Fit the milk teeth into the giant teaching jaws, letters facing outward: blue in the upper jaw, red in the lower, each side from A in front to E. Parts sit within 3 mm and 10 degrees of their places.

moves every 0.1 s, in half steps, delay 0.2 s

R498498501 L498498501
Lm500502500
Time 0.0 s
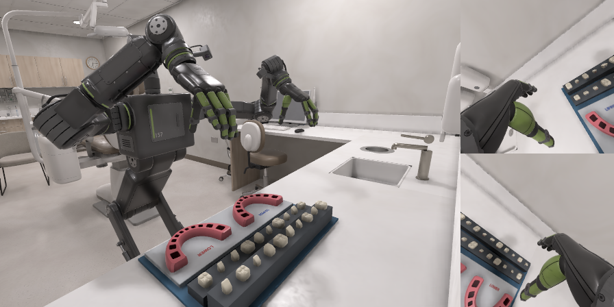C515 R487520372500600500577500436096t515488623i521606624m504606625r487607622l472604602e406515381 L554531459500600500423500564096t515512623i521394624m504394625r487393622l472396602e535526537

Li498500500m500519499r500511501l500502501
Li496500500m500544485r500542494l502524507
Li495500500m501556462r502564467l506554496
Lm502542456r503552448l507562468
Li498500500m502519468r502525456l504539454
Ll502512462
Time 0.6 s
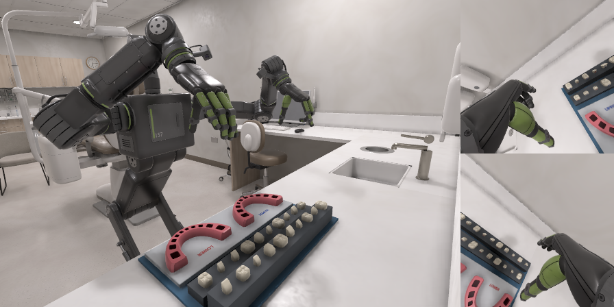C515 R487520372500600500577500436096t515488623i521606624m504606625r487607622l472604602e406515381 L554531459499600500423499564076t515512623i517395624m505447600r488449604l476436606e535526537

Lm501501494r500500495
Lm500500495r500499495l501499494
Rm500498500
Ri498500500m500481499r500489501l500498501 Ll500500499
Ri496500500m500456485r500458494l502476507
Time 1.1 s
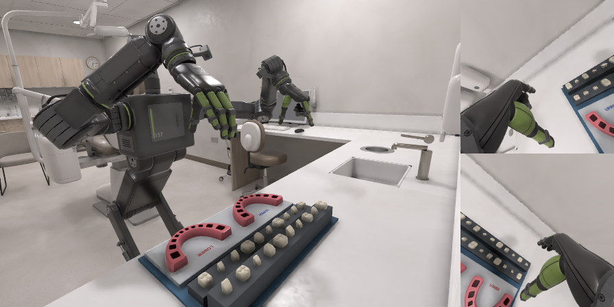C515 R487520372500600500577500436096t515488623i521606624m504606625r487607622l472604602e406515381 L554531459500600500423499564072t515512623i516395624m506457575r490460568l479461560e535526537

Ri495500500m502444462r502436467l506446496
Rm502458456r503448447l507438468
Ri498500500m502481468r502475456l504461454
Rl502488462
Rm500499494l500500484
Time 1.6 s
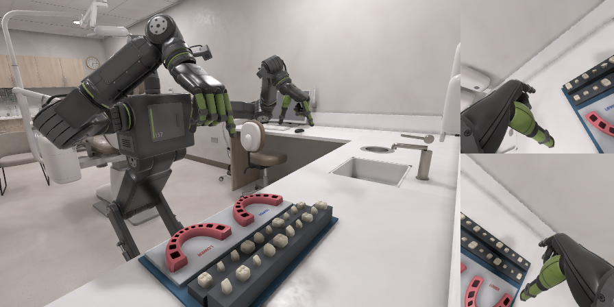C515 R487520372500600500577500436072t515488623i516604624m506545586r490540581l478542588e406515381 L554531459500600500423499564072t515512623i516395624m506457574r490460567l479461560e535526537

Rm500500495r500501495l501500495
B502495497
B506483490
Rl500501499 B511469482
B514462478
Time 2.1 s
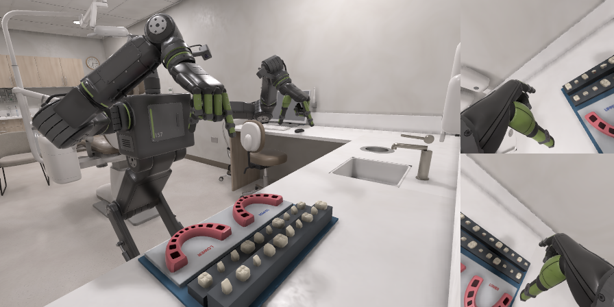C515 R486520371499600500576500435072t515488623i516605624m506544574r490540567l479538560e405515380 L554531457499600500424500564072t515512623i516395624m506457574r490460567l479461560e535526536

B514464479
B509475486
hold
hold
hold
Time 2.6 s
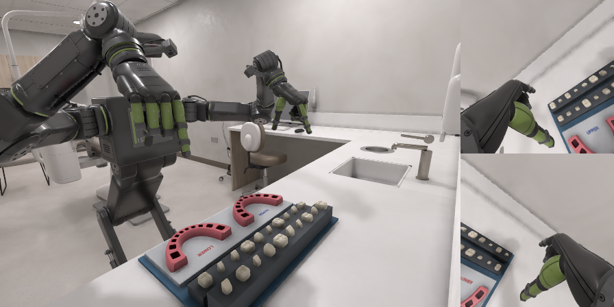C515 R469522346500600502572501430072t515488623i516605624m506544574r490540566l479539560e390515364 L542531427500600502428499570072t515512623i516395624m506457574r490460567l479461560e530526510

hold
hold
hold
hold
hold
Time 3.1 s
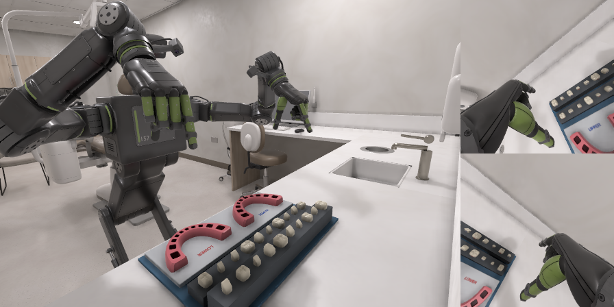C515 R471520350499600500572501430072t515488623i516605624m506544574r490540566l479539560e390515364 L544531432499600500428499569072t515512623i516395624m506457574r490460567l479461560e530526511

hold
hold
L493498523t500492502i500507502
L485498544t500488501i500511501
L477498570t500489501i500512501e504498566
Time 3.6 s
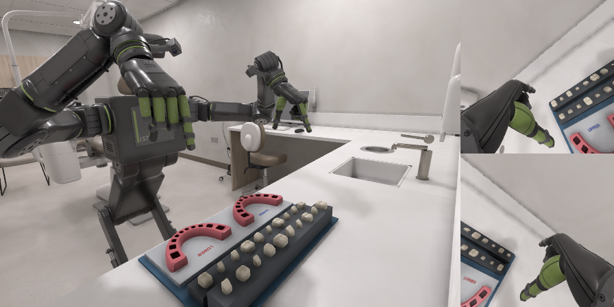C515 R471520350500600500572500430072t515488623i516605624m506544574r490540566l479539560e390515364 L544531432500600500428499569071t515512623i516395624m506457574r490460567l479461560e530526511

L471498592t500489500i500512500e501492588
L468498601t500489500i500512500e495494594
L468498601t500488500i500512500e488496597
L471498598t500489500i500512500e481496592
L471500594t500490500i500505500
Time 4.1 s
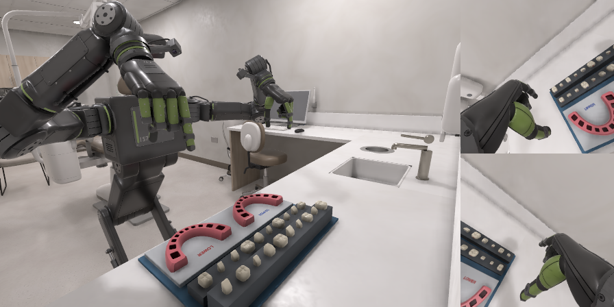C515 R471520350500600500572500430072t515488623i516605624m506544574r490540566l479539560e390515364 L537531454500600500428500569043t515494625i516415625m506457574r490460567l479461560e530525531

L476498576t500492500i500505500
L482496555t500498500
L490498528t500498500
L496498507499498502500t500494499i500508499m500500499r500500499l500500499
Lt500498500i499501500m500500501l501500500
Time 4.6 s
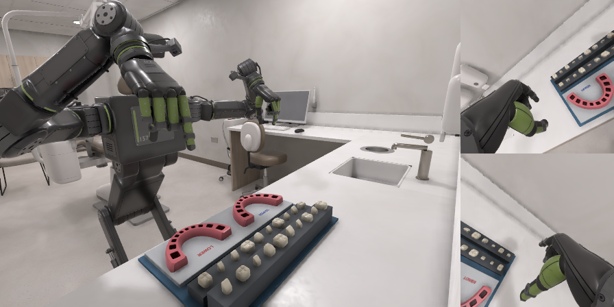C515 R471520350500600500572500430072t515488623i516605624m506544574r490540566l479539560e390515364 L531531475500600500428500569027t515482625i516424625m506457574r490460567l479461560e524524554

Lt500492499i500508499m500500499r500500499l500500499
Lt500502500i500497500m500500501l500500501
hold
L495496503
hold
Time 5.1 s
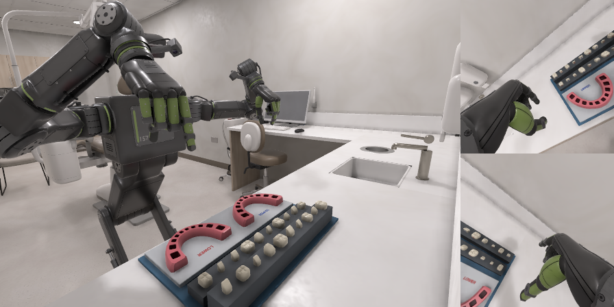C515 R471520350500600500572501430072t515488623i516605624m506544574r490540566l479539560e390515364 L531531475499600500427499568020t515478624i516429625m506457574r490460566l478461559e524524555

L496496501
hold
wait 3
R501500504503500497500
R507502510506500493500
R514504517511500491500e500500500
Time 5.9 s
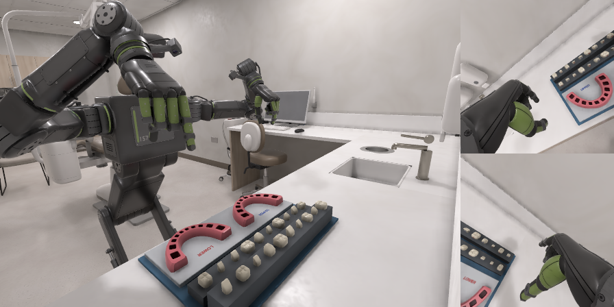C515 R471520350500600501572500430072t515488623i516605624m506544574r490540566l479539560e390515364 L531531475499600500427499568024t515480624i516426625m506457575r490460566l478461560e524524555

R522504525517500486500e492496500
R526504533524502482500e492500498 Le501498502
R530502540530504477500e494504498
R534500547536504475500e492504498
R536502554545506474500e488504499 Le500504500
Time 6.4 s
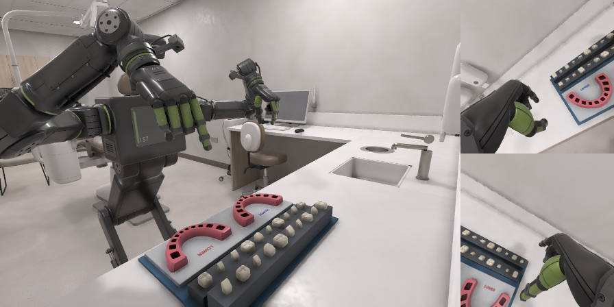C515 R478522357513598516571502430072t515488623i516605624m506544574r490540566l479539560e389515364 L531530475499600500427499568024t515480624i516426625m506457575r490460566l478461560e524524555

R537494559554508472500e486502498
R535486564564512473500e488506499
R533476566574516474500e486504498
R530468561582518476500e480504498
R527458550592522479500e480502498
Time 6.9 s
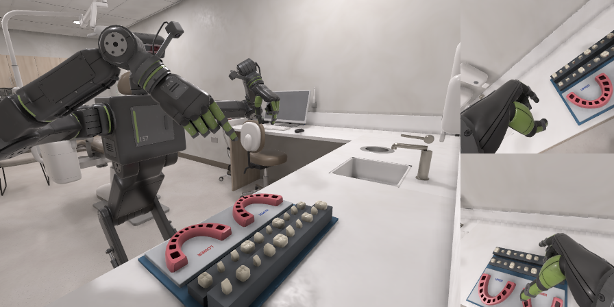C515 R490519375539572558568521429072t515488623i516605624m506544574r490540566l479539560e386516363 L531531475499600500427499568024t515480624i516426625m506457575r490460566l478461560e524524555

R525452536601526482500e480506498
R522444519608528486500e480506498
R518444497617530490500e480510498
R517452478624530497500e484512499
R519470464629528502500e490512499 Le500498500
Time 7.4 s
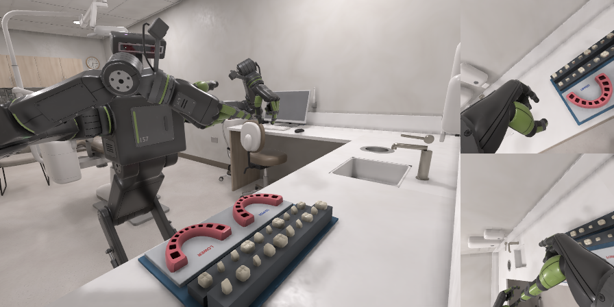C515 R499504386564493577560567456072t515488623i516605624m506544574r490540566l479539560e381517363 L531531475499600500427499569024t515480624i516426625m506457575r490460566l478461560e524524554

R518488447632530505500e494514498
R515508427637532509500e492514498
R511532414639532509500e494512498
R506562408638536511500
R512560437633532510500
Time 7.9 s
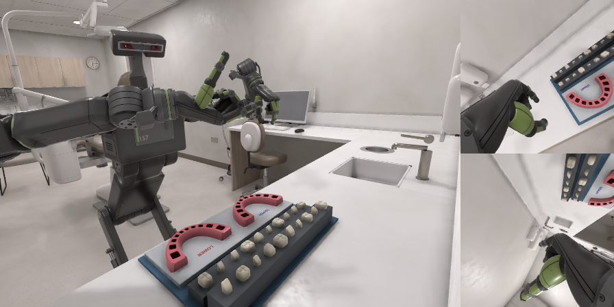C515 R504498368579438501557573538072t515488623i516605624m506543574r490540566l479539560e378520363 L531531475499600500427499568024t515480624i516426625m506457575r490460566l478461560e524523555

R522546483626526505500
R528550512619526508500e539488501
R519564520613528512500e541482504 Le499494502
R495572494609538511500e524488503 Le501504496
R469576464608548509500e506496502
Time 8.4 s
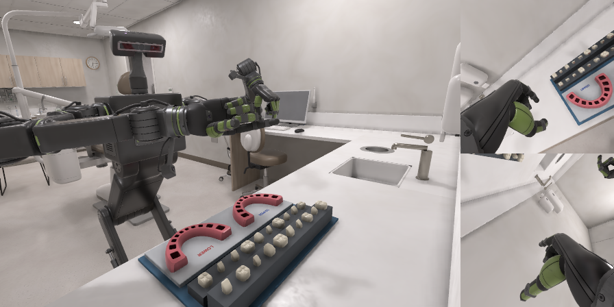C515 R510517356571494430570503571072t515488623i516605624m506543574r490540566l479539560e383520363 L531531475499600500427499568024t515480624i516426625m506457575r490460566l478461560e524523555

R454570457603552505500e498498499 Le501500496
R447572466596554505500e494500500
R447568480588554507500e500500500
R447562495579552508500e499498502
R449556504569550508500e500500500
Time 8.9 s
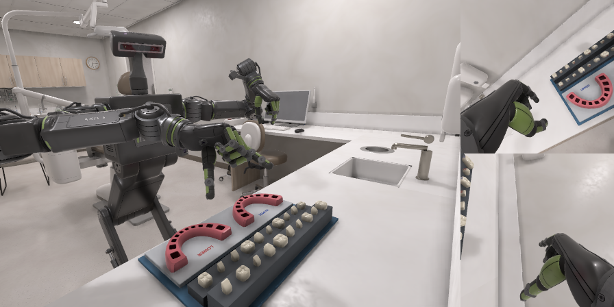C515 R499541348536569437592462511072t515488623i516605624m506543574r490540566l479539560e384519363 L530531475499600500427499568024t515480624i516426625m506457575r490460566l478461560e524524555

R452550509560548509500e498500499 Le500498500
R454540514552544509500e502500501
R456534514545540509500e500498500 Le501500498
R462528516537534509500e502500501
R467522513529528508500
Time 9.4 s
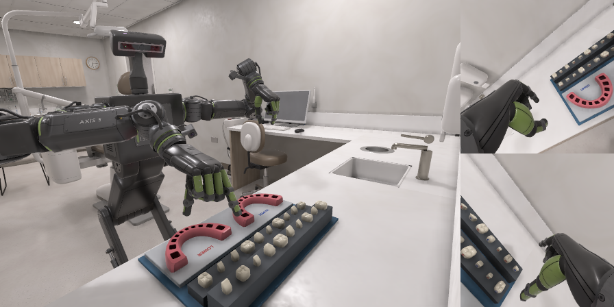C515 R485557352510597479585480450072t515488623i516605624m506543574r490540566l479539560e383519363 L531531475499600500427499568024t515480624i516426625m506457575r490460566l478461560e524523555

R470518510521520508500
R475512507514514508500
R482508505508508507500
R491504502
hold
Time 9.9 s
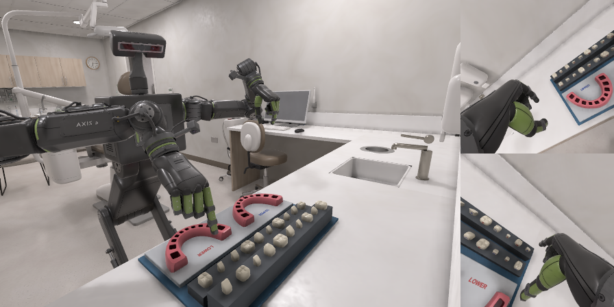C515 R477562356501600500573500431072t515488623i516605624m506543574r490540566l479539560e382520363 L530531475499600500427499568024t515480624i516426625m506457575r490460566l478461560e524523555

hold
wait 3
R496496501
R496494501
hold
hold
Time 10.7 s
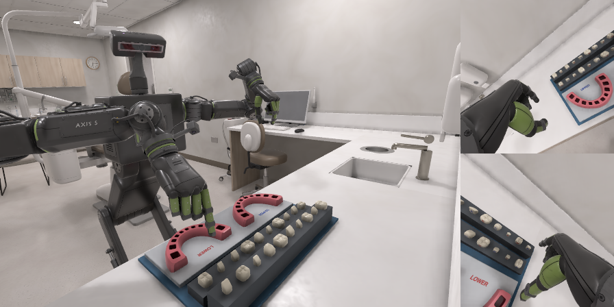C515 R476563356500600501572501431072t515488623i516605624m506543574r490540566l479539560e382520363 L531531475499600500427499568024t515480624i516426625m506457575r490460566l478461560e524523555

hold
R507514492t500511501i500489501
R515532486
R517558484499500498500t500513501i500486501
R517576484t500512500i500487500
R510578488t500513500i499486500
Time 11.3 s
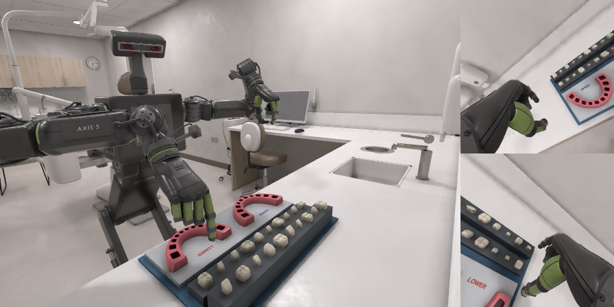C515 R478566354500600501572501431059t515496624i516596625m506543574r490540566l479539560e384521363 L530531475499600500427499568024t515480624i516426625m506457575r490460566l478461560e524523555

R504568495t500512500i500488500e505528504
R500554500t500512500i500495500e501520502
R500540500t500504500i500495500e501518502
R498522501t500502500i500496500e504508501
Rt500502500e502502501
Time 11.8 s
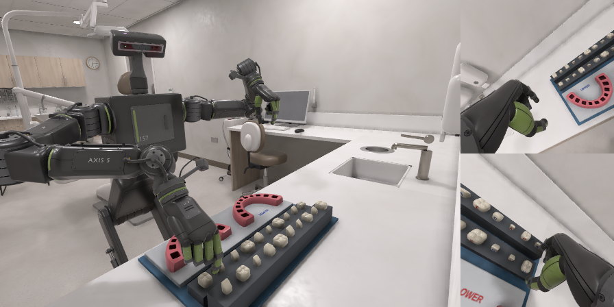C515 R481585351501600500572499431032t515514624i515579625m506543574r490540566l479539560e386530364 L531531475499600500427499568024t515480624i516426625m506457575r490460566l478461560e524523555

Rt500503500
Rt500504500i500496500r500500499
R498500499t500504500i500496500
R498514499t500505500i500495500
R500526500i500495500
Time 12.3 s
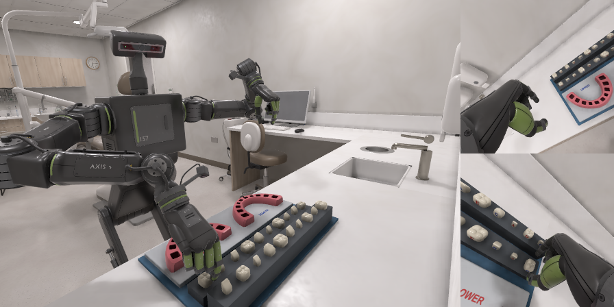C515 R481588351501600500572499431026t515518624i515574625m506543574r490540566l479539560e386531364 L531531475499600500427499568024t515480624i516426625m506457575r490460566l478461560e524523555

R498526499t500504500i500495500
R498516499t500505500i500495500
R498506501i500495500
Rt500505500i500495500
Rt500501500i500499500
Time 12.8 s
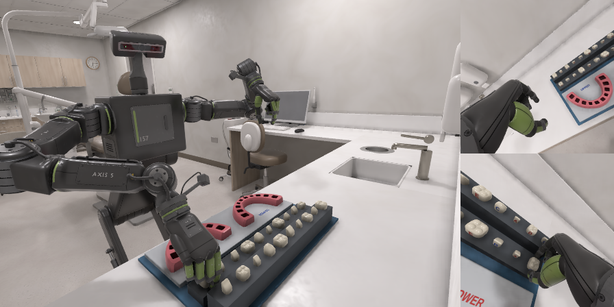C515 R481594351501600500572499431016t515524625i516567625m506543574r490540566l479539560e387534365 L531531475499600500427499568024t515480624i516426625m506457575r490460566l478461560e524523555

Rt500505498i500495498m500500499l500500499
Rt500509497i501490497m500500497r500500497l500500497
Rt501512497i502488497l501500497
R498488501m500500497r500500497
R498474501i501489497m500500497r500500497l501501498
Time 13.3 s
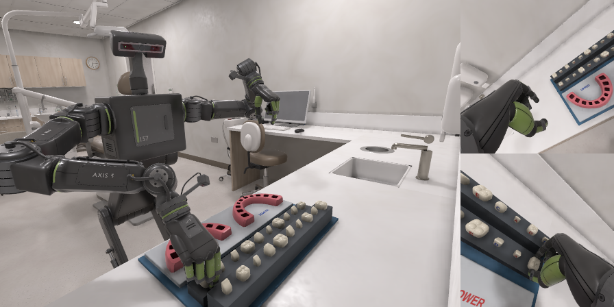C515 R481594351501600500572499431012t515527624i515565625m506544572r490540564l478539558e387534365 L531531475499600500427499568024t515480624i516426625m506457575r490460566l478461560e524523555

R498460499m500500497l501501498
R499454502500498500500m500500497r500500497l500500498
R505460518500492500500m500500497r500501497l500500498
R510474538500484500500e502486499
R514484558500474500500m500500497r500501497l500501498e506490500
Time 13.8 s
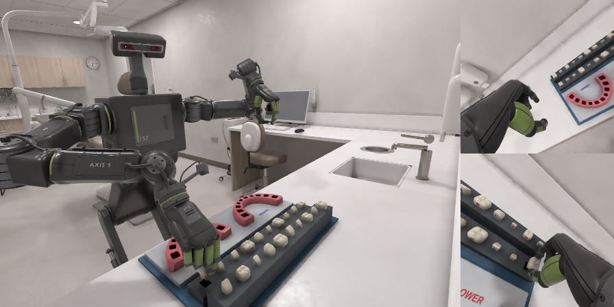C515 R481586352501600500573499432012t515527624i515565625m506544568r490540560l479540554e386531364 L530531475499600500427499568024t515480624i516426625m506457575r490460566l478461560e524523555

R519492572500468500500e512498501
R523496580500464500500e516502503
R523498580500464500500m500501498r500501499l500501498e520502504
R521498579500466500500e522502504
R521498579501466498500e527502506
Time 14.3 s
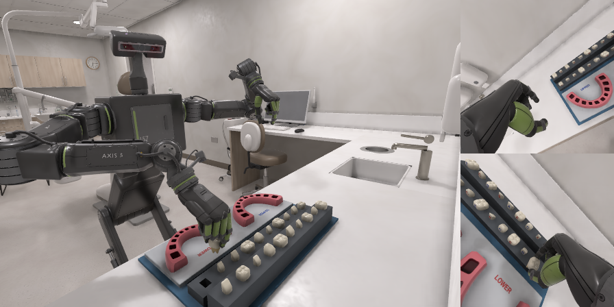C515 R487583370501600500589499455012t515527624i515565625m506544564r490541557l478541552e389529364 L531531475499600500427499568024t515480624i516426625m506457575r490460566l478461560e524523555

R521498579500464500500r499502499e529500506
R521498579500464500500e535496508
R521498579500466500500
R521496577501466498500
R521496577501464498500
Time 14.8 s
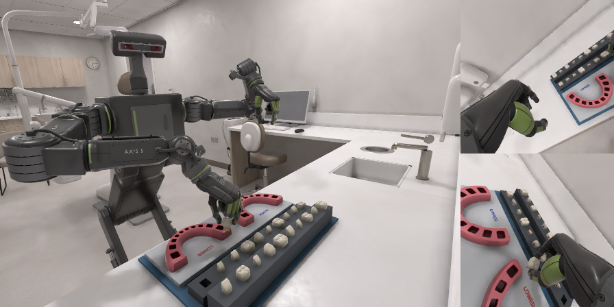C515 R493584392501600499599499487013t515527624i515565625m506545563r490543556l478542550e397529366 L531531475499600500427499568024t515480624i516426625m506457575r490460566l478461560e524523555

R521498579500466500500
R521498579500466500500
R519500576502466501500
R514502560502472499500
R510504543501480498500
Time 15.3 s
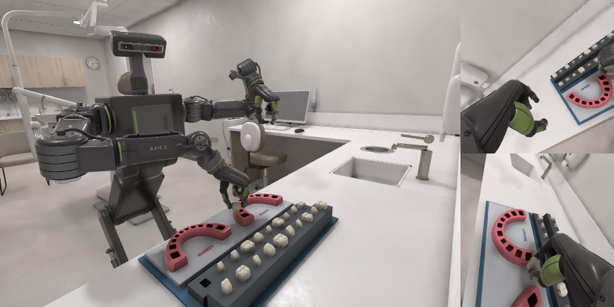C515 R500583414501600499598499520013t515527624i515565625m506545563r489543556l478542550e409530370 L531531475499600500427499568024t515480624i516426625m506457575r490460566l478461560e524523555

R504502522
R498500506500498500500t500510498i502489497
hold
hold
hold
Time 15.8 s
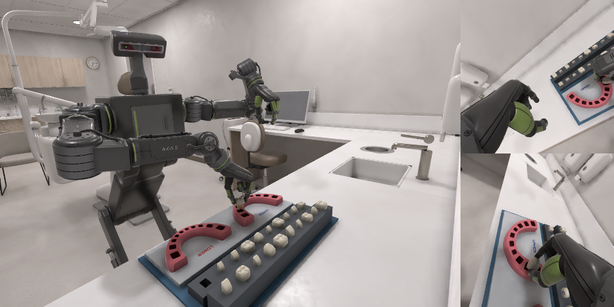C515 R503584422501600500595499532013t515527624i515565625m506545563r489543556l478542550e415531374 L531531475499600500427499568024t515480624i516426625m506457575r490460566l478461560e524523555

hold
R498506499e502496501
R499516498
R500520500
R498522501
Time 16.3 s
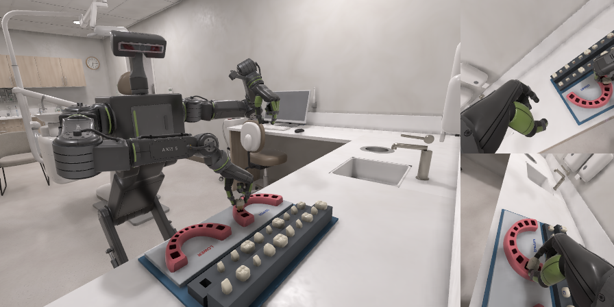C515 R503586421501600500595499532013t515527624i515565625m506545563r489543556l478542550e415531373 L531531475499600500427499568024t515480624i516426625m506457575r490460566l478461560e524523555

R498518501
R498512499
R498504499
hold
hold
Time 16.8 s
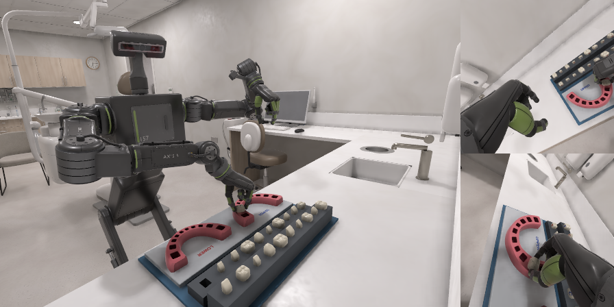C515 R503591421501600500595499532013t515527624i515565625m506545563r489543556l478542550e415534374 L531531475499600500427499568024t515480624i516426625m506457575r490460566l478461560e524523555

Rt501506499i501495499
Rt500499500i500499500
R496496499t500498500i500502500
R496490499t500496500i500504500
R498476499t500496500i500505500
R499464496500502500500m500500501r500499501l500500501
R505464474500514500500i500503500m500499505r500498504l500498504
R511472449500530500500m500498507r500499503l501497504
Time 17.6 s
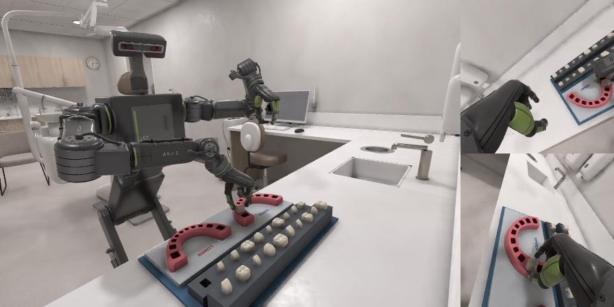C515 R503588421501600500595499532020t515522624i515570625m506545563r489543556l478542550e415533374 L531531475499600500427499568024t515480624i516426625m506457575r490460566l478461560e524523555

R518482424500544500500m500499507r500498506l501499504
R523488407500552500500m500500506r500500504l501500502e499490498
R525492399500556500500m500501504r500500504l500500502e499488498
R525494401500556500500m500500502r500500502l500500502
R525494401500556500500m500500502r500500502
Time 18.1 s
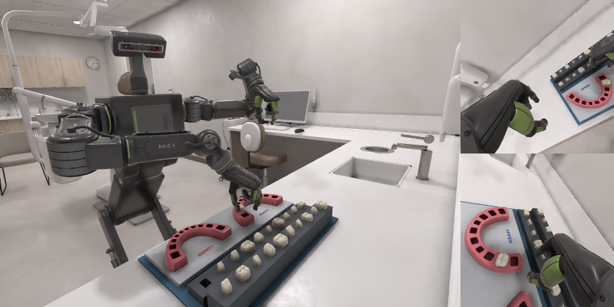C515 R508582402501600500600499496021t515521624i515572625m506543572r490541562l478540556e413529372 L531531475499600500427499568024t515480624i516426625m506457575r490460566l478461560e524523555

R525492401498556499500r500500502l501500502
R525494401498556499500r500500502
R523494407499554498500
R517498428499542498500r500499501l500500501e528496519
R510502451498528499500e527492516
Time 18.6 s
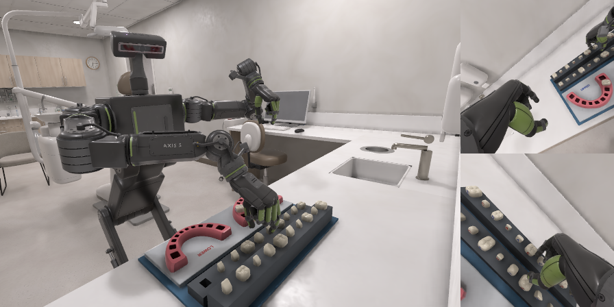C515 R515581375501600501584500445021t515521624i516572625m506543574r490541565l479540558e417529375 L531531475499600500427499568024t515480624i516426625m506457575r490460566l478461560e524524555

R503502476498514499500e514500510
Re505504504 Le501504496
R498496499
hold
R498500501t500506500i499495500
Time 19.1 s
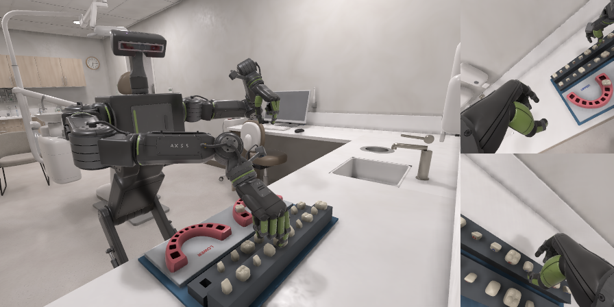C515 R517582366501600500572499431021t515521624i516572625m506543574r490540566l478540559e422528377 L531531475499600500427499568024t515480624i516426625m506457575r490460566l478461560e524523555

R497518503
R497534503i500495500
R498530501t500505500i500494500
R496520501t500504500i500494500
R496508501500500500500t500505500i500494500
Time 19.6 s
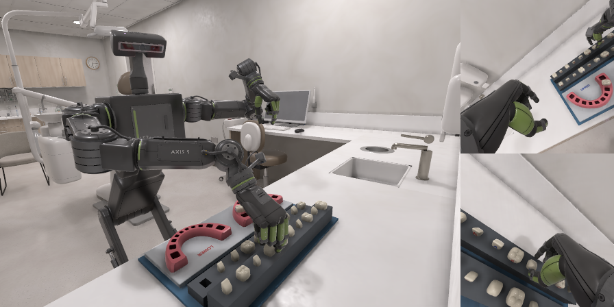C515 R517587366501600500572499431013t515527624i515567626m506543574r490540566l478540559e422530378 L531531475499600500427499568024t515480624i516426625m506457575r490460566l478461560e524524555

R498502499t501500500i500498500
Rt501504498i501494498m500500499r500500499
Rt501509497i502491497m500500497r500500497l501500498
Rt501513496i502488496
R496498501t501512497i502489497m500500497r500500497l501501497
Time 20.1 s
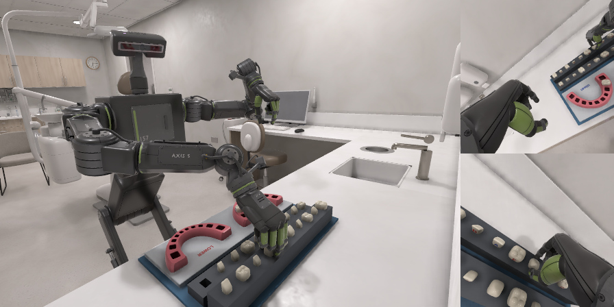C515 R517588366501600499572499431009t515529624i515563626m506543574r490540566l478540559e422532378 L531531475499600500427499568024t515480624i516426625m506457575r490460566l478461560e524524555

R495488503m500500497r500500497
R498474501m500500497l501500498
R498460499m500500497r500500497l500500498
R497456503
R492466519500494500500m500500497r500501497l500500498
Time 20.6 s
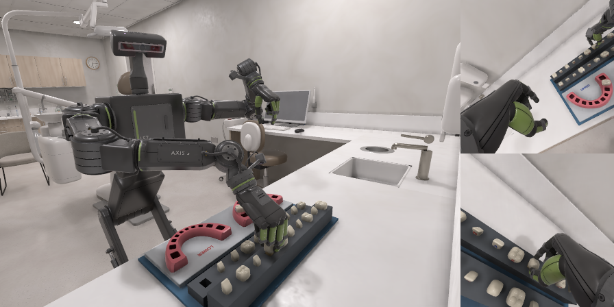C515 R517585366501600500572499431008t515530624i516562626m506543569r490540561l479540555e422531378 L531531475499600500427499568024t515480624i516426625m506457575r490460566l478461560e524524555

R487478538500486500500
R480488563500476500500m500500497r500501497l500501498e483488487
R475496584500468500500
R473500594502464501500m500501498r500501498l500501498
R472498596502464501500
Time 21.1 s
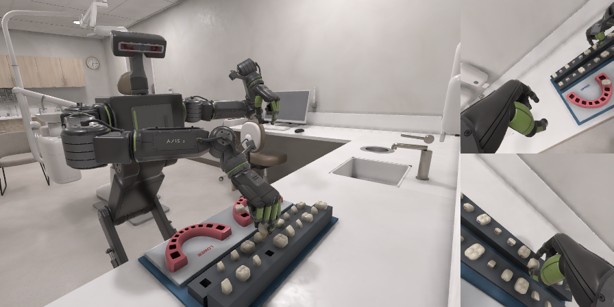C515 R515579377501600499581499441008t515530624i516562626m507544565r490541557l478541552e419527375 L531531475499600500427499568024t515480624i516426625m506457575r490460566l478461560e524524555

R473500594500464500500
R472500596500464500500m500501499r500502499
R472500596502464501500e502496501
R472500596502464501500
R473500594502464501500
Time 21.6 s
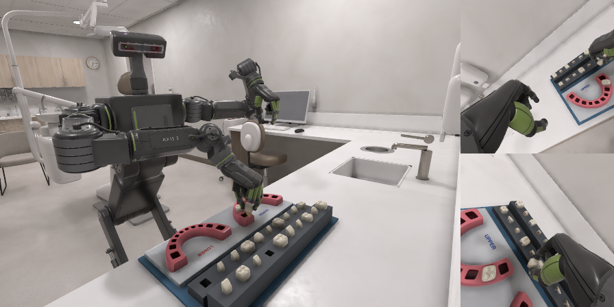C515 R508579404501600500596499473009t515530624i516562626m507545563r490543556l478541551e416528374 L531531475499600500427499568024t515480624i516426625m506457575r490460566l478461560e524524554

R474500590501466502500
R479502571500474500500
R484508549500482500500
R491518524500490500500
R496522507
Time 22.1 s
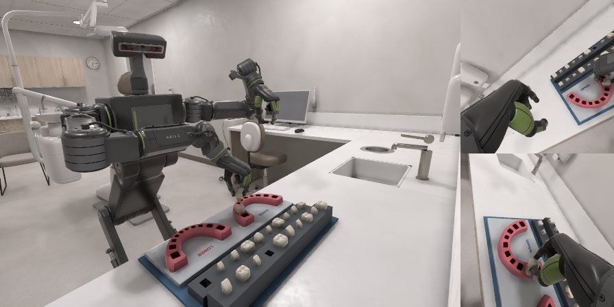C515 R502580426501600500600499502009t515530624i516562626m507545563r490543555l478541551e418528375 L531531475499600500427499568024t515480624i516426625m506457575r490460566l478461560e524524554

R498516499502500501500
hold
hold
hold
R496506499
R496516499
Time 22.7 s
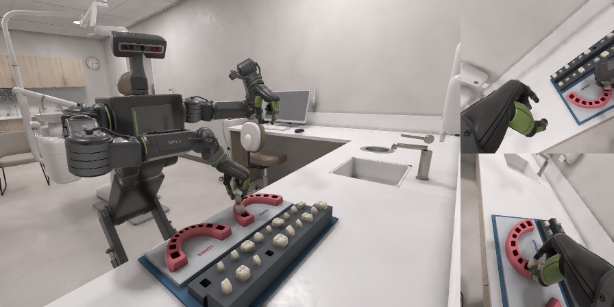C515 R501584428500600501600500505009t515530624i516562626m507545563r490543555l478541551e419531376 L531531475499600500427499568024t515480624i516426625m506457575r490460566l478461560e524524554

R496520499
R498520501e501508502
R498518501e501506502
R498514499e501506502
R498506499
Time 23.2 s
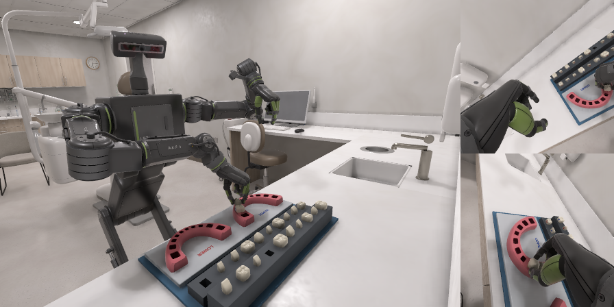C515 R501589428500600500600500505009t515530624i516562626m507545563r490543555l478541551e419533376 L531531475499600500427499568024t515480624i516426625m506457575r490460566l478461560e524524554

hold
R496500501t502511497
hold
Rt502508498i501492497
R498498499t500503499i500497499
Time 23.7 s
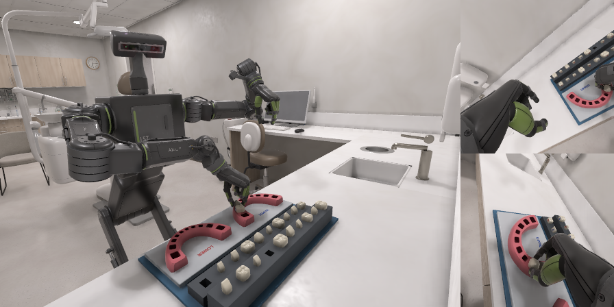C515 R501591428500600500600500505009t515530624i516562626m507545563r490543555l478541551e419534377 L531531475499600500427499568024t515480624i516426625m506457575r490460566l478461560e524524554

Rt500499500i500501500
R498494499t500497500i500503500
R498490499t500496500i500505500
R498474499
R499460498i500503500m500499503r500498502l500499501
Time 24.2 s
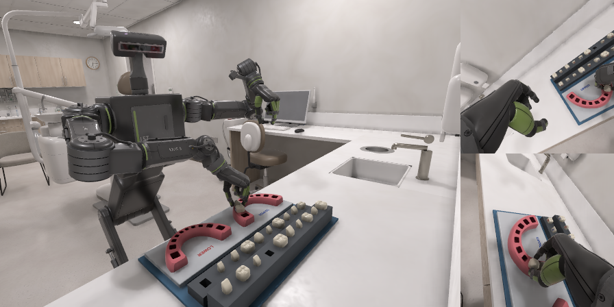C515 R501590428500600500600500505012t515528624i516565625m507545563r490543555l478541551e419534377 L531531475499600500427499568024t515480624i516426625m506457575r490460566l478461560e524524554

R506458487498506499500m500499506r500499504l500499503
R516466473500514500500r500498507l501497504
R534478447501528498500m500500506r500499506l501499506
R551490425501538498500i499500500m500500505r500499503l500500504e518494511
R560496417500542500500m500500502r500500502l500500503e523490515
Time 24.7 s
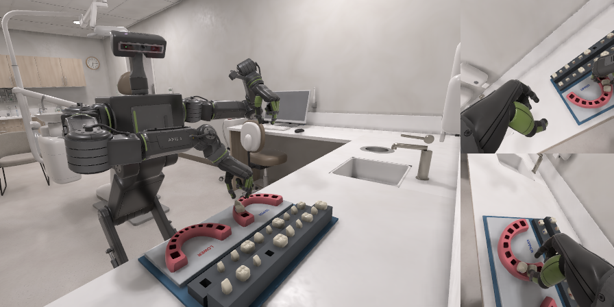C515 R504582424500600500600500497016t515525624i516568625m507544569r490541561l478539554e419530376 L531531475499600500427499568024t515480624i516426625m506457575r490460566l478461560e524524554

R561496414500544500500m500500502r500500502l500500502
R561498412498546499500
R561498412498546499500r500500502l501500502
R561498414499546498500m499500502
R555498418499542498500
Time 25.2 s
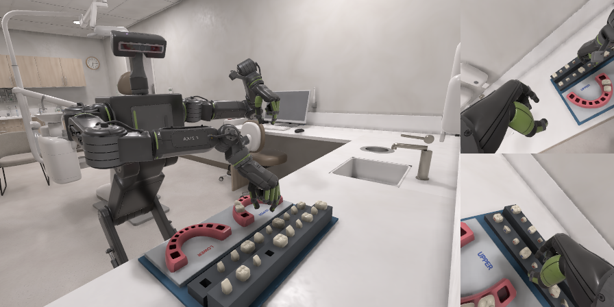C515 R521581400500600500590500456016t515525624i515569625m507544573r490541565l478539559e426528381 L531531475499600500427499568024t515480624i516426625m506457575r490460566l478461560e524524554

R541502437498534499500
R526504460498522499500
R512502481499510498500
R502498494
hold
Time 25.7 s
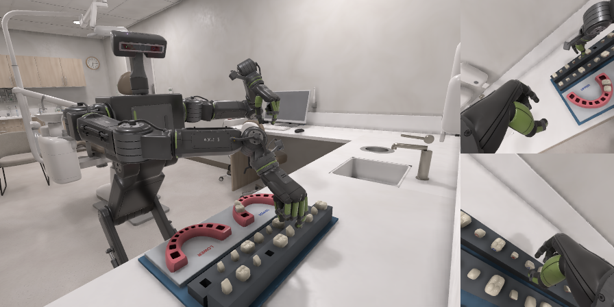C515 R533582383500600500573500431016t515525624i515569625m506544574r490541566l479539560e437529392 L531531475499600500427499568024t515480624i516426625m506457575r490460566l478461560e524524554

hold
R498516501t500504500i500495500e505502506
R498534501
R498530501i500495500
R496520501t499503500i500495500
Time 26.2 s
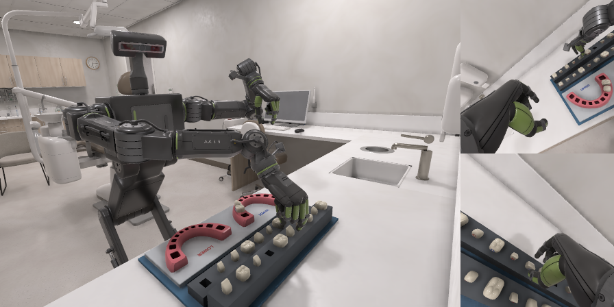C515 R533585383501600500573499431014t515527624i515567626m506544574r490541566l479539560e438529393 L531531475499600500427499568024t515480624i516426625m506457575r490460566l478461560e524524554

R496508499t500503500i501495500
Rt500503500i501495500
R496502501t500503501i501494500
Rt500503501i500494500
Rt500501500i500496499
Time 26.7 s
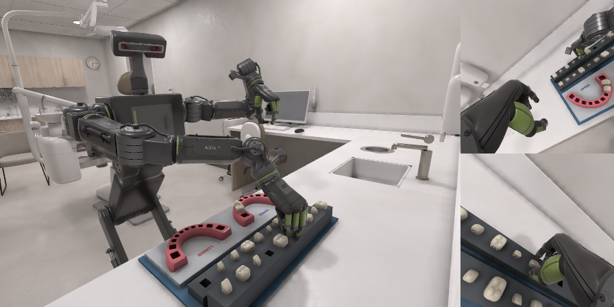C515 R534588383501600500573499431006t515531624i516561626m506544574r490541566l479539560e438532394 L531531475499600500427499568024t515480624i516426625m506457575r490460566l478461560e524524554

R496500501t501505498i501494498m500500499l500500499
R496490501t501508497i501492497m501500497r500500497l500500497
R496476501
R498460501t500509498i501491498m500500497
R495456503m500500497r499500497l501500497
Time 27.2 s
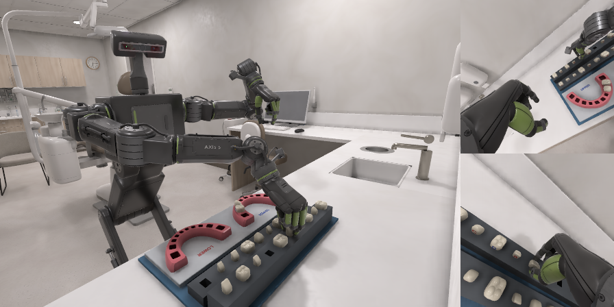C515 R533587383501600500573499431005t515532624i516558626m506544573r491541564l479539558e438532393 L531531475499600500427499568024t515480624i516426625m506457575r490460566l478461560e524524554

R487468515
R480480532500498500500t501508498m500500497r500500497
R469492558499494502500m500500497r500501497l500501498e484490483
R457500577500492500500
R450504587500492500500m500500497
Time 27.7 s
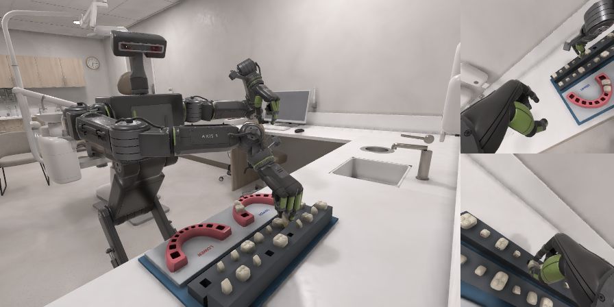C515 R531579388501600500573499432004t515532624i516558626m506544569r490541560l479539555e436528391 L531531475499600500427499568024t515480624i516426625m506457575r490460566l478461560e524524554

R449504589500492500500m500500497r500501498l500501499
R451506590501492502500
R451506590501490502500e501504502 L498498499
R452506592500490500500e508500509
R451504590500492500500e513504514
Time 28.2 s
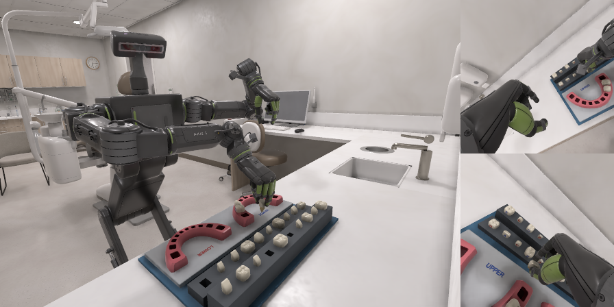C515 R518581413501600500579499438004t515532624i516558626m507544565r490542557l478541553e432528387 L531531475499600500427499568024t515480624i516426625m506457575r490460566l478461560e524524554

R451506588501492502500e517508520
R456506581502492501500e517506520
R465506563500494500500e515508519
R476506541500496500500
R488504519
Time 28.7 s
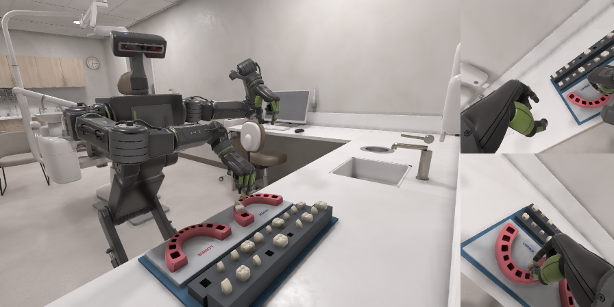C515 R506583436501600500583499445004t515532624i516558626m507544564r490542557l479541552e435529390 L531531475499600500427499568024t515480624i516426625m506457575r490460566l478461560e524524554

R494502507501498502500
R498498499
hold
hold
hold
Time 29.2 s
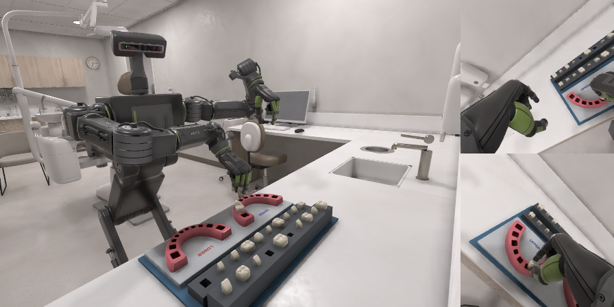C515 R504584440500600500584500446004t515532624i516558626m507544564r490542557l479541552e437531392 L531531475499600500427499568024t515480624i516426625m506457575r490460566l478461560e524524554

R498506501
R498516501
R498522501499500498500
R498522499
R498518499
R498512499
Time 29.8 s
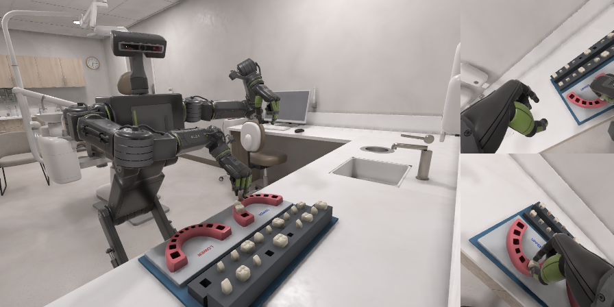C515 R504588440501600500584499446004t515532624i516558626m507544564r490542557l479541552e437533392 L531531475499600500427499568024t515480624i516426625m506457575r490460566l478461560e524524554

R498506501
hold
hold
R498500499t501506499i501494498
R498498499t500502499i500498499
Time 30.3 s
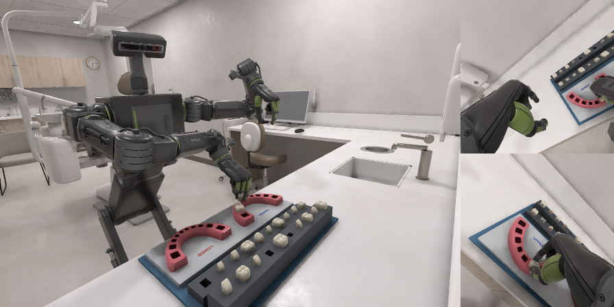C515 R505591440501600500584499446004t515532625i516558626m507544564r490542557l479541552e437535393 L531531475499600500427499568024t515480624i516426625m506457575r490460566l478461560e524524554

R496496499t500499500i500501500
R496492499t500497500i499503500
R498476499t500495500i499505500
R501462498t500490500i499513499m500499504r500499504l500499502
R512462487500502500500t501495500i500510499m500499505l501498503e504474499
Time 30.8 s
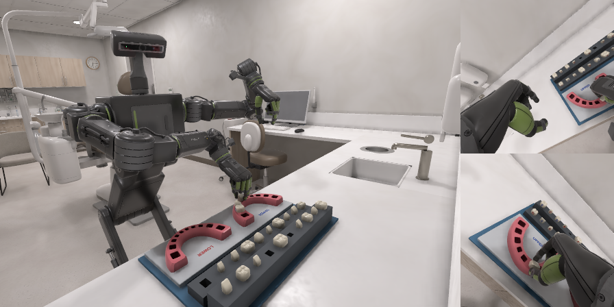C515 R505590440501600500584499446008t514529625i515560626m507544564r490542557l479541552e436534392 L531531475499600500427499568024t515480624i516426625m506457575r490460566l478461560e524524554

R526474474500506500500t501499500i500505500m500500504l500498505e506478502
R550488456500510500500m500500502r500500502e507490506
R567502440500512500500i500499500m500500502r500500502l500500503e511500514
R576506431500512500500e513502518
R579508429501512498500m500500502r500500502l501500502e519504526
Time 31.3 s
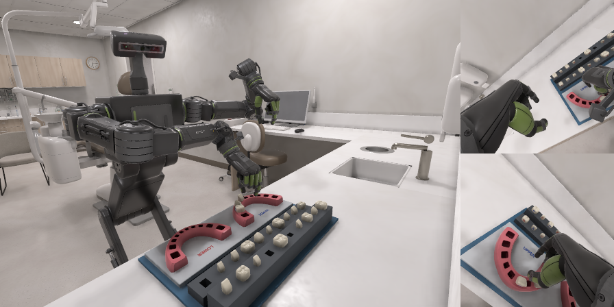C515 R513583433500600500581500441017t515524625i515570626m507543569r490541562l478539557e438530393 L531531475499600500427499568024t515480624i516426625m506457575r490460566l478461560e524524554

R578508431501514498500m500500502r500500502e523506536
R573508436501512498500m500500502e527506543
R554510451499510498500i500499500m500500502r500500502
R534510468m500500502r500499501
R517504484499504498500r500499501
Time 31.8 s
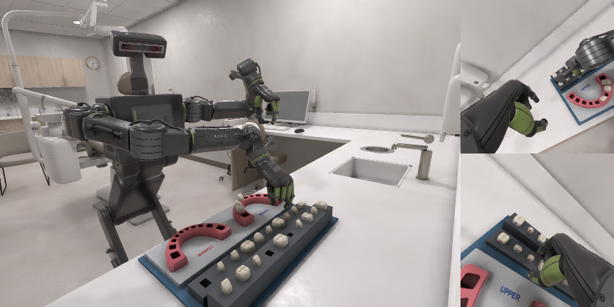C515 R534586414500600501574500432017t515524625i515569626m507543572r490541564l479539560e443530401 L531531475499600500427499568024t515480624i516426625m506457575r490460566l478461560e524524554

hold
hold
hold
R496518501t500506500i500494500
R496534501
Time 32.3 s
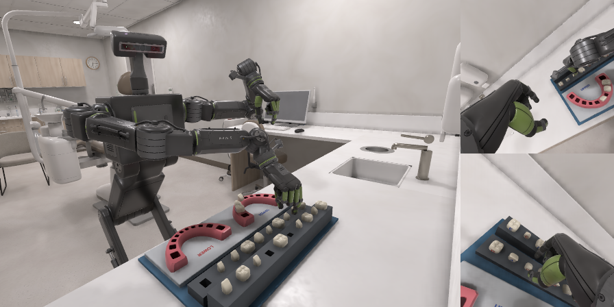C515 R538587411501600500572499431016t515524625i515569626m507543574r490540566l479539560e446531405 L531531475499600500427499568024t515480624i516426625m506457575r490460566l478461560e524524554

R498532501t500506500i500494500
R498518501t500505500i501494500
R498508501t500505500i501494500
Rt500505500i501494500
Rt500503499i500497499
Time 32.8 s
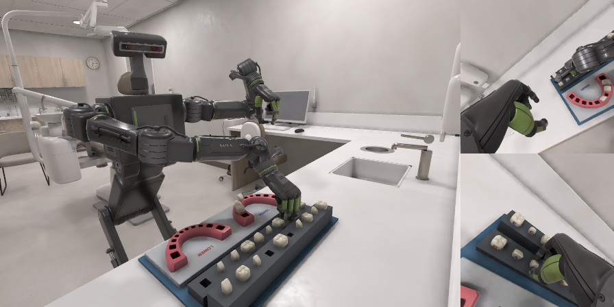C515 R538594411501600500572499431006t515531625i516561626m507543574r490540566l479539560e446535406 L531531475499600500427499568024t515480624i516426625m506457575r490460566l478461560e524524554

Rt501507497i501493497m500500498r500500498l500501498
R496502501499498502500t501508497i501492497m500500497r500500497l500500497
R496500501t500510497i501491497m500500497
R496488501500500500500t500509498m500500497r500500497l501500497
R496474501m500500497r500500497
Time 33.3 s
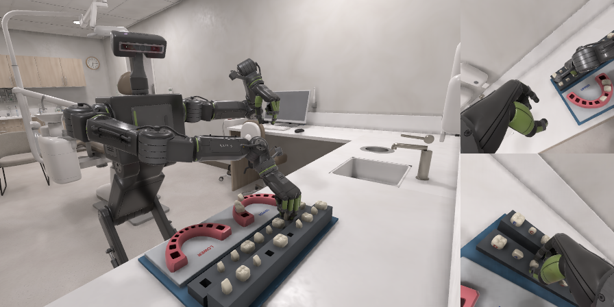C515 R538594411501600499572499431004t515532624i516559625m507543572r490540563l479539557e446535407 L531531475499600500427499568024t515480624i516426625m506457575r490460566l478461560e524524554

R498460499
R494456498t501509498m500500497r500500497l500501498
R481460494500496500500e489472474
R462468487500492500500m500500497r499501498l500501498e473476450
R435480479500484500500
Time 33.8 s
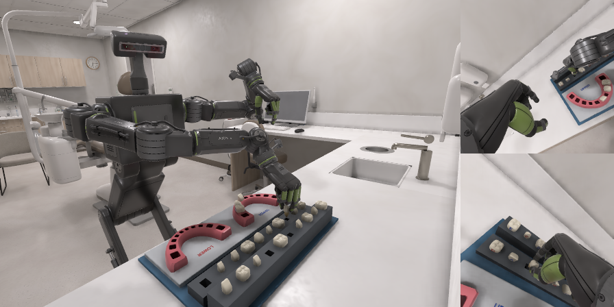C515 R537586411501600500573499431004t515533625i516559625m507544568r491540560l479540554e445532405 L531531475499600500427499568024t515480624i516426625m506457575r490460566l478461560e524524554

R415490471500478500500
R405494468500476500500m500501499r500501499l500501499
R403498470502476501500
R403500470501476502500e410496430
R403500470501476502500e409494440
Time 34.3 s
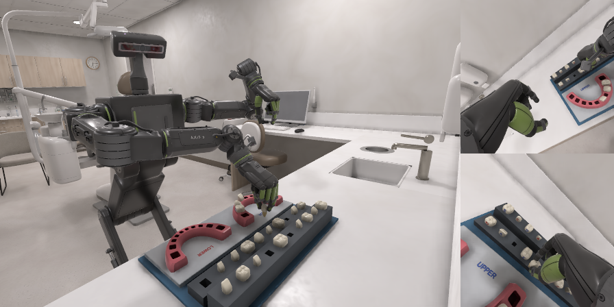C515 R517583404502600499583498445004t515533625i516560625m507544565r490541558l478541552e430529384 L531531475499600500427499569024t515480624i516426625m506457575r490460566l478461560e524524554

R403498470500474500500e403496447
R403500470500474500500e397496453
R403500468501476502500e395490461
R403500468501476502500
R405498468502476501500
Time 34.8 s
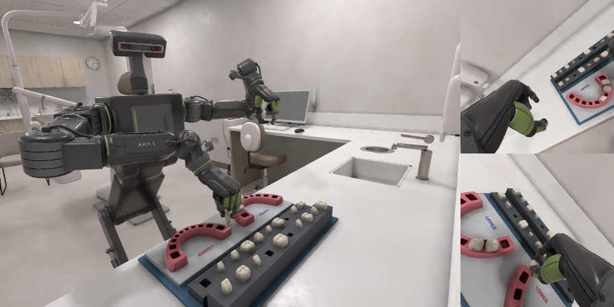C515 R491583396501600499594498466004t515533625i516560625m507545565r490542557l478541552e403528368 L531531475499600500427499568024t515480624i516426625m506457575r490460566l478461560e524524555

R405498470502476501500
R406500471500476500500
R414502473500478500500
R433504478502484501500
R456506485501488502500
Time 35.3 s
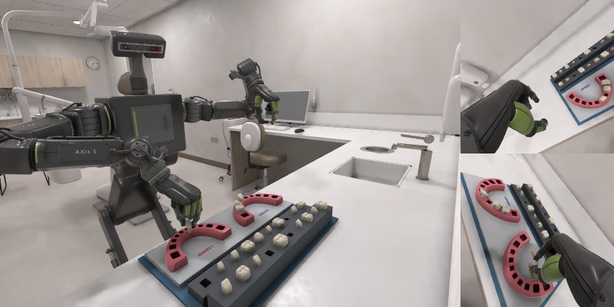C515 R465583388501600500599499488004t515533625i516560625m507545565r490542557l478541552e372526363 L531531475499600500427499568024t515480624i516426625m506457575r490460566l478461560e524524555

R479504494499494502500
hold
hold
hold
R498508499
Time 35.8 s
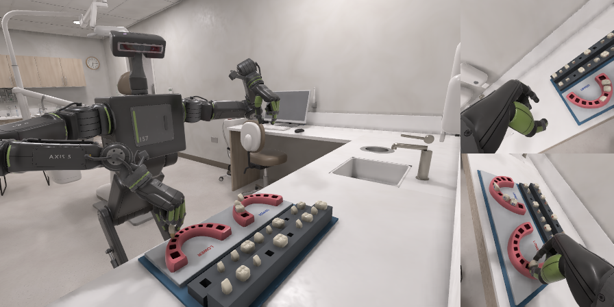C515 R457584385501600500600499495004t515533625i516560625m507545565r490542557l478541552e360525365 L531531475499600500427499568024t515480624i516426625m506457575r490460566l478461560e524524554

R499518498e502498499
R498522499e506502500
R500520500
R499518502
R498514501
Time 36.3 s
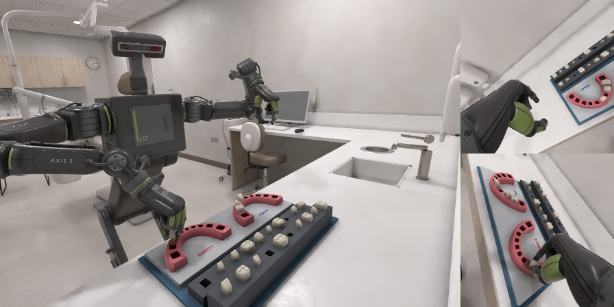C515 R457588385501600500600499495004t515533625i516560625m507545565r490542557l478541552e361526364 L531531475499600500427499568024t515480624i516426625m506457575r490460566l478461560e524524554

R498506499
R498500499
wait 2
Rt501504499i501496499
R498498499t499500500i500500501
R498496499t500498500i500502500
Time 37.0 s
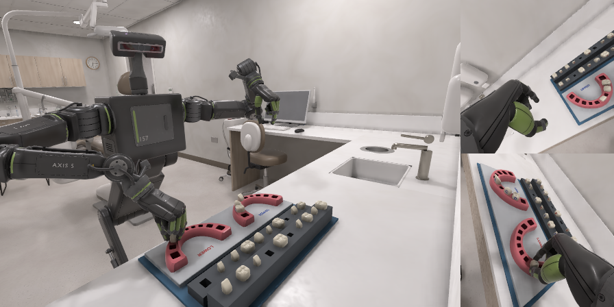C515 R457591385501600500600499495004t515533625i516559625m507545565r490542557l478541552e361527364 L531531475499600500427499568024t515480624i516426625m506457575r490460566l478461560e524524554

R498490501t500496500i499504500
R498476501t500490500i499510499m500500502r500500502l500499502
R501462498t500490499i499512499m500501504r500498503l500499504
R514462489500506500500t500493500i500508500m499501504r500499506
R532470476500514500500i500503500m499499506l500500503
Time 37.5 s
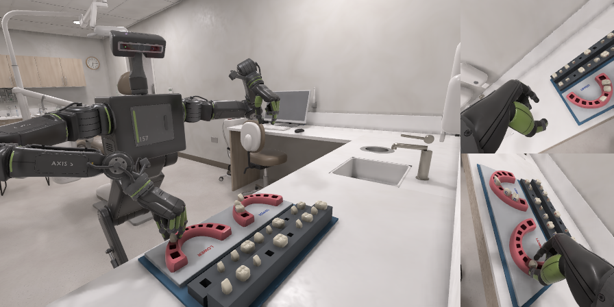C515 R457589384501600500600499495011t515528625i515564626m507545565r490541558l478541552e361526364 L531531475499600500427499568024t515480624i516426625m506457575r490460566l478461560e524524554

R555482456500526500500m499498506r500500504
R573490442500534500500l500500502e567500492
R579496436500538500500m500500502r500500502e576498495
R582496432498540499500e585498500
R582496432498540499500r500500501
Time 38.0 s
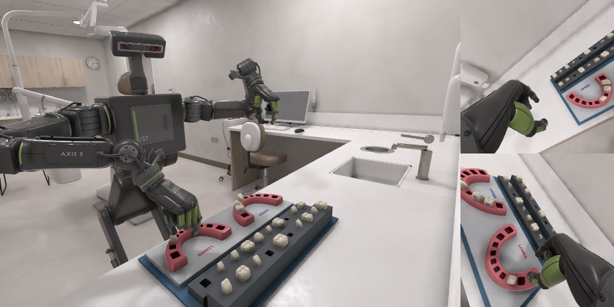C515 R469582375500600500597500477022t515521625i515573625m506543573r490540564l478540557e371525363 L531531475499600500427499568024t515480624i516426625m506457575r490460566l478461560e524524554

R580496434499540498500l501499501
R580496434499538498500m500500501
R574500438498536499500
R558502452498528499500l500499501e577500522
R538504469498520499500
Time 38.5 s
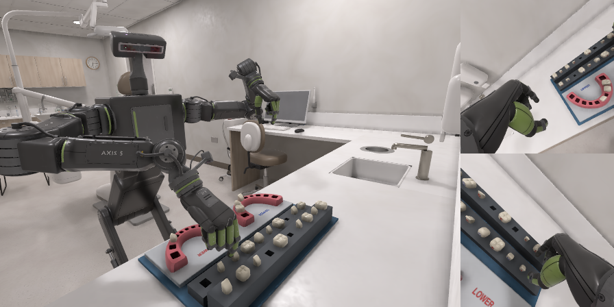C515 R492582356501600501582500443022t515521625i515573625m506543574r490540566l479540559e394525365 L531531475499600500427499568024t515480624i516426625m506457575r490460566l478461560e524524554

R517502484
hold
hold
R496498499
R498500499t500506500i500495500
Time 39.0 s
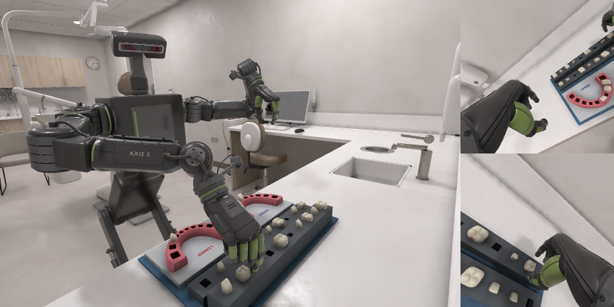C515 R501583349501600500573500431022t515521625i515573625m506543574r490540566l478539560e406526369 L531531475499600500427499568024t515480624i516426625m506457575r490460566l478461560e524524555

R498514499
R496528499t500506500i500495500
R496526499501500498500t500506500i500494500
R498516499t500505500
R498508499t500505500i500494500
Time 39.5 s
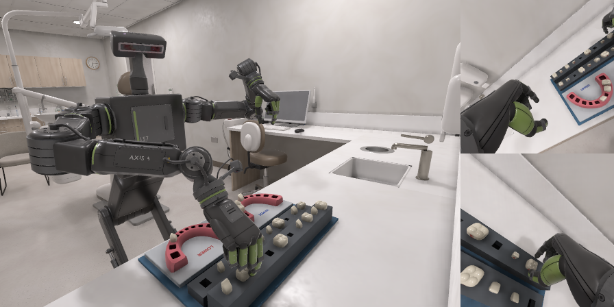C515 R501586349501600500573499431014t515526625i515568626m506543574r490540566l478539560e406528369 L531531475499600500427499568024t515480624i516426625m506457575r490460566l478461560e524524554

Rt500500499
Rt501506498i501495498m500500499
Rt501510497i501491497m500500497r500501498l501501498
Rt502514496i502489496r500500497
R496498501m500500497l501501497
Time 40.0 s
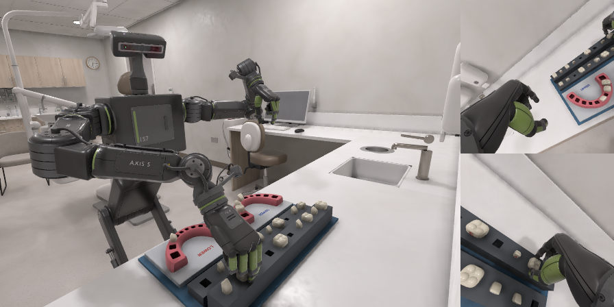C515 R501588348501600500573499431010t515529625i515564626m506543574r490540566l478539560e406529369 L531531475499600500427499568024t515480624i516426625m506457575r490460566l478461560e524524554

R496488501t501513497m500500497r500500497
R498474501m500500497r500500497l500500498
R498460499m500500497r500500497l500500498
R496456501
R482466511500490500500m500500497r500500497l500501498
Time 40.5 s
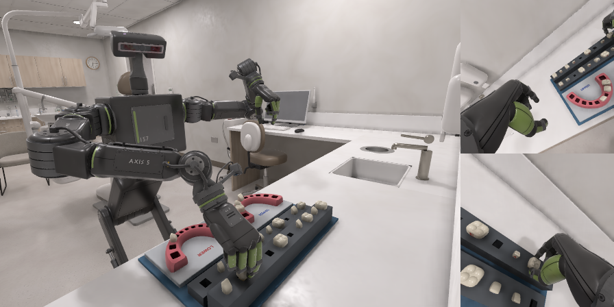C515 R501586349501600500573499431008t515530624i516563625m506544570r490540562l479540556e406528369 L531531475499600500427499568024t515480624i516426625m506457575r490460566l478461560e524524554

R467480522500480500500e465488486
R454494528500472500500m500500497r500501497l500501498e447490482
R447500532500466500500
R444504536500464500500m500501498l500501498
R446502536500464500500m500501498r499501499
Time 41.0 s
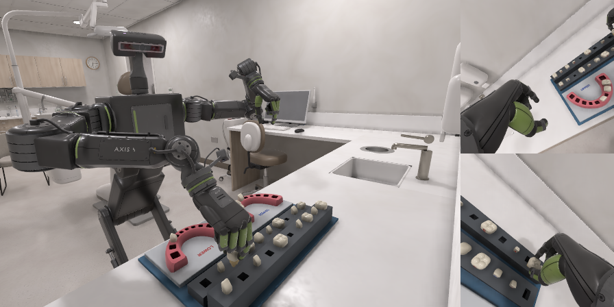C515 R495579353501600500581499441008t515530624i516564625m506544566r490540558l479541553e398524366 L531531475499600500427499568024t515480624i516426625m506457575r490460566l478461560e524524555

R446506536502464501500
R446506536502464501500
R445504538502464501500r500502499
R446502536500464500500
R444504536500464500500e452492501
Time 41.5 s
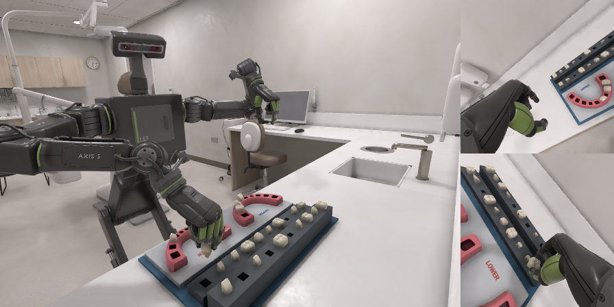C515 R480581363501600500596499473009t515530624i516564625m506545563r490542556l478542551e381525363 L531531475499600500427499568024t515480624i516426625m506457575r490460566l478461560e524524554

R445504538502464501500e451496502
R446504536502464501500e457502504
R446506534500466500500
R454508530500470500500
R464508525502476501500
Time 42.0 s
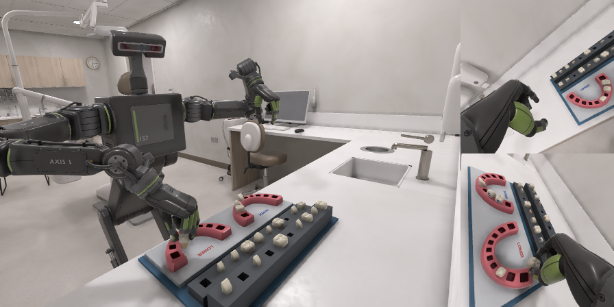C515 R466582373501600500600499507009t515530624i516564625m506545563r490543556l478542551e367525363 L531531475499600500427499568024t515480624i516426625m506457575r490460566l478461560e524524555

R481504515502486501500
hold
hold
hold
R496506499
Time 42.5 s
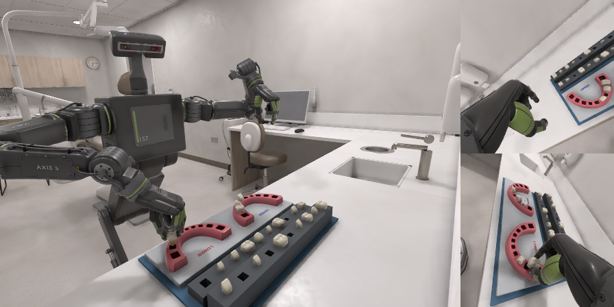C515 R458584378501600500597499524009t515530624i516564625m506545563r490543556l478542551e361526364 L530531475499600500427499568024t515480624i516426625m506457575r490460566l478461560e524524554

R496516499
R496522499
R498522499
R498518499
R499514502
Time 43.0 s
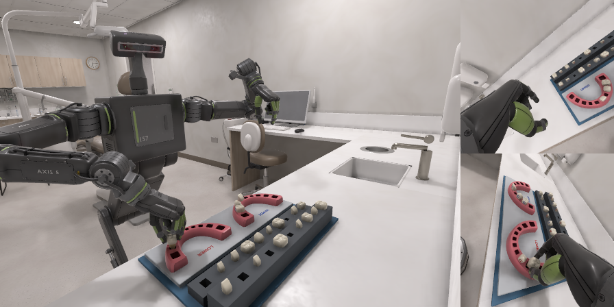C515 R458588378501600501597499524009t515530624i516564625m506545563r490543556l478542551e361527365 L531531475499600500427499568024t515480624i516426625m506457575r490460566l478461560e524524554

hold
R498500501
hold
Rt502512497
Rt502509498i501491498
Rt500503499i500497499
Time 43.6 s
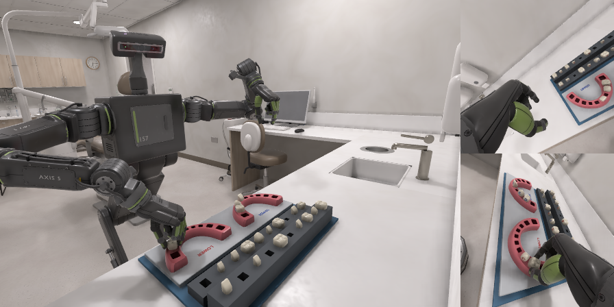C515 R458591378501600500597499524009t515530624i516564625m506545563r490543556l478542551e361528365 L531531475499600500427499568024t515480624i516426625m506457575r490460566l478461560e524524554

R498498499t500499500i500501500
R498496499t500497500i500503500
R498490499t500496500i500504500
R499476502
R502464501498502499500t500497500m500499503r500498502l500499502
R512464487498512499500m500500506r500499504l501498503
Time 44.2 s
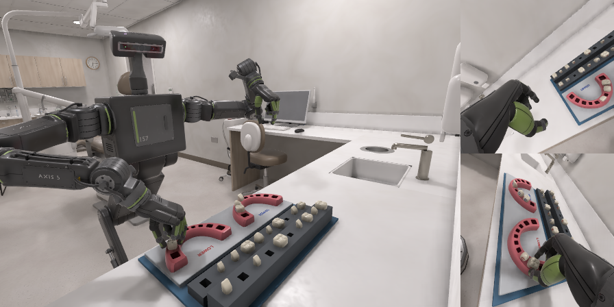C515 R458590377501600500597499524014t515527624i515567625m506545563r490543556l478542551e361528365 L531531475499600500427499568024t515480624i516426625m506457575r490460566l478461560e524524554

R525472470500524500500m500500507r500498507l501498506e520484495
R546482451500536500500m500500506l500500504
R558490438500548500500m500500505r500500504l500500503
R563494433500554500500m500499504r500500502l500500502
R564494431500554500500m500500502r500500502
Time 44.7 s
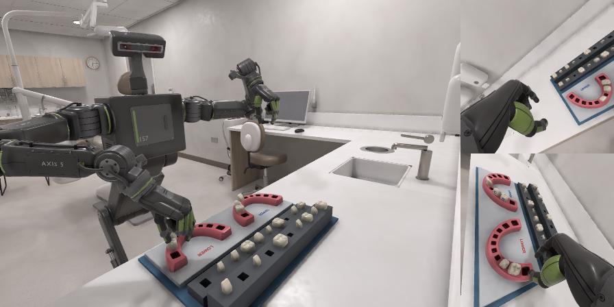C515 R466583369501600500600499502016t515525624i515569625m506544571r490541563l478540557e365525364 L531531475499600500427499568024t515480624i516426625m506457575r490460566l478461560e524524554

R564494431498554499500m500500502
R564496431498554499500r500500502l500500501e576496503
R563496433498554499500r500499501e579498508
R560496436498550499500r500499501e580498513
R546502451498540499500l501499501
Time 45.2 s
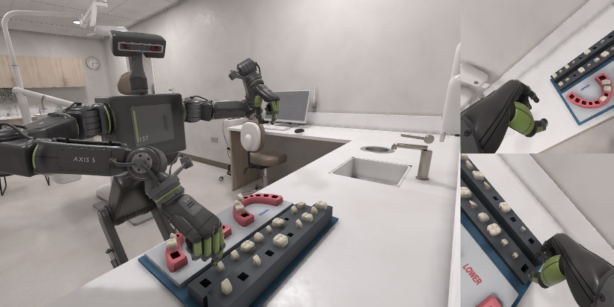C515 R484582350501600501588500453016t515525624i515569625m507543574r490541565l478540559e383525363 L531531475499600500427499568024t515480624i516426625m506457575r490460566l478461560e524524555

R530502467498528499500
R513502483498514499500
hold
hold
hold
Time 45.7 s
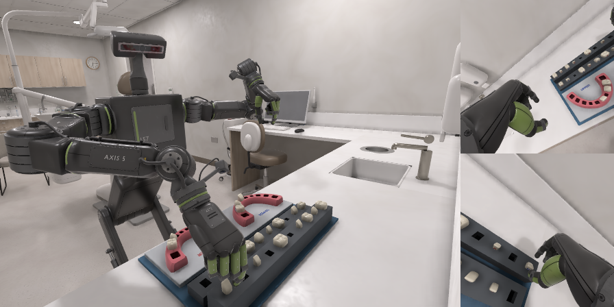C515 R493582340501600500572499431016t515525624i515569625m507543574r490540566l479539560e399525366 L531531475499600500427499568024t515480624i516426625m506457575r490460566l478461560e524524554

hold
hold
R498516501t500505500i500495500
R498532501
R498530501t500505500i500495500
R498518499t500505500i500495500
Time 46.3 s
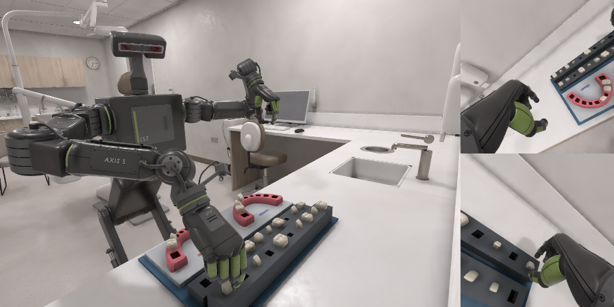C515 R493585340501600500573499431013t515527624i515567625m507543574r490540566l479539560e399526366 L531531475499600500427499568024t515480624i516426625m506457575r490460566l478461560e524524554

Rt500504500i500495500
R498502501t500505500i500495500
Rt500506500i500495500
Rt500502499i500498499
Rt501506498i501495498m500500499r500500499l500500499
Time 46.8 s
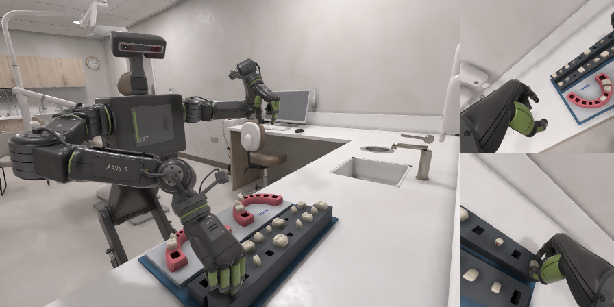C515 R493588340501600500573499431005t515532625i515560626m507544575r490540566l479539560e399528366 L531531475499600500427499568024t515480624i516426625m506457575r490460566l478461560e524524554

Rt501508497i501493497m500500497r500500497l500500497
R496490501l501500497
R496476501m500500497r500500497
R498460499m500500497r500500497l501501497
R497456503m500500497
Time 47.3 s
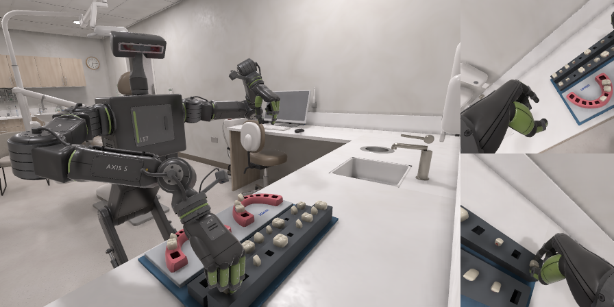C515 R493587340501600500573499431004t515533624i516559625m507544572r490540563l479539557e399528366 L531531475499600500427499568024t515480624i516426625m506457575r490460566l478461560e524524554

R499464518501498498500m500500497r500500497
R501478540501494498500m500500497r500501497l500500498
R504488566500490500500e498488499
R506492587500486500500m500500497l500501498e502492501
R506496600498484499500e506496502
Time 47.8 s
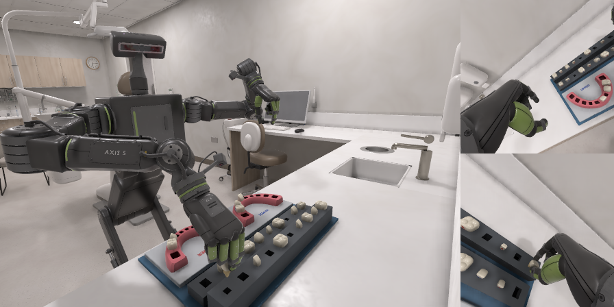C515 R493579346502600500575499433004t515533624i516559625m507544568r490540559l479540554e397525366 L531531475499600500427499568024t515480624i516426625m506457575r490460566l478461560e524524554

R505498604498484499500m500501498r499501499l500501499e512498503
R507496604500484500500e519498506
R508496602500484500500e521498506
R506498602500484500500 Le500498500
R506496602501484498500
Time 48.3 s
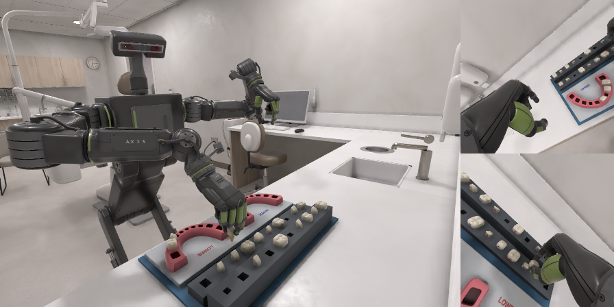C515 R496578374502600499584498445004t515533624i516559625m507545565r490541558l479541552e400523366 L531531475499600500427499568024t515480624i516426625m506457575r490460566l478461560e524524555

R505496604501484498500
R505500604500484500500
R506496602500484500500
R506496602502484501500
R506496602501484498500
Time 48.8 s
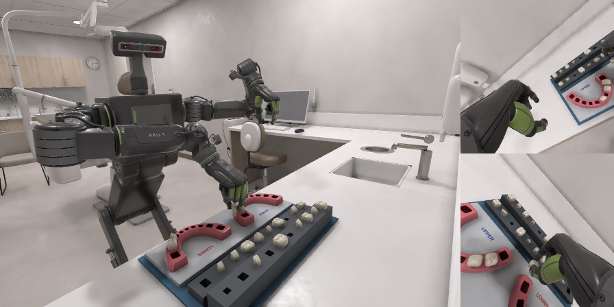C515 R499578402503600498591497459004t515533624i516559625m507545565r490541558l479541552e409523370 L531531475499600500427499568024t515480624i516426625m506457575r490460566l478461560e524524555

R506496600501484498500e551500532
R505498591500484500500e551494534
R504500578500486500500
R501508552501492498500
R500512527501496498500
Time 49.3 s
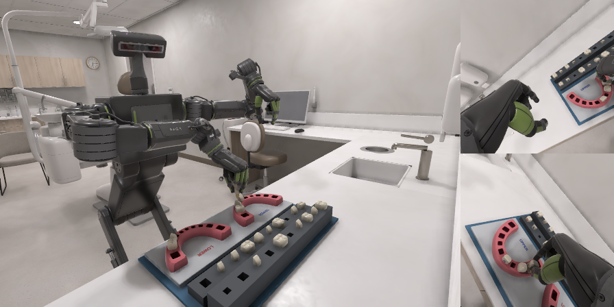C515 R501578429503600499596496473004t515533624i516559625m507545565r490541558l479541552e423524378 L531531475499600500427499568024t515480624i516426625m506457575r490460566l478461560e524524555

R497524510
R498532501
R496522499
hold
R498498499
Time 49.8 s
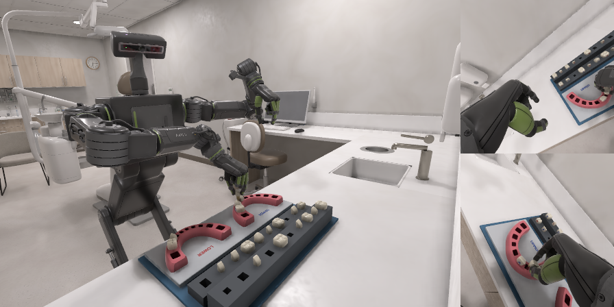C515 R502584435504600499597496476004t515533624i516559625m507545565r490541558l479541552e427528381 L531531475499600500427499568024t515480624i516426625m506457575r490460566l478461560e524524554

R498498499
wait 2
R498506499
R498514499
R498520501
R498522501
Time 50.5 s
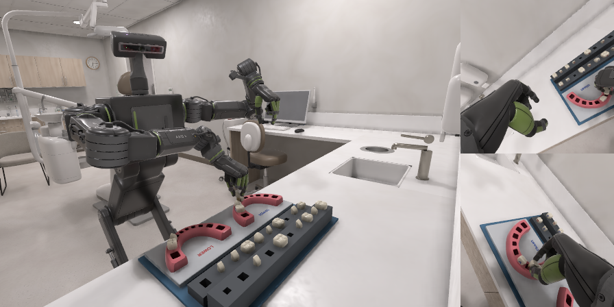C515 R502585435504600499597496476004t515533624i516559625m507545565r490541558l479541552e427529381 L531531475499600500427499568024t515480624i516426625m506457575r490460566l478461560e524524554

R498518499
R498512499
R498506499
hold
hold
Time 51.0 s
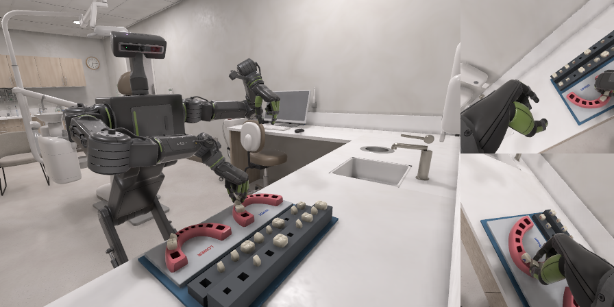C515 R502591435504600499597496476004t515533624i516559625m507545565r490541558l479541552e427533382 L531531475499600500427499568024t515480624i516426625m506457575r490460566l478461560e524524554

Rt501504499i500497499
R498496501t500499500i500499500
R496494501t500498500i500502500
R498490499t500496500i500504500
R498478499t500492500i499508500m500500502r500500502l500500502e504482501
R499464498t500493500i499508500m500498504e506472502
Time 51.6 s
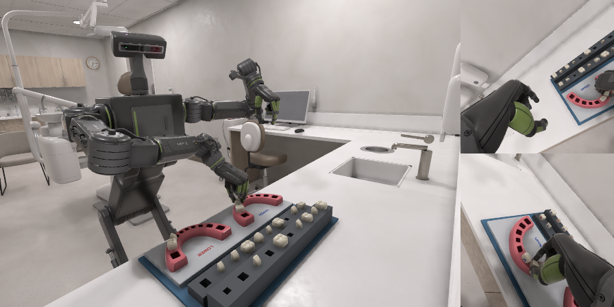C515 R502591435504600499597496476006t515531624i516560625m507545565r490541558l479541552e427533382 L531531475499600500427499568024t515480624i516426625m506457575r490460566l478461560e524524554

R500462492500502500500t500496500m500499503r500499506l500498505
R505470483500506500500m500498505
R518484459499516502500r500499505l500500503
R529496438499524502500m499499504r500500502l501500502
R535502423502528501500r500500502
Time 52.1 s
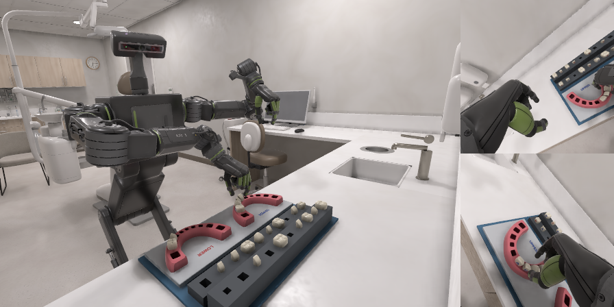C515 R503583433504600499596496474017t514524624i515569625m507543569r490540563l478539557e427527381 L531531475499600500427499568024t515480624i516426625m506457575r490460566l478461560e524524555

R539508418502530501500m500501502e503502503
R539510418500530500500l500500501e508498507
R539510418500530500500
R538510419499530502500m500501501
R534510427499528502500
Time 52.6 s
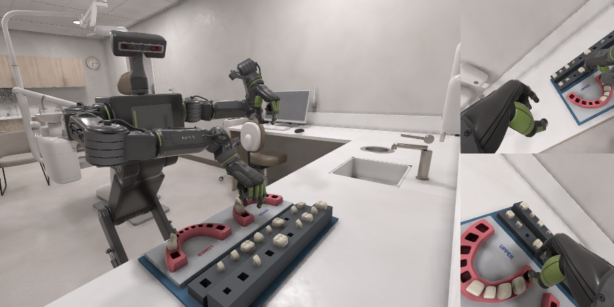C515 R513585412502600499586498449017t514524624i515570625m507543573r490540566l479539559e427528381 L531531475499600500427499568024t515480624i516426625m506457575r490460566l478461560e524524555

R525510443500522500500
R515508463501514498500
R507504483
hold
hold
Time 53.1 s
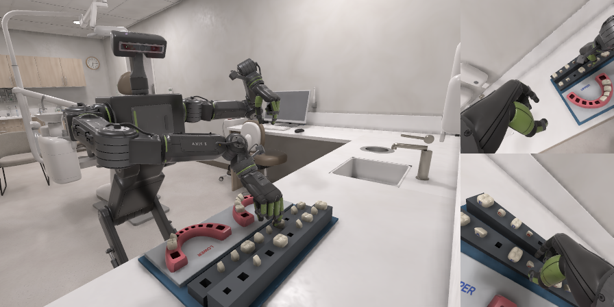C515 R521588395501600500573500431017t514524624i515570625m507544574r490540566l478539559e430530385 L531531475499600500427499568024t515480624i516426625m506457575r490460566l478461560e524524555

R496514501t500505500i500495500
R496528501
R498526501
R498516501t500504500i500495500
Rt500504500i500495500e505498504
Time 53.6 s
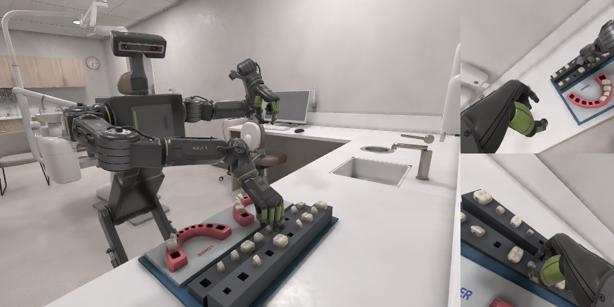C515 R521592394501600500572499431012t515528624i515566625m507544574r490540566l478539559e430532385 L531531475499600500427499568024t515480624i516426625m506457575r490460566l478461560e524524555

hold
Rt501504500i501495500
Rt500504500i500495500
Rt500504500i501494500
Rt500502499i500496499
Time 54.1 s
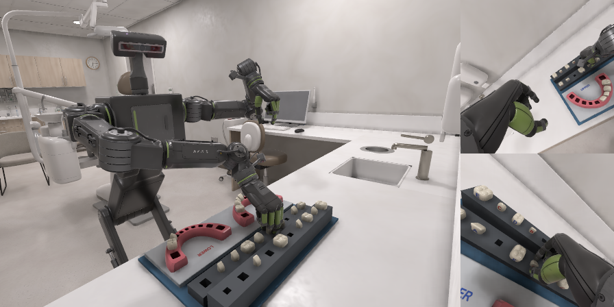C515 R521594394501600500572499431004t515533624i515561626m507544574r490540566l478539559e431533386 L531531475499600500427499568024t515480624i516426625m506457575r490460566l478461560e524524555

Rt501505498i501494497m500500497r500500498l501500498
Rr500500497
R496488501t501508498i501492498m500500497l501500497
R496474501m500500497r500500497
R498460499m500500497r500500497l500500498
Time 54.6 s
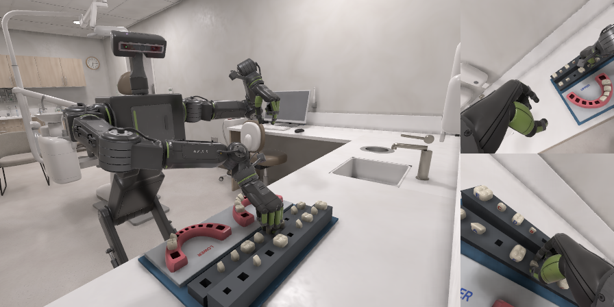C515 R521594394501600500572499431003t515534624i516559625m507544572r490540564l479539558e431533386 L531531475499600500427499568024t515480624i516426625m506457575r490460566l478461560e524524555

R494456498
R480464498500498500500m500500497r500501498l500501498
R461478497500494500500
R435486494498488499500
R410492493499482498500r500501499e424492445
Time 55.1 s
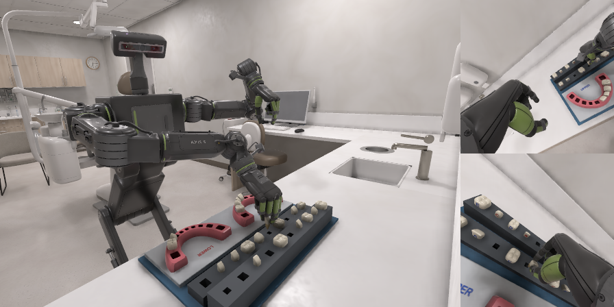C515 R520586394501600500573499432002t515534624i516559626m507544568r490540561l479540555e429529383 L531531475499600500427499568024t515480624i516426625m506457575r490460566l478461560e524524555

R398496491501480498500e414492446
R396496493501480498500e404490449
R396498493500480500500
R396498493500480500500
R398496493498480499500
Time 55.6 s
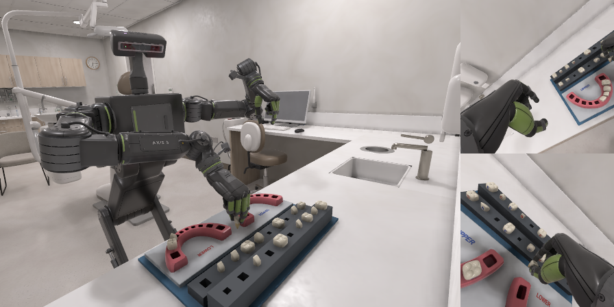C515 R497584392503600499583497444002t515534624i516559626m507544566r490541560l479540554e408526369 L531531475499600500427499569024t515480624i516426625m506457575r490460566l478461560e524524555

R398496493498480499500
R400498492500480500500
R407500492501482498500
R430502496501486498500e420492504
R455504497500490500500
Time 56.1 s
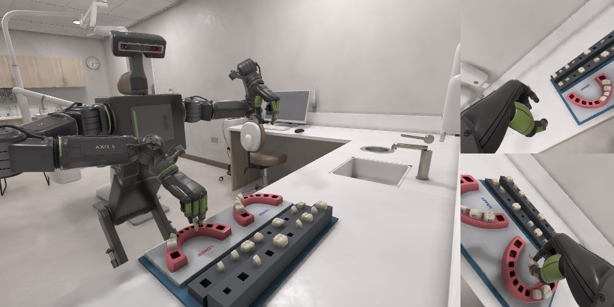C515 R469583390504600498592495461002t515534624i516559626m507544566r490541559l479540554e378526363 L531531475499600500427499568024t515480624i516426625m506457575r490460566l478461560e524524555

R478502498
hold
hold
hold
R498498501
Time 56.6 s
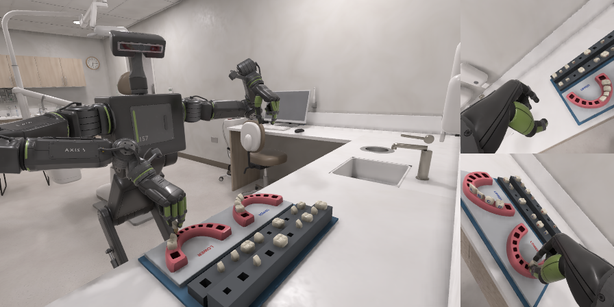C515 R458584390505600498594494468002t515534624i516559626m507544566r490541559l479540554e365525364 L531531475499600500427499568024t515480624i516426625m506457575r490460566l478461560e524524555

R498502501
R498508499
R498510499
R498510501
R498510501
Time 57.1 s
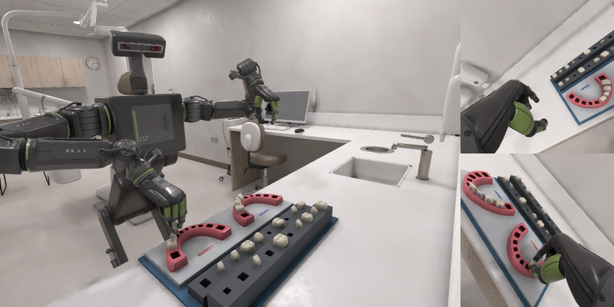C515 R458585390505600498594494468002t515534624i516559626m507544566r490541559l479540554e365525364 L531531475499600500427499568024t515480624i516426625m506457575r490460566l478461560e524524555

R498510499
R498508499
R499508502
R499510502
R498510501
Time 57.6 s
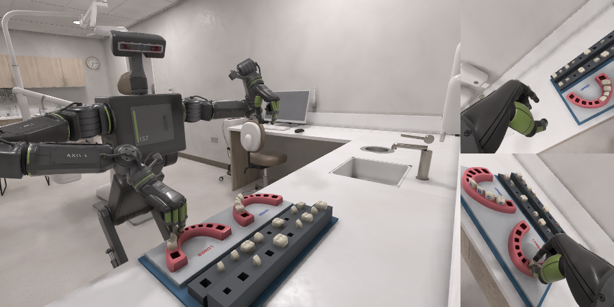C515 R458588389505600498594494468002t515534624i516559626m507544566r490541559l479540554e365527364 L531531475499600500427499568024t515480624i516426625m506457575r490460566l478461560e524524555

R498508501
hold
hold
Rt500506499i501493498
R498496499t500503499i500497499
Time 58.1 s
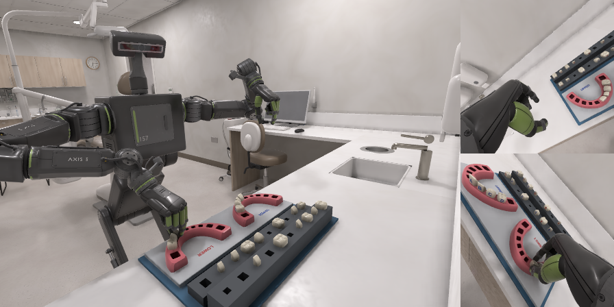C515 R458591390505600498594494468002t515534624i516559626m507544566r490541559l479540554e365528364 L531531475499600500427499568024t515480624i516426625m506457575r490460566l478461560e524524555

R498494499t500499500i500501500
R498490499t500498500i499503500
R498476501t500496500i499505500
R500462500t500490500i499510500m500500502r500500502l500500502
R512464489502504501500t500493500m500501503l500498503
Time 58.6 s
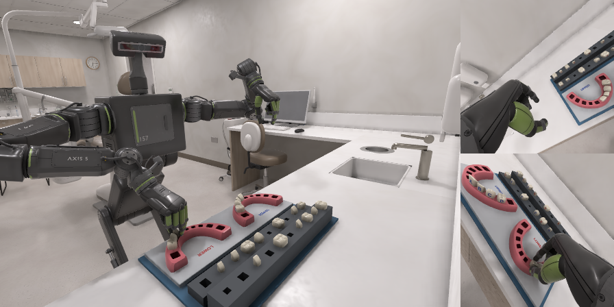C515 R458590389505600498594494468004t515533625i515560626m507544566r490541559l479540554e365528364 L531531475499600500427499568024t515480624i516426625m506457575r490460566l478461560e524524555

R524474476501510502500i500505499m499501504
R546490457499518502500m499501503r500500502l501499503e545488494
R564502437499526502500
R575508430501530502500m500500502r500500502
R575510428502532501500r500500502l500500502
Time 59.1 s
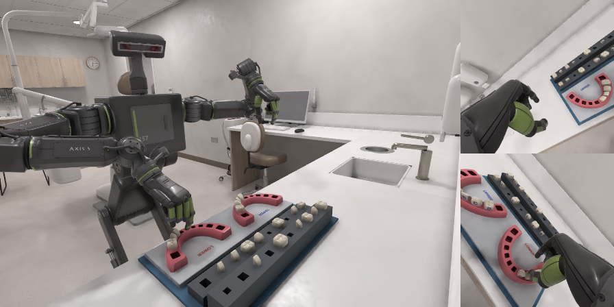C515 R464583384504600498592496461017t515525624i515569625m506545570r490541562l478539557e370524363 L530531475499600500427499568024t515480624i516426625m506457575r490460566l478461560e524524555

R573512430502530501500i500499500e573508507
R570512433499528502500m500500501r500500502e578502510
R555512447499522502500r500499501 Le501502498
R533512466500516500500m500499501r500499501
R515504484m500499501
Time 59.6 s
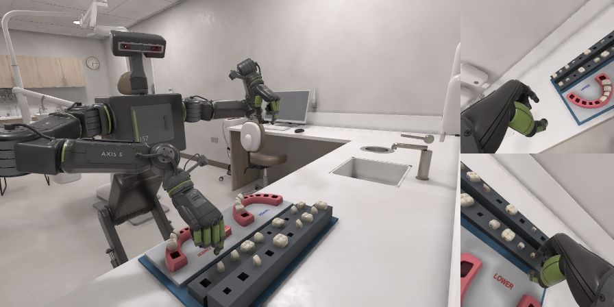C515 R485586364501600500577499436017t515525625i515569625m506545572r490541565l479539560e390525364 L531531475499600500427499568024t515480624i516426625m506457575r490460566l478461560e524524555

hold
Rm500500501
Rm500500501
R498500499t500506500i500496500
R498514499
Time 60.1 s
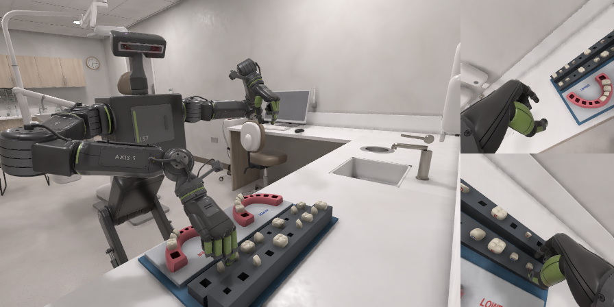C515 R489588360501600500572499431016t515525625i515569625m506544573r490540566l479539560e396526365 L531531475499600500427499568024t515480624i516426625m506457575r490460566l478461560e524524555

R496528501i500496500
R495528503t500505500i500496500
R497518503t500505500i500496500
R498506501i500496500
Rt500505500i500495500
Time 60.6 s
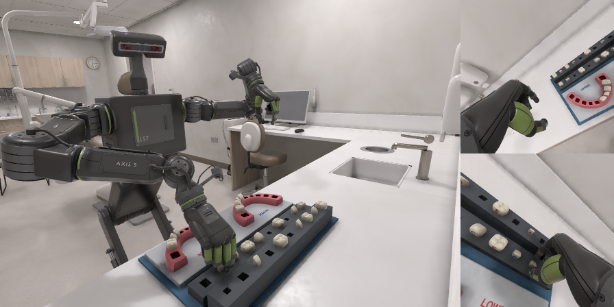C515 R489593360501600500572499431008t515531625i515564625m506544574r490540566l479539560e396529366 L531531475499600500427499568024t515480624i516426625m506457575r490460566l478461560e524524555

Rt500505500i500495500
Rt500502499i500498499
Rt501506498i501495498m500500498r500500498l500501498
Rm500500497r500500497l501500497
R498500499t501507498i501494499
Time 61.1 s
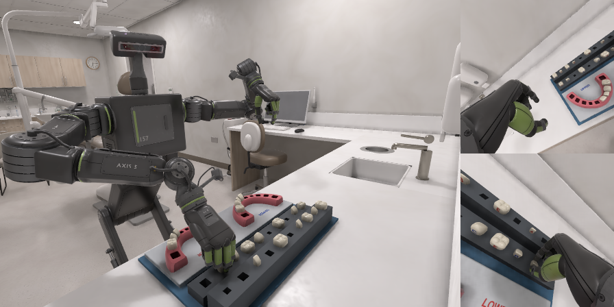C515 R489594360501600500573499431002t515535625i515560626m506544574r490540566l479539560e396529366 L531531475499600500427499568024t515480624i516426625m506457575r490460566l478461560e524524555

R498498499m500500497r500500497l501500497
R498488499m500500497r500500497
R498474499m500500497
R498462499i501494498m500500497r499501498l500501498
R495456503
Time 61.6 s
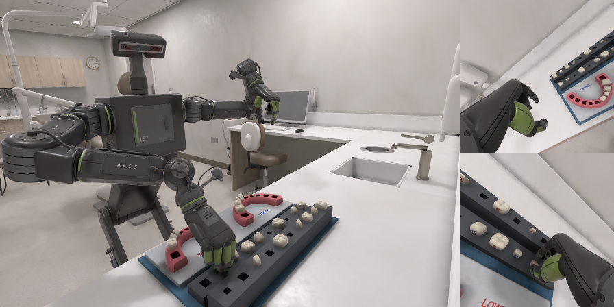C515 R489593360501600500572499431001t515535624i516560626m506544570r490540561l479539556e396529366 L531531475499600500427499568024t515480624i516426625m506457575r490460566l478461560e524524555

R483462516
R470472533498496499500
R451480554499492498500
R434482575499490498500e454492493
R426484583499490498500e454490493 Le500502500
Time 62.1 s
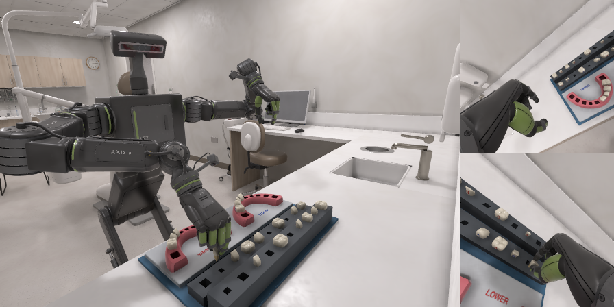C515 R486584364501600499573498432001t515536624i516560626m506544567r490541560l479540554e392525364 L531531475499600500427499568024t515480624i516426625m506457575r490460566l478461560e524524555

R426486583499490498500e459494496
R428490581500490500500e467502499
R434486575500490500500e471494498
R450496556500492500500
R468504537
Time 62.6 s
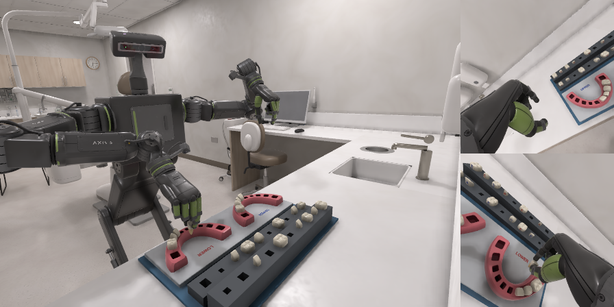C515 R468580385504600497579495439001t515536624i516560626m507544567r490541560l479540554e380524363 L531531475499600500427499568024t515480624i516426625m506457575r490460566l478461560e524524555

R484518518
R494530507
R498520501
R498506499
hold
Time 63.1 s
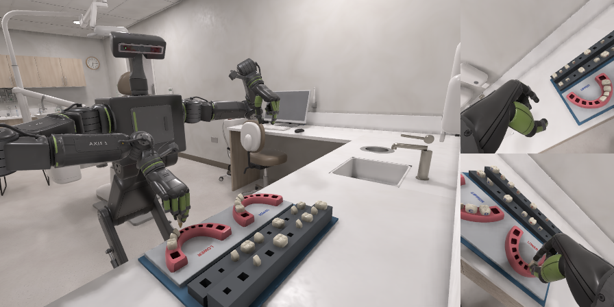C515 R460583394504600497581495442001t515536624i516560626m507544567r490541560l479540554e377526363 L531531475499600500427499568024t515480624i516426625m506457575r490460566l478461560e524524554

hold
hold
R498502501
R498508501
R498510501
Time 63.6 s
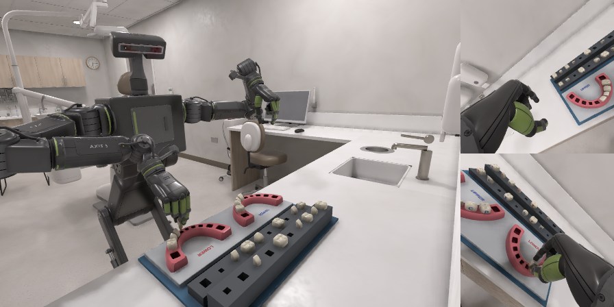C515 R460584394504600498581495442001t515536624i516560626m507544567r490541560l479540554e377526363 L531531475499600500427499568024t515480624i516426625m506457575r490460566l478461560e524524554

R498510501
R498510501
R498508501
R498508501
R498510501
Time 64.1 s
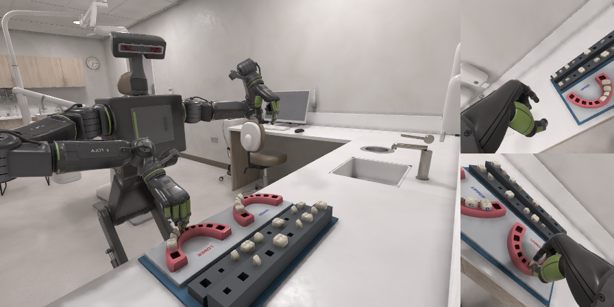C515 R460588394504600498581495442001t515536624i516560626m507544567r490541560l479540554e378528363 L531531475499600500427499568024t515480624i516426625m506457575r490460566l478461560e524524554

R498510499
R498510499
R498508499
hold
hold
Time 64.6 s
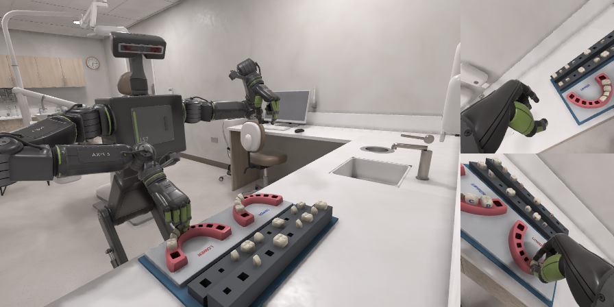C515 R460591394504600498581495442001t515536624i516560626m507544567r490541560l479540554e378530363 L531531475499600500427499568024t515480624i516426625m506457575r490460566l478461560e524524554

R498498501t501505499m500500499r500501499
R498496501t500502499i500498499
R498494499t500499500i500501500m500500501r500500501
R498492499t500497500i500503500m500500501r500499501
R498480501t500495500i500505500
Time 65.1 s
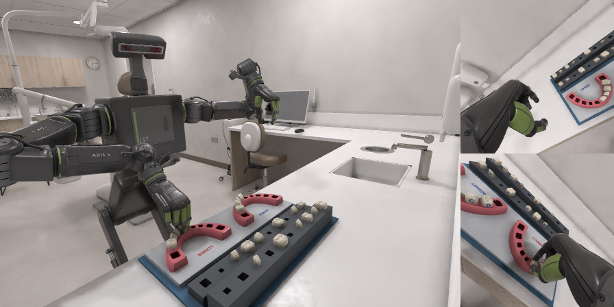C515 R460591394504600498581495442002t515535624i516560625m507544566r490542559l479540554e378530363 L531531475499600500427499568024t515480624i516426625m506457575r490460566l478461560e524524554

R500468500t500485500i499514500m500500502r500500502l500500502
R512468495t500486500r500500502l500499504e507478498
R528476489500502500500m500500502e525482501
R554488480500504500500m500500505r500500502e545488503
R573498471501506502500t500499500r500500502l500500502
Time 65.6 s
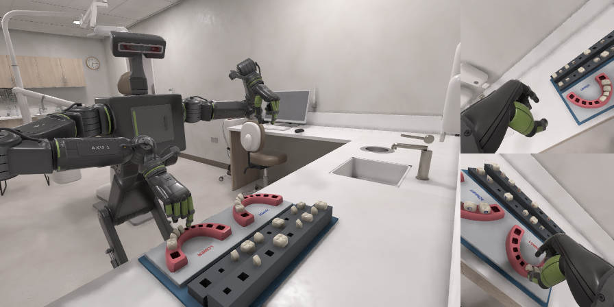C515 R462584394504600498581495442023t515521625i515574626m507544569r490541562l478540556e378527363 L531530475499600500427499568024t515480624i516426625m506457575r490460566l478461560e524524554

R585502466501508502500r500500502
R589504468500510500500i500499500r500500502
R587506467500510500500r500500502l501500501
R587506467500508500500e567500520
R582506468502508501500
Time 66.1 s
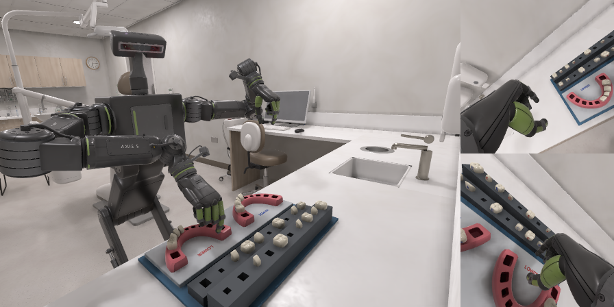C515 R484585385502600498577497436026t515519625i515575626m507544574r490541564l478539559e394526365 L531531475499600500427499568024t515480624i516426625m506457575r490460566l478461560e524524555

R575506470500508500500
R559508478500506500500
R536508485
R515504492
hold
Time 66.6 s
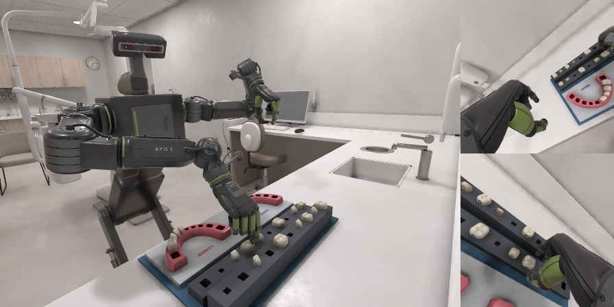C515 R504587378500600500572500431025t515519625i515575626m507544574r490541566l479539560e412528372 L531531475499600500427499568024t515480624i516426625m506457575r490460566l478461560e524524555

hold
hold
R498516499t500505500i500494500
R500530500
R498526501t500505500i500494500
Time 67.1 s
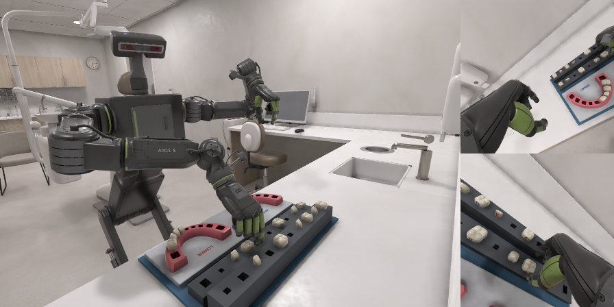C515 R506588377501600499572499431025t515519625i515574626m507544574r490541566l479539560e413528372 L531531475499600500427499569024t515480624i516426625m506457575r490460566l478461560e524524555

R498516501t500505500i500494500
Rt500504500i500494500
R498500499t500505500i500494500
Rt500502499i500496499
Rt501507498i501493498m500500499r500500499l500500499
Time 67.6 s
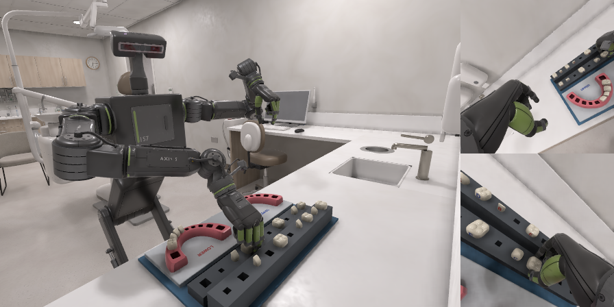C515 R506594377501600499573499431015t515525625i515566626m507544574r490541566l479539560e414532373 L531531475499600500427499568024t515480624i516426625m506457575r490460566l478461560e524524555

Rt501512497i502489496m500500497r500500497l500500497
R496496501i502489497l501500497
R496486501t501513497i502488497m500500497r500500497e501486498
R498472499m500500497r500500497l501501497
R498460499m500500497
R496456501m500500497r500500497
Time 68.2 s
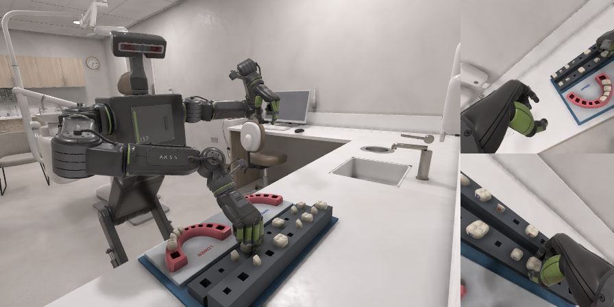C515 R506592377501600499572499431013t515526624i515565626m507544570r490541562l479539557e414531373 L531531475499600500427499568024t515480624i516426625m506457575r490460566l478461560e524524555

R484466497500488500500m500500497r500501497l500500498
R470480495500476500500
R460488493500470500500m500500497r500501497l500500498
R458492494500466500500
R456496493500464500500
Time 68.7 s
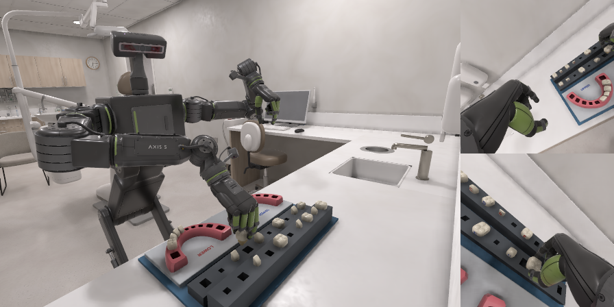C515 R502584376501600499580499440013t515526624i515565626m507544566r490541558l479540553e409526370 L531531475499600500427499568024t515480624i516426625m506457575r490460566l478461560e524524554

R456496493501464498500m500501498r499501499l500501499e447488482
R458498494502466499500e450488485
R458498494502464501500 Le499498502
R456498493499464502500
R454496493500464500500
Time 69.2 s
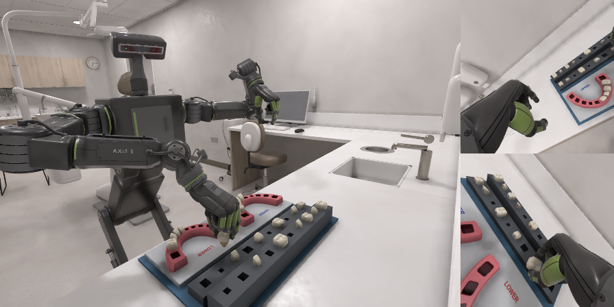C515 R490584375501600500595499470014t515526624i515565626m507545563r490542556l478541551e394524365 L531531475499600500427499568024t515480624i516426625m506457575r490460566l478461560e524525554

R454502495502464501500
R456496493500464500500
R458496494500464500500
R458498494500464500500
R458498494500464500500
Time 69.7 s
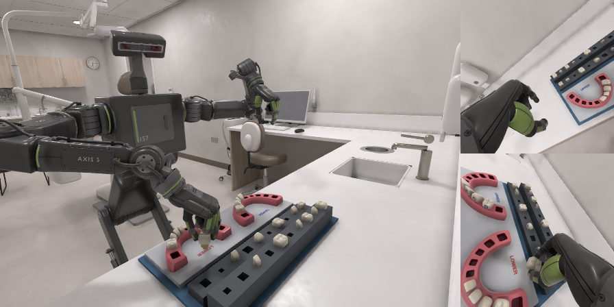C515 R479583373501600500600499504014t515526624i515565626m507545563r490542556l478541551e381523363 L531531475499600500427499568024t515480624i516426625m506457575r490460566l478461560e524524555

R456498493500464500500
R456498493500464500500
R458498494500464500500
R460502495500466500500
R468502497500472500500
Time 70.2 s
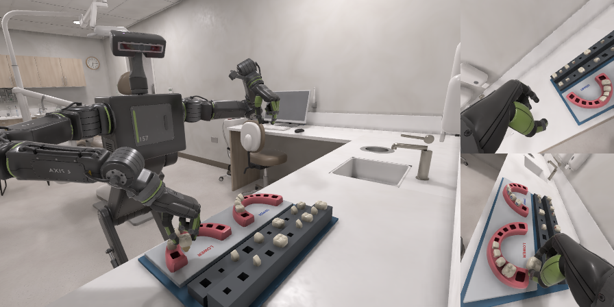C515 R467583371501600500593499537014t515526624i515565626m507545563r490542556l478541551e372525363 L531531475499600500427499568024t515480624i516426625m506457575r490460566l478461560e524524555

R480502498500482500500
hold
hold
hold
hold
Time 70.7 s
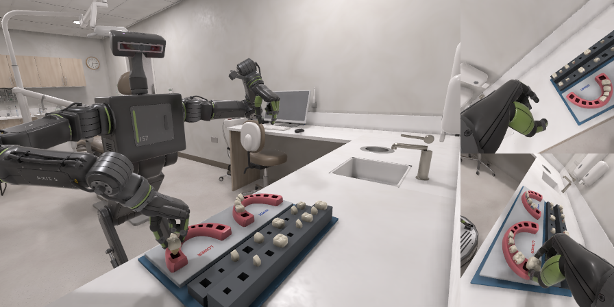C515 R462584370501600500585499553014t515526624i515565626m507545563r490542556l478541551e368527363 L531531475499600500427499568024t515480624i516426625m506457575r490460566l478461560e524524555

R500506500
R500514500
R498520501
R498522501500502500500
R498518499
R498514499
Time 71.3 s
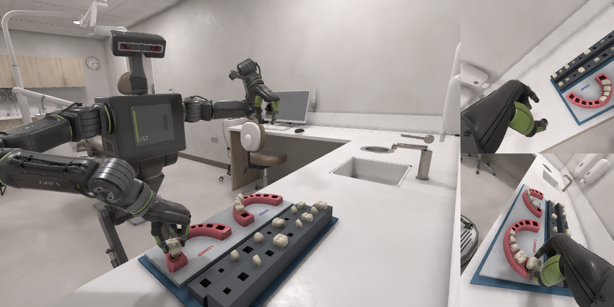C515 R462588370501600500585499552014t515526624i515565626m507545563r490542556l478541551e369529364 L531531475499600500427499568024t515480624i516426625m506457575r490460566l478461560e524524555

R499506502
R499500502
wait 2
Rt501506499i501494499
R498496499t499500500i500500501
R498494499t500498500i500502500
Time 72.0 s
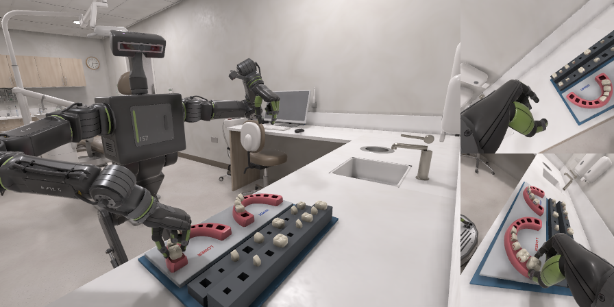C515 R462591370501600500585499552014t515526624i515565626m507545563r490542556l478541551e369530364 L531531475499600500427499568024t515480624i516426625m506457575r490460566l478461560e524524555

R498490501t500496500i500504499
R498478501t500490500i500511499m500499503r500499502l500499502
R501466502t500490500i500511499m500499506r501497503l500499504
R516466509500508500500t500495500i500507500r500499506l500499503e511482497
R534474518500520500500m499500506r500499504l501499505e522478496
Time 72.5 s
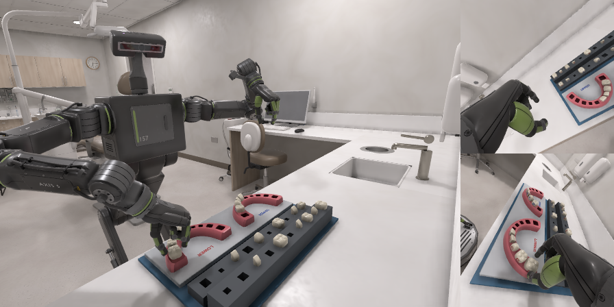C515 R462587370501600500585499552024t515519624i515573626m507545564r490542557l478541552e369529364 L531531475499600500427499568024t515480624i516426625m506457575r490460566l478461560e524524555

R558488529499534502500m499500505r500500503l501499504
R576498539499544502500m500499505r500500502l501499504
R587502544500548500500r500500502
R588502547499552498500m500500502r500500502
R589502545499552498500r500500502
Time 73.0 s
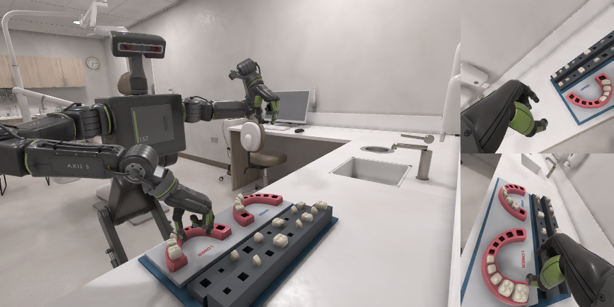C515 R477583377500600500597500526029t515516624i515577626m506543573r490540563l479539559e378524363 L531531475499600500427499568024t515480624i516426625m506457575r490460566l478461560e524524554

R591504545499552498500r500500502
R589504545500554500500
R589504545500554500500e609504542
R591504545498552499500 Le499498504
R589504545498552499500
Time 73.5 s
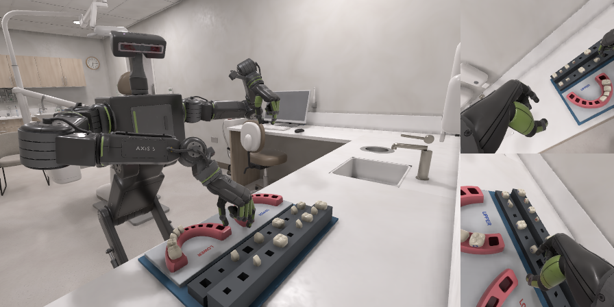C515 R502585389500600500597500477029t515517624i515577626m506544574r490540566l479539559e404524368 L531531475499600500427499568024t515480624i516426625m506457575r490460566l478461560e524524554

R585504544499550498500
R578508539501548498500
R560506530500536500500
R536506519498524499500
R514502508
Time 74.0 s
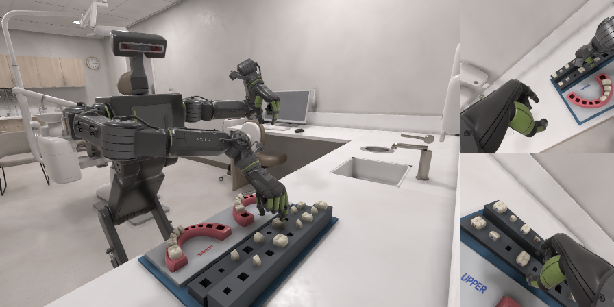C515 R526587401501600500577499437029t515517624i515577626m506544574r490540566l479539559e433526387 L531531475499600500427499568024t515480624i516426625m506457575r490460566l478461560e524524555

R501500502500504500500
hold
hold
hold
hold
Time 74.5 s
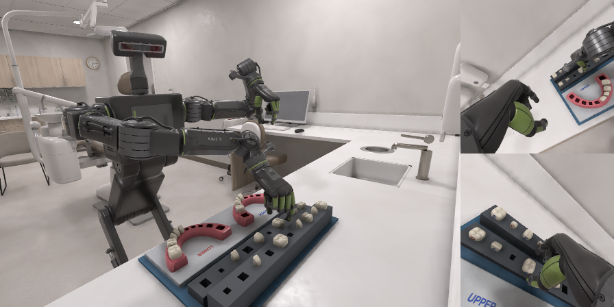C515 R530588403500600499572499431029t515517624i515577626m506544574r490540566l479539559e439528394 L531531475499600500427499569024t515480624i516426625m506457575r490460566l478461560e524524554

R498514499501500498500t500505500i500495500e499530504
R498530499e494544505
R496528499t500505500i500495500e498532506
R498518499t500504500i500495500
Rt500504500i500495500
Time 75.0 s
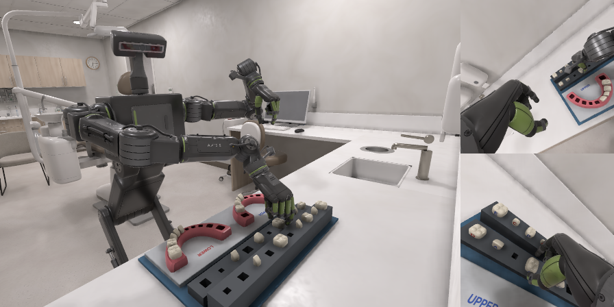C515 R530592403501600499572499431023t515520624i516573626m506544574r490540566l479539559e439533395 L531531475499600500427499568024t515480624i516426625m506457575r490460566l478461560e524524555

Rt500504500i500495500
Rt499500500i500495500
Rt500503499i500496499m500500499
Rt500508498i500493498m500500497r500501498l500501498
R496496501t501513497i501490497r500500497l501500497
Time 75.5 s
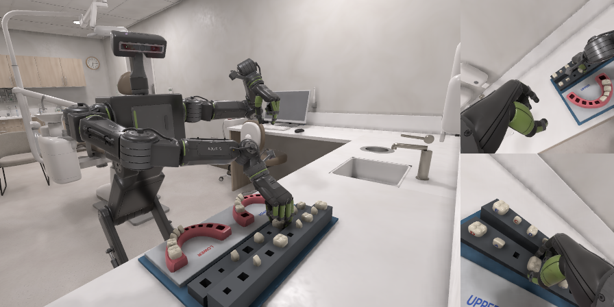C515 R530594403501600499572499431018t515522625i516568626m506544574r490540566l479539559e439535395 L531531475499600500427499568024t515480624i516426625m506457575r490460566l478461560e524524554

R496486501m500500497l501500497
R498472499t501513497i501489497m500500497r500500497l501500497
R498460499m500500497r500500497
R496456501500498500500t501512498m500500497l500500498
R489468503500488500500i502489497m500500497r500500497l500500498
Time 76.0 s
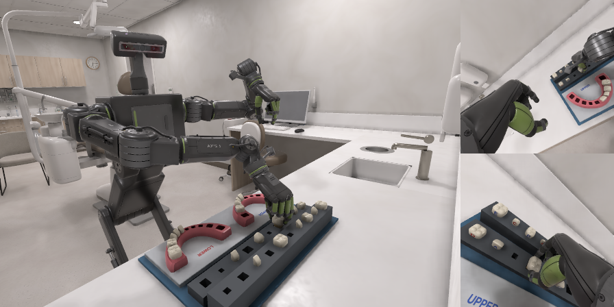C515 R530590403501600499572499431016t515524624i515567625m506544570r490540562l479539556e438534395 L531531475499600500427499568024t515480624i516426625m506457575r490460566l478461560e524524554

R483480508500476500500
R479488508500468500500m500500497r500501497l500501498
R476492510500464500500
R474496511500464500500m500500497l500501498e475496472
R476496512500464500500m500501498r499501499l500501499e472494473
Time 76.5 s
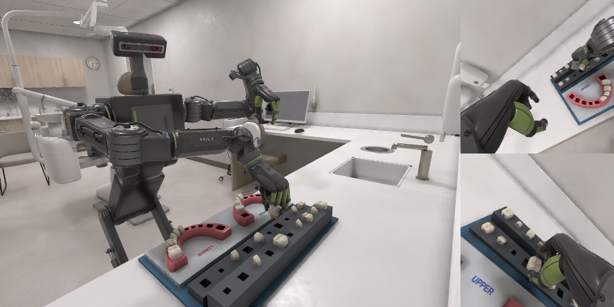C515 R527584404501600499584499446016t515524624i515567625m506544566r491540558l479540553e434530389 L531531475499600500427499568024t515480624i516426625m506457575r490460566l478461560e524524554

R476496512502464501500e474496476
R474496511502464501500
R474496509500464500500m500500499r500501499l500501499
R476496510500464500500
R476498512502464501500
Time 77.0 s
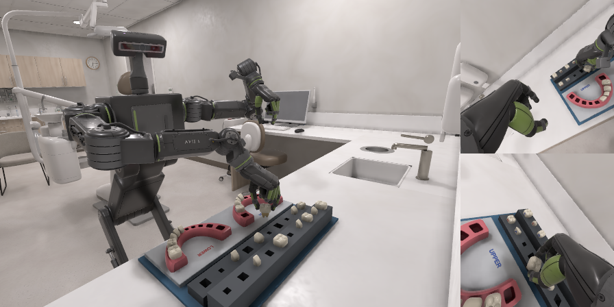C515 R520583407501600499598499478017t515524624i515567625m506545563r490541557l478541551e427530381 L531531475499600500427499568024t515480624i516426625m506457575r490460566l478461560e524524555

R476498512502464501500
R476498510500466500500
R476496512500464500500
R474496511500464500500
R474498509500464500500e488502492
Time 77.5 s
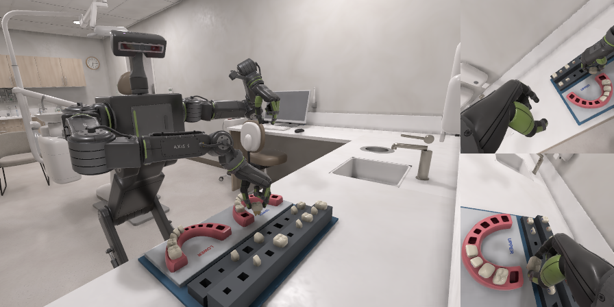C515 R514583410501600499599499512016t515524624i515567625m506545562r490542556l478542551e421530377 L531531475499600500427499568024t515480624i516426625m506457575r490460566l478461560e524524555

R474498509502464501500e490498493
R476498512502464501500
R476500510500464500500
R479502508500468500500
R486502504500482500500
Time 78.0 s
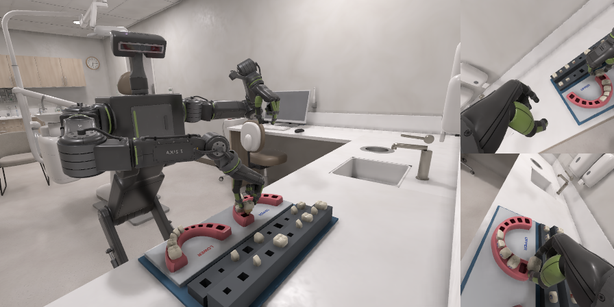C515 R508584414501600500589499545016t515524624i515567625m506545562r490542556l478542551e417531375 L531531475499600500427499568024t515480624i516426625m506457575r490460566l478461560e524524555

hold
hold
hold
R498506501
R498514501
R498520501
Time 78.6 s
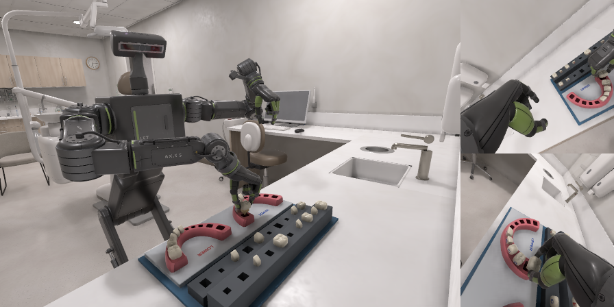C515 R506584414501600500584499555016t515524624i515567625m506545562r490542556l478542551e416533374 L531531475499600500427499568024t515480624i516426625m506457575r490460566l478461560e524524555

R498520499
R498518499
R498514499
hold
hold
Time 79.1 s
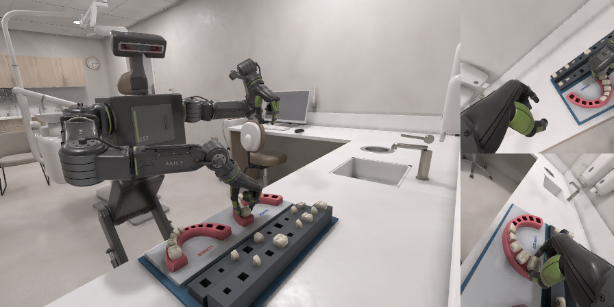C515 R506590414500600500584500555017t515524624i515567625m506545562r490542556l478542551e416536375 L531531475499600500427499568024t515480624i516426625m506457575r490460566l478461560e524524555

hold
Rt500506499i500495499 L505502483t500497500i500502500m500500499l501500500
Rt500501500i500499500 L515508463t501487498i501512498m500500497r500500498l501500498
R498494499t500498500i500502500 L528518439t500494500i500504500m500500499r501500500l500500499
R498490499t500496500i500504500 L534526425t501485497i501513497m500500498r500500498l500500498
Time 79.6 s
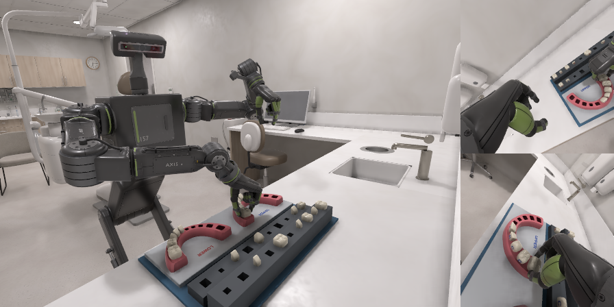C515 R506590415501600500584500555017t515524625i515567625m506545562r490542556l478542551e416536375 L532531472499600500427499569022t515479624i516427625m506457574r490460566l479461560e525524553

R498476499t500496500i500504500 L536534419501500498500t499506501i499495501m500500502r500500501l500500501
R492462498500502500500m500500501 L536540419
R475454486500510500500t500499500i500502500m500499505r500498503l500499501 L535548423r500500502
R454456472500520500500m500498507r500498506l501498505e453466470 L533556428
R434460456500528500500i500501500m500498508r500499505l500498504 L530564434
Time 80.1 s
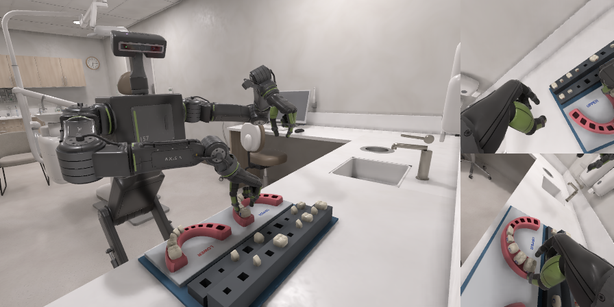C515 R506585414500600500585500553024t515519625i515572625m506545563r490542556l478542551e416534375 L542541451499600500427499569017t515476624i515430625m506457574r490460565l479461559e529530536

R418464445500536500500i500501500m500500506r500500503l501498506 L528572439
R411468441500538500500m500501505r500500502 L524580447501502498500
R411468441500538500500r500500502l501500504 L519586456e494532479
R411468441500540500500r500500502l500500502 L516592467
R410466443502540501500r500500502 L513594477
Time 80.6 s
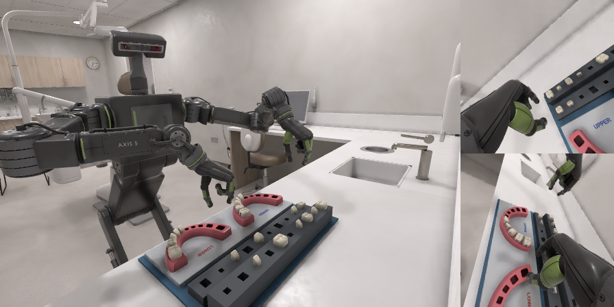C515 R486575400501600500597499525024t515519625i515574625m506543573r490540562l479539558e394526365 L550561434499600501428498569020t515478624i515428625m506457574r490460566l479461560e529538523

R412466443501538502500r500500502l500500501e403476497 L506586485
R413468441499538502500r500500502 L502574492
R413466441499540502500 L501560496
R413466441499538502500 L501540498
R414468439500538500500 L499522502
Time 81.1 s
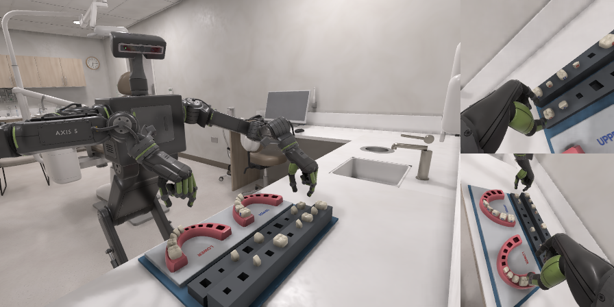C515 R461566384502600500599498488024t515519625i515574625m506544574r490540565l479539560e366521363 L553585429499600501428499569020t515478624i515428625m506457574r490460566l479461560e527548521

R414468439500540500500 L499506502
R413466441499540502500e422488533 L499498502
R412466443499538502500
R416468444499536502500
R421472448499536502500
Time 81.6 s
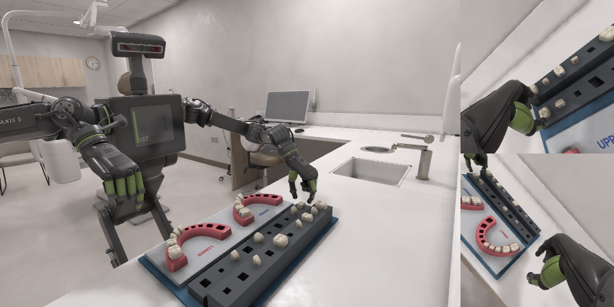C515 R437557367502600499587498452024t515519625i515574625m506544574r490540566l479539560e341519371 L553589429500600501428499569020t515478624i515428625m506457574r490460566l479461560e525550521

R439480459500528500500
R460490474500518500500
R481496488
R494496498499502502500
hold
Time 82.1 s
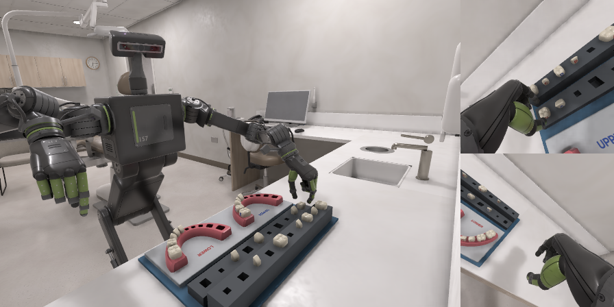C515 R420552355502600500572499431024t515519625i515574625m506544574r490540566l479539560e327519380 L553589429500600501428499569020t515478624i515428625m506457574r490460566l479461560e525550521

R501498502
hold
hold
R501498504
L501498502
hold
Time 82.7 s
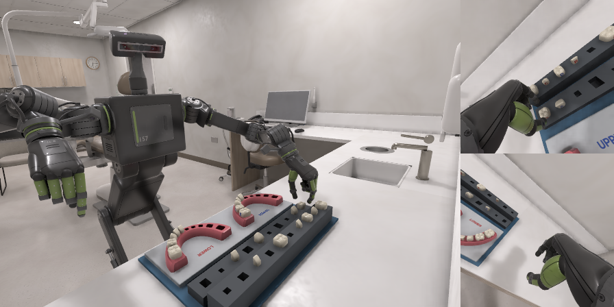C515 R420552355501600500572499431024t515519625i515574625m506544574r490540566l479539560e327519380 L553589429500600501428499569020t515478624i515428625m506457574r490460566l479461560e525550521

hold
hold
L499514504t501494500i500504500
L499530504498500499500
L499530504t500495500
L499518504t500496500i500504500
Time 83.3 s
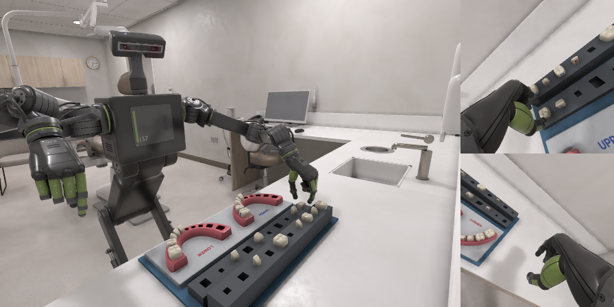C515 R420552355501600500572499431024t515519625i515574625m506544574r490540566l479539560e327519380 L553590429500600501428499569019t515477624i515429625m506457574r490460566l479461560e525551522

Lt500496500i500504500
Lt500496500i500504500
Lt500501500i500504500
L502500501t500499500i500501500
Lt500494499i500505499m500500499r500500499l500500499
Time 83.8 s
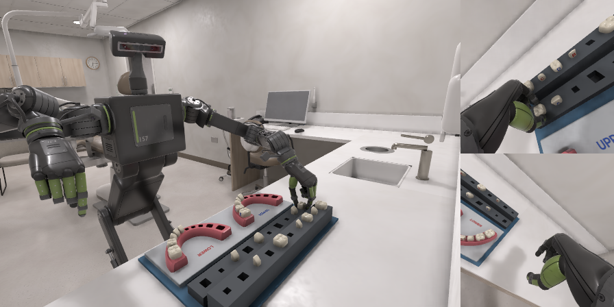C515 R420552355501600500572499431024t515519625i515574625m506544574r490540566l479539560e327519380 L553595429500600500428500569010t515471625i515435625m506457574r490460566l479461560e524553522

L499498502t501488497i501507498m500500497r500500497l500500497
L499488502t501486496i501509497l501500497
L499474502t501488496m500500497r500500497
L499460502t501488497i501511497m500500497r500500497l501499498
R499498504 L498454501m500500497l501499498
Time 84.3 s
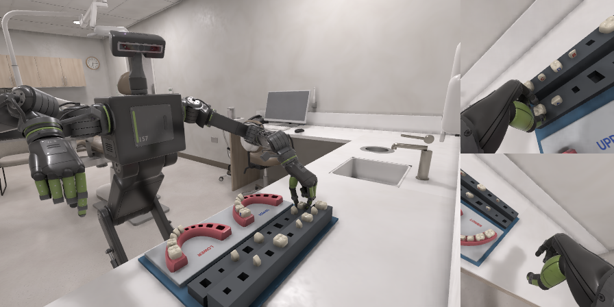C515 R420552355501600500572499431024t515519625i515574625m506544574r490540566l479539560e327519380 L553594429500600500428499569008t515470624i515436625m506457572r490460564l479461557e524552522

L484454497500506500500i502512497m500500497r500500497l500500498e509476496
L467456490500512500500m500500497r500500497l500500498e507480496
L443470481500522500500
L421484471500530500500m500500497r500499497l500499498
L413492468500534500500
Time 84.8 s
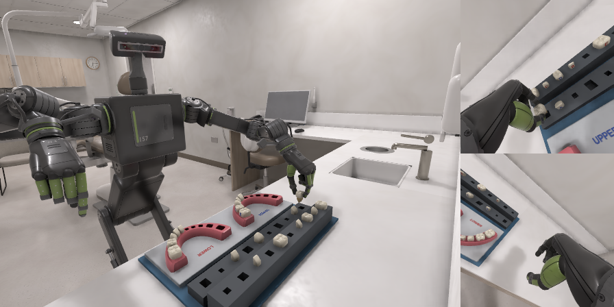C515 R420552355501600500572499431024t515519625i515574625m506544574r490540566l479539560e327519380 L550583428500600500431500572008t515469624i515436625m507456568r490460560l479460554e526548522

L411494470500534500500m500500497l500499498
L411496470499534502500
L411496470499534502500m500499498r499499499l500499499
L411498470500536500500
L411496470500536500500e494502463
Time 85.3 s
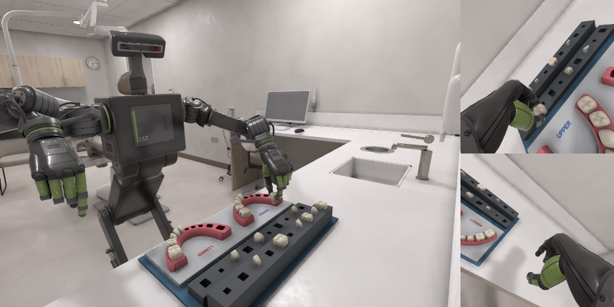C515 R420552355501600500572499431024t515519625i515574625m506544574r490540566l479539560e327519380 L526581420500600500456500590008t515469624i516436625m507456564r490459557l478459552e525549516

L411496470500534500500m500499500r500498499e493500458
L411496470500534500500
L411496470498534501500
L413496470498534501500
L415502471500534500500
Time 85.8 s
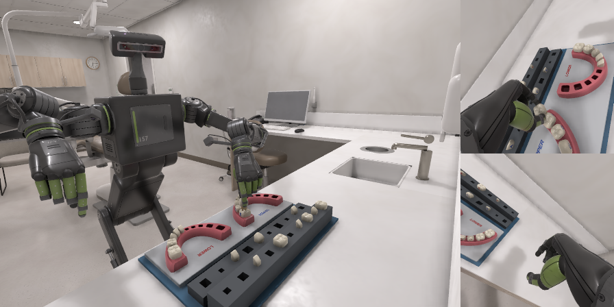C515 R420552355501600500572499431024t515519625i515574625m506544574r490540566l479539560e327519380 L501580411500600501489499599009t515469624i516436625m507455563r490457556l478458551e523551504

L422508473500530500500
L443520481499522502500
L469528493499512502500
L488518499
hold
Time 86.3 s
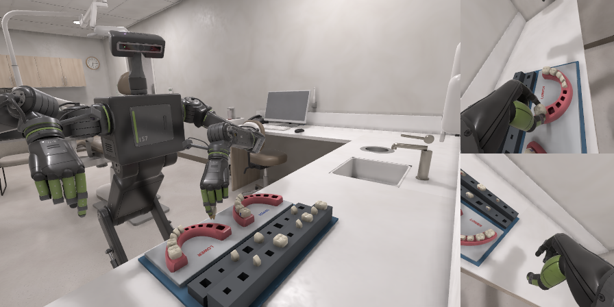C515 R420552355501600500572499431024t515519625i515574625m506544574r490540566l479539560e327519380 L480583403500600500517500598009t515469624i516436625m507455563r490457556l478458551e518553492

hold
hold
L501506502
L501514502501500498500
L501520502
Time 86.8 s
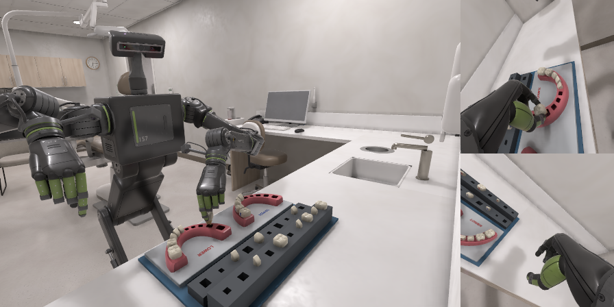C515 R420552355501600500572499431024t515519625i515574625m506544574r490540566l479539560e327519380 L478585402499600500519500598009t515469624i516436625m507455563r490457556l478458551e517555492

L499520502
L499518502
L501514502
hold
hold
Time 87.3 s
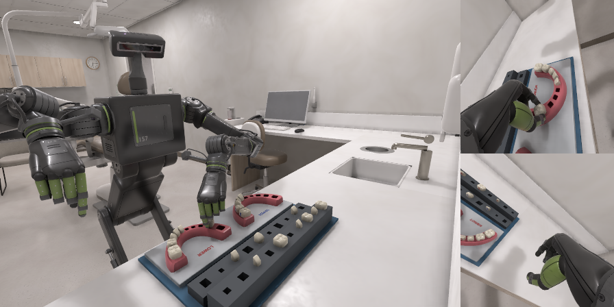C515 R420552355501600500572499431024t515519625i515574625m506544574r490540566l479539560e327519380 L479591402500600500519500598009t515469624i516436625m507455563r490457556l478458551e516557493

hold
Lt501494499i501506499
L499498502t500499500i500500501
L499496502t500502500i500498500
L499492502t500504500i500496500
L499478502t500504499i500496499
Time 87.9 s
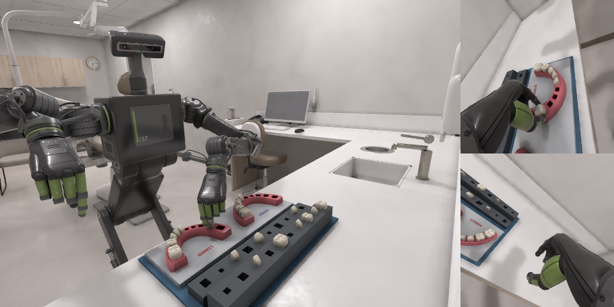C515 R420552355501600500572499431024t515519625i515574625m506544574r490540566l479539560e327519380 L479591402500600500519500598010t515470625i516436626m507455563r490457556l478458551e516557493

L501464502t500503500
L516464501500492500500t500502500m500501505r500501502l500500502
L536470498500482500500m500501506r500502506l500501503
L564480494500470500500m500500506r500502504l500502503
L586490490500462500500m500500506r500503504l501502506e512484510
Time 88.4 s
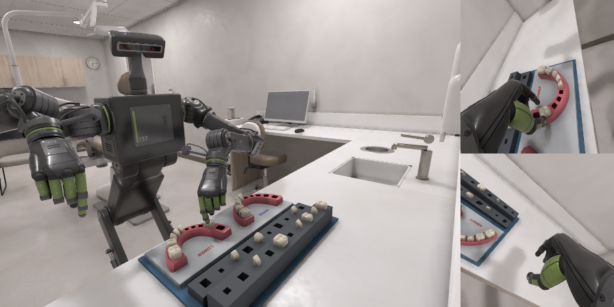C515 R420552355501600500572499431024t515519625i515574625m506544574r490540566l479539560e327519380 L480585402500600500517500599017t515475624i516431625m507455564r490457556l478458551e517555492

L598494487498456499500i499500500m500501505r500501505
L598496487498454499500
L597496489500454500500l500500502
L597496489500454500500m500500501r500500502
L598496487498454499500
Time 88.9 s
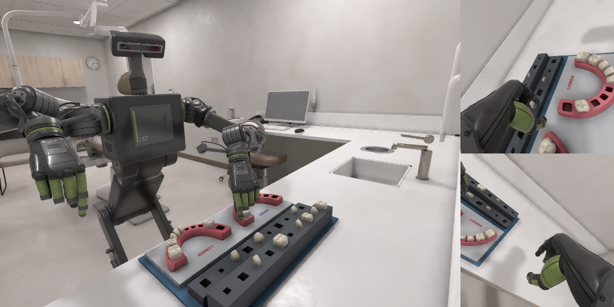C515 R420552355501600500572499431024t515519625i515574625m506544574r490540566l479539560e327519380 L503583398500600500480500598017t515475625i515431625m507457573r490460564l479461558e519551494

L597496489498454499500r500500501
L595496490500456500500
L588498490501458498500
L565500492499468498500
L541502495499480498500
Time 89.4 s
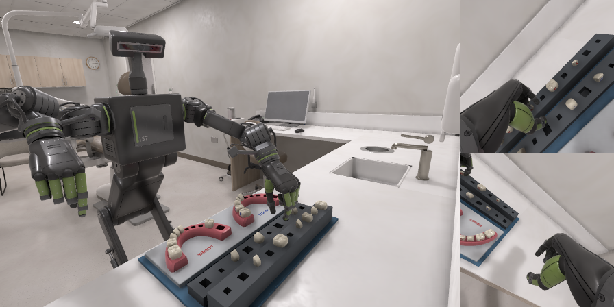C515 R420552355501600500572499431024t515519625i515574625m506544574r490540566l479539560e327519380 L530583394499600500441499581017t515475625i515431625m507457574r490460566l478461559e519548490

L521500500500490500500
hold
hold
hold
L499516504t500494500i500504500e499502502
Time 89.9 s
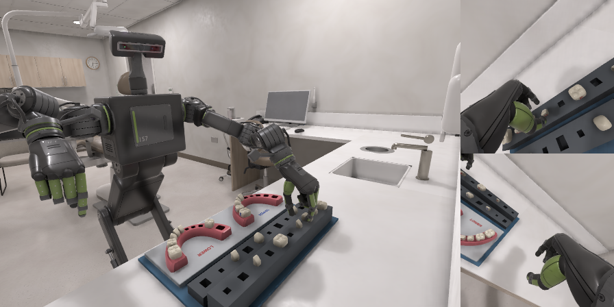C515 R420552355501600500572499431024t515519625i515574625m506544574r490540566l479539560e327519380 L541583393499600500427499569017t515475625i515431625m507457574r490460566l478461559e517547485

L499532504501500498500e499508504
L501528504i500505500
L499518502t500495500i501505500
L499506502t500495500i501505500
Li501505500
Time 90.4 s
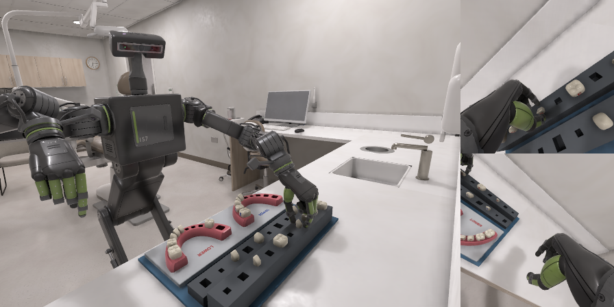C515 R420552355501600500572499431024t515519625i515574625m506544574r490540566l479539560e327519380 L541589393500600501427500569009t515470625i515435625m507457574r490460566l478461559e517548486

Lt500495500i500504500
Lt500495500i500505500
Lt500496499i500503499
Lt501494497i501505498m500500498r500500498l501500498
Lm500500497r500500497
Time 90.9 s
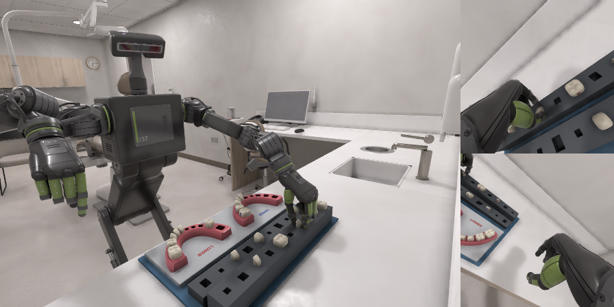C515 R420552355501600500572499431024t515519625i515574625m506544574r490540566l479539560e327519380 L540589393500600501427500569003t515466625i516440626m507457574r490460566l478461559e517548486

Lt500491498i501507498l501500497
L499488504m500500497r500500497
L499474504t500492499m500500497r500500497l500500498
L499460502
L498456501i501508498m500500497r500499498l500499498
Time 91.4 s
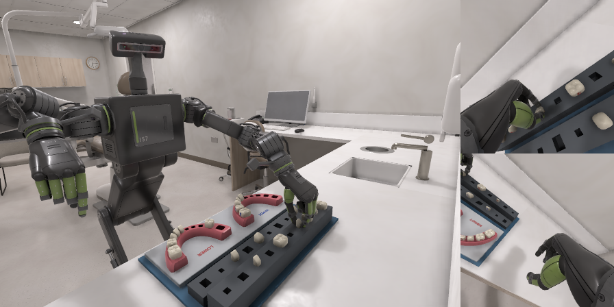C515 R420552355501600500572499431024t515519625i515574625m506544574r490540566l479539560e327519380 L540588393500600501427499569001t515464625i516440625m507456570r490460562l479461556e517548486

L482462505500504500500
L460474507500508500500
L435486510498510499500r500499499l500500499
L413494512498514499500
L400498513498518499500
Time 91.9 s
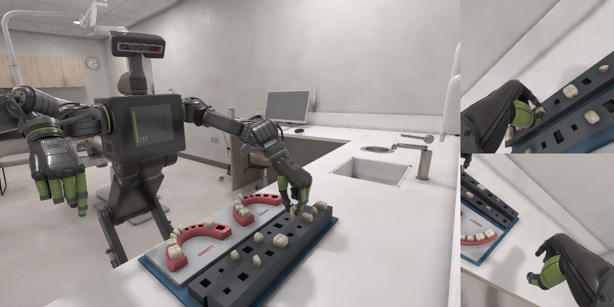C515 R420552355501600500572499431024t515519625i515574625m506544574r490540566l479539560e327519380 L534579393500600500430500571001t515465625i516440626m507456567r490459560l479459554e518546486

L398498514498518499500e495512503
L398500514500516500500
L400500513500516500500
L398500514498518499500
L398498514498518499500
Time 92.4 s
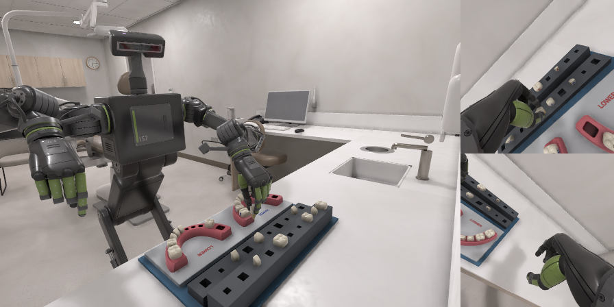C515 R420552355501600500572499431024t515519625i515574625m506544574r490540566l479539560e327519380 L507579397501600499442502582001t515465625i516440626m507456567r490459559l479460554e517550488

L398498514500518500500
L398500514500518500500e481508474
L402504513498516499500
L411510512498514499500
L437522509500512500500
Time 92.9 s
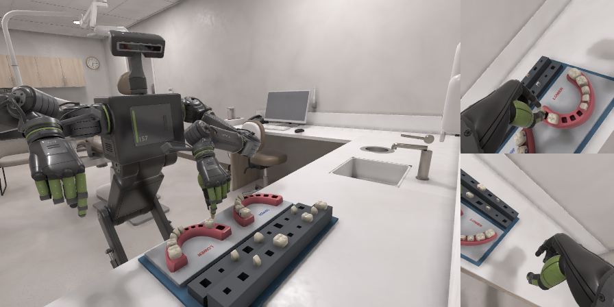C515 R420552355501600500572499431024t515519625i515574625m506544574r490540566l479539560e327519380 L479580400502600497457504590001t515465625i516440626m507456567r490459559l479460554e513554483

L467528507
L488520505499502502500
hold
hold
hold
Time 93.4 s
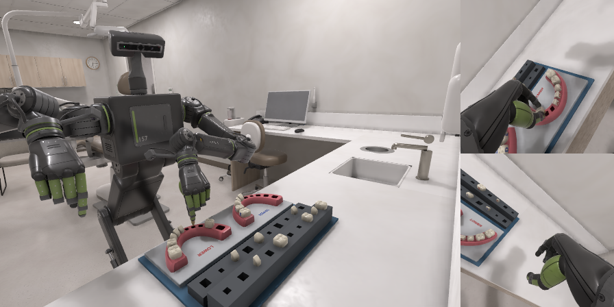C515 R420552355501600500572499431024t515519625i515574625m506544574r490540566l479539560e327519380 L467585401501600496463504593001t515465625i516440626m507456567r490459559l479460554e508558480

L499498502
L499502502
L499508502
L499510504
L501510504
L501508502
L501508502
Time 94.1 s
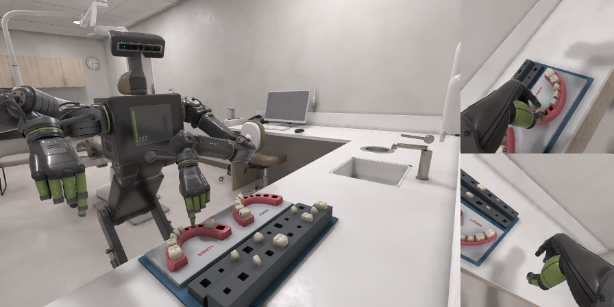C515 R420552355501600500572499431024t515519625i515574625m506544574r490540566l479539560e327519380 L466587401501600496463504593001t515465625i516440626m507456567r490459559l479460554e508559481

L499510502
L499510502
L499508502
L499510502501500498500
hold
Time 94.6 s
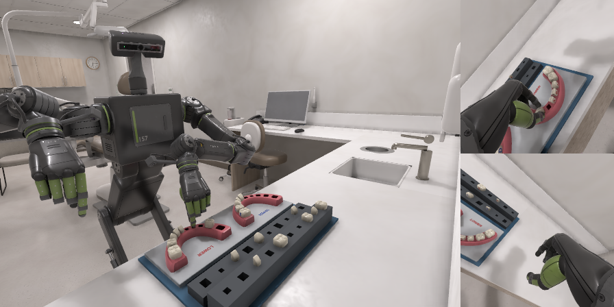C515 R420552355501600500572499431024t515519625i515574625m506544574r490540566l479539560e327519380 L467590401501600496463504593001t515465625i516440626m507456567r490459559l479460554e507561482

L499502502
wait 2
Lt501493498i501507498
L501498502t501497499i501503499
L501496502t500501500i500499500
L501494502t500502500i500498500
L499490502t500504500i499496500
L499476504t500511499i499490499m500500502r500500502l500500502
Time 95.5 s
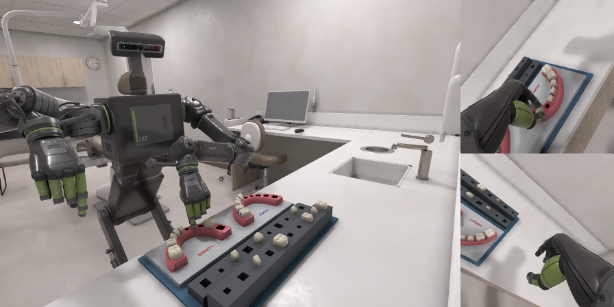C515 R420552355501600500572499431024t515519625i515574625m506544574r490540566l479539560e327519380 L467591401502600497463504593003t515466625i516440626m507456567r490459559l479460554e507561482

L502462501t500509500i499492500m500501503r500502503l500500503e506478487
L517464484499496502500i500495500m500502504r500502503l500500503e505474483
L535472464499490502500t500501500m499501504r500501503
L556482445502484501500i500501500l500500502
L570490431502478501500r500500502
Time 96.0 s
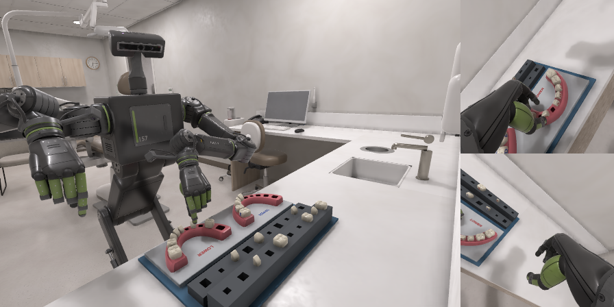C515 R420552355501600500572499431024t515519625i515574625m506544574r490540566l479539560e327519380 L468585400502600497462504592017t514476625i515431625m507457570r490460562l478460556e508558480

L576496424500476500500m500499502r500500502
L577496422500476500500r500499502l501501502
L579494423500476500500e474462453
L576496424499478502500m500499501e473448448
L571498429500480500500e470436445
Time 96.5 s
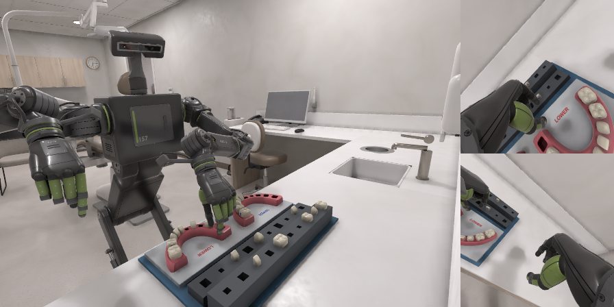C515 R420552355501600500572499431024t515519625i515574625m506544574r490540566l479539560e327519380 L487583380501600499445501583016t515475625i515431626m506457573r490460565l478460558e504551470

L567498436500480500500e460430443
L557496448498482499500e453440447
L543498460498486499500e444456455
L523500480e460476472
L508498494
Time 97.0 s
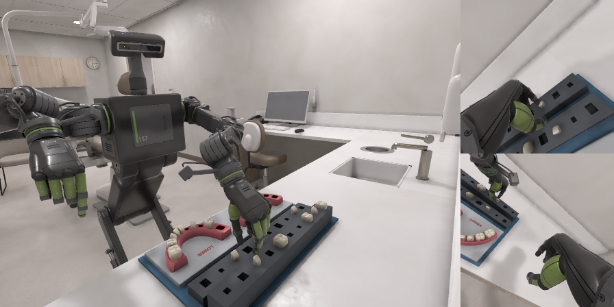C515 R420552355501600500572499431024t515519625i515574625m506544574r490540566l479539560e327519380 L505583361499600501430499571016t515475625i515431626m506457574r491460566l479461560e494535456

hold
hold
L500514506499498498500t500496500i500503500
L500530508t500494500i500506500e499510502
L500530506t500494500e496504499
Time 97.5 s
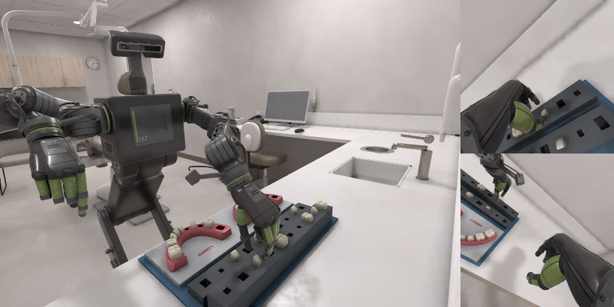C515 R420552355501600500572499431024t515519625i515574625m506544574r490540566l479539560e327519380 L508583358499600501428499569016t515475625i515431626m506457574r491460566l479461560e489532453

L501518504t500495500i500506500e494506500
Lt500495500i500506500
L499500504t501495500i501506500
Lt501494500i501506500
Lt500494499i500501499
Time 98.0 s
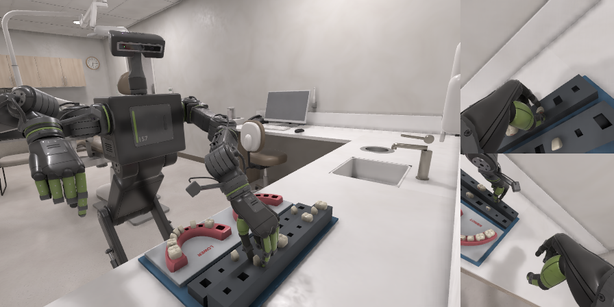C515 R420552355501600500572499431024t515519625i515574625m506544574r490540566l479539560e327519380 L508589359500600500427500569006t514468625i515439626m506456574r491460566l479461560e490534453

Lt501495498i501506498l500500499
Lt501493497i501508497m500500497r500500497l500500497
Lt501494498
Lm500500497
L499488504m500500497r499500497l500500498
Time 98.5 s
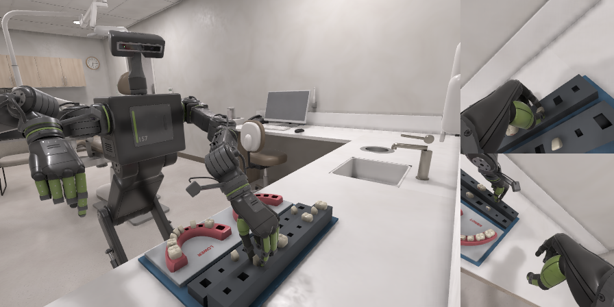C515 R420552355501600500572499431024t515519625i515574625m506544574r490540566l479539560e327519380 L508589359500600500427500569002t515466624i516441626m506456574r491459565l479461559e489534453

L499474504
L499460504t501493498m500500497r500500497l500499498
L498456508
L487464517m500500497r500499498l500499498
L471476529498502499500
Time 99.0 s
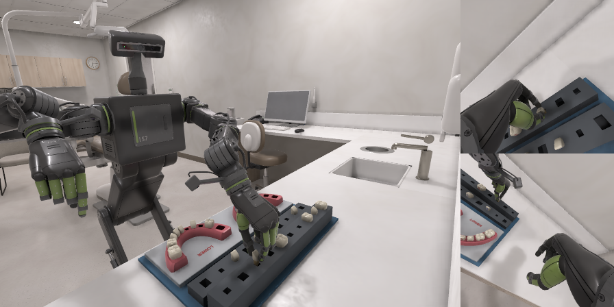C515 R420552355501600500572499431024t515519625i515574625m506544574r490540566l479539560e327519380 L508585359500600500427500568002t515466625i516442626m506456569r490460561l479460555e490532453

L449486548498506499500
L432494563498506499500e551506540
L423496571498506499500e542504535
L419496572500508500500e530506527
L418498574500508500500
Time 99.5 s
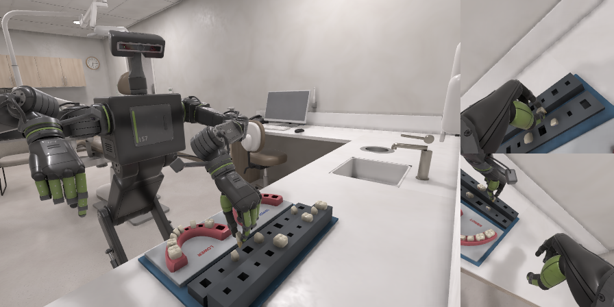C515 R420552355501600500572499431024t515519625i515574625m506544574r490540566l479539560e327519380 L498579368501600498429502571002t515466624i516442626m506456566r490459559l478459553e502532461

L419498572500508500500
L419498572501508498500
L420500573501508498500e499506502
L427506564500506500500e498506499
L439514553500506500500
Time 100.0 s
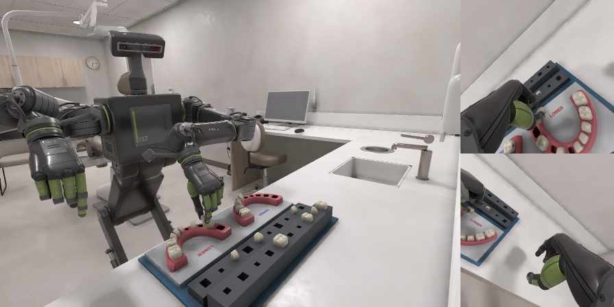C515 R420552355501600500572499431024t515519625i515574625m506544574r490540566l479539560e327519380 L476579388503600497435504576002t515466624i516442626m506456566r490459559l478459553e508535468

L461526532
L485530514
L496520505
hold
hold
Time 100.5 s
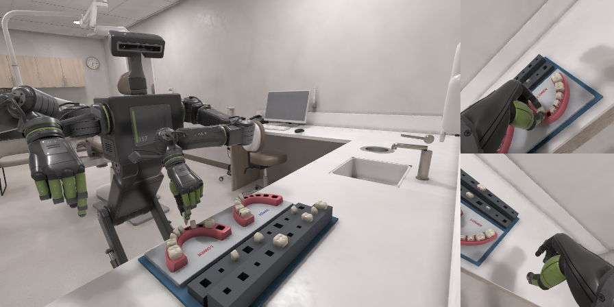C515 R420552355501600500572499431024t515519625i515574625m506544574r490540566l479539560e327519380 L463584399503600496438505578002t515466624i516442626m506456566r490459559l478459553e507539468

hold
L501500502
L501506502
L501510502
L501508502
L501508504
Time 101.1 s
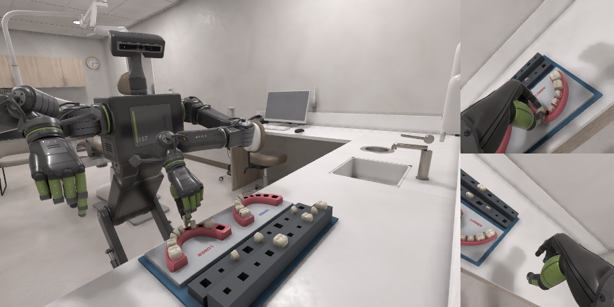C515 R420552355501600500572499431024t515519625i515574625m506544574r490540566l479539560e327519380 L463586399503600497438505578002t515466624i516442626m506456566r490459559l478459553e507540468

L501510504
L499510502
L499508502
L499508502
L501510502
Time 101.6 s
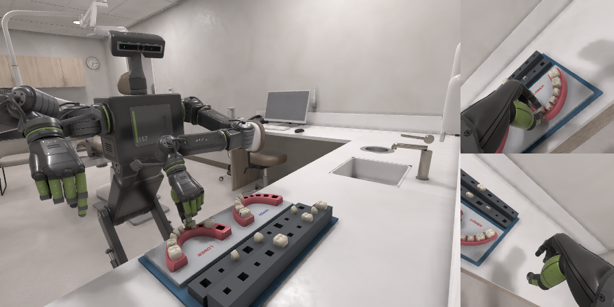C515 R420552355501600500572499431024t515519625i515574625m506544574r490540566l479539560e327519380 L463589399503600496438505578002t515466624i516442626m506456566r490459559l478459553e507541468

L501510502
hold
L499500502
hold
hold
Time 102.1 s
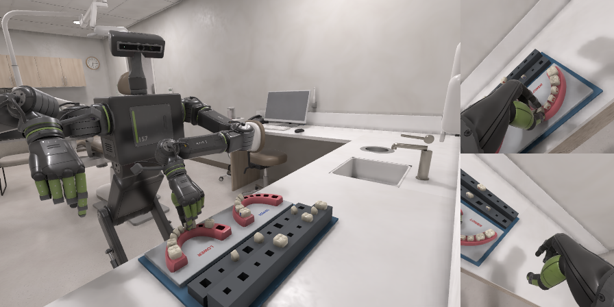C515 R420552355501600500572499431024t515519625i515574625m506544574r490540566l479539560e327519380 L463591399503600496438505578002t515466624i516442626m506456566r490459559l478459553e507543469

Lt500494498i501506498r500499500
L501496504t500497499i500503499
L501494504t500501500i500499500r500501500
L499490502t500503500i500497500r500501500
L499476502t500504500i499496500
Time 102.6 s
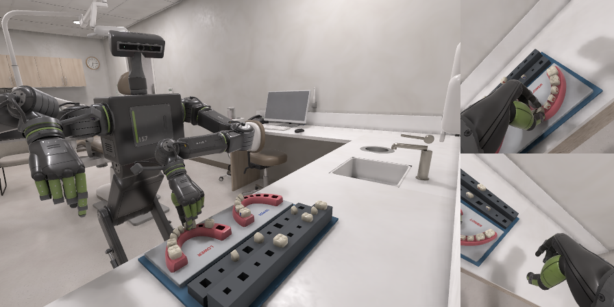C515 R420552355501600500572499431024t515519625i515574625m506544574r490540566l479539560e327519380 L463591399503600497438505578003t515466624i516441626m506456566r490458559l478459553e507543469

L502464501t500509500i499490500m500500502r500500502l500500502e500476492
L518468489500498500500t500507500i499492500r500500504
L535478473502496501500t500504500i500495500m500500502
L557492454501494502500m500500502r500500504l500500502
L572500440501492502500m500500502r500500502
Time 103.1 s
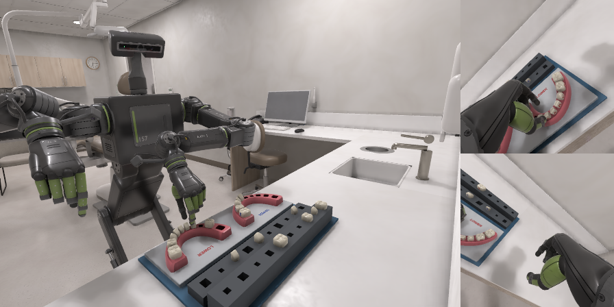C515 R420552355501600500572499431024t515519625i515574625m506544574r490540566l479539560e327519380 L466585397503600497437504578016t515475624i515432626m507456568r490459562l478459555e507539468

L580504434501490502500m500500502r500500502e493490490
L580506434500490500500m500500502r500500502l500500502e487486482
L580506434500490500500m500500502
L574508438501490502500m500500502
L560508453m500500502l501501502
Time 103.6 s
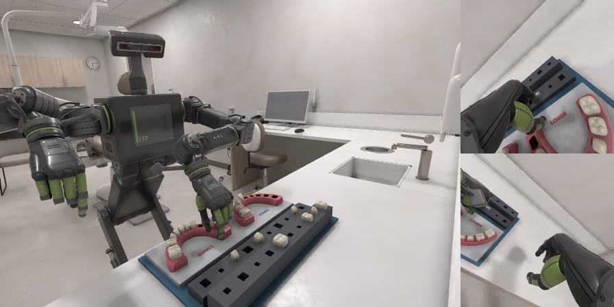C515 R420552355501600500572499431024t515519625i515574625m506544574r490540566l479539560e327519380 L486586380501600499431501572016t515475624i515431626m507456571r490459566l478460557e506536466

L538508471498496499500m500500502
L518504489l501501501
L505500497m500500502
hold
hold
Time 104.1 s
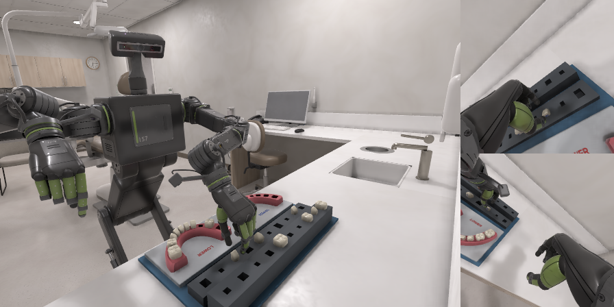C515 R420552355501600500572499431024t515519625i515574625m506544574r490540566l479539560e327519380 L497589370500600500427500569016t515475624i515431626m507456573r490459566l479461560e501536462

L497516503t500495500i500506500
L497532503
L499530504t500495500i500506500
L501518504t500496500i500506500
L499508504t500496500i500506500
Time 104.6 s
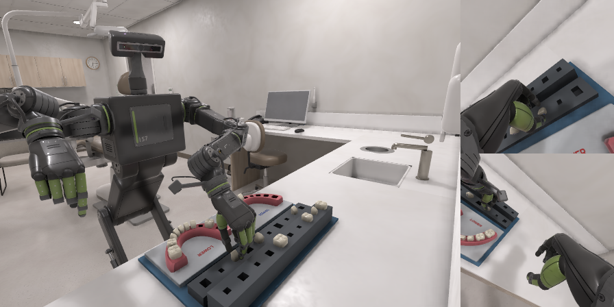C515 R420552355501600500572499431024t515519625i515574625m506544574r490540566l479539560e327519380 L497593370500600500427501569009t515471624i515436626m507456575r490459566l479461560e500538461

Lt500496500i501507500
Lt500499500i500503499
Lt501496499i501507498m500500499r500500499l500500499
Lt501492498i502509497m500500497r500500497l500500497
hold
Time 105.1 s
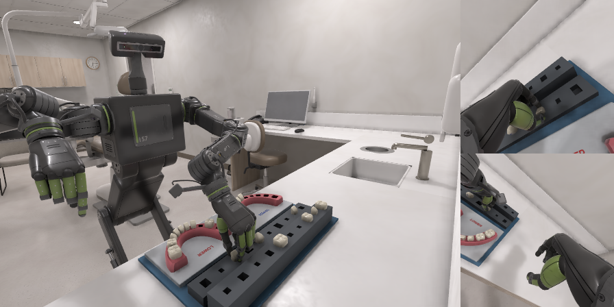C515 R420552355501600500572499431024t515519625i515574625m506544574r490540566l479539560e327519380 L497595370501600499427501569005t515468625i515441626m507456575r490459566l479461560e500540462

L499488502i501509497m500500497r500500497
L499474502m500500497r500500497l501499498
L499460504t501492497m500500497l501499498e506472495
L502456509t501492498m500500497r500500497l500499498e510472501
L505452520500504500500
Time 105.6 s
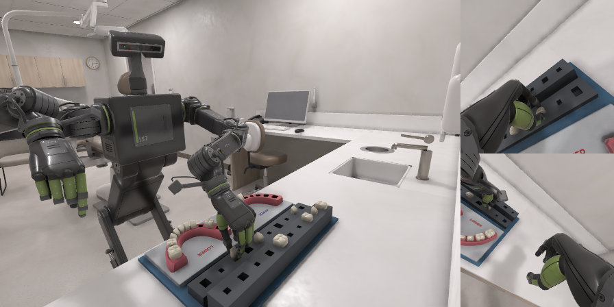C515 R420552355501600500572499431024t515519625i515574625m506544574r490540566l479539560e327519380 L496592370500600500427501569004t515468625i516442626m507456570r490460562l479460556e500539461

L509454540500508500500m500500497r500500497l500500498
L515468571500512500500
L520484597500516500500
L522492611500520500500m500499498r499499499l500499499e573502600
L523496613500522500500e565498606
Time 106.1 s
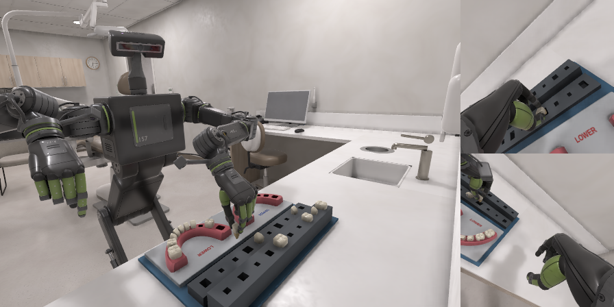C515 R420552355501600500572499431024t515519625i515574625m506544574r490540566l479539560e327519380 L499581381501600499432501574004t515468625i516442626m507456566r490460558l479460553e510534469

L521498612500520500500e555500612
L521498612499520502500e546496615
L522498611499522502500
L524498611500522500500
L522498611500520500500
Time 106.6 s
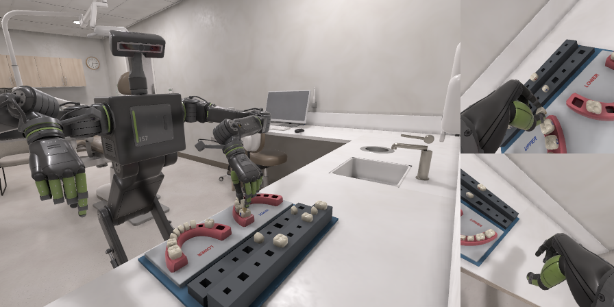C515 R420552355501600500572499431024t515519625i515574625m506544574r490540566l479539560e327519380 L505580411501600497448503585005t515468625i516442626m507455565r490459558l478459552e527533499

L522498611500520500500
L522502609500520500500
L520506602500520500500
L514518575500514500500
L509528542500508500500
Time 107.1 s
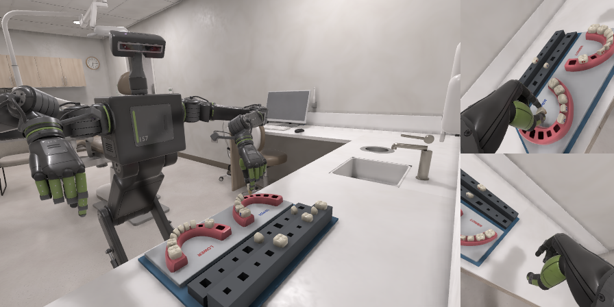C515 R420552355501600500572499431024t515519625i515574625m506544574r490540566l479539560e327519380 L512581441501600496466504594005t515468625i516442626m507455565r490459558l478459552e529531535

L505520518
hold
L500500500
hold
hold
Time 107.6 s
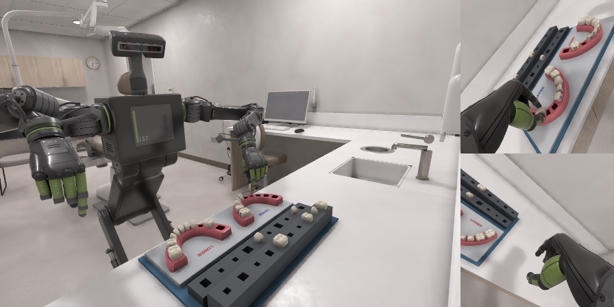C515 R420552355501600500572499431024t515519625i515574625m506544574r490540566l479539560e327519380 L513585449501600496471504596005t515468625i516442626m507455565r490459558l478459552e526531549

L500500500e502494494
L499502498
L499506498
L499512502499500502500
L499518502
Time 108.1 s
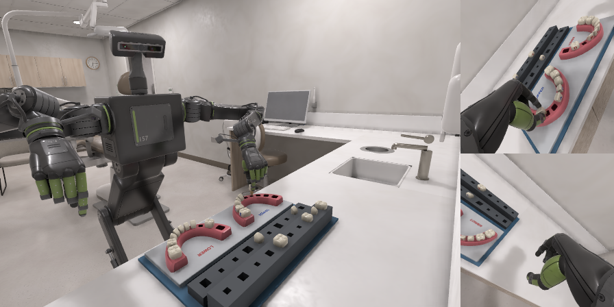C515 R420552356501600499572499431024t515519625i515574625m506544574r490540566l479539560e327519380 L513586449501600496471504596005t515468625i516442626m507455565r490459558l478459552e526530548

L499520502
L499518502
L499514502t502491498i501507498r500499499
L500508500
hold
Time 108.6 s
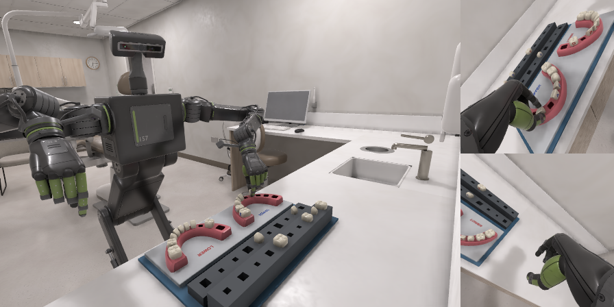C515 R420552356501600500572499431024t515519625i515574625m506544574r490540566l479539560e327519380 L513591449500600496471504596005t515468625i516442626m507455565r490459558l478459552e526532547

L499500502
hold
Lt501494498i501506498
Lt500498499i500502499
L499498502t500501500i500499500
L499496502t500503500i500497500
L499490502t500505500i499495500
L499476502t500510500i499489499m500500502r500502503l500501502
L502464499t500506500i499492500m500501507r500502506l501503503
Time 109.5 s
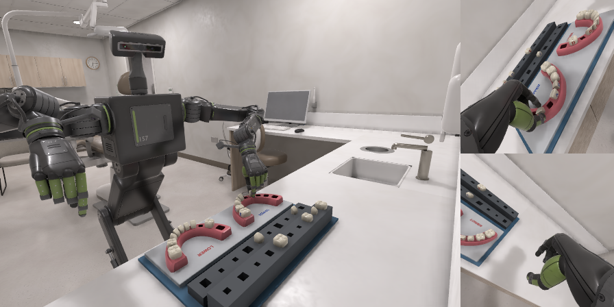C515 R420552355501600500572499431024t515519625i515574625m506544574r490540566l479539560e327519380 L513591449500600496471504596008t515470625i516439626m507455565r490458557l478459552e526533547

L514466489500494500500t500502500r500501506l501502504
L528476477500486500500m499499504r500500504l500500502
L550488458502476501500m499500502r500500502l500500502
L569500443502468501500m499500502r500500502l500500502e517502436
L575506434502466501500m500501503r500500502l501501503
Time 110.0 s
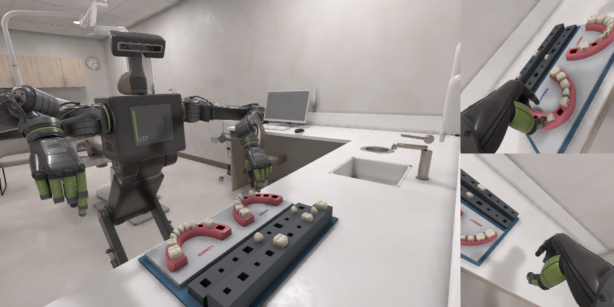C515 R420552356501600499572499431024t515519625i515574625m506544574r490540566l479539560e327519380 L518584445501600496464503593018t515476625i515430626m506455571r490460563l478460556e527531545

L578508433502464501500m500500502r500500502
L575508436500464500500
L571508442500466500500m500500501
L554510457500474500500
L535510473500482500500
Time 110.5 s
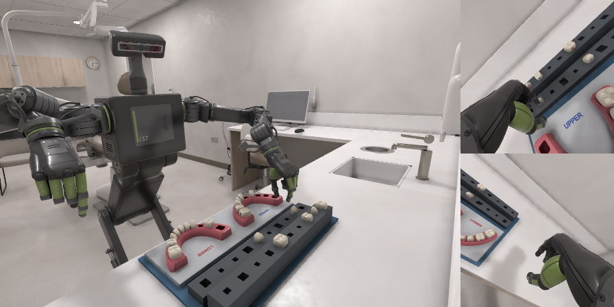C515 R420552355501600500572499431024t515519625i515574625m506544574r490540566l479539560e327519380 L538587427500600499435501576017t515475625i515430626m506456574r490460566l479461559e530533525

L518504489
L505500497
hold
hold
L499518502t500495500i501507500
L499534502e497512495
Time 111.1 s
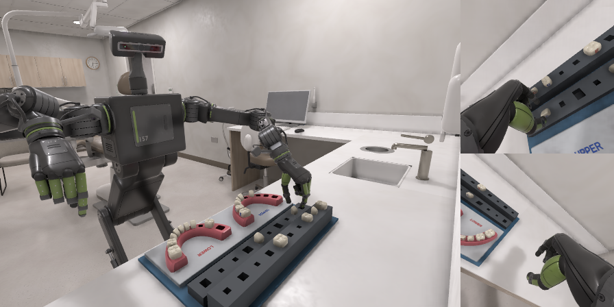C515 R420552355501600500572499431024t515519625i515574625m506544574r490540566l479539560e327519380 L545588421499600499427500569017t515475625i515430626m506457574r490460566l479461559e530535516

L499532504t500495500i501508500e499506498
L499520504t500495500i501507500
L499508502i500507500
L499504504t499495500i500507500
L499504504t500498500i500504499
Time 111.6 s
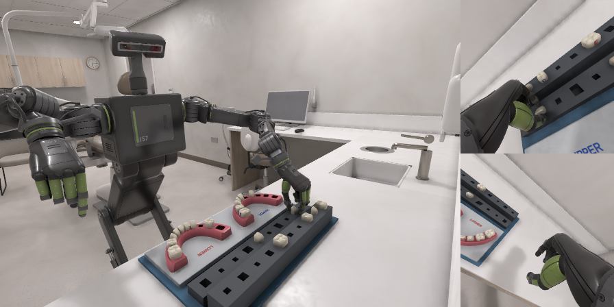C515 R420552355501600500572499431024t515519625i515574625m506544574r490540566l479539560e327519380 L545595421500600499428500569007t515470625i516439626m506456574r490460566l479461559e529537515

L499504504502498501500t500494498i501508497m500500498r500500499l500499499
Lt501492497i502510496m500500497r500500497l501500497
L499502504t501490497i502511497
L499490504m500500497r500500497l501500497
L499476504m500500497r500500497l500500497
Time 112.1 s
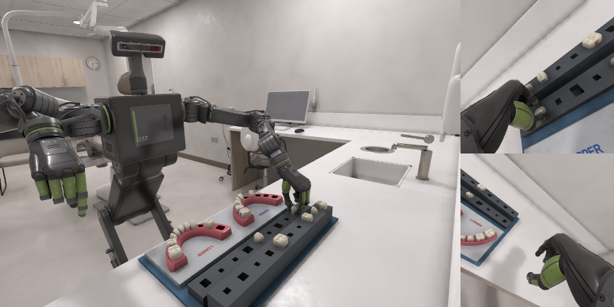C515 R420552355501600500572499431024t515519625i515574625m506544574r490540566l479539560e327519380 L545595421500600499427501568005t515469625i516442626m506456573r490460565l479461558e529537515

L499462502
L496456505m500500497r500500497l500499498
L484460512500502500500
L470468523500506500500m500500497r500499498
L450476537500508500500m500500497l500499499
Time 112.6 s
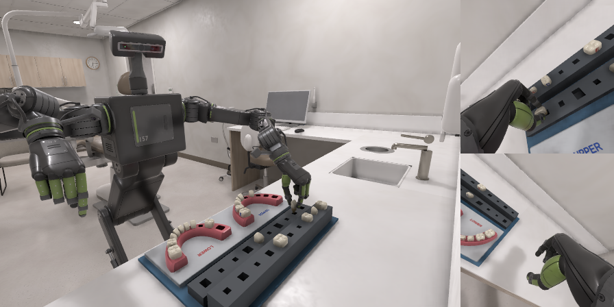C515 R420552355501600500572499431024t515519625i515574625m506544574r490540566l479539560e327519380 L545588421500600499427500568004t515468624i516442626m506456569r490460560l479461554e530534516

L430478548500510500500
L422480552500512500500m500499498r500499499l500499499e501488546
L420480554500512500500e500484542
L419482556502512501500
L420486554501512502500t502491498r499499499
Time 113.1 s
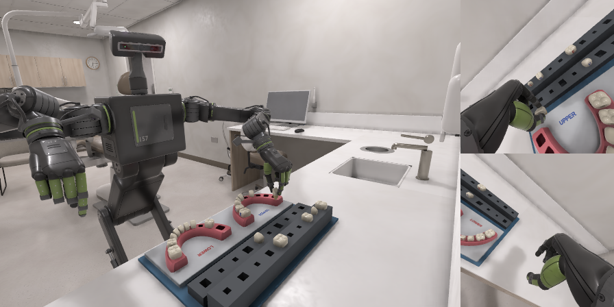C515 R420552355501600500572499431024t515519625i515574625m506544574r490540566l479539560e327519380 L530581431500600499433501574004t515468624i516442626m506456565r490459559l478459553e530531526

L428498548501510502500
L442514541502508501500
L463528527500506500500
L482534513
L494522507
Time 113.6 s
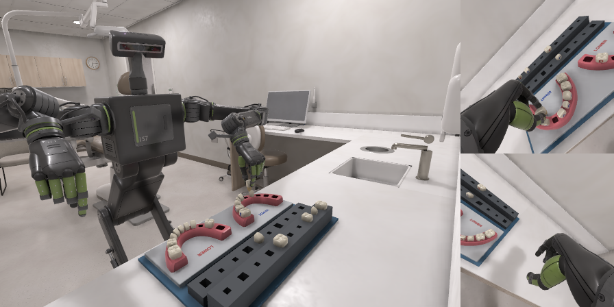C515 R420552355501600500572499431024t515519625i515574625m506544574r490540566l479539560e327519380 L510580445500600500440500580005t515469625i516442626m506455564r490458558l478459552e529531534

hold
hold
hold
L500506500
L502516499
L502522501
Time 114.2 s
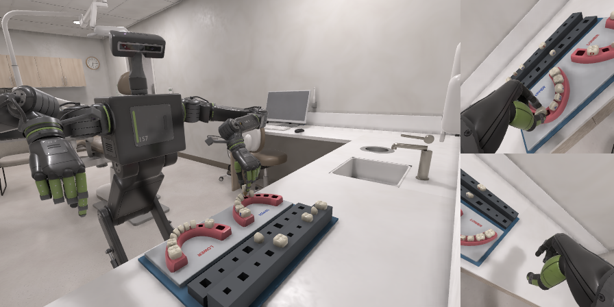C515 R420552355501600500572499431024t515519625i515574625m506544574r490540566l479539560e327519380 L508585446500600500441500581005t515469625i516442626m506455564r489458557l478459552e529534535

L501522502
L499518502
L499514502
L499508502
hold
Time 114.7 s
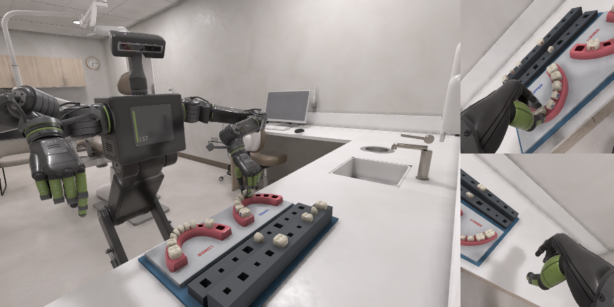C515 R420552355501600500572499431024t515519625i515574625m506544574r490540566l479539560e327519380 L508590446500600500441500581005t515469625i516442626m506455564r489458557l478459552e528536535

hold
Lt500495499i500505499
L499498502t500501500i500501500
L499496502t500502500i500498500
L501492502t500504500i500496500
L499476502t500509500i499487499m500500502r500500502l500500502e504482499
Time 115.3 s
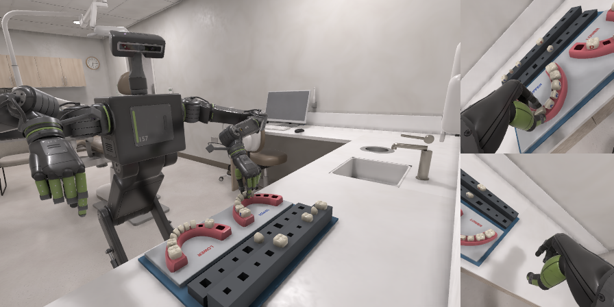C515 R420552355501600500572499431024t515519625i515574625m506544574r490540566l479539560e327519380 L508591446500600499441501581007t515470625i516442627m506455564r489458557l478459552e528537535

L502462501m500501505l500500503
L510462495t500502499i499493499m500500504r500502506l500500503
L521468485500498500500m500501506r500501505l501502505
L544478469500494500500i500501500m500501505r500501505l501502503
L565488454500492500500l501501503
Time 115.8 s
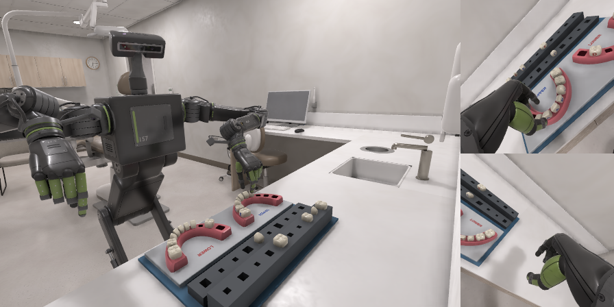C515 R420552355501600500572499431024t515519625i515574625m506544574r490540566l479539560e327519380 L510584445500600499441501581020t515477625i515430626m506456568r490459562l478459555e529533535

L576494447500492500500i500501500m500500502r500500502
L579496444500492500500m500500502e504494457
L579496444498492499500l500500501e503494455
L579496444498490499500e501498452
L579498444498490499500e499500446
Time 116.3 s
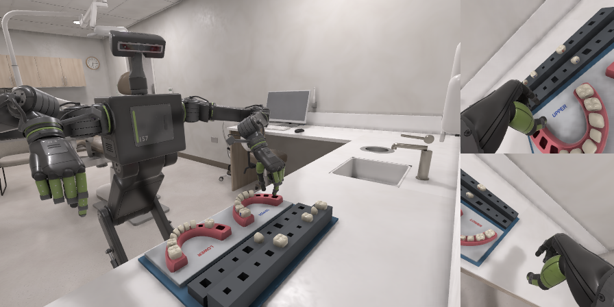C515 R420552355501600500572499431024t515519625i515574625m506544574r490540566l479539560e327519380 L528582431500600500435500576017t515476624i515431626m507457574r490460566l479460559e530531526

L579498444499492498500e497500445
L578498448499492498500e495502440
L573498450498492499500e492500441
L555500462498492499500
L534504477
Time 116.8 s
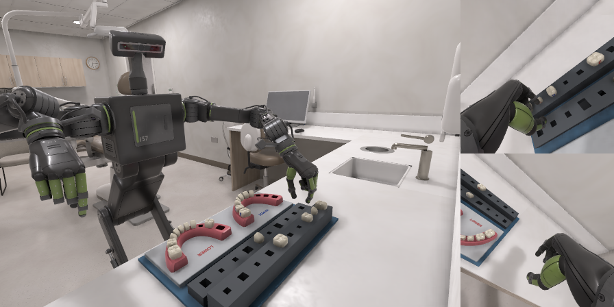C515 R420552355501600500572499431024t515519625i515574625m506544574r490540566l479539560e327519380 L550582415499600500429500571017t515476624i515431626m507457574r490460566l478461559e530531511

L515502490
hold
L501498504
hold
hold
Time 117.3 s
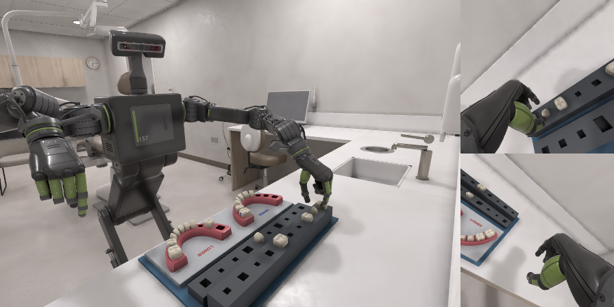C515 R420552355501600500572499431024t515519625i515574625m506544574r490540566l479539560e327519380 L557583410500600499427500569017t515476624i515431626m507457574r490460566l478461559e528531503

hold
L499518502t500496501i500506500
L501534502
L499532502t500496500i500506500
L499520502t500494500i501507500
Lt500494500i501506500
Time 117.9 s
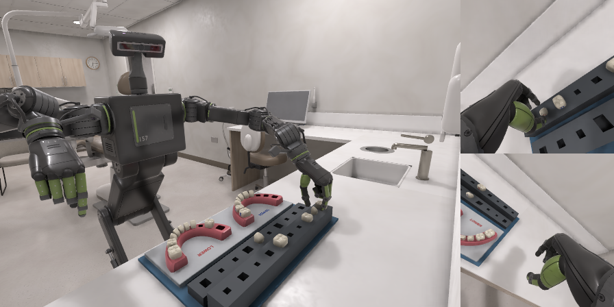C515 R420552355501600500572499431024t515519625i515574625m506544574r490540566l479539560e327519380 L557587410500600499427500569012t515473625i515435626m507457574r490460566l478461559e528533503

L499502504i501506500
Li501505500
Lt500495498i500506498m500500499r500500499
Lt501491497i501509496m500500497r500500497l501500497
L501500504i501508497
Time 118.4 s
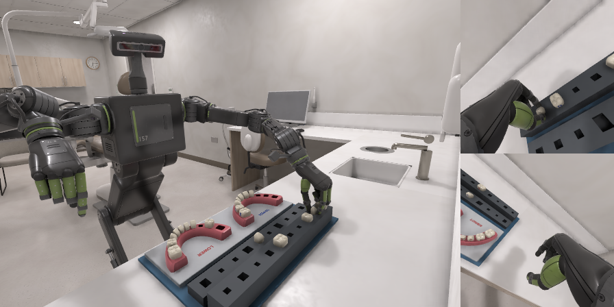C515 R420552355501600500572499431024t515519625i515574625m506544574r490540566l479539560e327519380 L557589410500600499427501569005t515469625i516441627m507457574r490460566l478461559e528535503

L501490504t501489498i502509498m500500497r500500497
L501476504m500500497r500500497l501500498
L499460502
L495456503m500500497r500500497l500500498
L481464501500504500500
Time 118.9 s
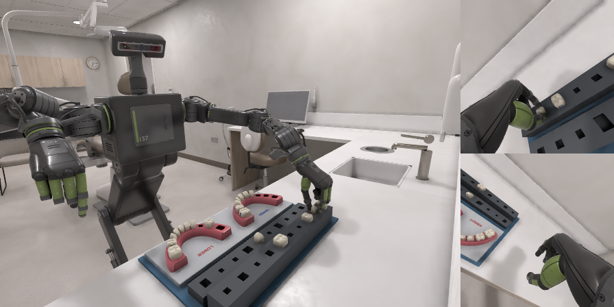C515 R420552355501600500572499431024t515519625i515574625m506544574r490540566l479539560e327519380 L557587410500600499427500569004t515468625i516441626m507457571r490460562l479460556e528534504

L463478500500508500500i501510496m500500497r500499497l500499498
L437490496500516500500e503492505
L412494493500522500500e502494507
L400496492500524500500i501510497m500499498r500499499l500499499
L400498494500524500500
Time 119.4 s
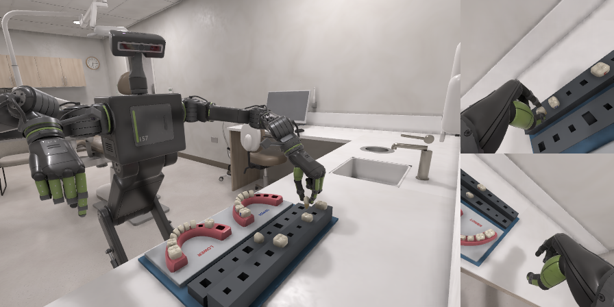C515 R420552355501600500572499431024t515519625i515574625m506544574r490540566l479539560e327519380 L549580409500600499432501573004t515468625i516441626m507457567r490459559l478460553e529530505

L398498493502524501500
L398498491500524500500
L398498491499526502500e495498480
L398498493499526502500
L396498493500524500500
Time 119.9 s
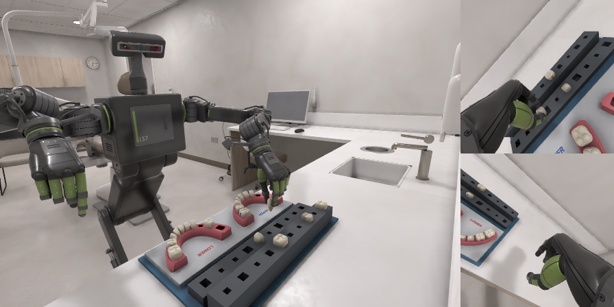C515 R420552355501600500572499431024t515519625i515574625m506544574r490540566l479539560e327519380 L521580407501600499451501587004t515468625i516441626m507456565r490458558l478459552e528532503

L396498493500524500500
L398498493500526500500
L400498494500526500500
L404500493501524502500e482500455
L414500494501520502500
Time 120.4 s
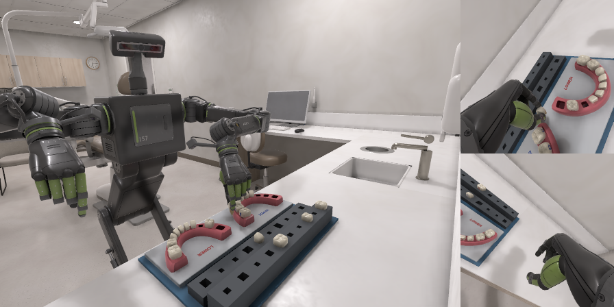C515 R420552355501600500572499431024t515519625i515574625m506544574r490540566l479539560e327519380 L492580404500600499473501596004t515468625i516441626m507456565r490458558l478459552e525533495

L438502497500514500500
L465508500498510499500
L485520502
L495528503
L499520502
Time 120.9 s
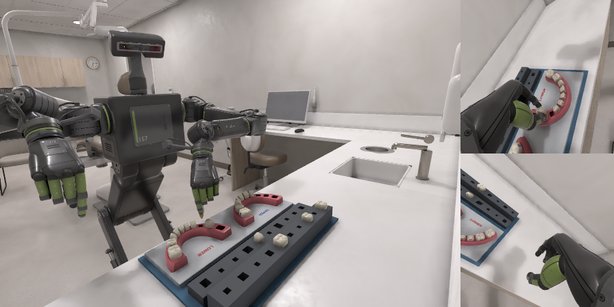C515 R420552355501600500572499431024t515519625i515574625m506544574r490540566l479539560e327519380 L473581402500600500490500599004t515468625i516441626m507456565r490458558l478459552e521534485

hold
L501498502
hold
hold
hold
hold
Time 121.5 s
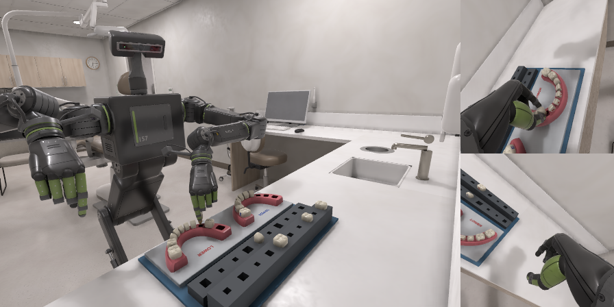C515 R420552355501600500572499431024t515519625i515574625m506544574r490540566l479539560e327519380 L472585402500600499490501600004t515468625i516441626m507456565r490458558l478459552e521536485

L501498502
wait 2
L501506502
L501516502
L499520502
L499520502
L499518502500500500500
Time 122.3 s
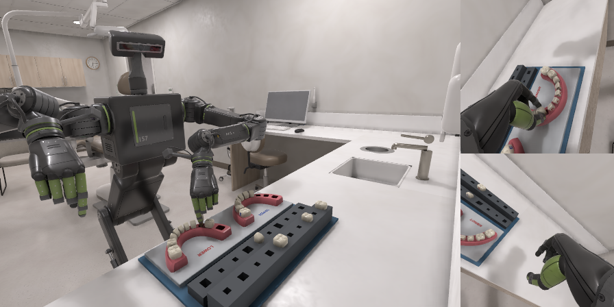C515 R420552355501600500572499431024t515519625i515574625m506544574r490540566l479539560e327519380 L472588402500600499490501599004t515468625i516441626m507456565r490458558l478459552e521538486

L501514504
L501508504
L501502502
L501500502
hold
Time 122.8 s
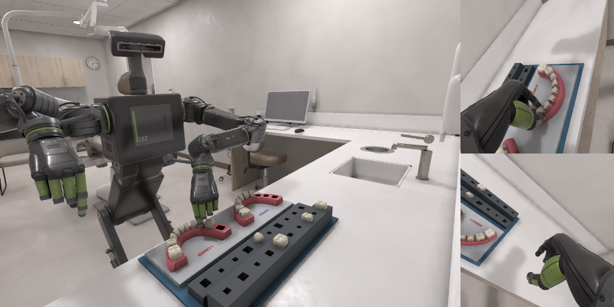C515 R420552355501600500572499431024t515519625i515574625m506544574r490540566l479539560e327519380 L472591402500600499490501599004t515468625i516442626m507456565r490458558l478459552e520540486

Lt501493498i501507498
Lt500498499i500503499
L501498502t500501500i500499500
L501496502t500503500i500497500
L501490502t500505500i500495500
L499474502t500513499i499485499m500501503r500500502l500501502
L501460502500498500500t500509499i499488499m500502504l501502505e506472495
L513462498500492500500t499505499i499492499m500503505r500501506
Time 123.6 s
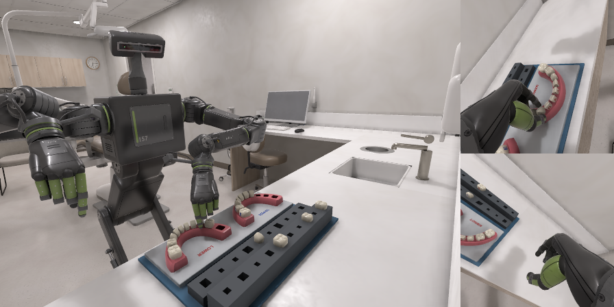C515 R420552355501600500572499431024t515519625i515574625m506544574r490540566l479539560e327519380 L473591402500600500490500599009t515471625i516439626m507456565r490458558l478459552e520540486

L532472491500484500500t500499500i500499500m500500506l500500503
L560486480500470500500m500499505r500501505l500500502
L586498471500458500500t500499500r500500502l500500502
L597506466500452500500r500500502
L600510465498448499500m499500501e490500483
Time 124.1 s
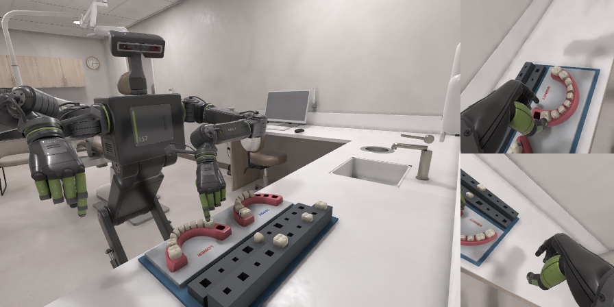C515 R420552355501600500572499431024t515519625i515574625m506544574r490540566l479539560e327519380 L480583399500600500477500597021t515479624i515428625m507457572r490460564l478460558e521535485

L597510466498450499500e488498478
L592508469499454498500e484502475
L571508477499464498500e484502475
L546510484500476500500
L523504494500488500500
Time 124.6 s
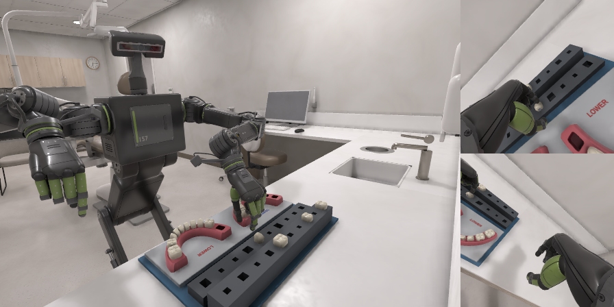C515 R420552355501600500572499431024t515519625i515574625m506544574r490540566l479539560e327519380 L507586389500600500435500576021t515478624i515428625m506457574r490460566l478460559e518536481

L506500502
hold
hold
L499498502
hold
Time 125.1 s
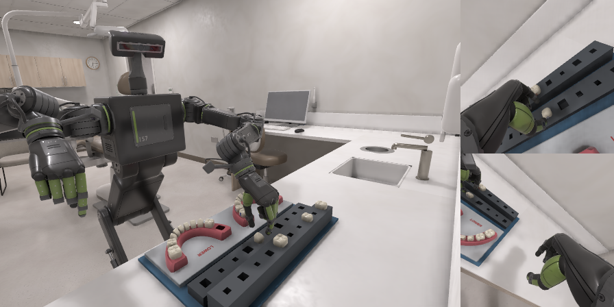C515 R420552355501600500572499431024t515519625i515574625m506544574r490540566l479539560e327519380 L513588387500600500427500569021t515478624i515428625m506457574r490460566l478460559e517536479

L498508501t500495500i500505500
L498528501
L498534501i500505500
L499526502t500496500i500505500
L499514502t500497500i500505500
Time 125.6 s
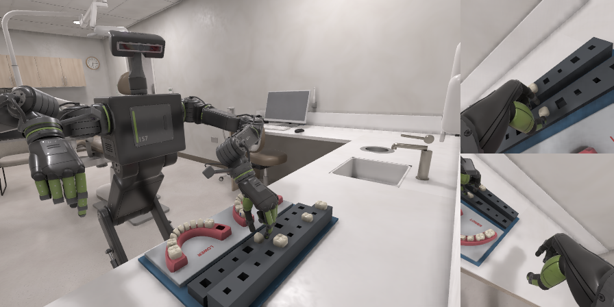C515 R420552355501600500572499431024t515519625i515574625m506544574r490540566l479539560e327519380 L513592387500600500427500569015t515474624i515431626m506457574r490460566l478460559e516538478

Lt500496500i500506500
Lt500496500i500506500
L499500502t499501500i500506500
Lt500497499i500505498
Lt500492498i501508497m500499498r500500498l500500499
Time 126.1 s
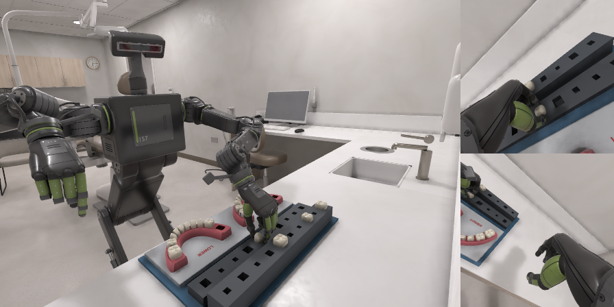C515 R420552355501600500572499431024t515519625i515574625m506544574r490540566l479539560e327519380 L513595387500600500427500569009t515471625i515437626m506457574r490460566l478460559e515540478

L499494504t502486496i502510496m501500497r500500497l501500497
L499480504
L501466502t501487497i501511497m500500497r500500497
L501456502t501489497m500500497r500500497l501500498
L500460513500504500500i502512496m500500497l500500498
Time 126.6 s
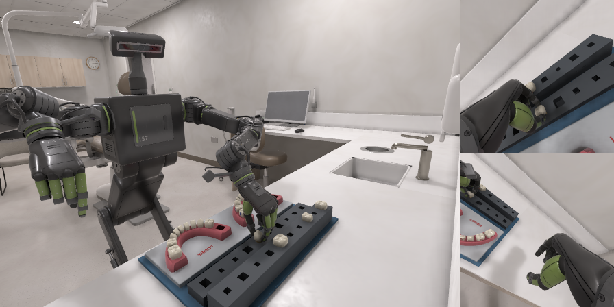C515 R420552355501600500572499431024t515519625i515574625m506544574r490540566l479539560e327519380 L513592387500600500427500569008t515470624i516438625m507457571r490460563l479460557e516539478

L503470532500510500500i502512496m500500497r500500497l500500498e523482530
L507482556499518502500m500500497l500500498e536486556
L508490579499528502500m500500497r500499497l500499498
L508494594500534500500
L509494598500536500500m500500497l500499498
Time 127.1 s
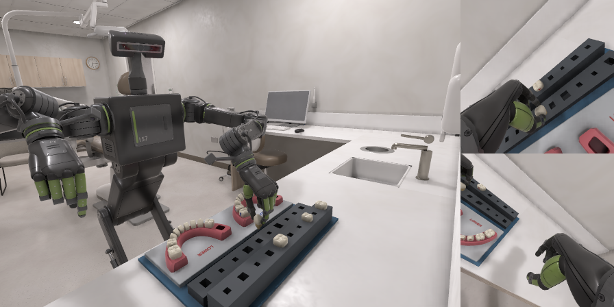C515 R420552355501600500572499431024t515519625i515574625m506544574r490540566l479539560e327519380 L514585395500600500435500576008t515471624i515439625m507456567r490460559l479460554e521535486

L509496596502536501500r499499498
L509498598502536501500
L509496598499536502500m500499499l500499499e511482614
L509496598499536502500
L511496599500536500500r500498499
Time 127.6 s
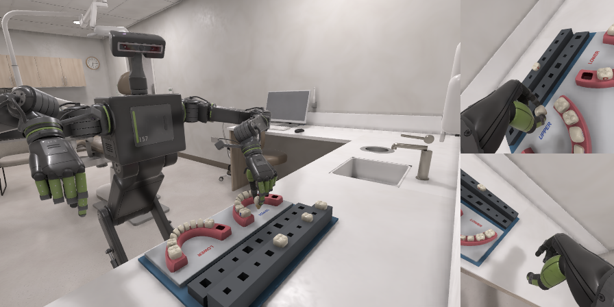C515 R420552355501600500572499431024t515519625i515574625m506544574r490540566l479539560e327519380 L516584422500600500464500593008t515471624i515439625m507456563r490458556l478459551e530534515

L509498596502536501500
L509502584501532502500
L507508562499524502500
L503510538500514500500
hold
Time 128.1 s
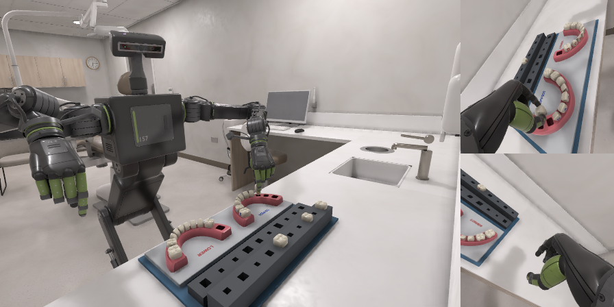C515 R420552356501600500572499431024t515519625i515574625m506544574r490540566l479539560e327519380 L519584446499600499495501600009t515471624i515439625m507455563r490457556l478458551e527529544

hold
hold
hold
L499498502
hold
hold
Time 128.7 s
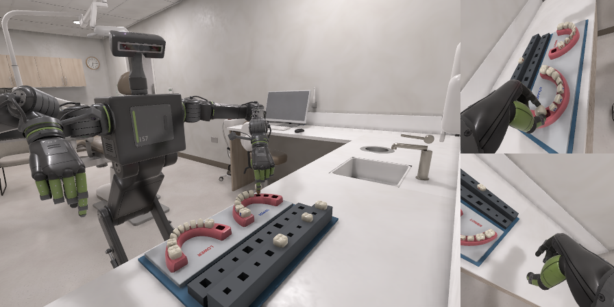C515 R420552355501600500572499431024t515519625i515574625m506544574r490540566l479539560e327519380 L519585449499600500499500600009t515471624i515439625m507455563r490457556l478458551e526529549

L498500501
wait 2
L499498502
hold
L499504502
L501512502
L501520502
L499522502
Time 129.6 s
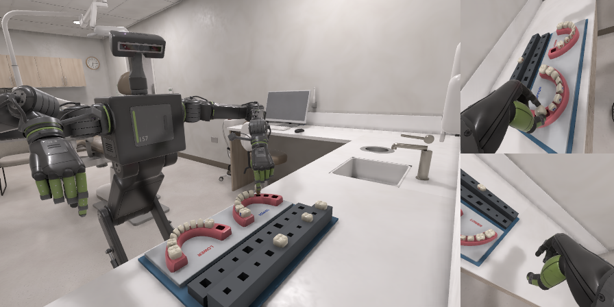C515 R420552355501600500572499431024t515519625i515574625m506544574r490540566l479539560e327519380 L519586449499600500499500600009t515471624i515439625m507455563r490457556l478458551e526529549

L499518502
L499514502
hold
hold
hold
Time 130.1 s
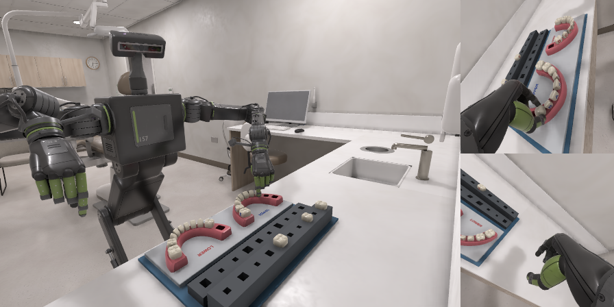C515 R420552355501600500572499431024t515519625i515574625m506544574r490540566l479539560e327519380 L519591449499600500499500600009t515471624i515439625m507455563r490457556l478458551e526531548

Lt501494499i501505499
L499496502t500501500i500501500
L499494502t500502500i500498500
L500490500t500504500i500496500
L500474500t500510500i500488500m500500502r500501502l500501501
L500460500i500488500m500503504r500504504l501503503
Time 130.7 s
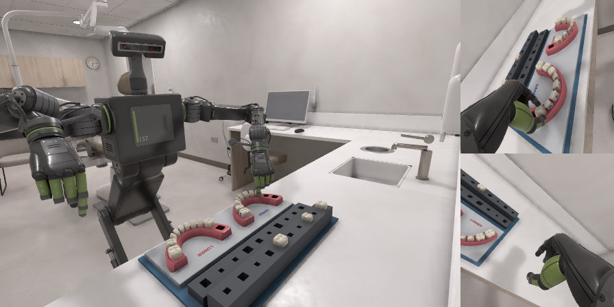C515 R420552355501600500572499431024t515519625i515574625m506544574r490540566l479539560e327519380 L519591450499600500499500600012t515473624i515437626m507455563r490457556l478458551e526531548

L507460490502494501500t500505500i500492500m500502508r500501505l500501504
L517468472502486501500m500501507r500501503l500501503
L535480444500474500500m499499506r500500506l501500506e517496442
L550490421500462500500m499499504e520500425
L555498412500456500500r500501505e517506407
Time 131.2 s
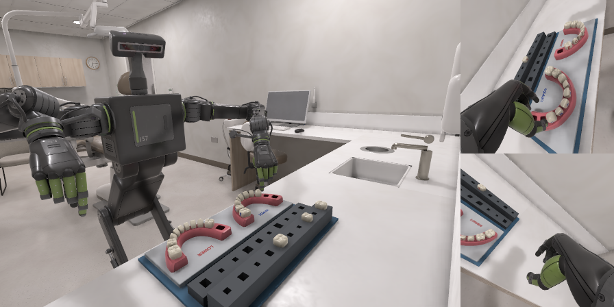C515 R420552356501600499572499431024t515519625i515574625m506544574r490540566l479539560e327519380 L522582445499600500492500600025t515481624i515425626m507457571r490459560l478460555e527529546

L556500408498454499500r500500502e511508405
L558500409499454498500
L558500409501454498500
L555500410499456498500
L554500416499458498500
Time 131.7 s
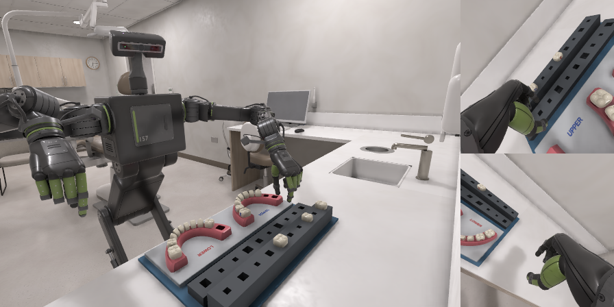C515 R420552355501600499572499431024t515519625i515574625m506544574r490540566l479539560e327519380 L537583420499600501452499588025t515481624i516425626m506457574r490460566l479460559e531530521

L541502437500466500500
L527504458498476499500e484496441
L514504481499488498500
L505500497
hold
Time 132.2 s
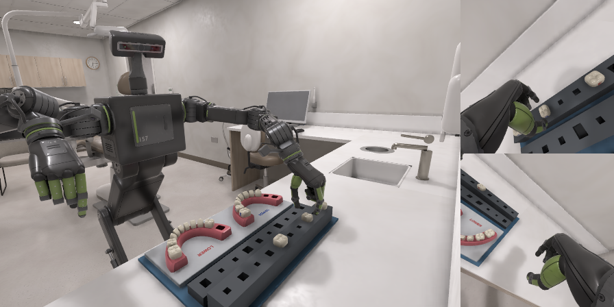C515 R420552355501600500572499431024t515519625i515574625m506544574r490540566l479539560e327519380 L548584401498600500428499569025t515481624i516425626m506457574r490460566l479460559e526531496

hold
L499514502t500495500i500506500
L499530502
L499528504i500506500
L499516502t500496500i500506500
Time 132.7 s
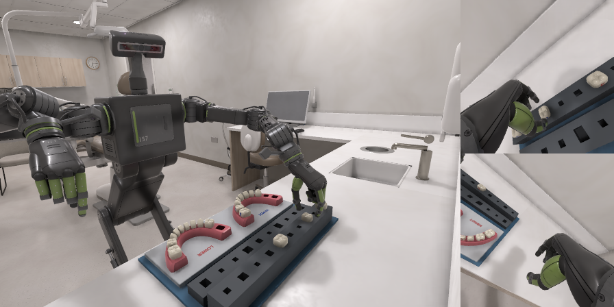C515 R420552355501600500572499431024t515519625i515574625m506544574r490540566l479539560e327519380 L549586401499600500427499569021t515479624i516428626m506457574r490460566l479460559e526531495

L499506502t500496500i500506500
Li500506500
Lt500501500
L501500504t500496499i500506498
Lt501491498i501509497m500500498r500500498l500500498
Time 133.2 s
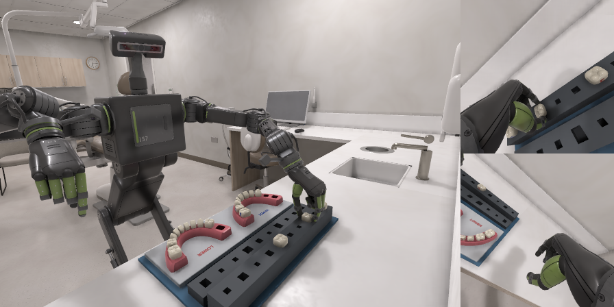C515 R420552355501600500572499431024t515519625i515574625m506544574r490540566l479539560e327519380 L549589401499600500427499569014t515475625i516434626m506457574r490460566l479460559e525533495

L499498504t501487497i501511496m501500497r500500497
L499486502l501500497
L499472502i501511497m500500497r500500497
L499460502m500500497r500500497l501500498
L498456506500502500500m500500497l500500498
L493466517500510500500m500500497r500500497l500500498
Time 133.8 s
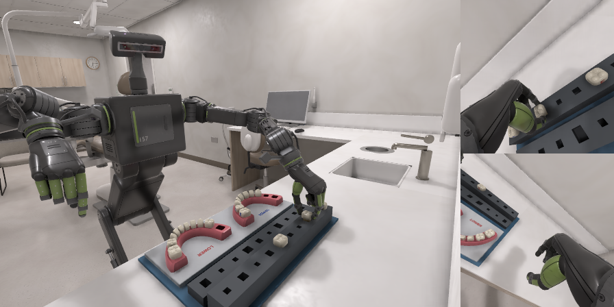C515 R420552355501600500572499431024t515519625i515574625m506544574r490540566l479539560e327519380 L549587401499600500427499569013t515474624i515436625m507457571r490460563l479460557e526532495

L487482532500520500500
L481492544500528500500m500500497r500499497l500499498
L477498552500532500500
L476502555500534500500t500488497m500500497l500499498e512498566
L474504555499534502500e509498563
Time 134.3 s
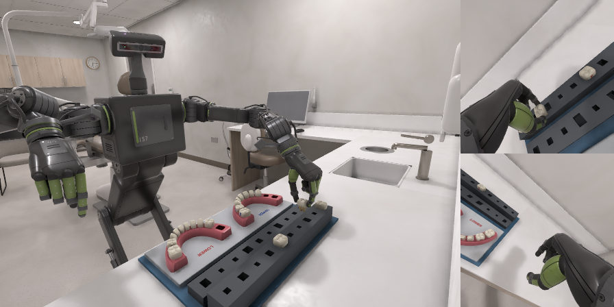C515 R420552355501600500572499431024t515519625i515574625m506544574r490540566l479539560e327519380 L546580407499600500438499578013t515474624i515436625m507456566r490460559l479460554e528530503

L474504553499534502500m500499498r499499499l500499498e505500560
L476504553500534500500e502502557
L476502553500534500500e500498556
L474502553499534502500r500499499
L474504555499534502500
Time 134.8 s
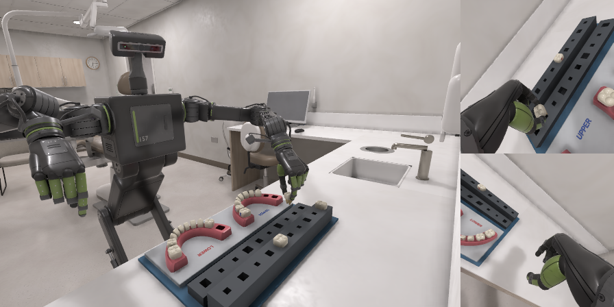C515 R420552355501600500572499431024t515519625i515574625m506544574r490540566l479539560e327519380 L539581422500600500466500594013t515473624i515436625m507456563r490458557l478458551e531530521

L474504555500536500500
L476502553500536500500
L474502553501534502500
L474504553502534501500
L475506551500534500500
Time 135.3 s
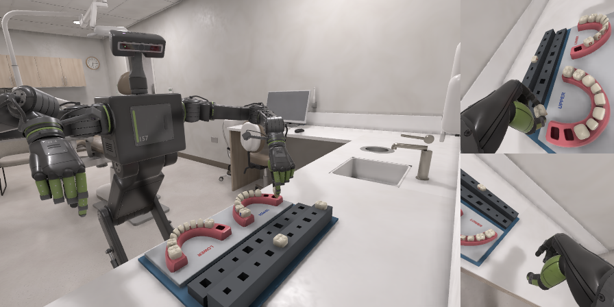C515 R420552355501600500572499431024t515519625i515574625m506544574r490540566l479539560e327519380 L532582436500600500499500600013t514473624i515436625m507455563r490458556l478458551e529530536

L479508542500528500500
L487508532500520500500
L493504517
L496502505
hold
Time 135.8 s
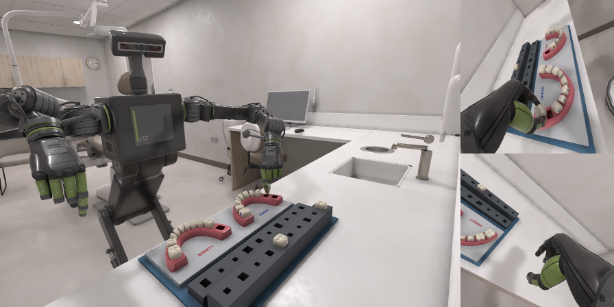C515 R420552356501600500572499431024t515519625i515574625m506544574r490540566l479539560e327519380 L526584448500600500526500597013t514473624i515436625m507455563r490458556l478458551e527530545

L499498502
L499498502500502500500
L498506501
L498516501
L499522502
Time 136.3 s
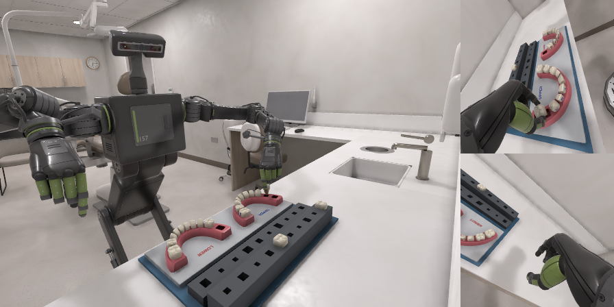C515 R420552355501600500572499431024t515519625i515574625m506544574r490540566l479539560e327519380 L526585449499600500527500596013t514473624i515436625m507455563r490458556l478458551e527530545

L499522502
L498518501
L499512502
L499506502
hold
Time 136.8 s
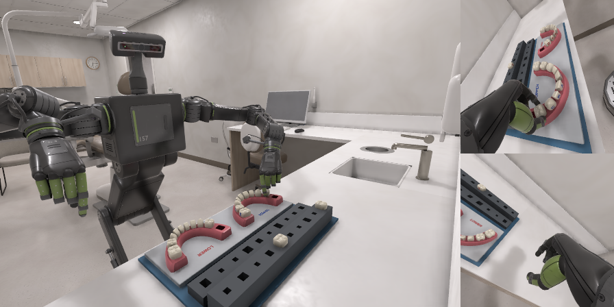C515 R420552355501600500572499431024t515519625i515574625m506544574r490540566l479539560e327519380 L526591449499600500527500596013t515473624i515436625m507455563r490458556l478458551e527532545

hold
Lt501494499i501506499
L500498500t501500500i500501500
L500496500t500502500i500498500
L499490502t500504500i500496500
L499476502t499510500i500488500m500500502r500501502l500501501
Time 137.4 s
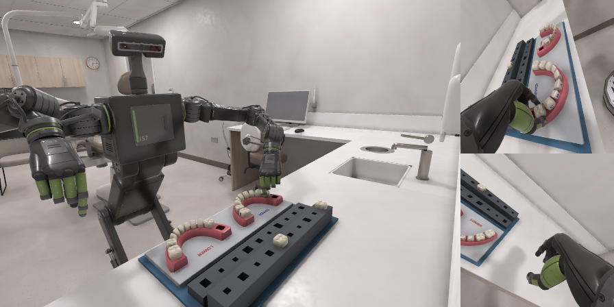C515 R420552356501600500572499431024t515519625i515574625m506544574r490540566l479539560e327519380 L526591448499600500527500596014t515474624i515435626m507455563r490458556l478458551e527533545

L502464499500496500500t500509500m500501506r500503503l501502505
L518466487500484500500t500505500m500500507r500501506l500501504e505484489
L537474473500470500500m500500506r500501504l501502504e508486479
L554482459500458500500m500500506r500500503l500501504e510494467
L564490452500448500500r500500502l501501504e510498457
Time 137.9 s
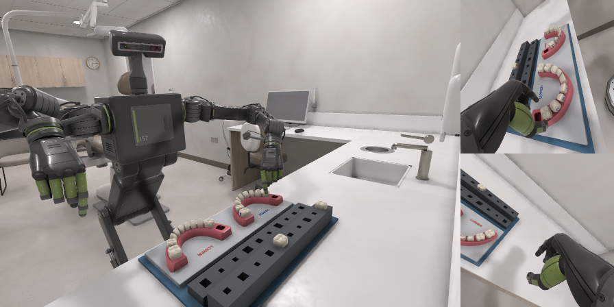C515 R420552356501600499572499431024t515519625i515574625m506544574r490540566l479539560e327519380 L528585447499600500522500598029t515484624i515423626m507456568r490460559l478460554e527530544

L567494449500444500500r500500502e510498451
L569496449498444499500r500500502e510500445
L569494449499444498500r500500502l500500501e508498444
L569494449501444498500r500500502
L567494449501446498500
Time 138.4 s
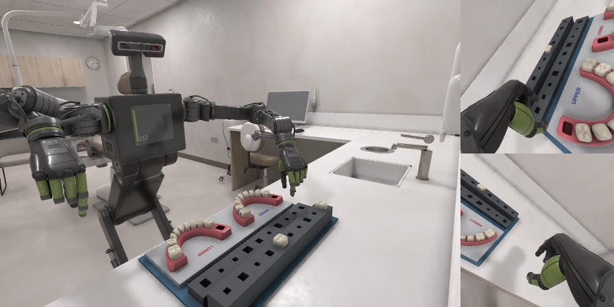C515 R420552355501600500572499431024t515519625i515574625m506544574r490540566l479539560e327518380 L545583434498600500475499597029t515483624i515423626m507456574r490460564l479461559e530529532

L565498450498446499500
L553500461499456498500
L539502474501470498500
L518502489501484498500
L504500499
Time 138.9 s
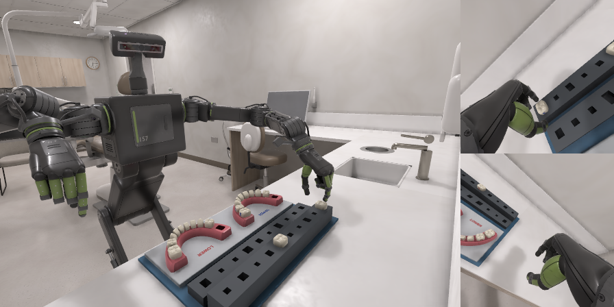C515 R420552355501600500572499431024t515519625i515574625m506544574r490540566l479539560e327519380 L562583420499600500432499574029t515483624i515423626m507456574r490460566l479461559e530530513

hold
hold
L499516502t500495500i500506499
L499530502
L499528502i500506500
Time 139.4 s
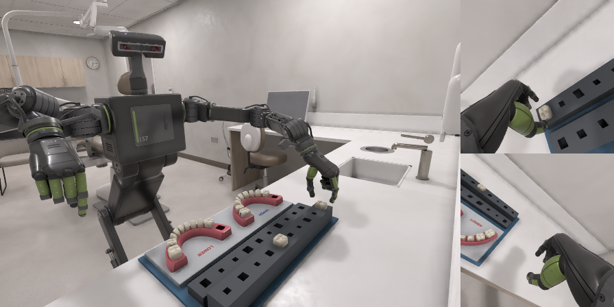C515 R420552356501600500572499431024t515519625i515574625m506544574r490540566l479539560e327519380 L565583418499600500427500569029t515483624i515423626m507456574r490460566l479461559e530530510

L499518502t500496500i500504500
L499508504t500496500i500504500
Li500505500
Lt500496500i500500501
L499500502t500498499i500503499
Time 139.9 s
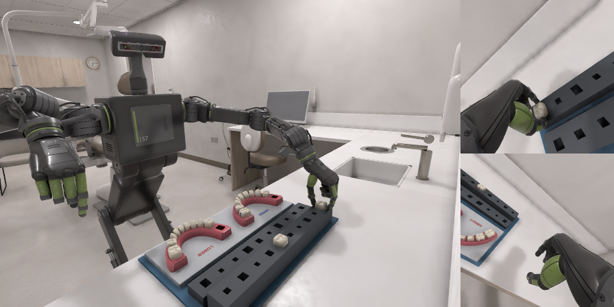C515 R420552355501600500572499431024t515519625i515574625m506544574r490540566l479539560e327519380 L565590418499600500427500569019t515477624i515430625m507456574r490460566l479461559e529533510

Lt500494499i501507498m500500498r500500499l500499499
L499498502t500493499i501508498m500500497r500500497l501500497e501492498
L499486502t500494499
L499474502t501492499i501508499m500500497r500500497l501500497
L499462502t501491498i501509498m500500497r500500497l500500498
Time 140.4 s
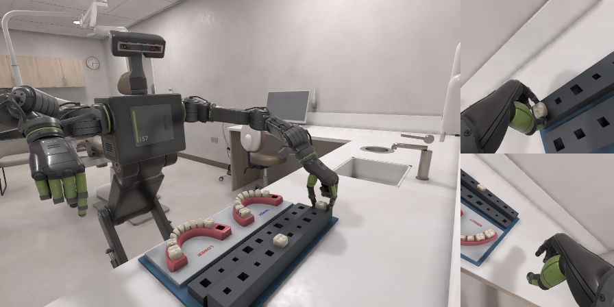C515 R420552355501600500572499431024t515519625i515574625m506544574r490540566l479539560e327519380 L565590418500600500427500569017t515475624i515431625m507456572r490460565l479461558e529533510

L497456503500502500500t501489498i501510498m500500497l500500498
L490466512500512500500t501488497i501512497m500500497r500500497l500499498
L480482519499524502500
L474492526499532502500i502512497m500500497r500499497l501499498
L471498527500536500500
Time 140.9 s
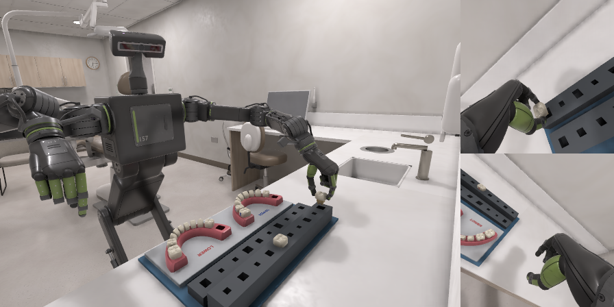C515 R420552355501600500572499431024t515519625i515574625m506544574r490540566l479539560e327519380 L564581419500600500430500572016t515475624i515432625m507456568r490460560l479461555e530529512

L471502527500536500500m500500497l500499498
L469502526500536500500
L469502526500536500500m500499498r499499499
L469502526498536501500e499498531
L469502526499536502500
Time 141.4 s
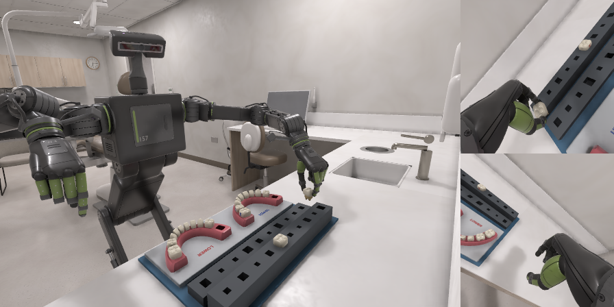C515 R420552355501600500572499431024t515519625i515574625m506544574r490540566l479539560e327519380 L556581426500600500457499590016t515475624i515432625m507456564r490459557l479459552e531530522

L471500527500536500500r500499499l500499499
L469504528500536500500
L469502526500536500500
L469502526500538500500
L471502527500536500500
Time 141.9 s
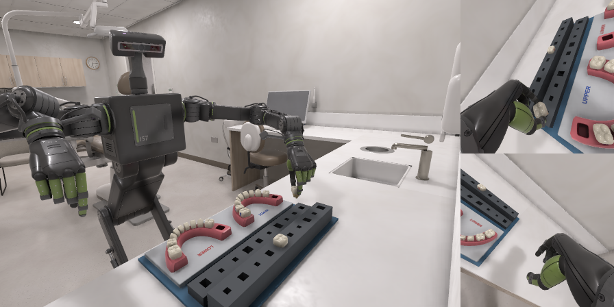C515 R420552355501600500572499431024t515519625i515574625m506544574r490540566l479539560e327519380 L548582433500600500490500600016t515475624i515432625m507455563r490458556l478458551e530530530

L469502526500536500500
L469504528500536500500
L469504528499536502500
L469504526501536502500
L474506524502534501500
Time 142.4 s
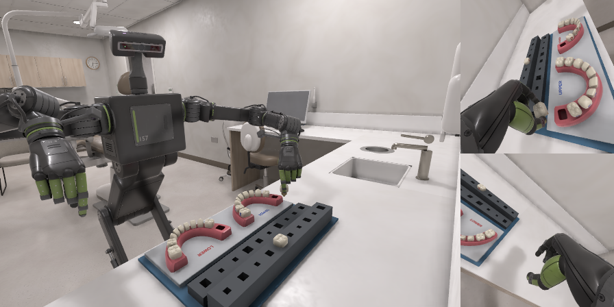C515 R420552355501600500572499431024t515519625i515574625m506544574r490540566l479539560e327519380 L540583440500600500525500597016t515475624i515432625m507455563r490458556l478458551e529532535

L477506520500528500500
L486504513500516500500
hold
L499498502
hold
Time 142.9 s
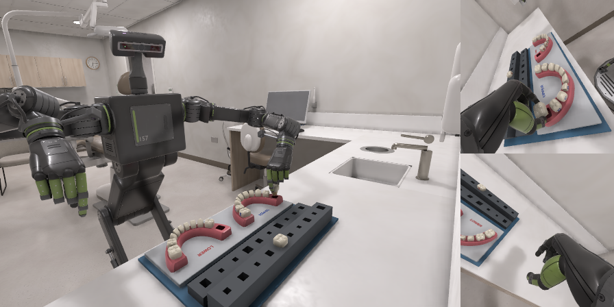C515 R420552355501600500572499431024t515519625i515574625m506544574r490540566l479539560e327519380 L533585445499600500550500586016t515475624i515432625m507455563r490458556l478458551e529534536

L499500502
L501506502
L501514504
L499520502e500500500
L499522502
L499518502
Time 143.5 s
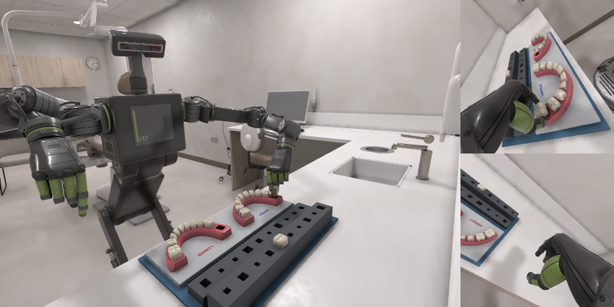C515 R420552355501600500572499431024t515519625i515574625m506544574r490540566l479539560e327519380 L533587446499600500550500586016t515475624i515432625m507455563r490458556l478458551e528534536

L499512502
L499506502
hold
hold
Lt501491498i501509498r500499500
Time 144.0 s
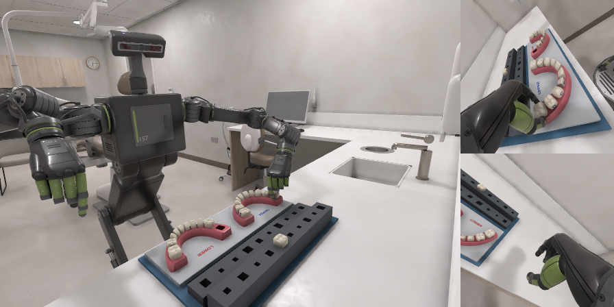C515 R420552355501600500572499431024t515519625i515574625m506544574r490540566l479539560e327519380 L533591446499600500550500586016t515475624i515432625m507455563r490458556l478458551e528535536

L499496502t500497500i500503500
L499494502t500501500i500499500r500501500
L499490502t500503500i500497500r500501500
L499478502t500505500i500495500
L498464499t500505500i500495500m500501505r500501504l500502504
L496464484498492499500m500501506l500501503
L494472465500480500500m499500507r500501507l501502506
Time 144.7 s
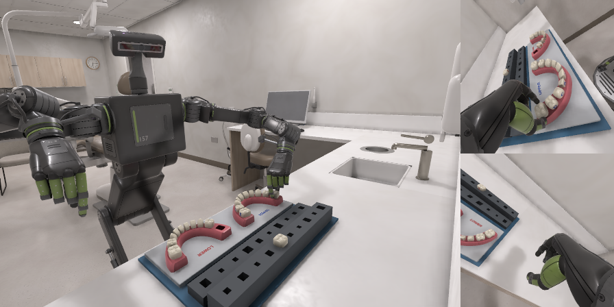C515 R420552355501600500572499431024t515519625i515574625m506544574r490540566l479539560e327519380 L534589446499600500550500586021t515478624i515429626m507455563r490458556l478458551e528535536

L491482439500466500500m499500506l500500503
L491490418500454500500m500500505r500500504l500500503
L487494409500450500500r500500502l500500502
L488494407499448498500m500500502r500500502e505488426
L487496409499448498500r500500502e501486425
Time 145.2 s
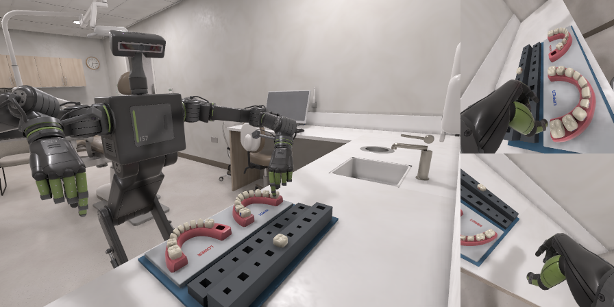C515 R420552355501600500572499431024t515519625i515574625m506544574r490540566l479539560e327519380 L532583433499600500528500596026t515481624i515425626m506456572r490460564l478460557e530533529

L487496409498448499500l500500501
L488496407500446500500
L488496407500446500500l501501501
L490496407499446498500
L489498409499448498500
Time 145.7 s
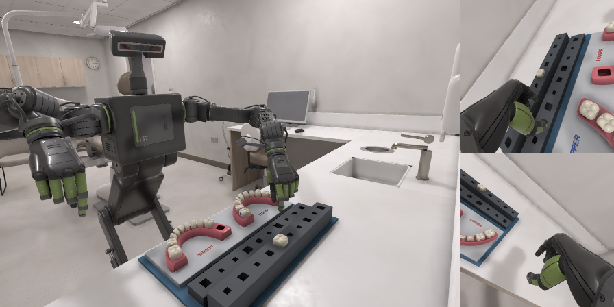C515 R420552355501600500572499431024t515519625i515574625m506544574r490540566l479539560e327519380 L528583407499600501479499598026t515481624i515425626m506456574r490460566l478460559e529530506

L488498411501448498500
L491498418501452498500
L491502437499462498500
L495504461498474499500e459492442
L498502485500486500500e476494468
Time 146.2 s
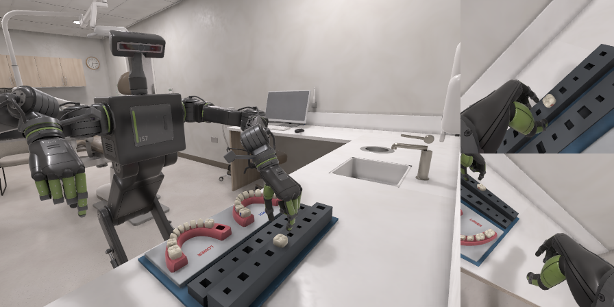C515 R420552355501600500572499431024t515519625i515574625m506544574r490540566l479539560e327519380 L525583381499600501436499577026t515481624i515425626m506456574r490460566l479461559e517530477

L501498498
hold
hold
L499516502t500495500i500506500
L499530502
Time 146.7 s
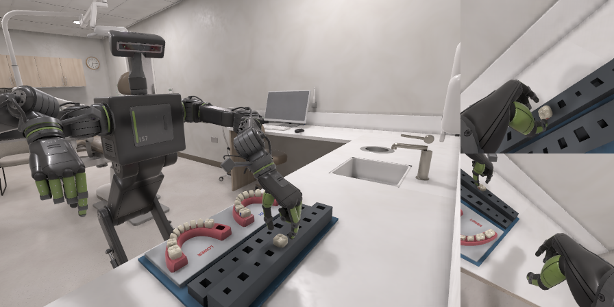C515 R420552355501600500572499431024t515519625i515574625m506544574r490540566l479539560e327519380 L525583375499600500427499568026t515481624i515425626m506456574r490460566l479461559e511530470

L501528502t500495500i500506500
L501516502t500496500i500506500
L499508504t500496500i500506500
Lt500496500i500506500
Lt500501500i500507500
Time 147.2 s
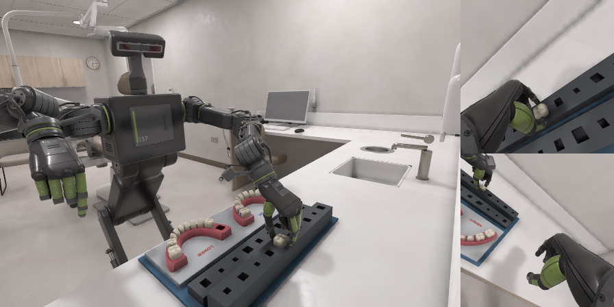C515 R420552355501600500572499431024t515519625i515574625m506544574r490540566l479539560e327519380 L525589375499600500427499568017t515476624i515431626m506456574r490460566l479461559e510533469

Lt500497499i500505498
Lt501492498i501509497m500500498r500500498l500500499
L501498504t501486497i502510497m500500497r500500497l500500497
L501486504i502511497l501500497
L499472502m500500497r500500497
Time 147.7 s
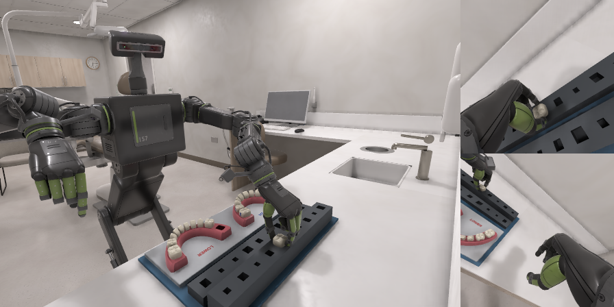C515 R420552355501600500572499431024t515519625i515574625m506544574r490540566l479539560e327519380 L525590375499600500427499568015t515475624i515436625m506456574r490460566l479461559e510533469

L499460502m500500497r500500497l501499498
L497456503500502500500m500500497l500500498
L488466511500512500500m500500497r500500497l500500498
L476482518500524500500m500500497r500500497l500500498
L470494523500532500500e524498532
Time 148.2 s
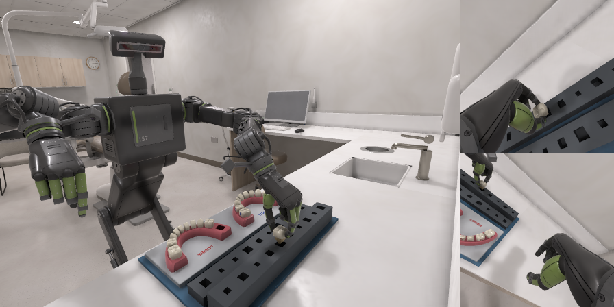C515 R420552355501600500572499431024t515519625i515574625m506544574r490540566l479539560e327519380 L525582375499600500427499569013t515474624i516435626m506456569r490460561l479460555e511530470

L466498523500536500500m500500497r500499497l500499498e523498534
L464500525500536500500e520504531
L462502524499536502500e517504526
L464502523499536502500m500499498r499499499l500499499
L464502523500534500500
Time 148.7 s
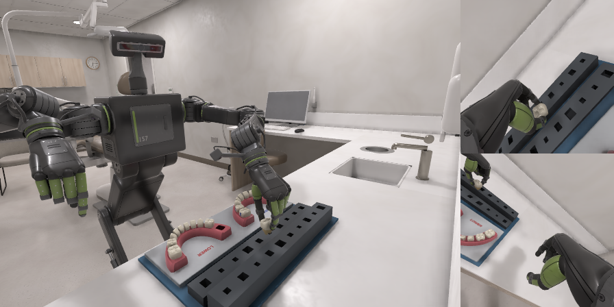C515 R420552355501600500572499431024t515519625i515574625m506544574r490540566l479539560e327519380 L516581381500600500450500587013t515474624i516435626m506456565r491459557l479460552e518529478

L464502525500534500500
L464502525499536502500t502488497r500499499l500499499
L464502525499536502500
L466502525500536500500
L464502525500536500500
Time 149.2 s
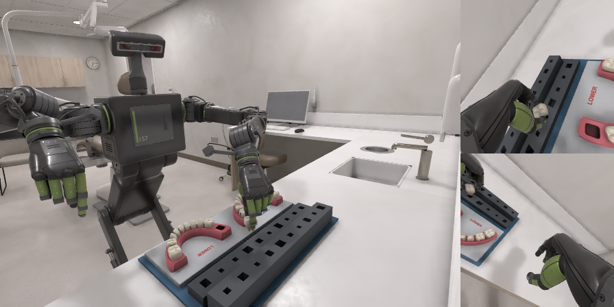C515 R420552355501600500572499431024t515519625i515574625m506544574r490540566l479539560e327519380 L506582387499600500482500598014t515474624i516435626m506455563r490458556l478459551e521531485

L464502525500536500500
L464502523500536500500
L464502523500536500500
L466504525499536502500e503500505
L466504525499534502500e501502502
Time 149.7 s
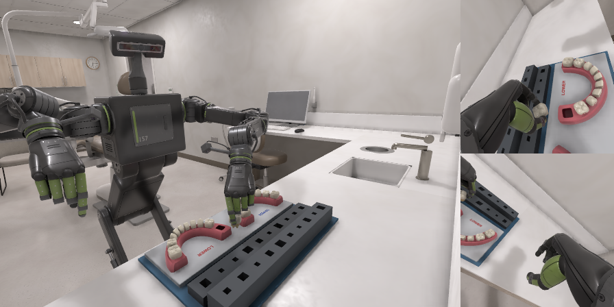C515 R420552355501600500572499431024t515519625i515574625m506544574r490540566l479539560e327519380 L496583393500600500517500599014t515474624i516435626m506455563r490458556l478458551e523533489

L467504522500532500500
L472508519502526501500
L484504512500516500500
L494500507500506500500
hold
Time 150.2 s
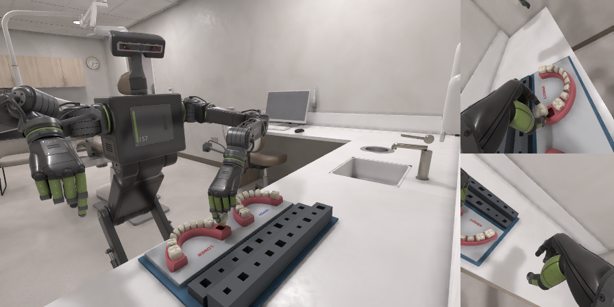C515 R420552355501600500572499431024t515519625i515574625m506544574r490540566l479539560e327519380 L487585398500600500546500589014t515474624i516435626m506455563r490458556l478458551e523534490

hold
L499506502
L499514502
L499520502
L499522502
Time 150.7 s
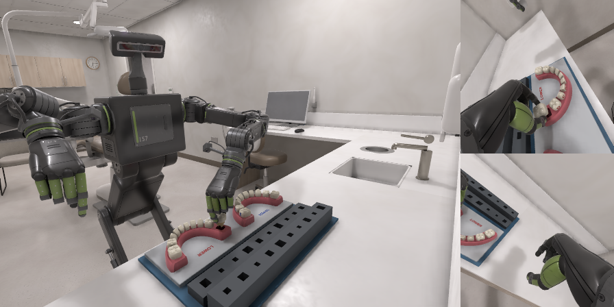C515 R420552355501600500572499431024t515519625i515574625m506544574r490540566l479539560e327519380 L486586399500600500548500588014t515474624i516435626m506455563r490458556l478458551e523535490

L501518502
L501512502
L499506502
L499502502
hold
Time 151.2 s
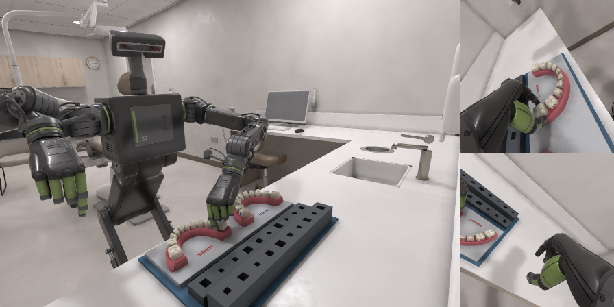C515 R420552355501600500572499431024t515519625i515574625m506544574r490540566l479539560e327519380 L486591399499600500548500588014t516474624i516435626m506455563r490458556l478458551e523538491

hold
L499498502t500494499i500506499
L499496502t500499500i500501500
L501494502t500502500i500498500
L501490502t500504500i500496500
L499476504t500510500i500488500m500500502r500501502l500501501
L499464504500498500500t500511500i500486500m500501507r500502506l501503503
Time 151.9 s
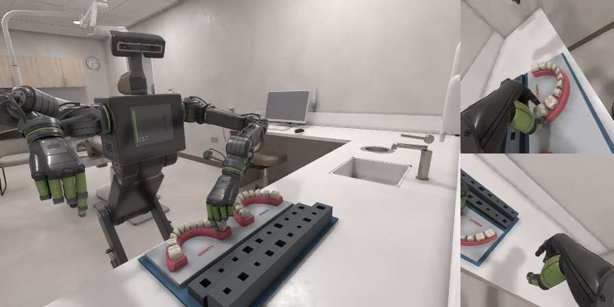C515 R420552355501600500572499431024t515519625i515574625m506544574r490540566l479539560e327519380 L486591399500600500548500588016t515476625i515434626m506455563r490458556l478458551e523538490

L499460510499488502500t500507500i500490500m500502507r500500505l500501504
L499464518499478502500m500501508r500501503l501502504
L499468525500470500500m500500505r500500502l501501506
L498470527500464500500m500500504r500500502e511470518
L496472528500462500500r500500502e510476517
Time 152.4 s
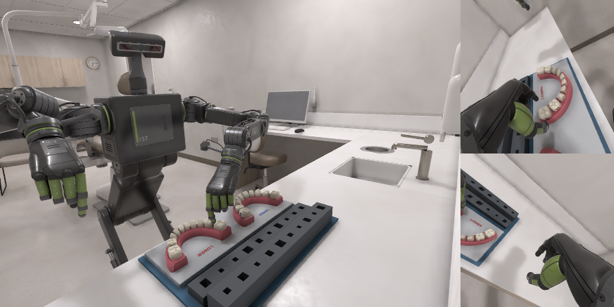C515 R420552355501600500572499431024t515519625i515574625m506544574r490540566l479539560e327519380 L486583400499600500540500592032t515486625i515421626m506457570r490459561l478460554e524534493

L496472528500462500500r500500502e506486514
L498472529500460500500r500500502l500500501e505488512
L498474529500458500500r500500502e504486507
L497474530500460500500e503484503
L497474530500460500500
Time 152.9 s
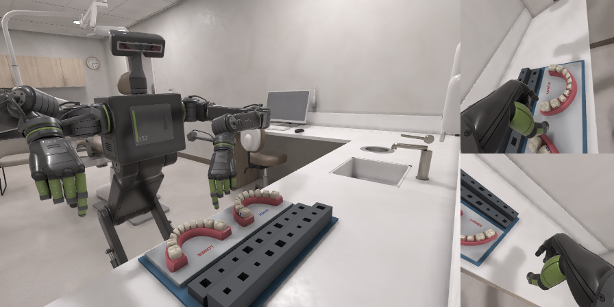C515 R420552355501600500572499431024t515519625i515574625m506544574r490540566l479539560e327518380 L486576408499600500506500600032t515486625i515421626m506457574r490459564l479461559e527529498

L497474532502458501500
L495474530502458501500
L495476530500460500500
L497476530500460500500
L497476530500458500500
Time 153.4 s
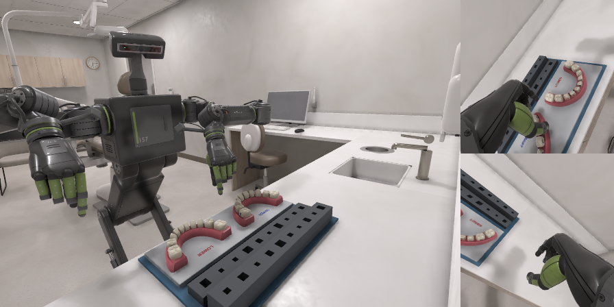C515 R420552355501600500572499431024t515519625i515574625m506544574r490540566l479539560e327519380 L485569415499600500467500594032t515486625i515421626m506457574r490459565l479461560e527525498

L495476530500458500500
L495478530500462500500
L497484526502468501500
L499492516502480501500
hold
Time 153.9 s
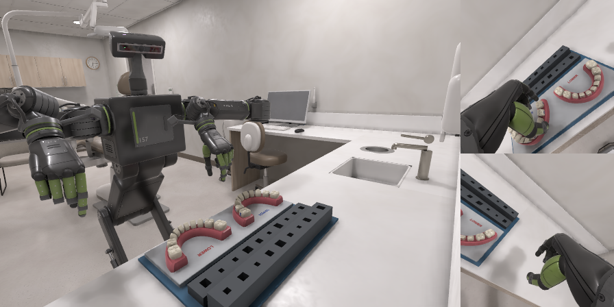C515 R420552355501600500572499431024t515519625i515574625m506544574r490540566l479539560e327519380 L484563423499600499434500575032t515486625i515421626m506457574r490459565l479461560e526522493

hold
hold
hold
hold
hold
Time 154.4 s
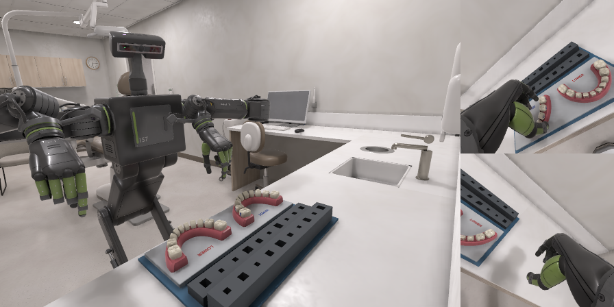C515 R420552355501600500572499431024t515519625i515574625m506544574r490540566l479539560e327519380 L484562425499600500427499568032t515486625i515421626m506457574r490459565l479461560e525521491

hold
hold
hold
hold
hold
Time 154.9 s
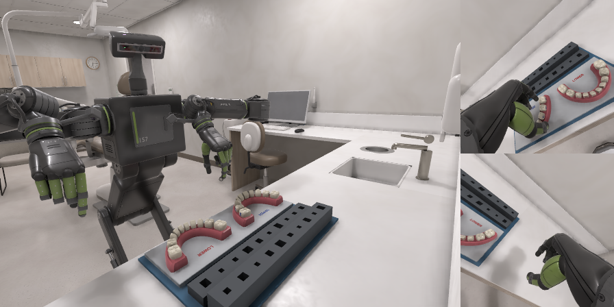C515 R420552355501600500572499431024t515519625i515574625m506544574r490540566l479539560e327519380 L484562425499600500427499569032t515486625i515421626m506457574r490459565l479461560e525521491

done
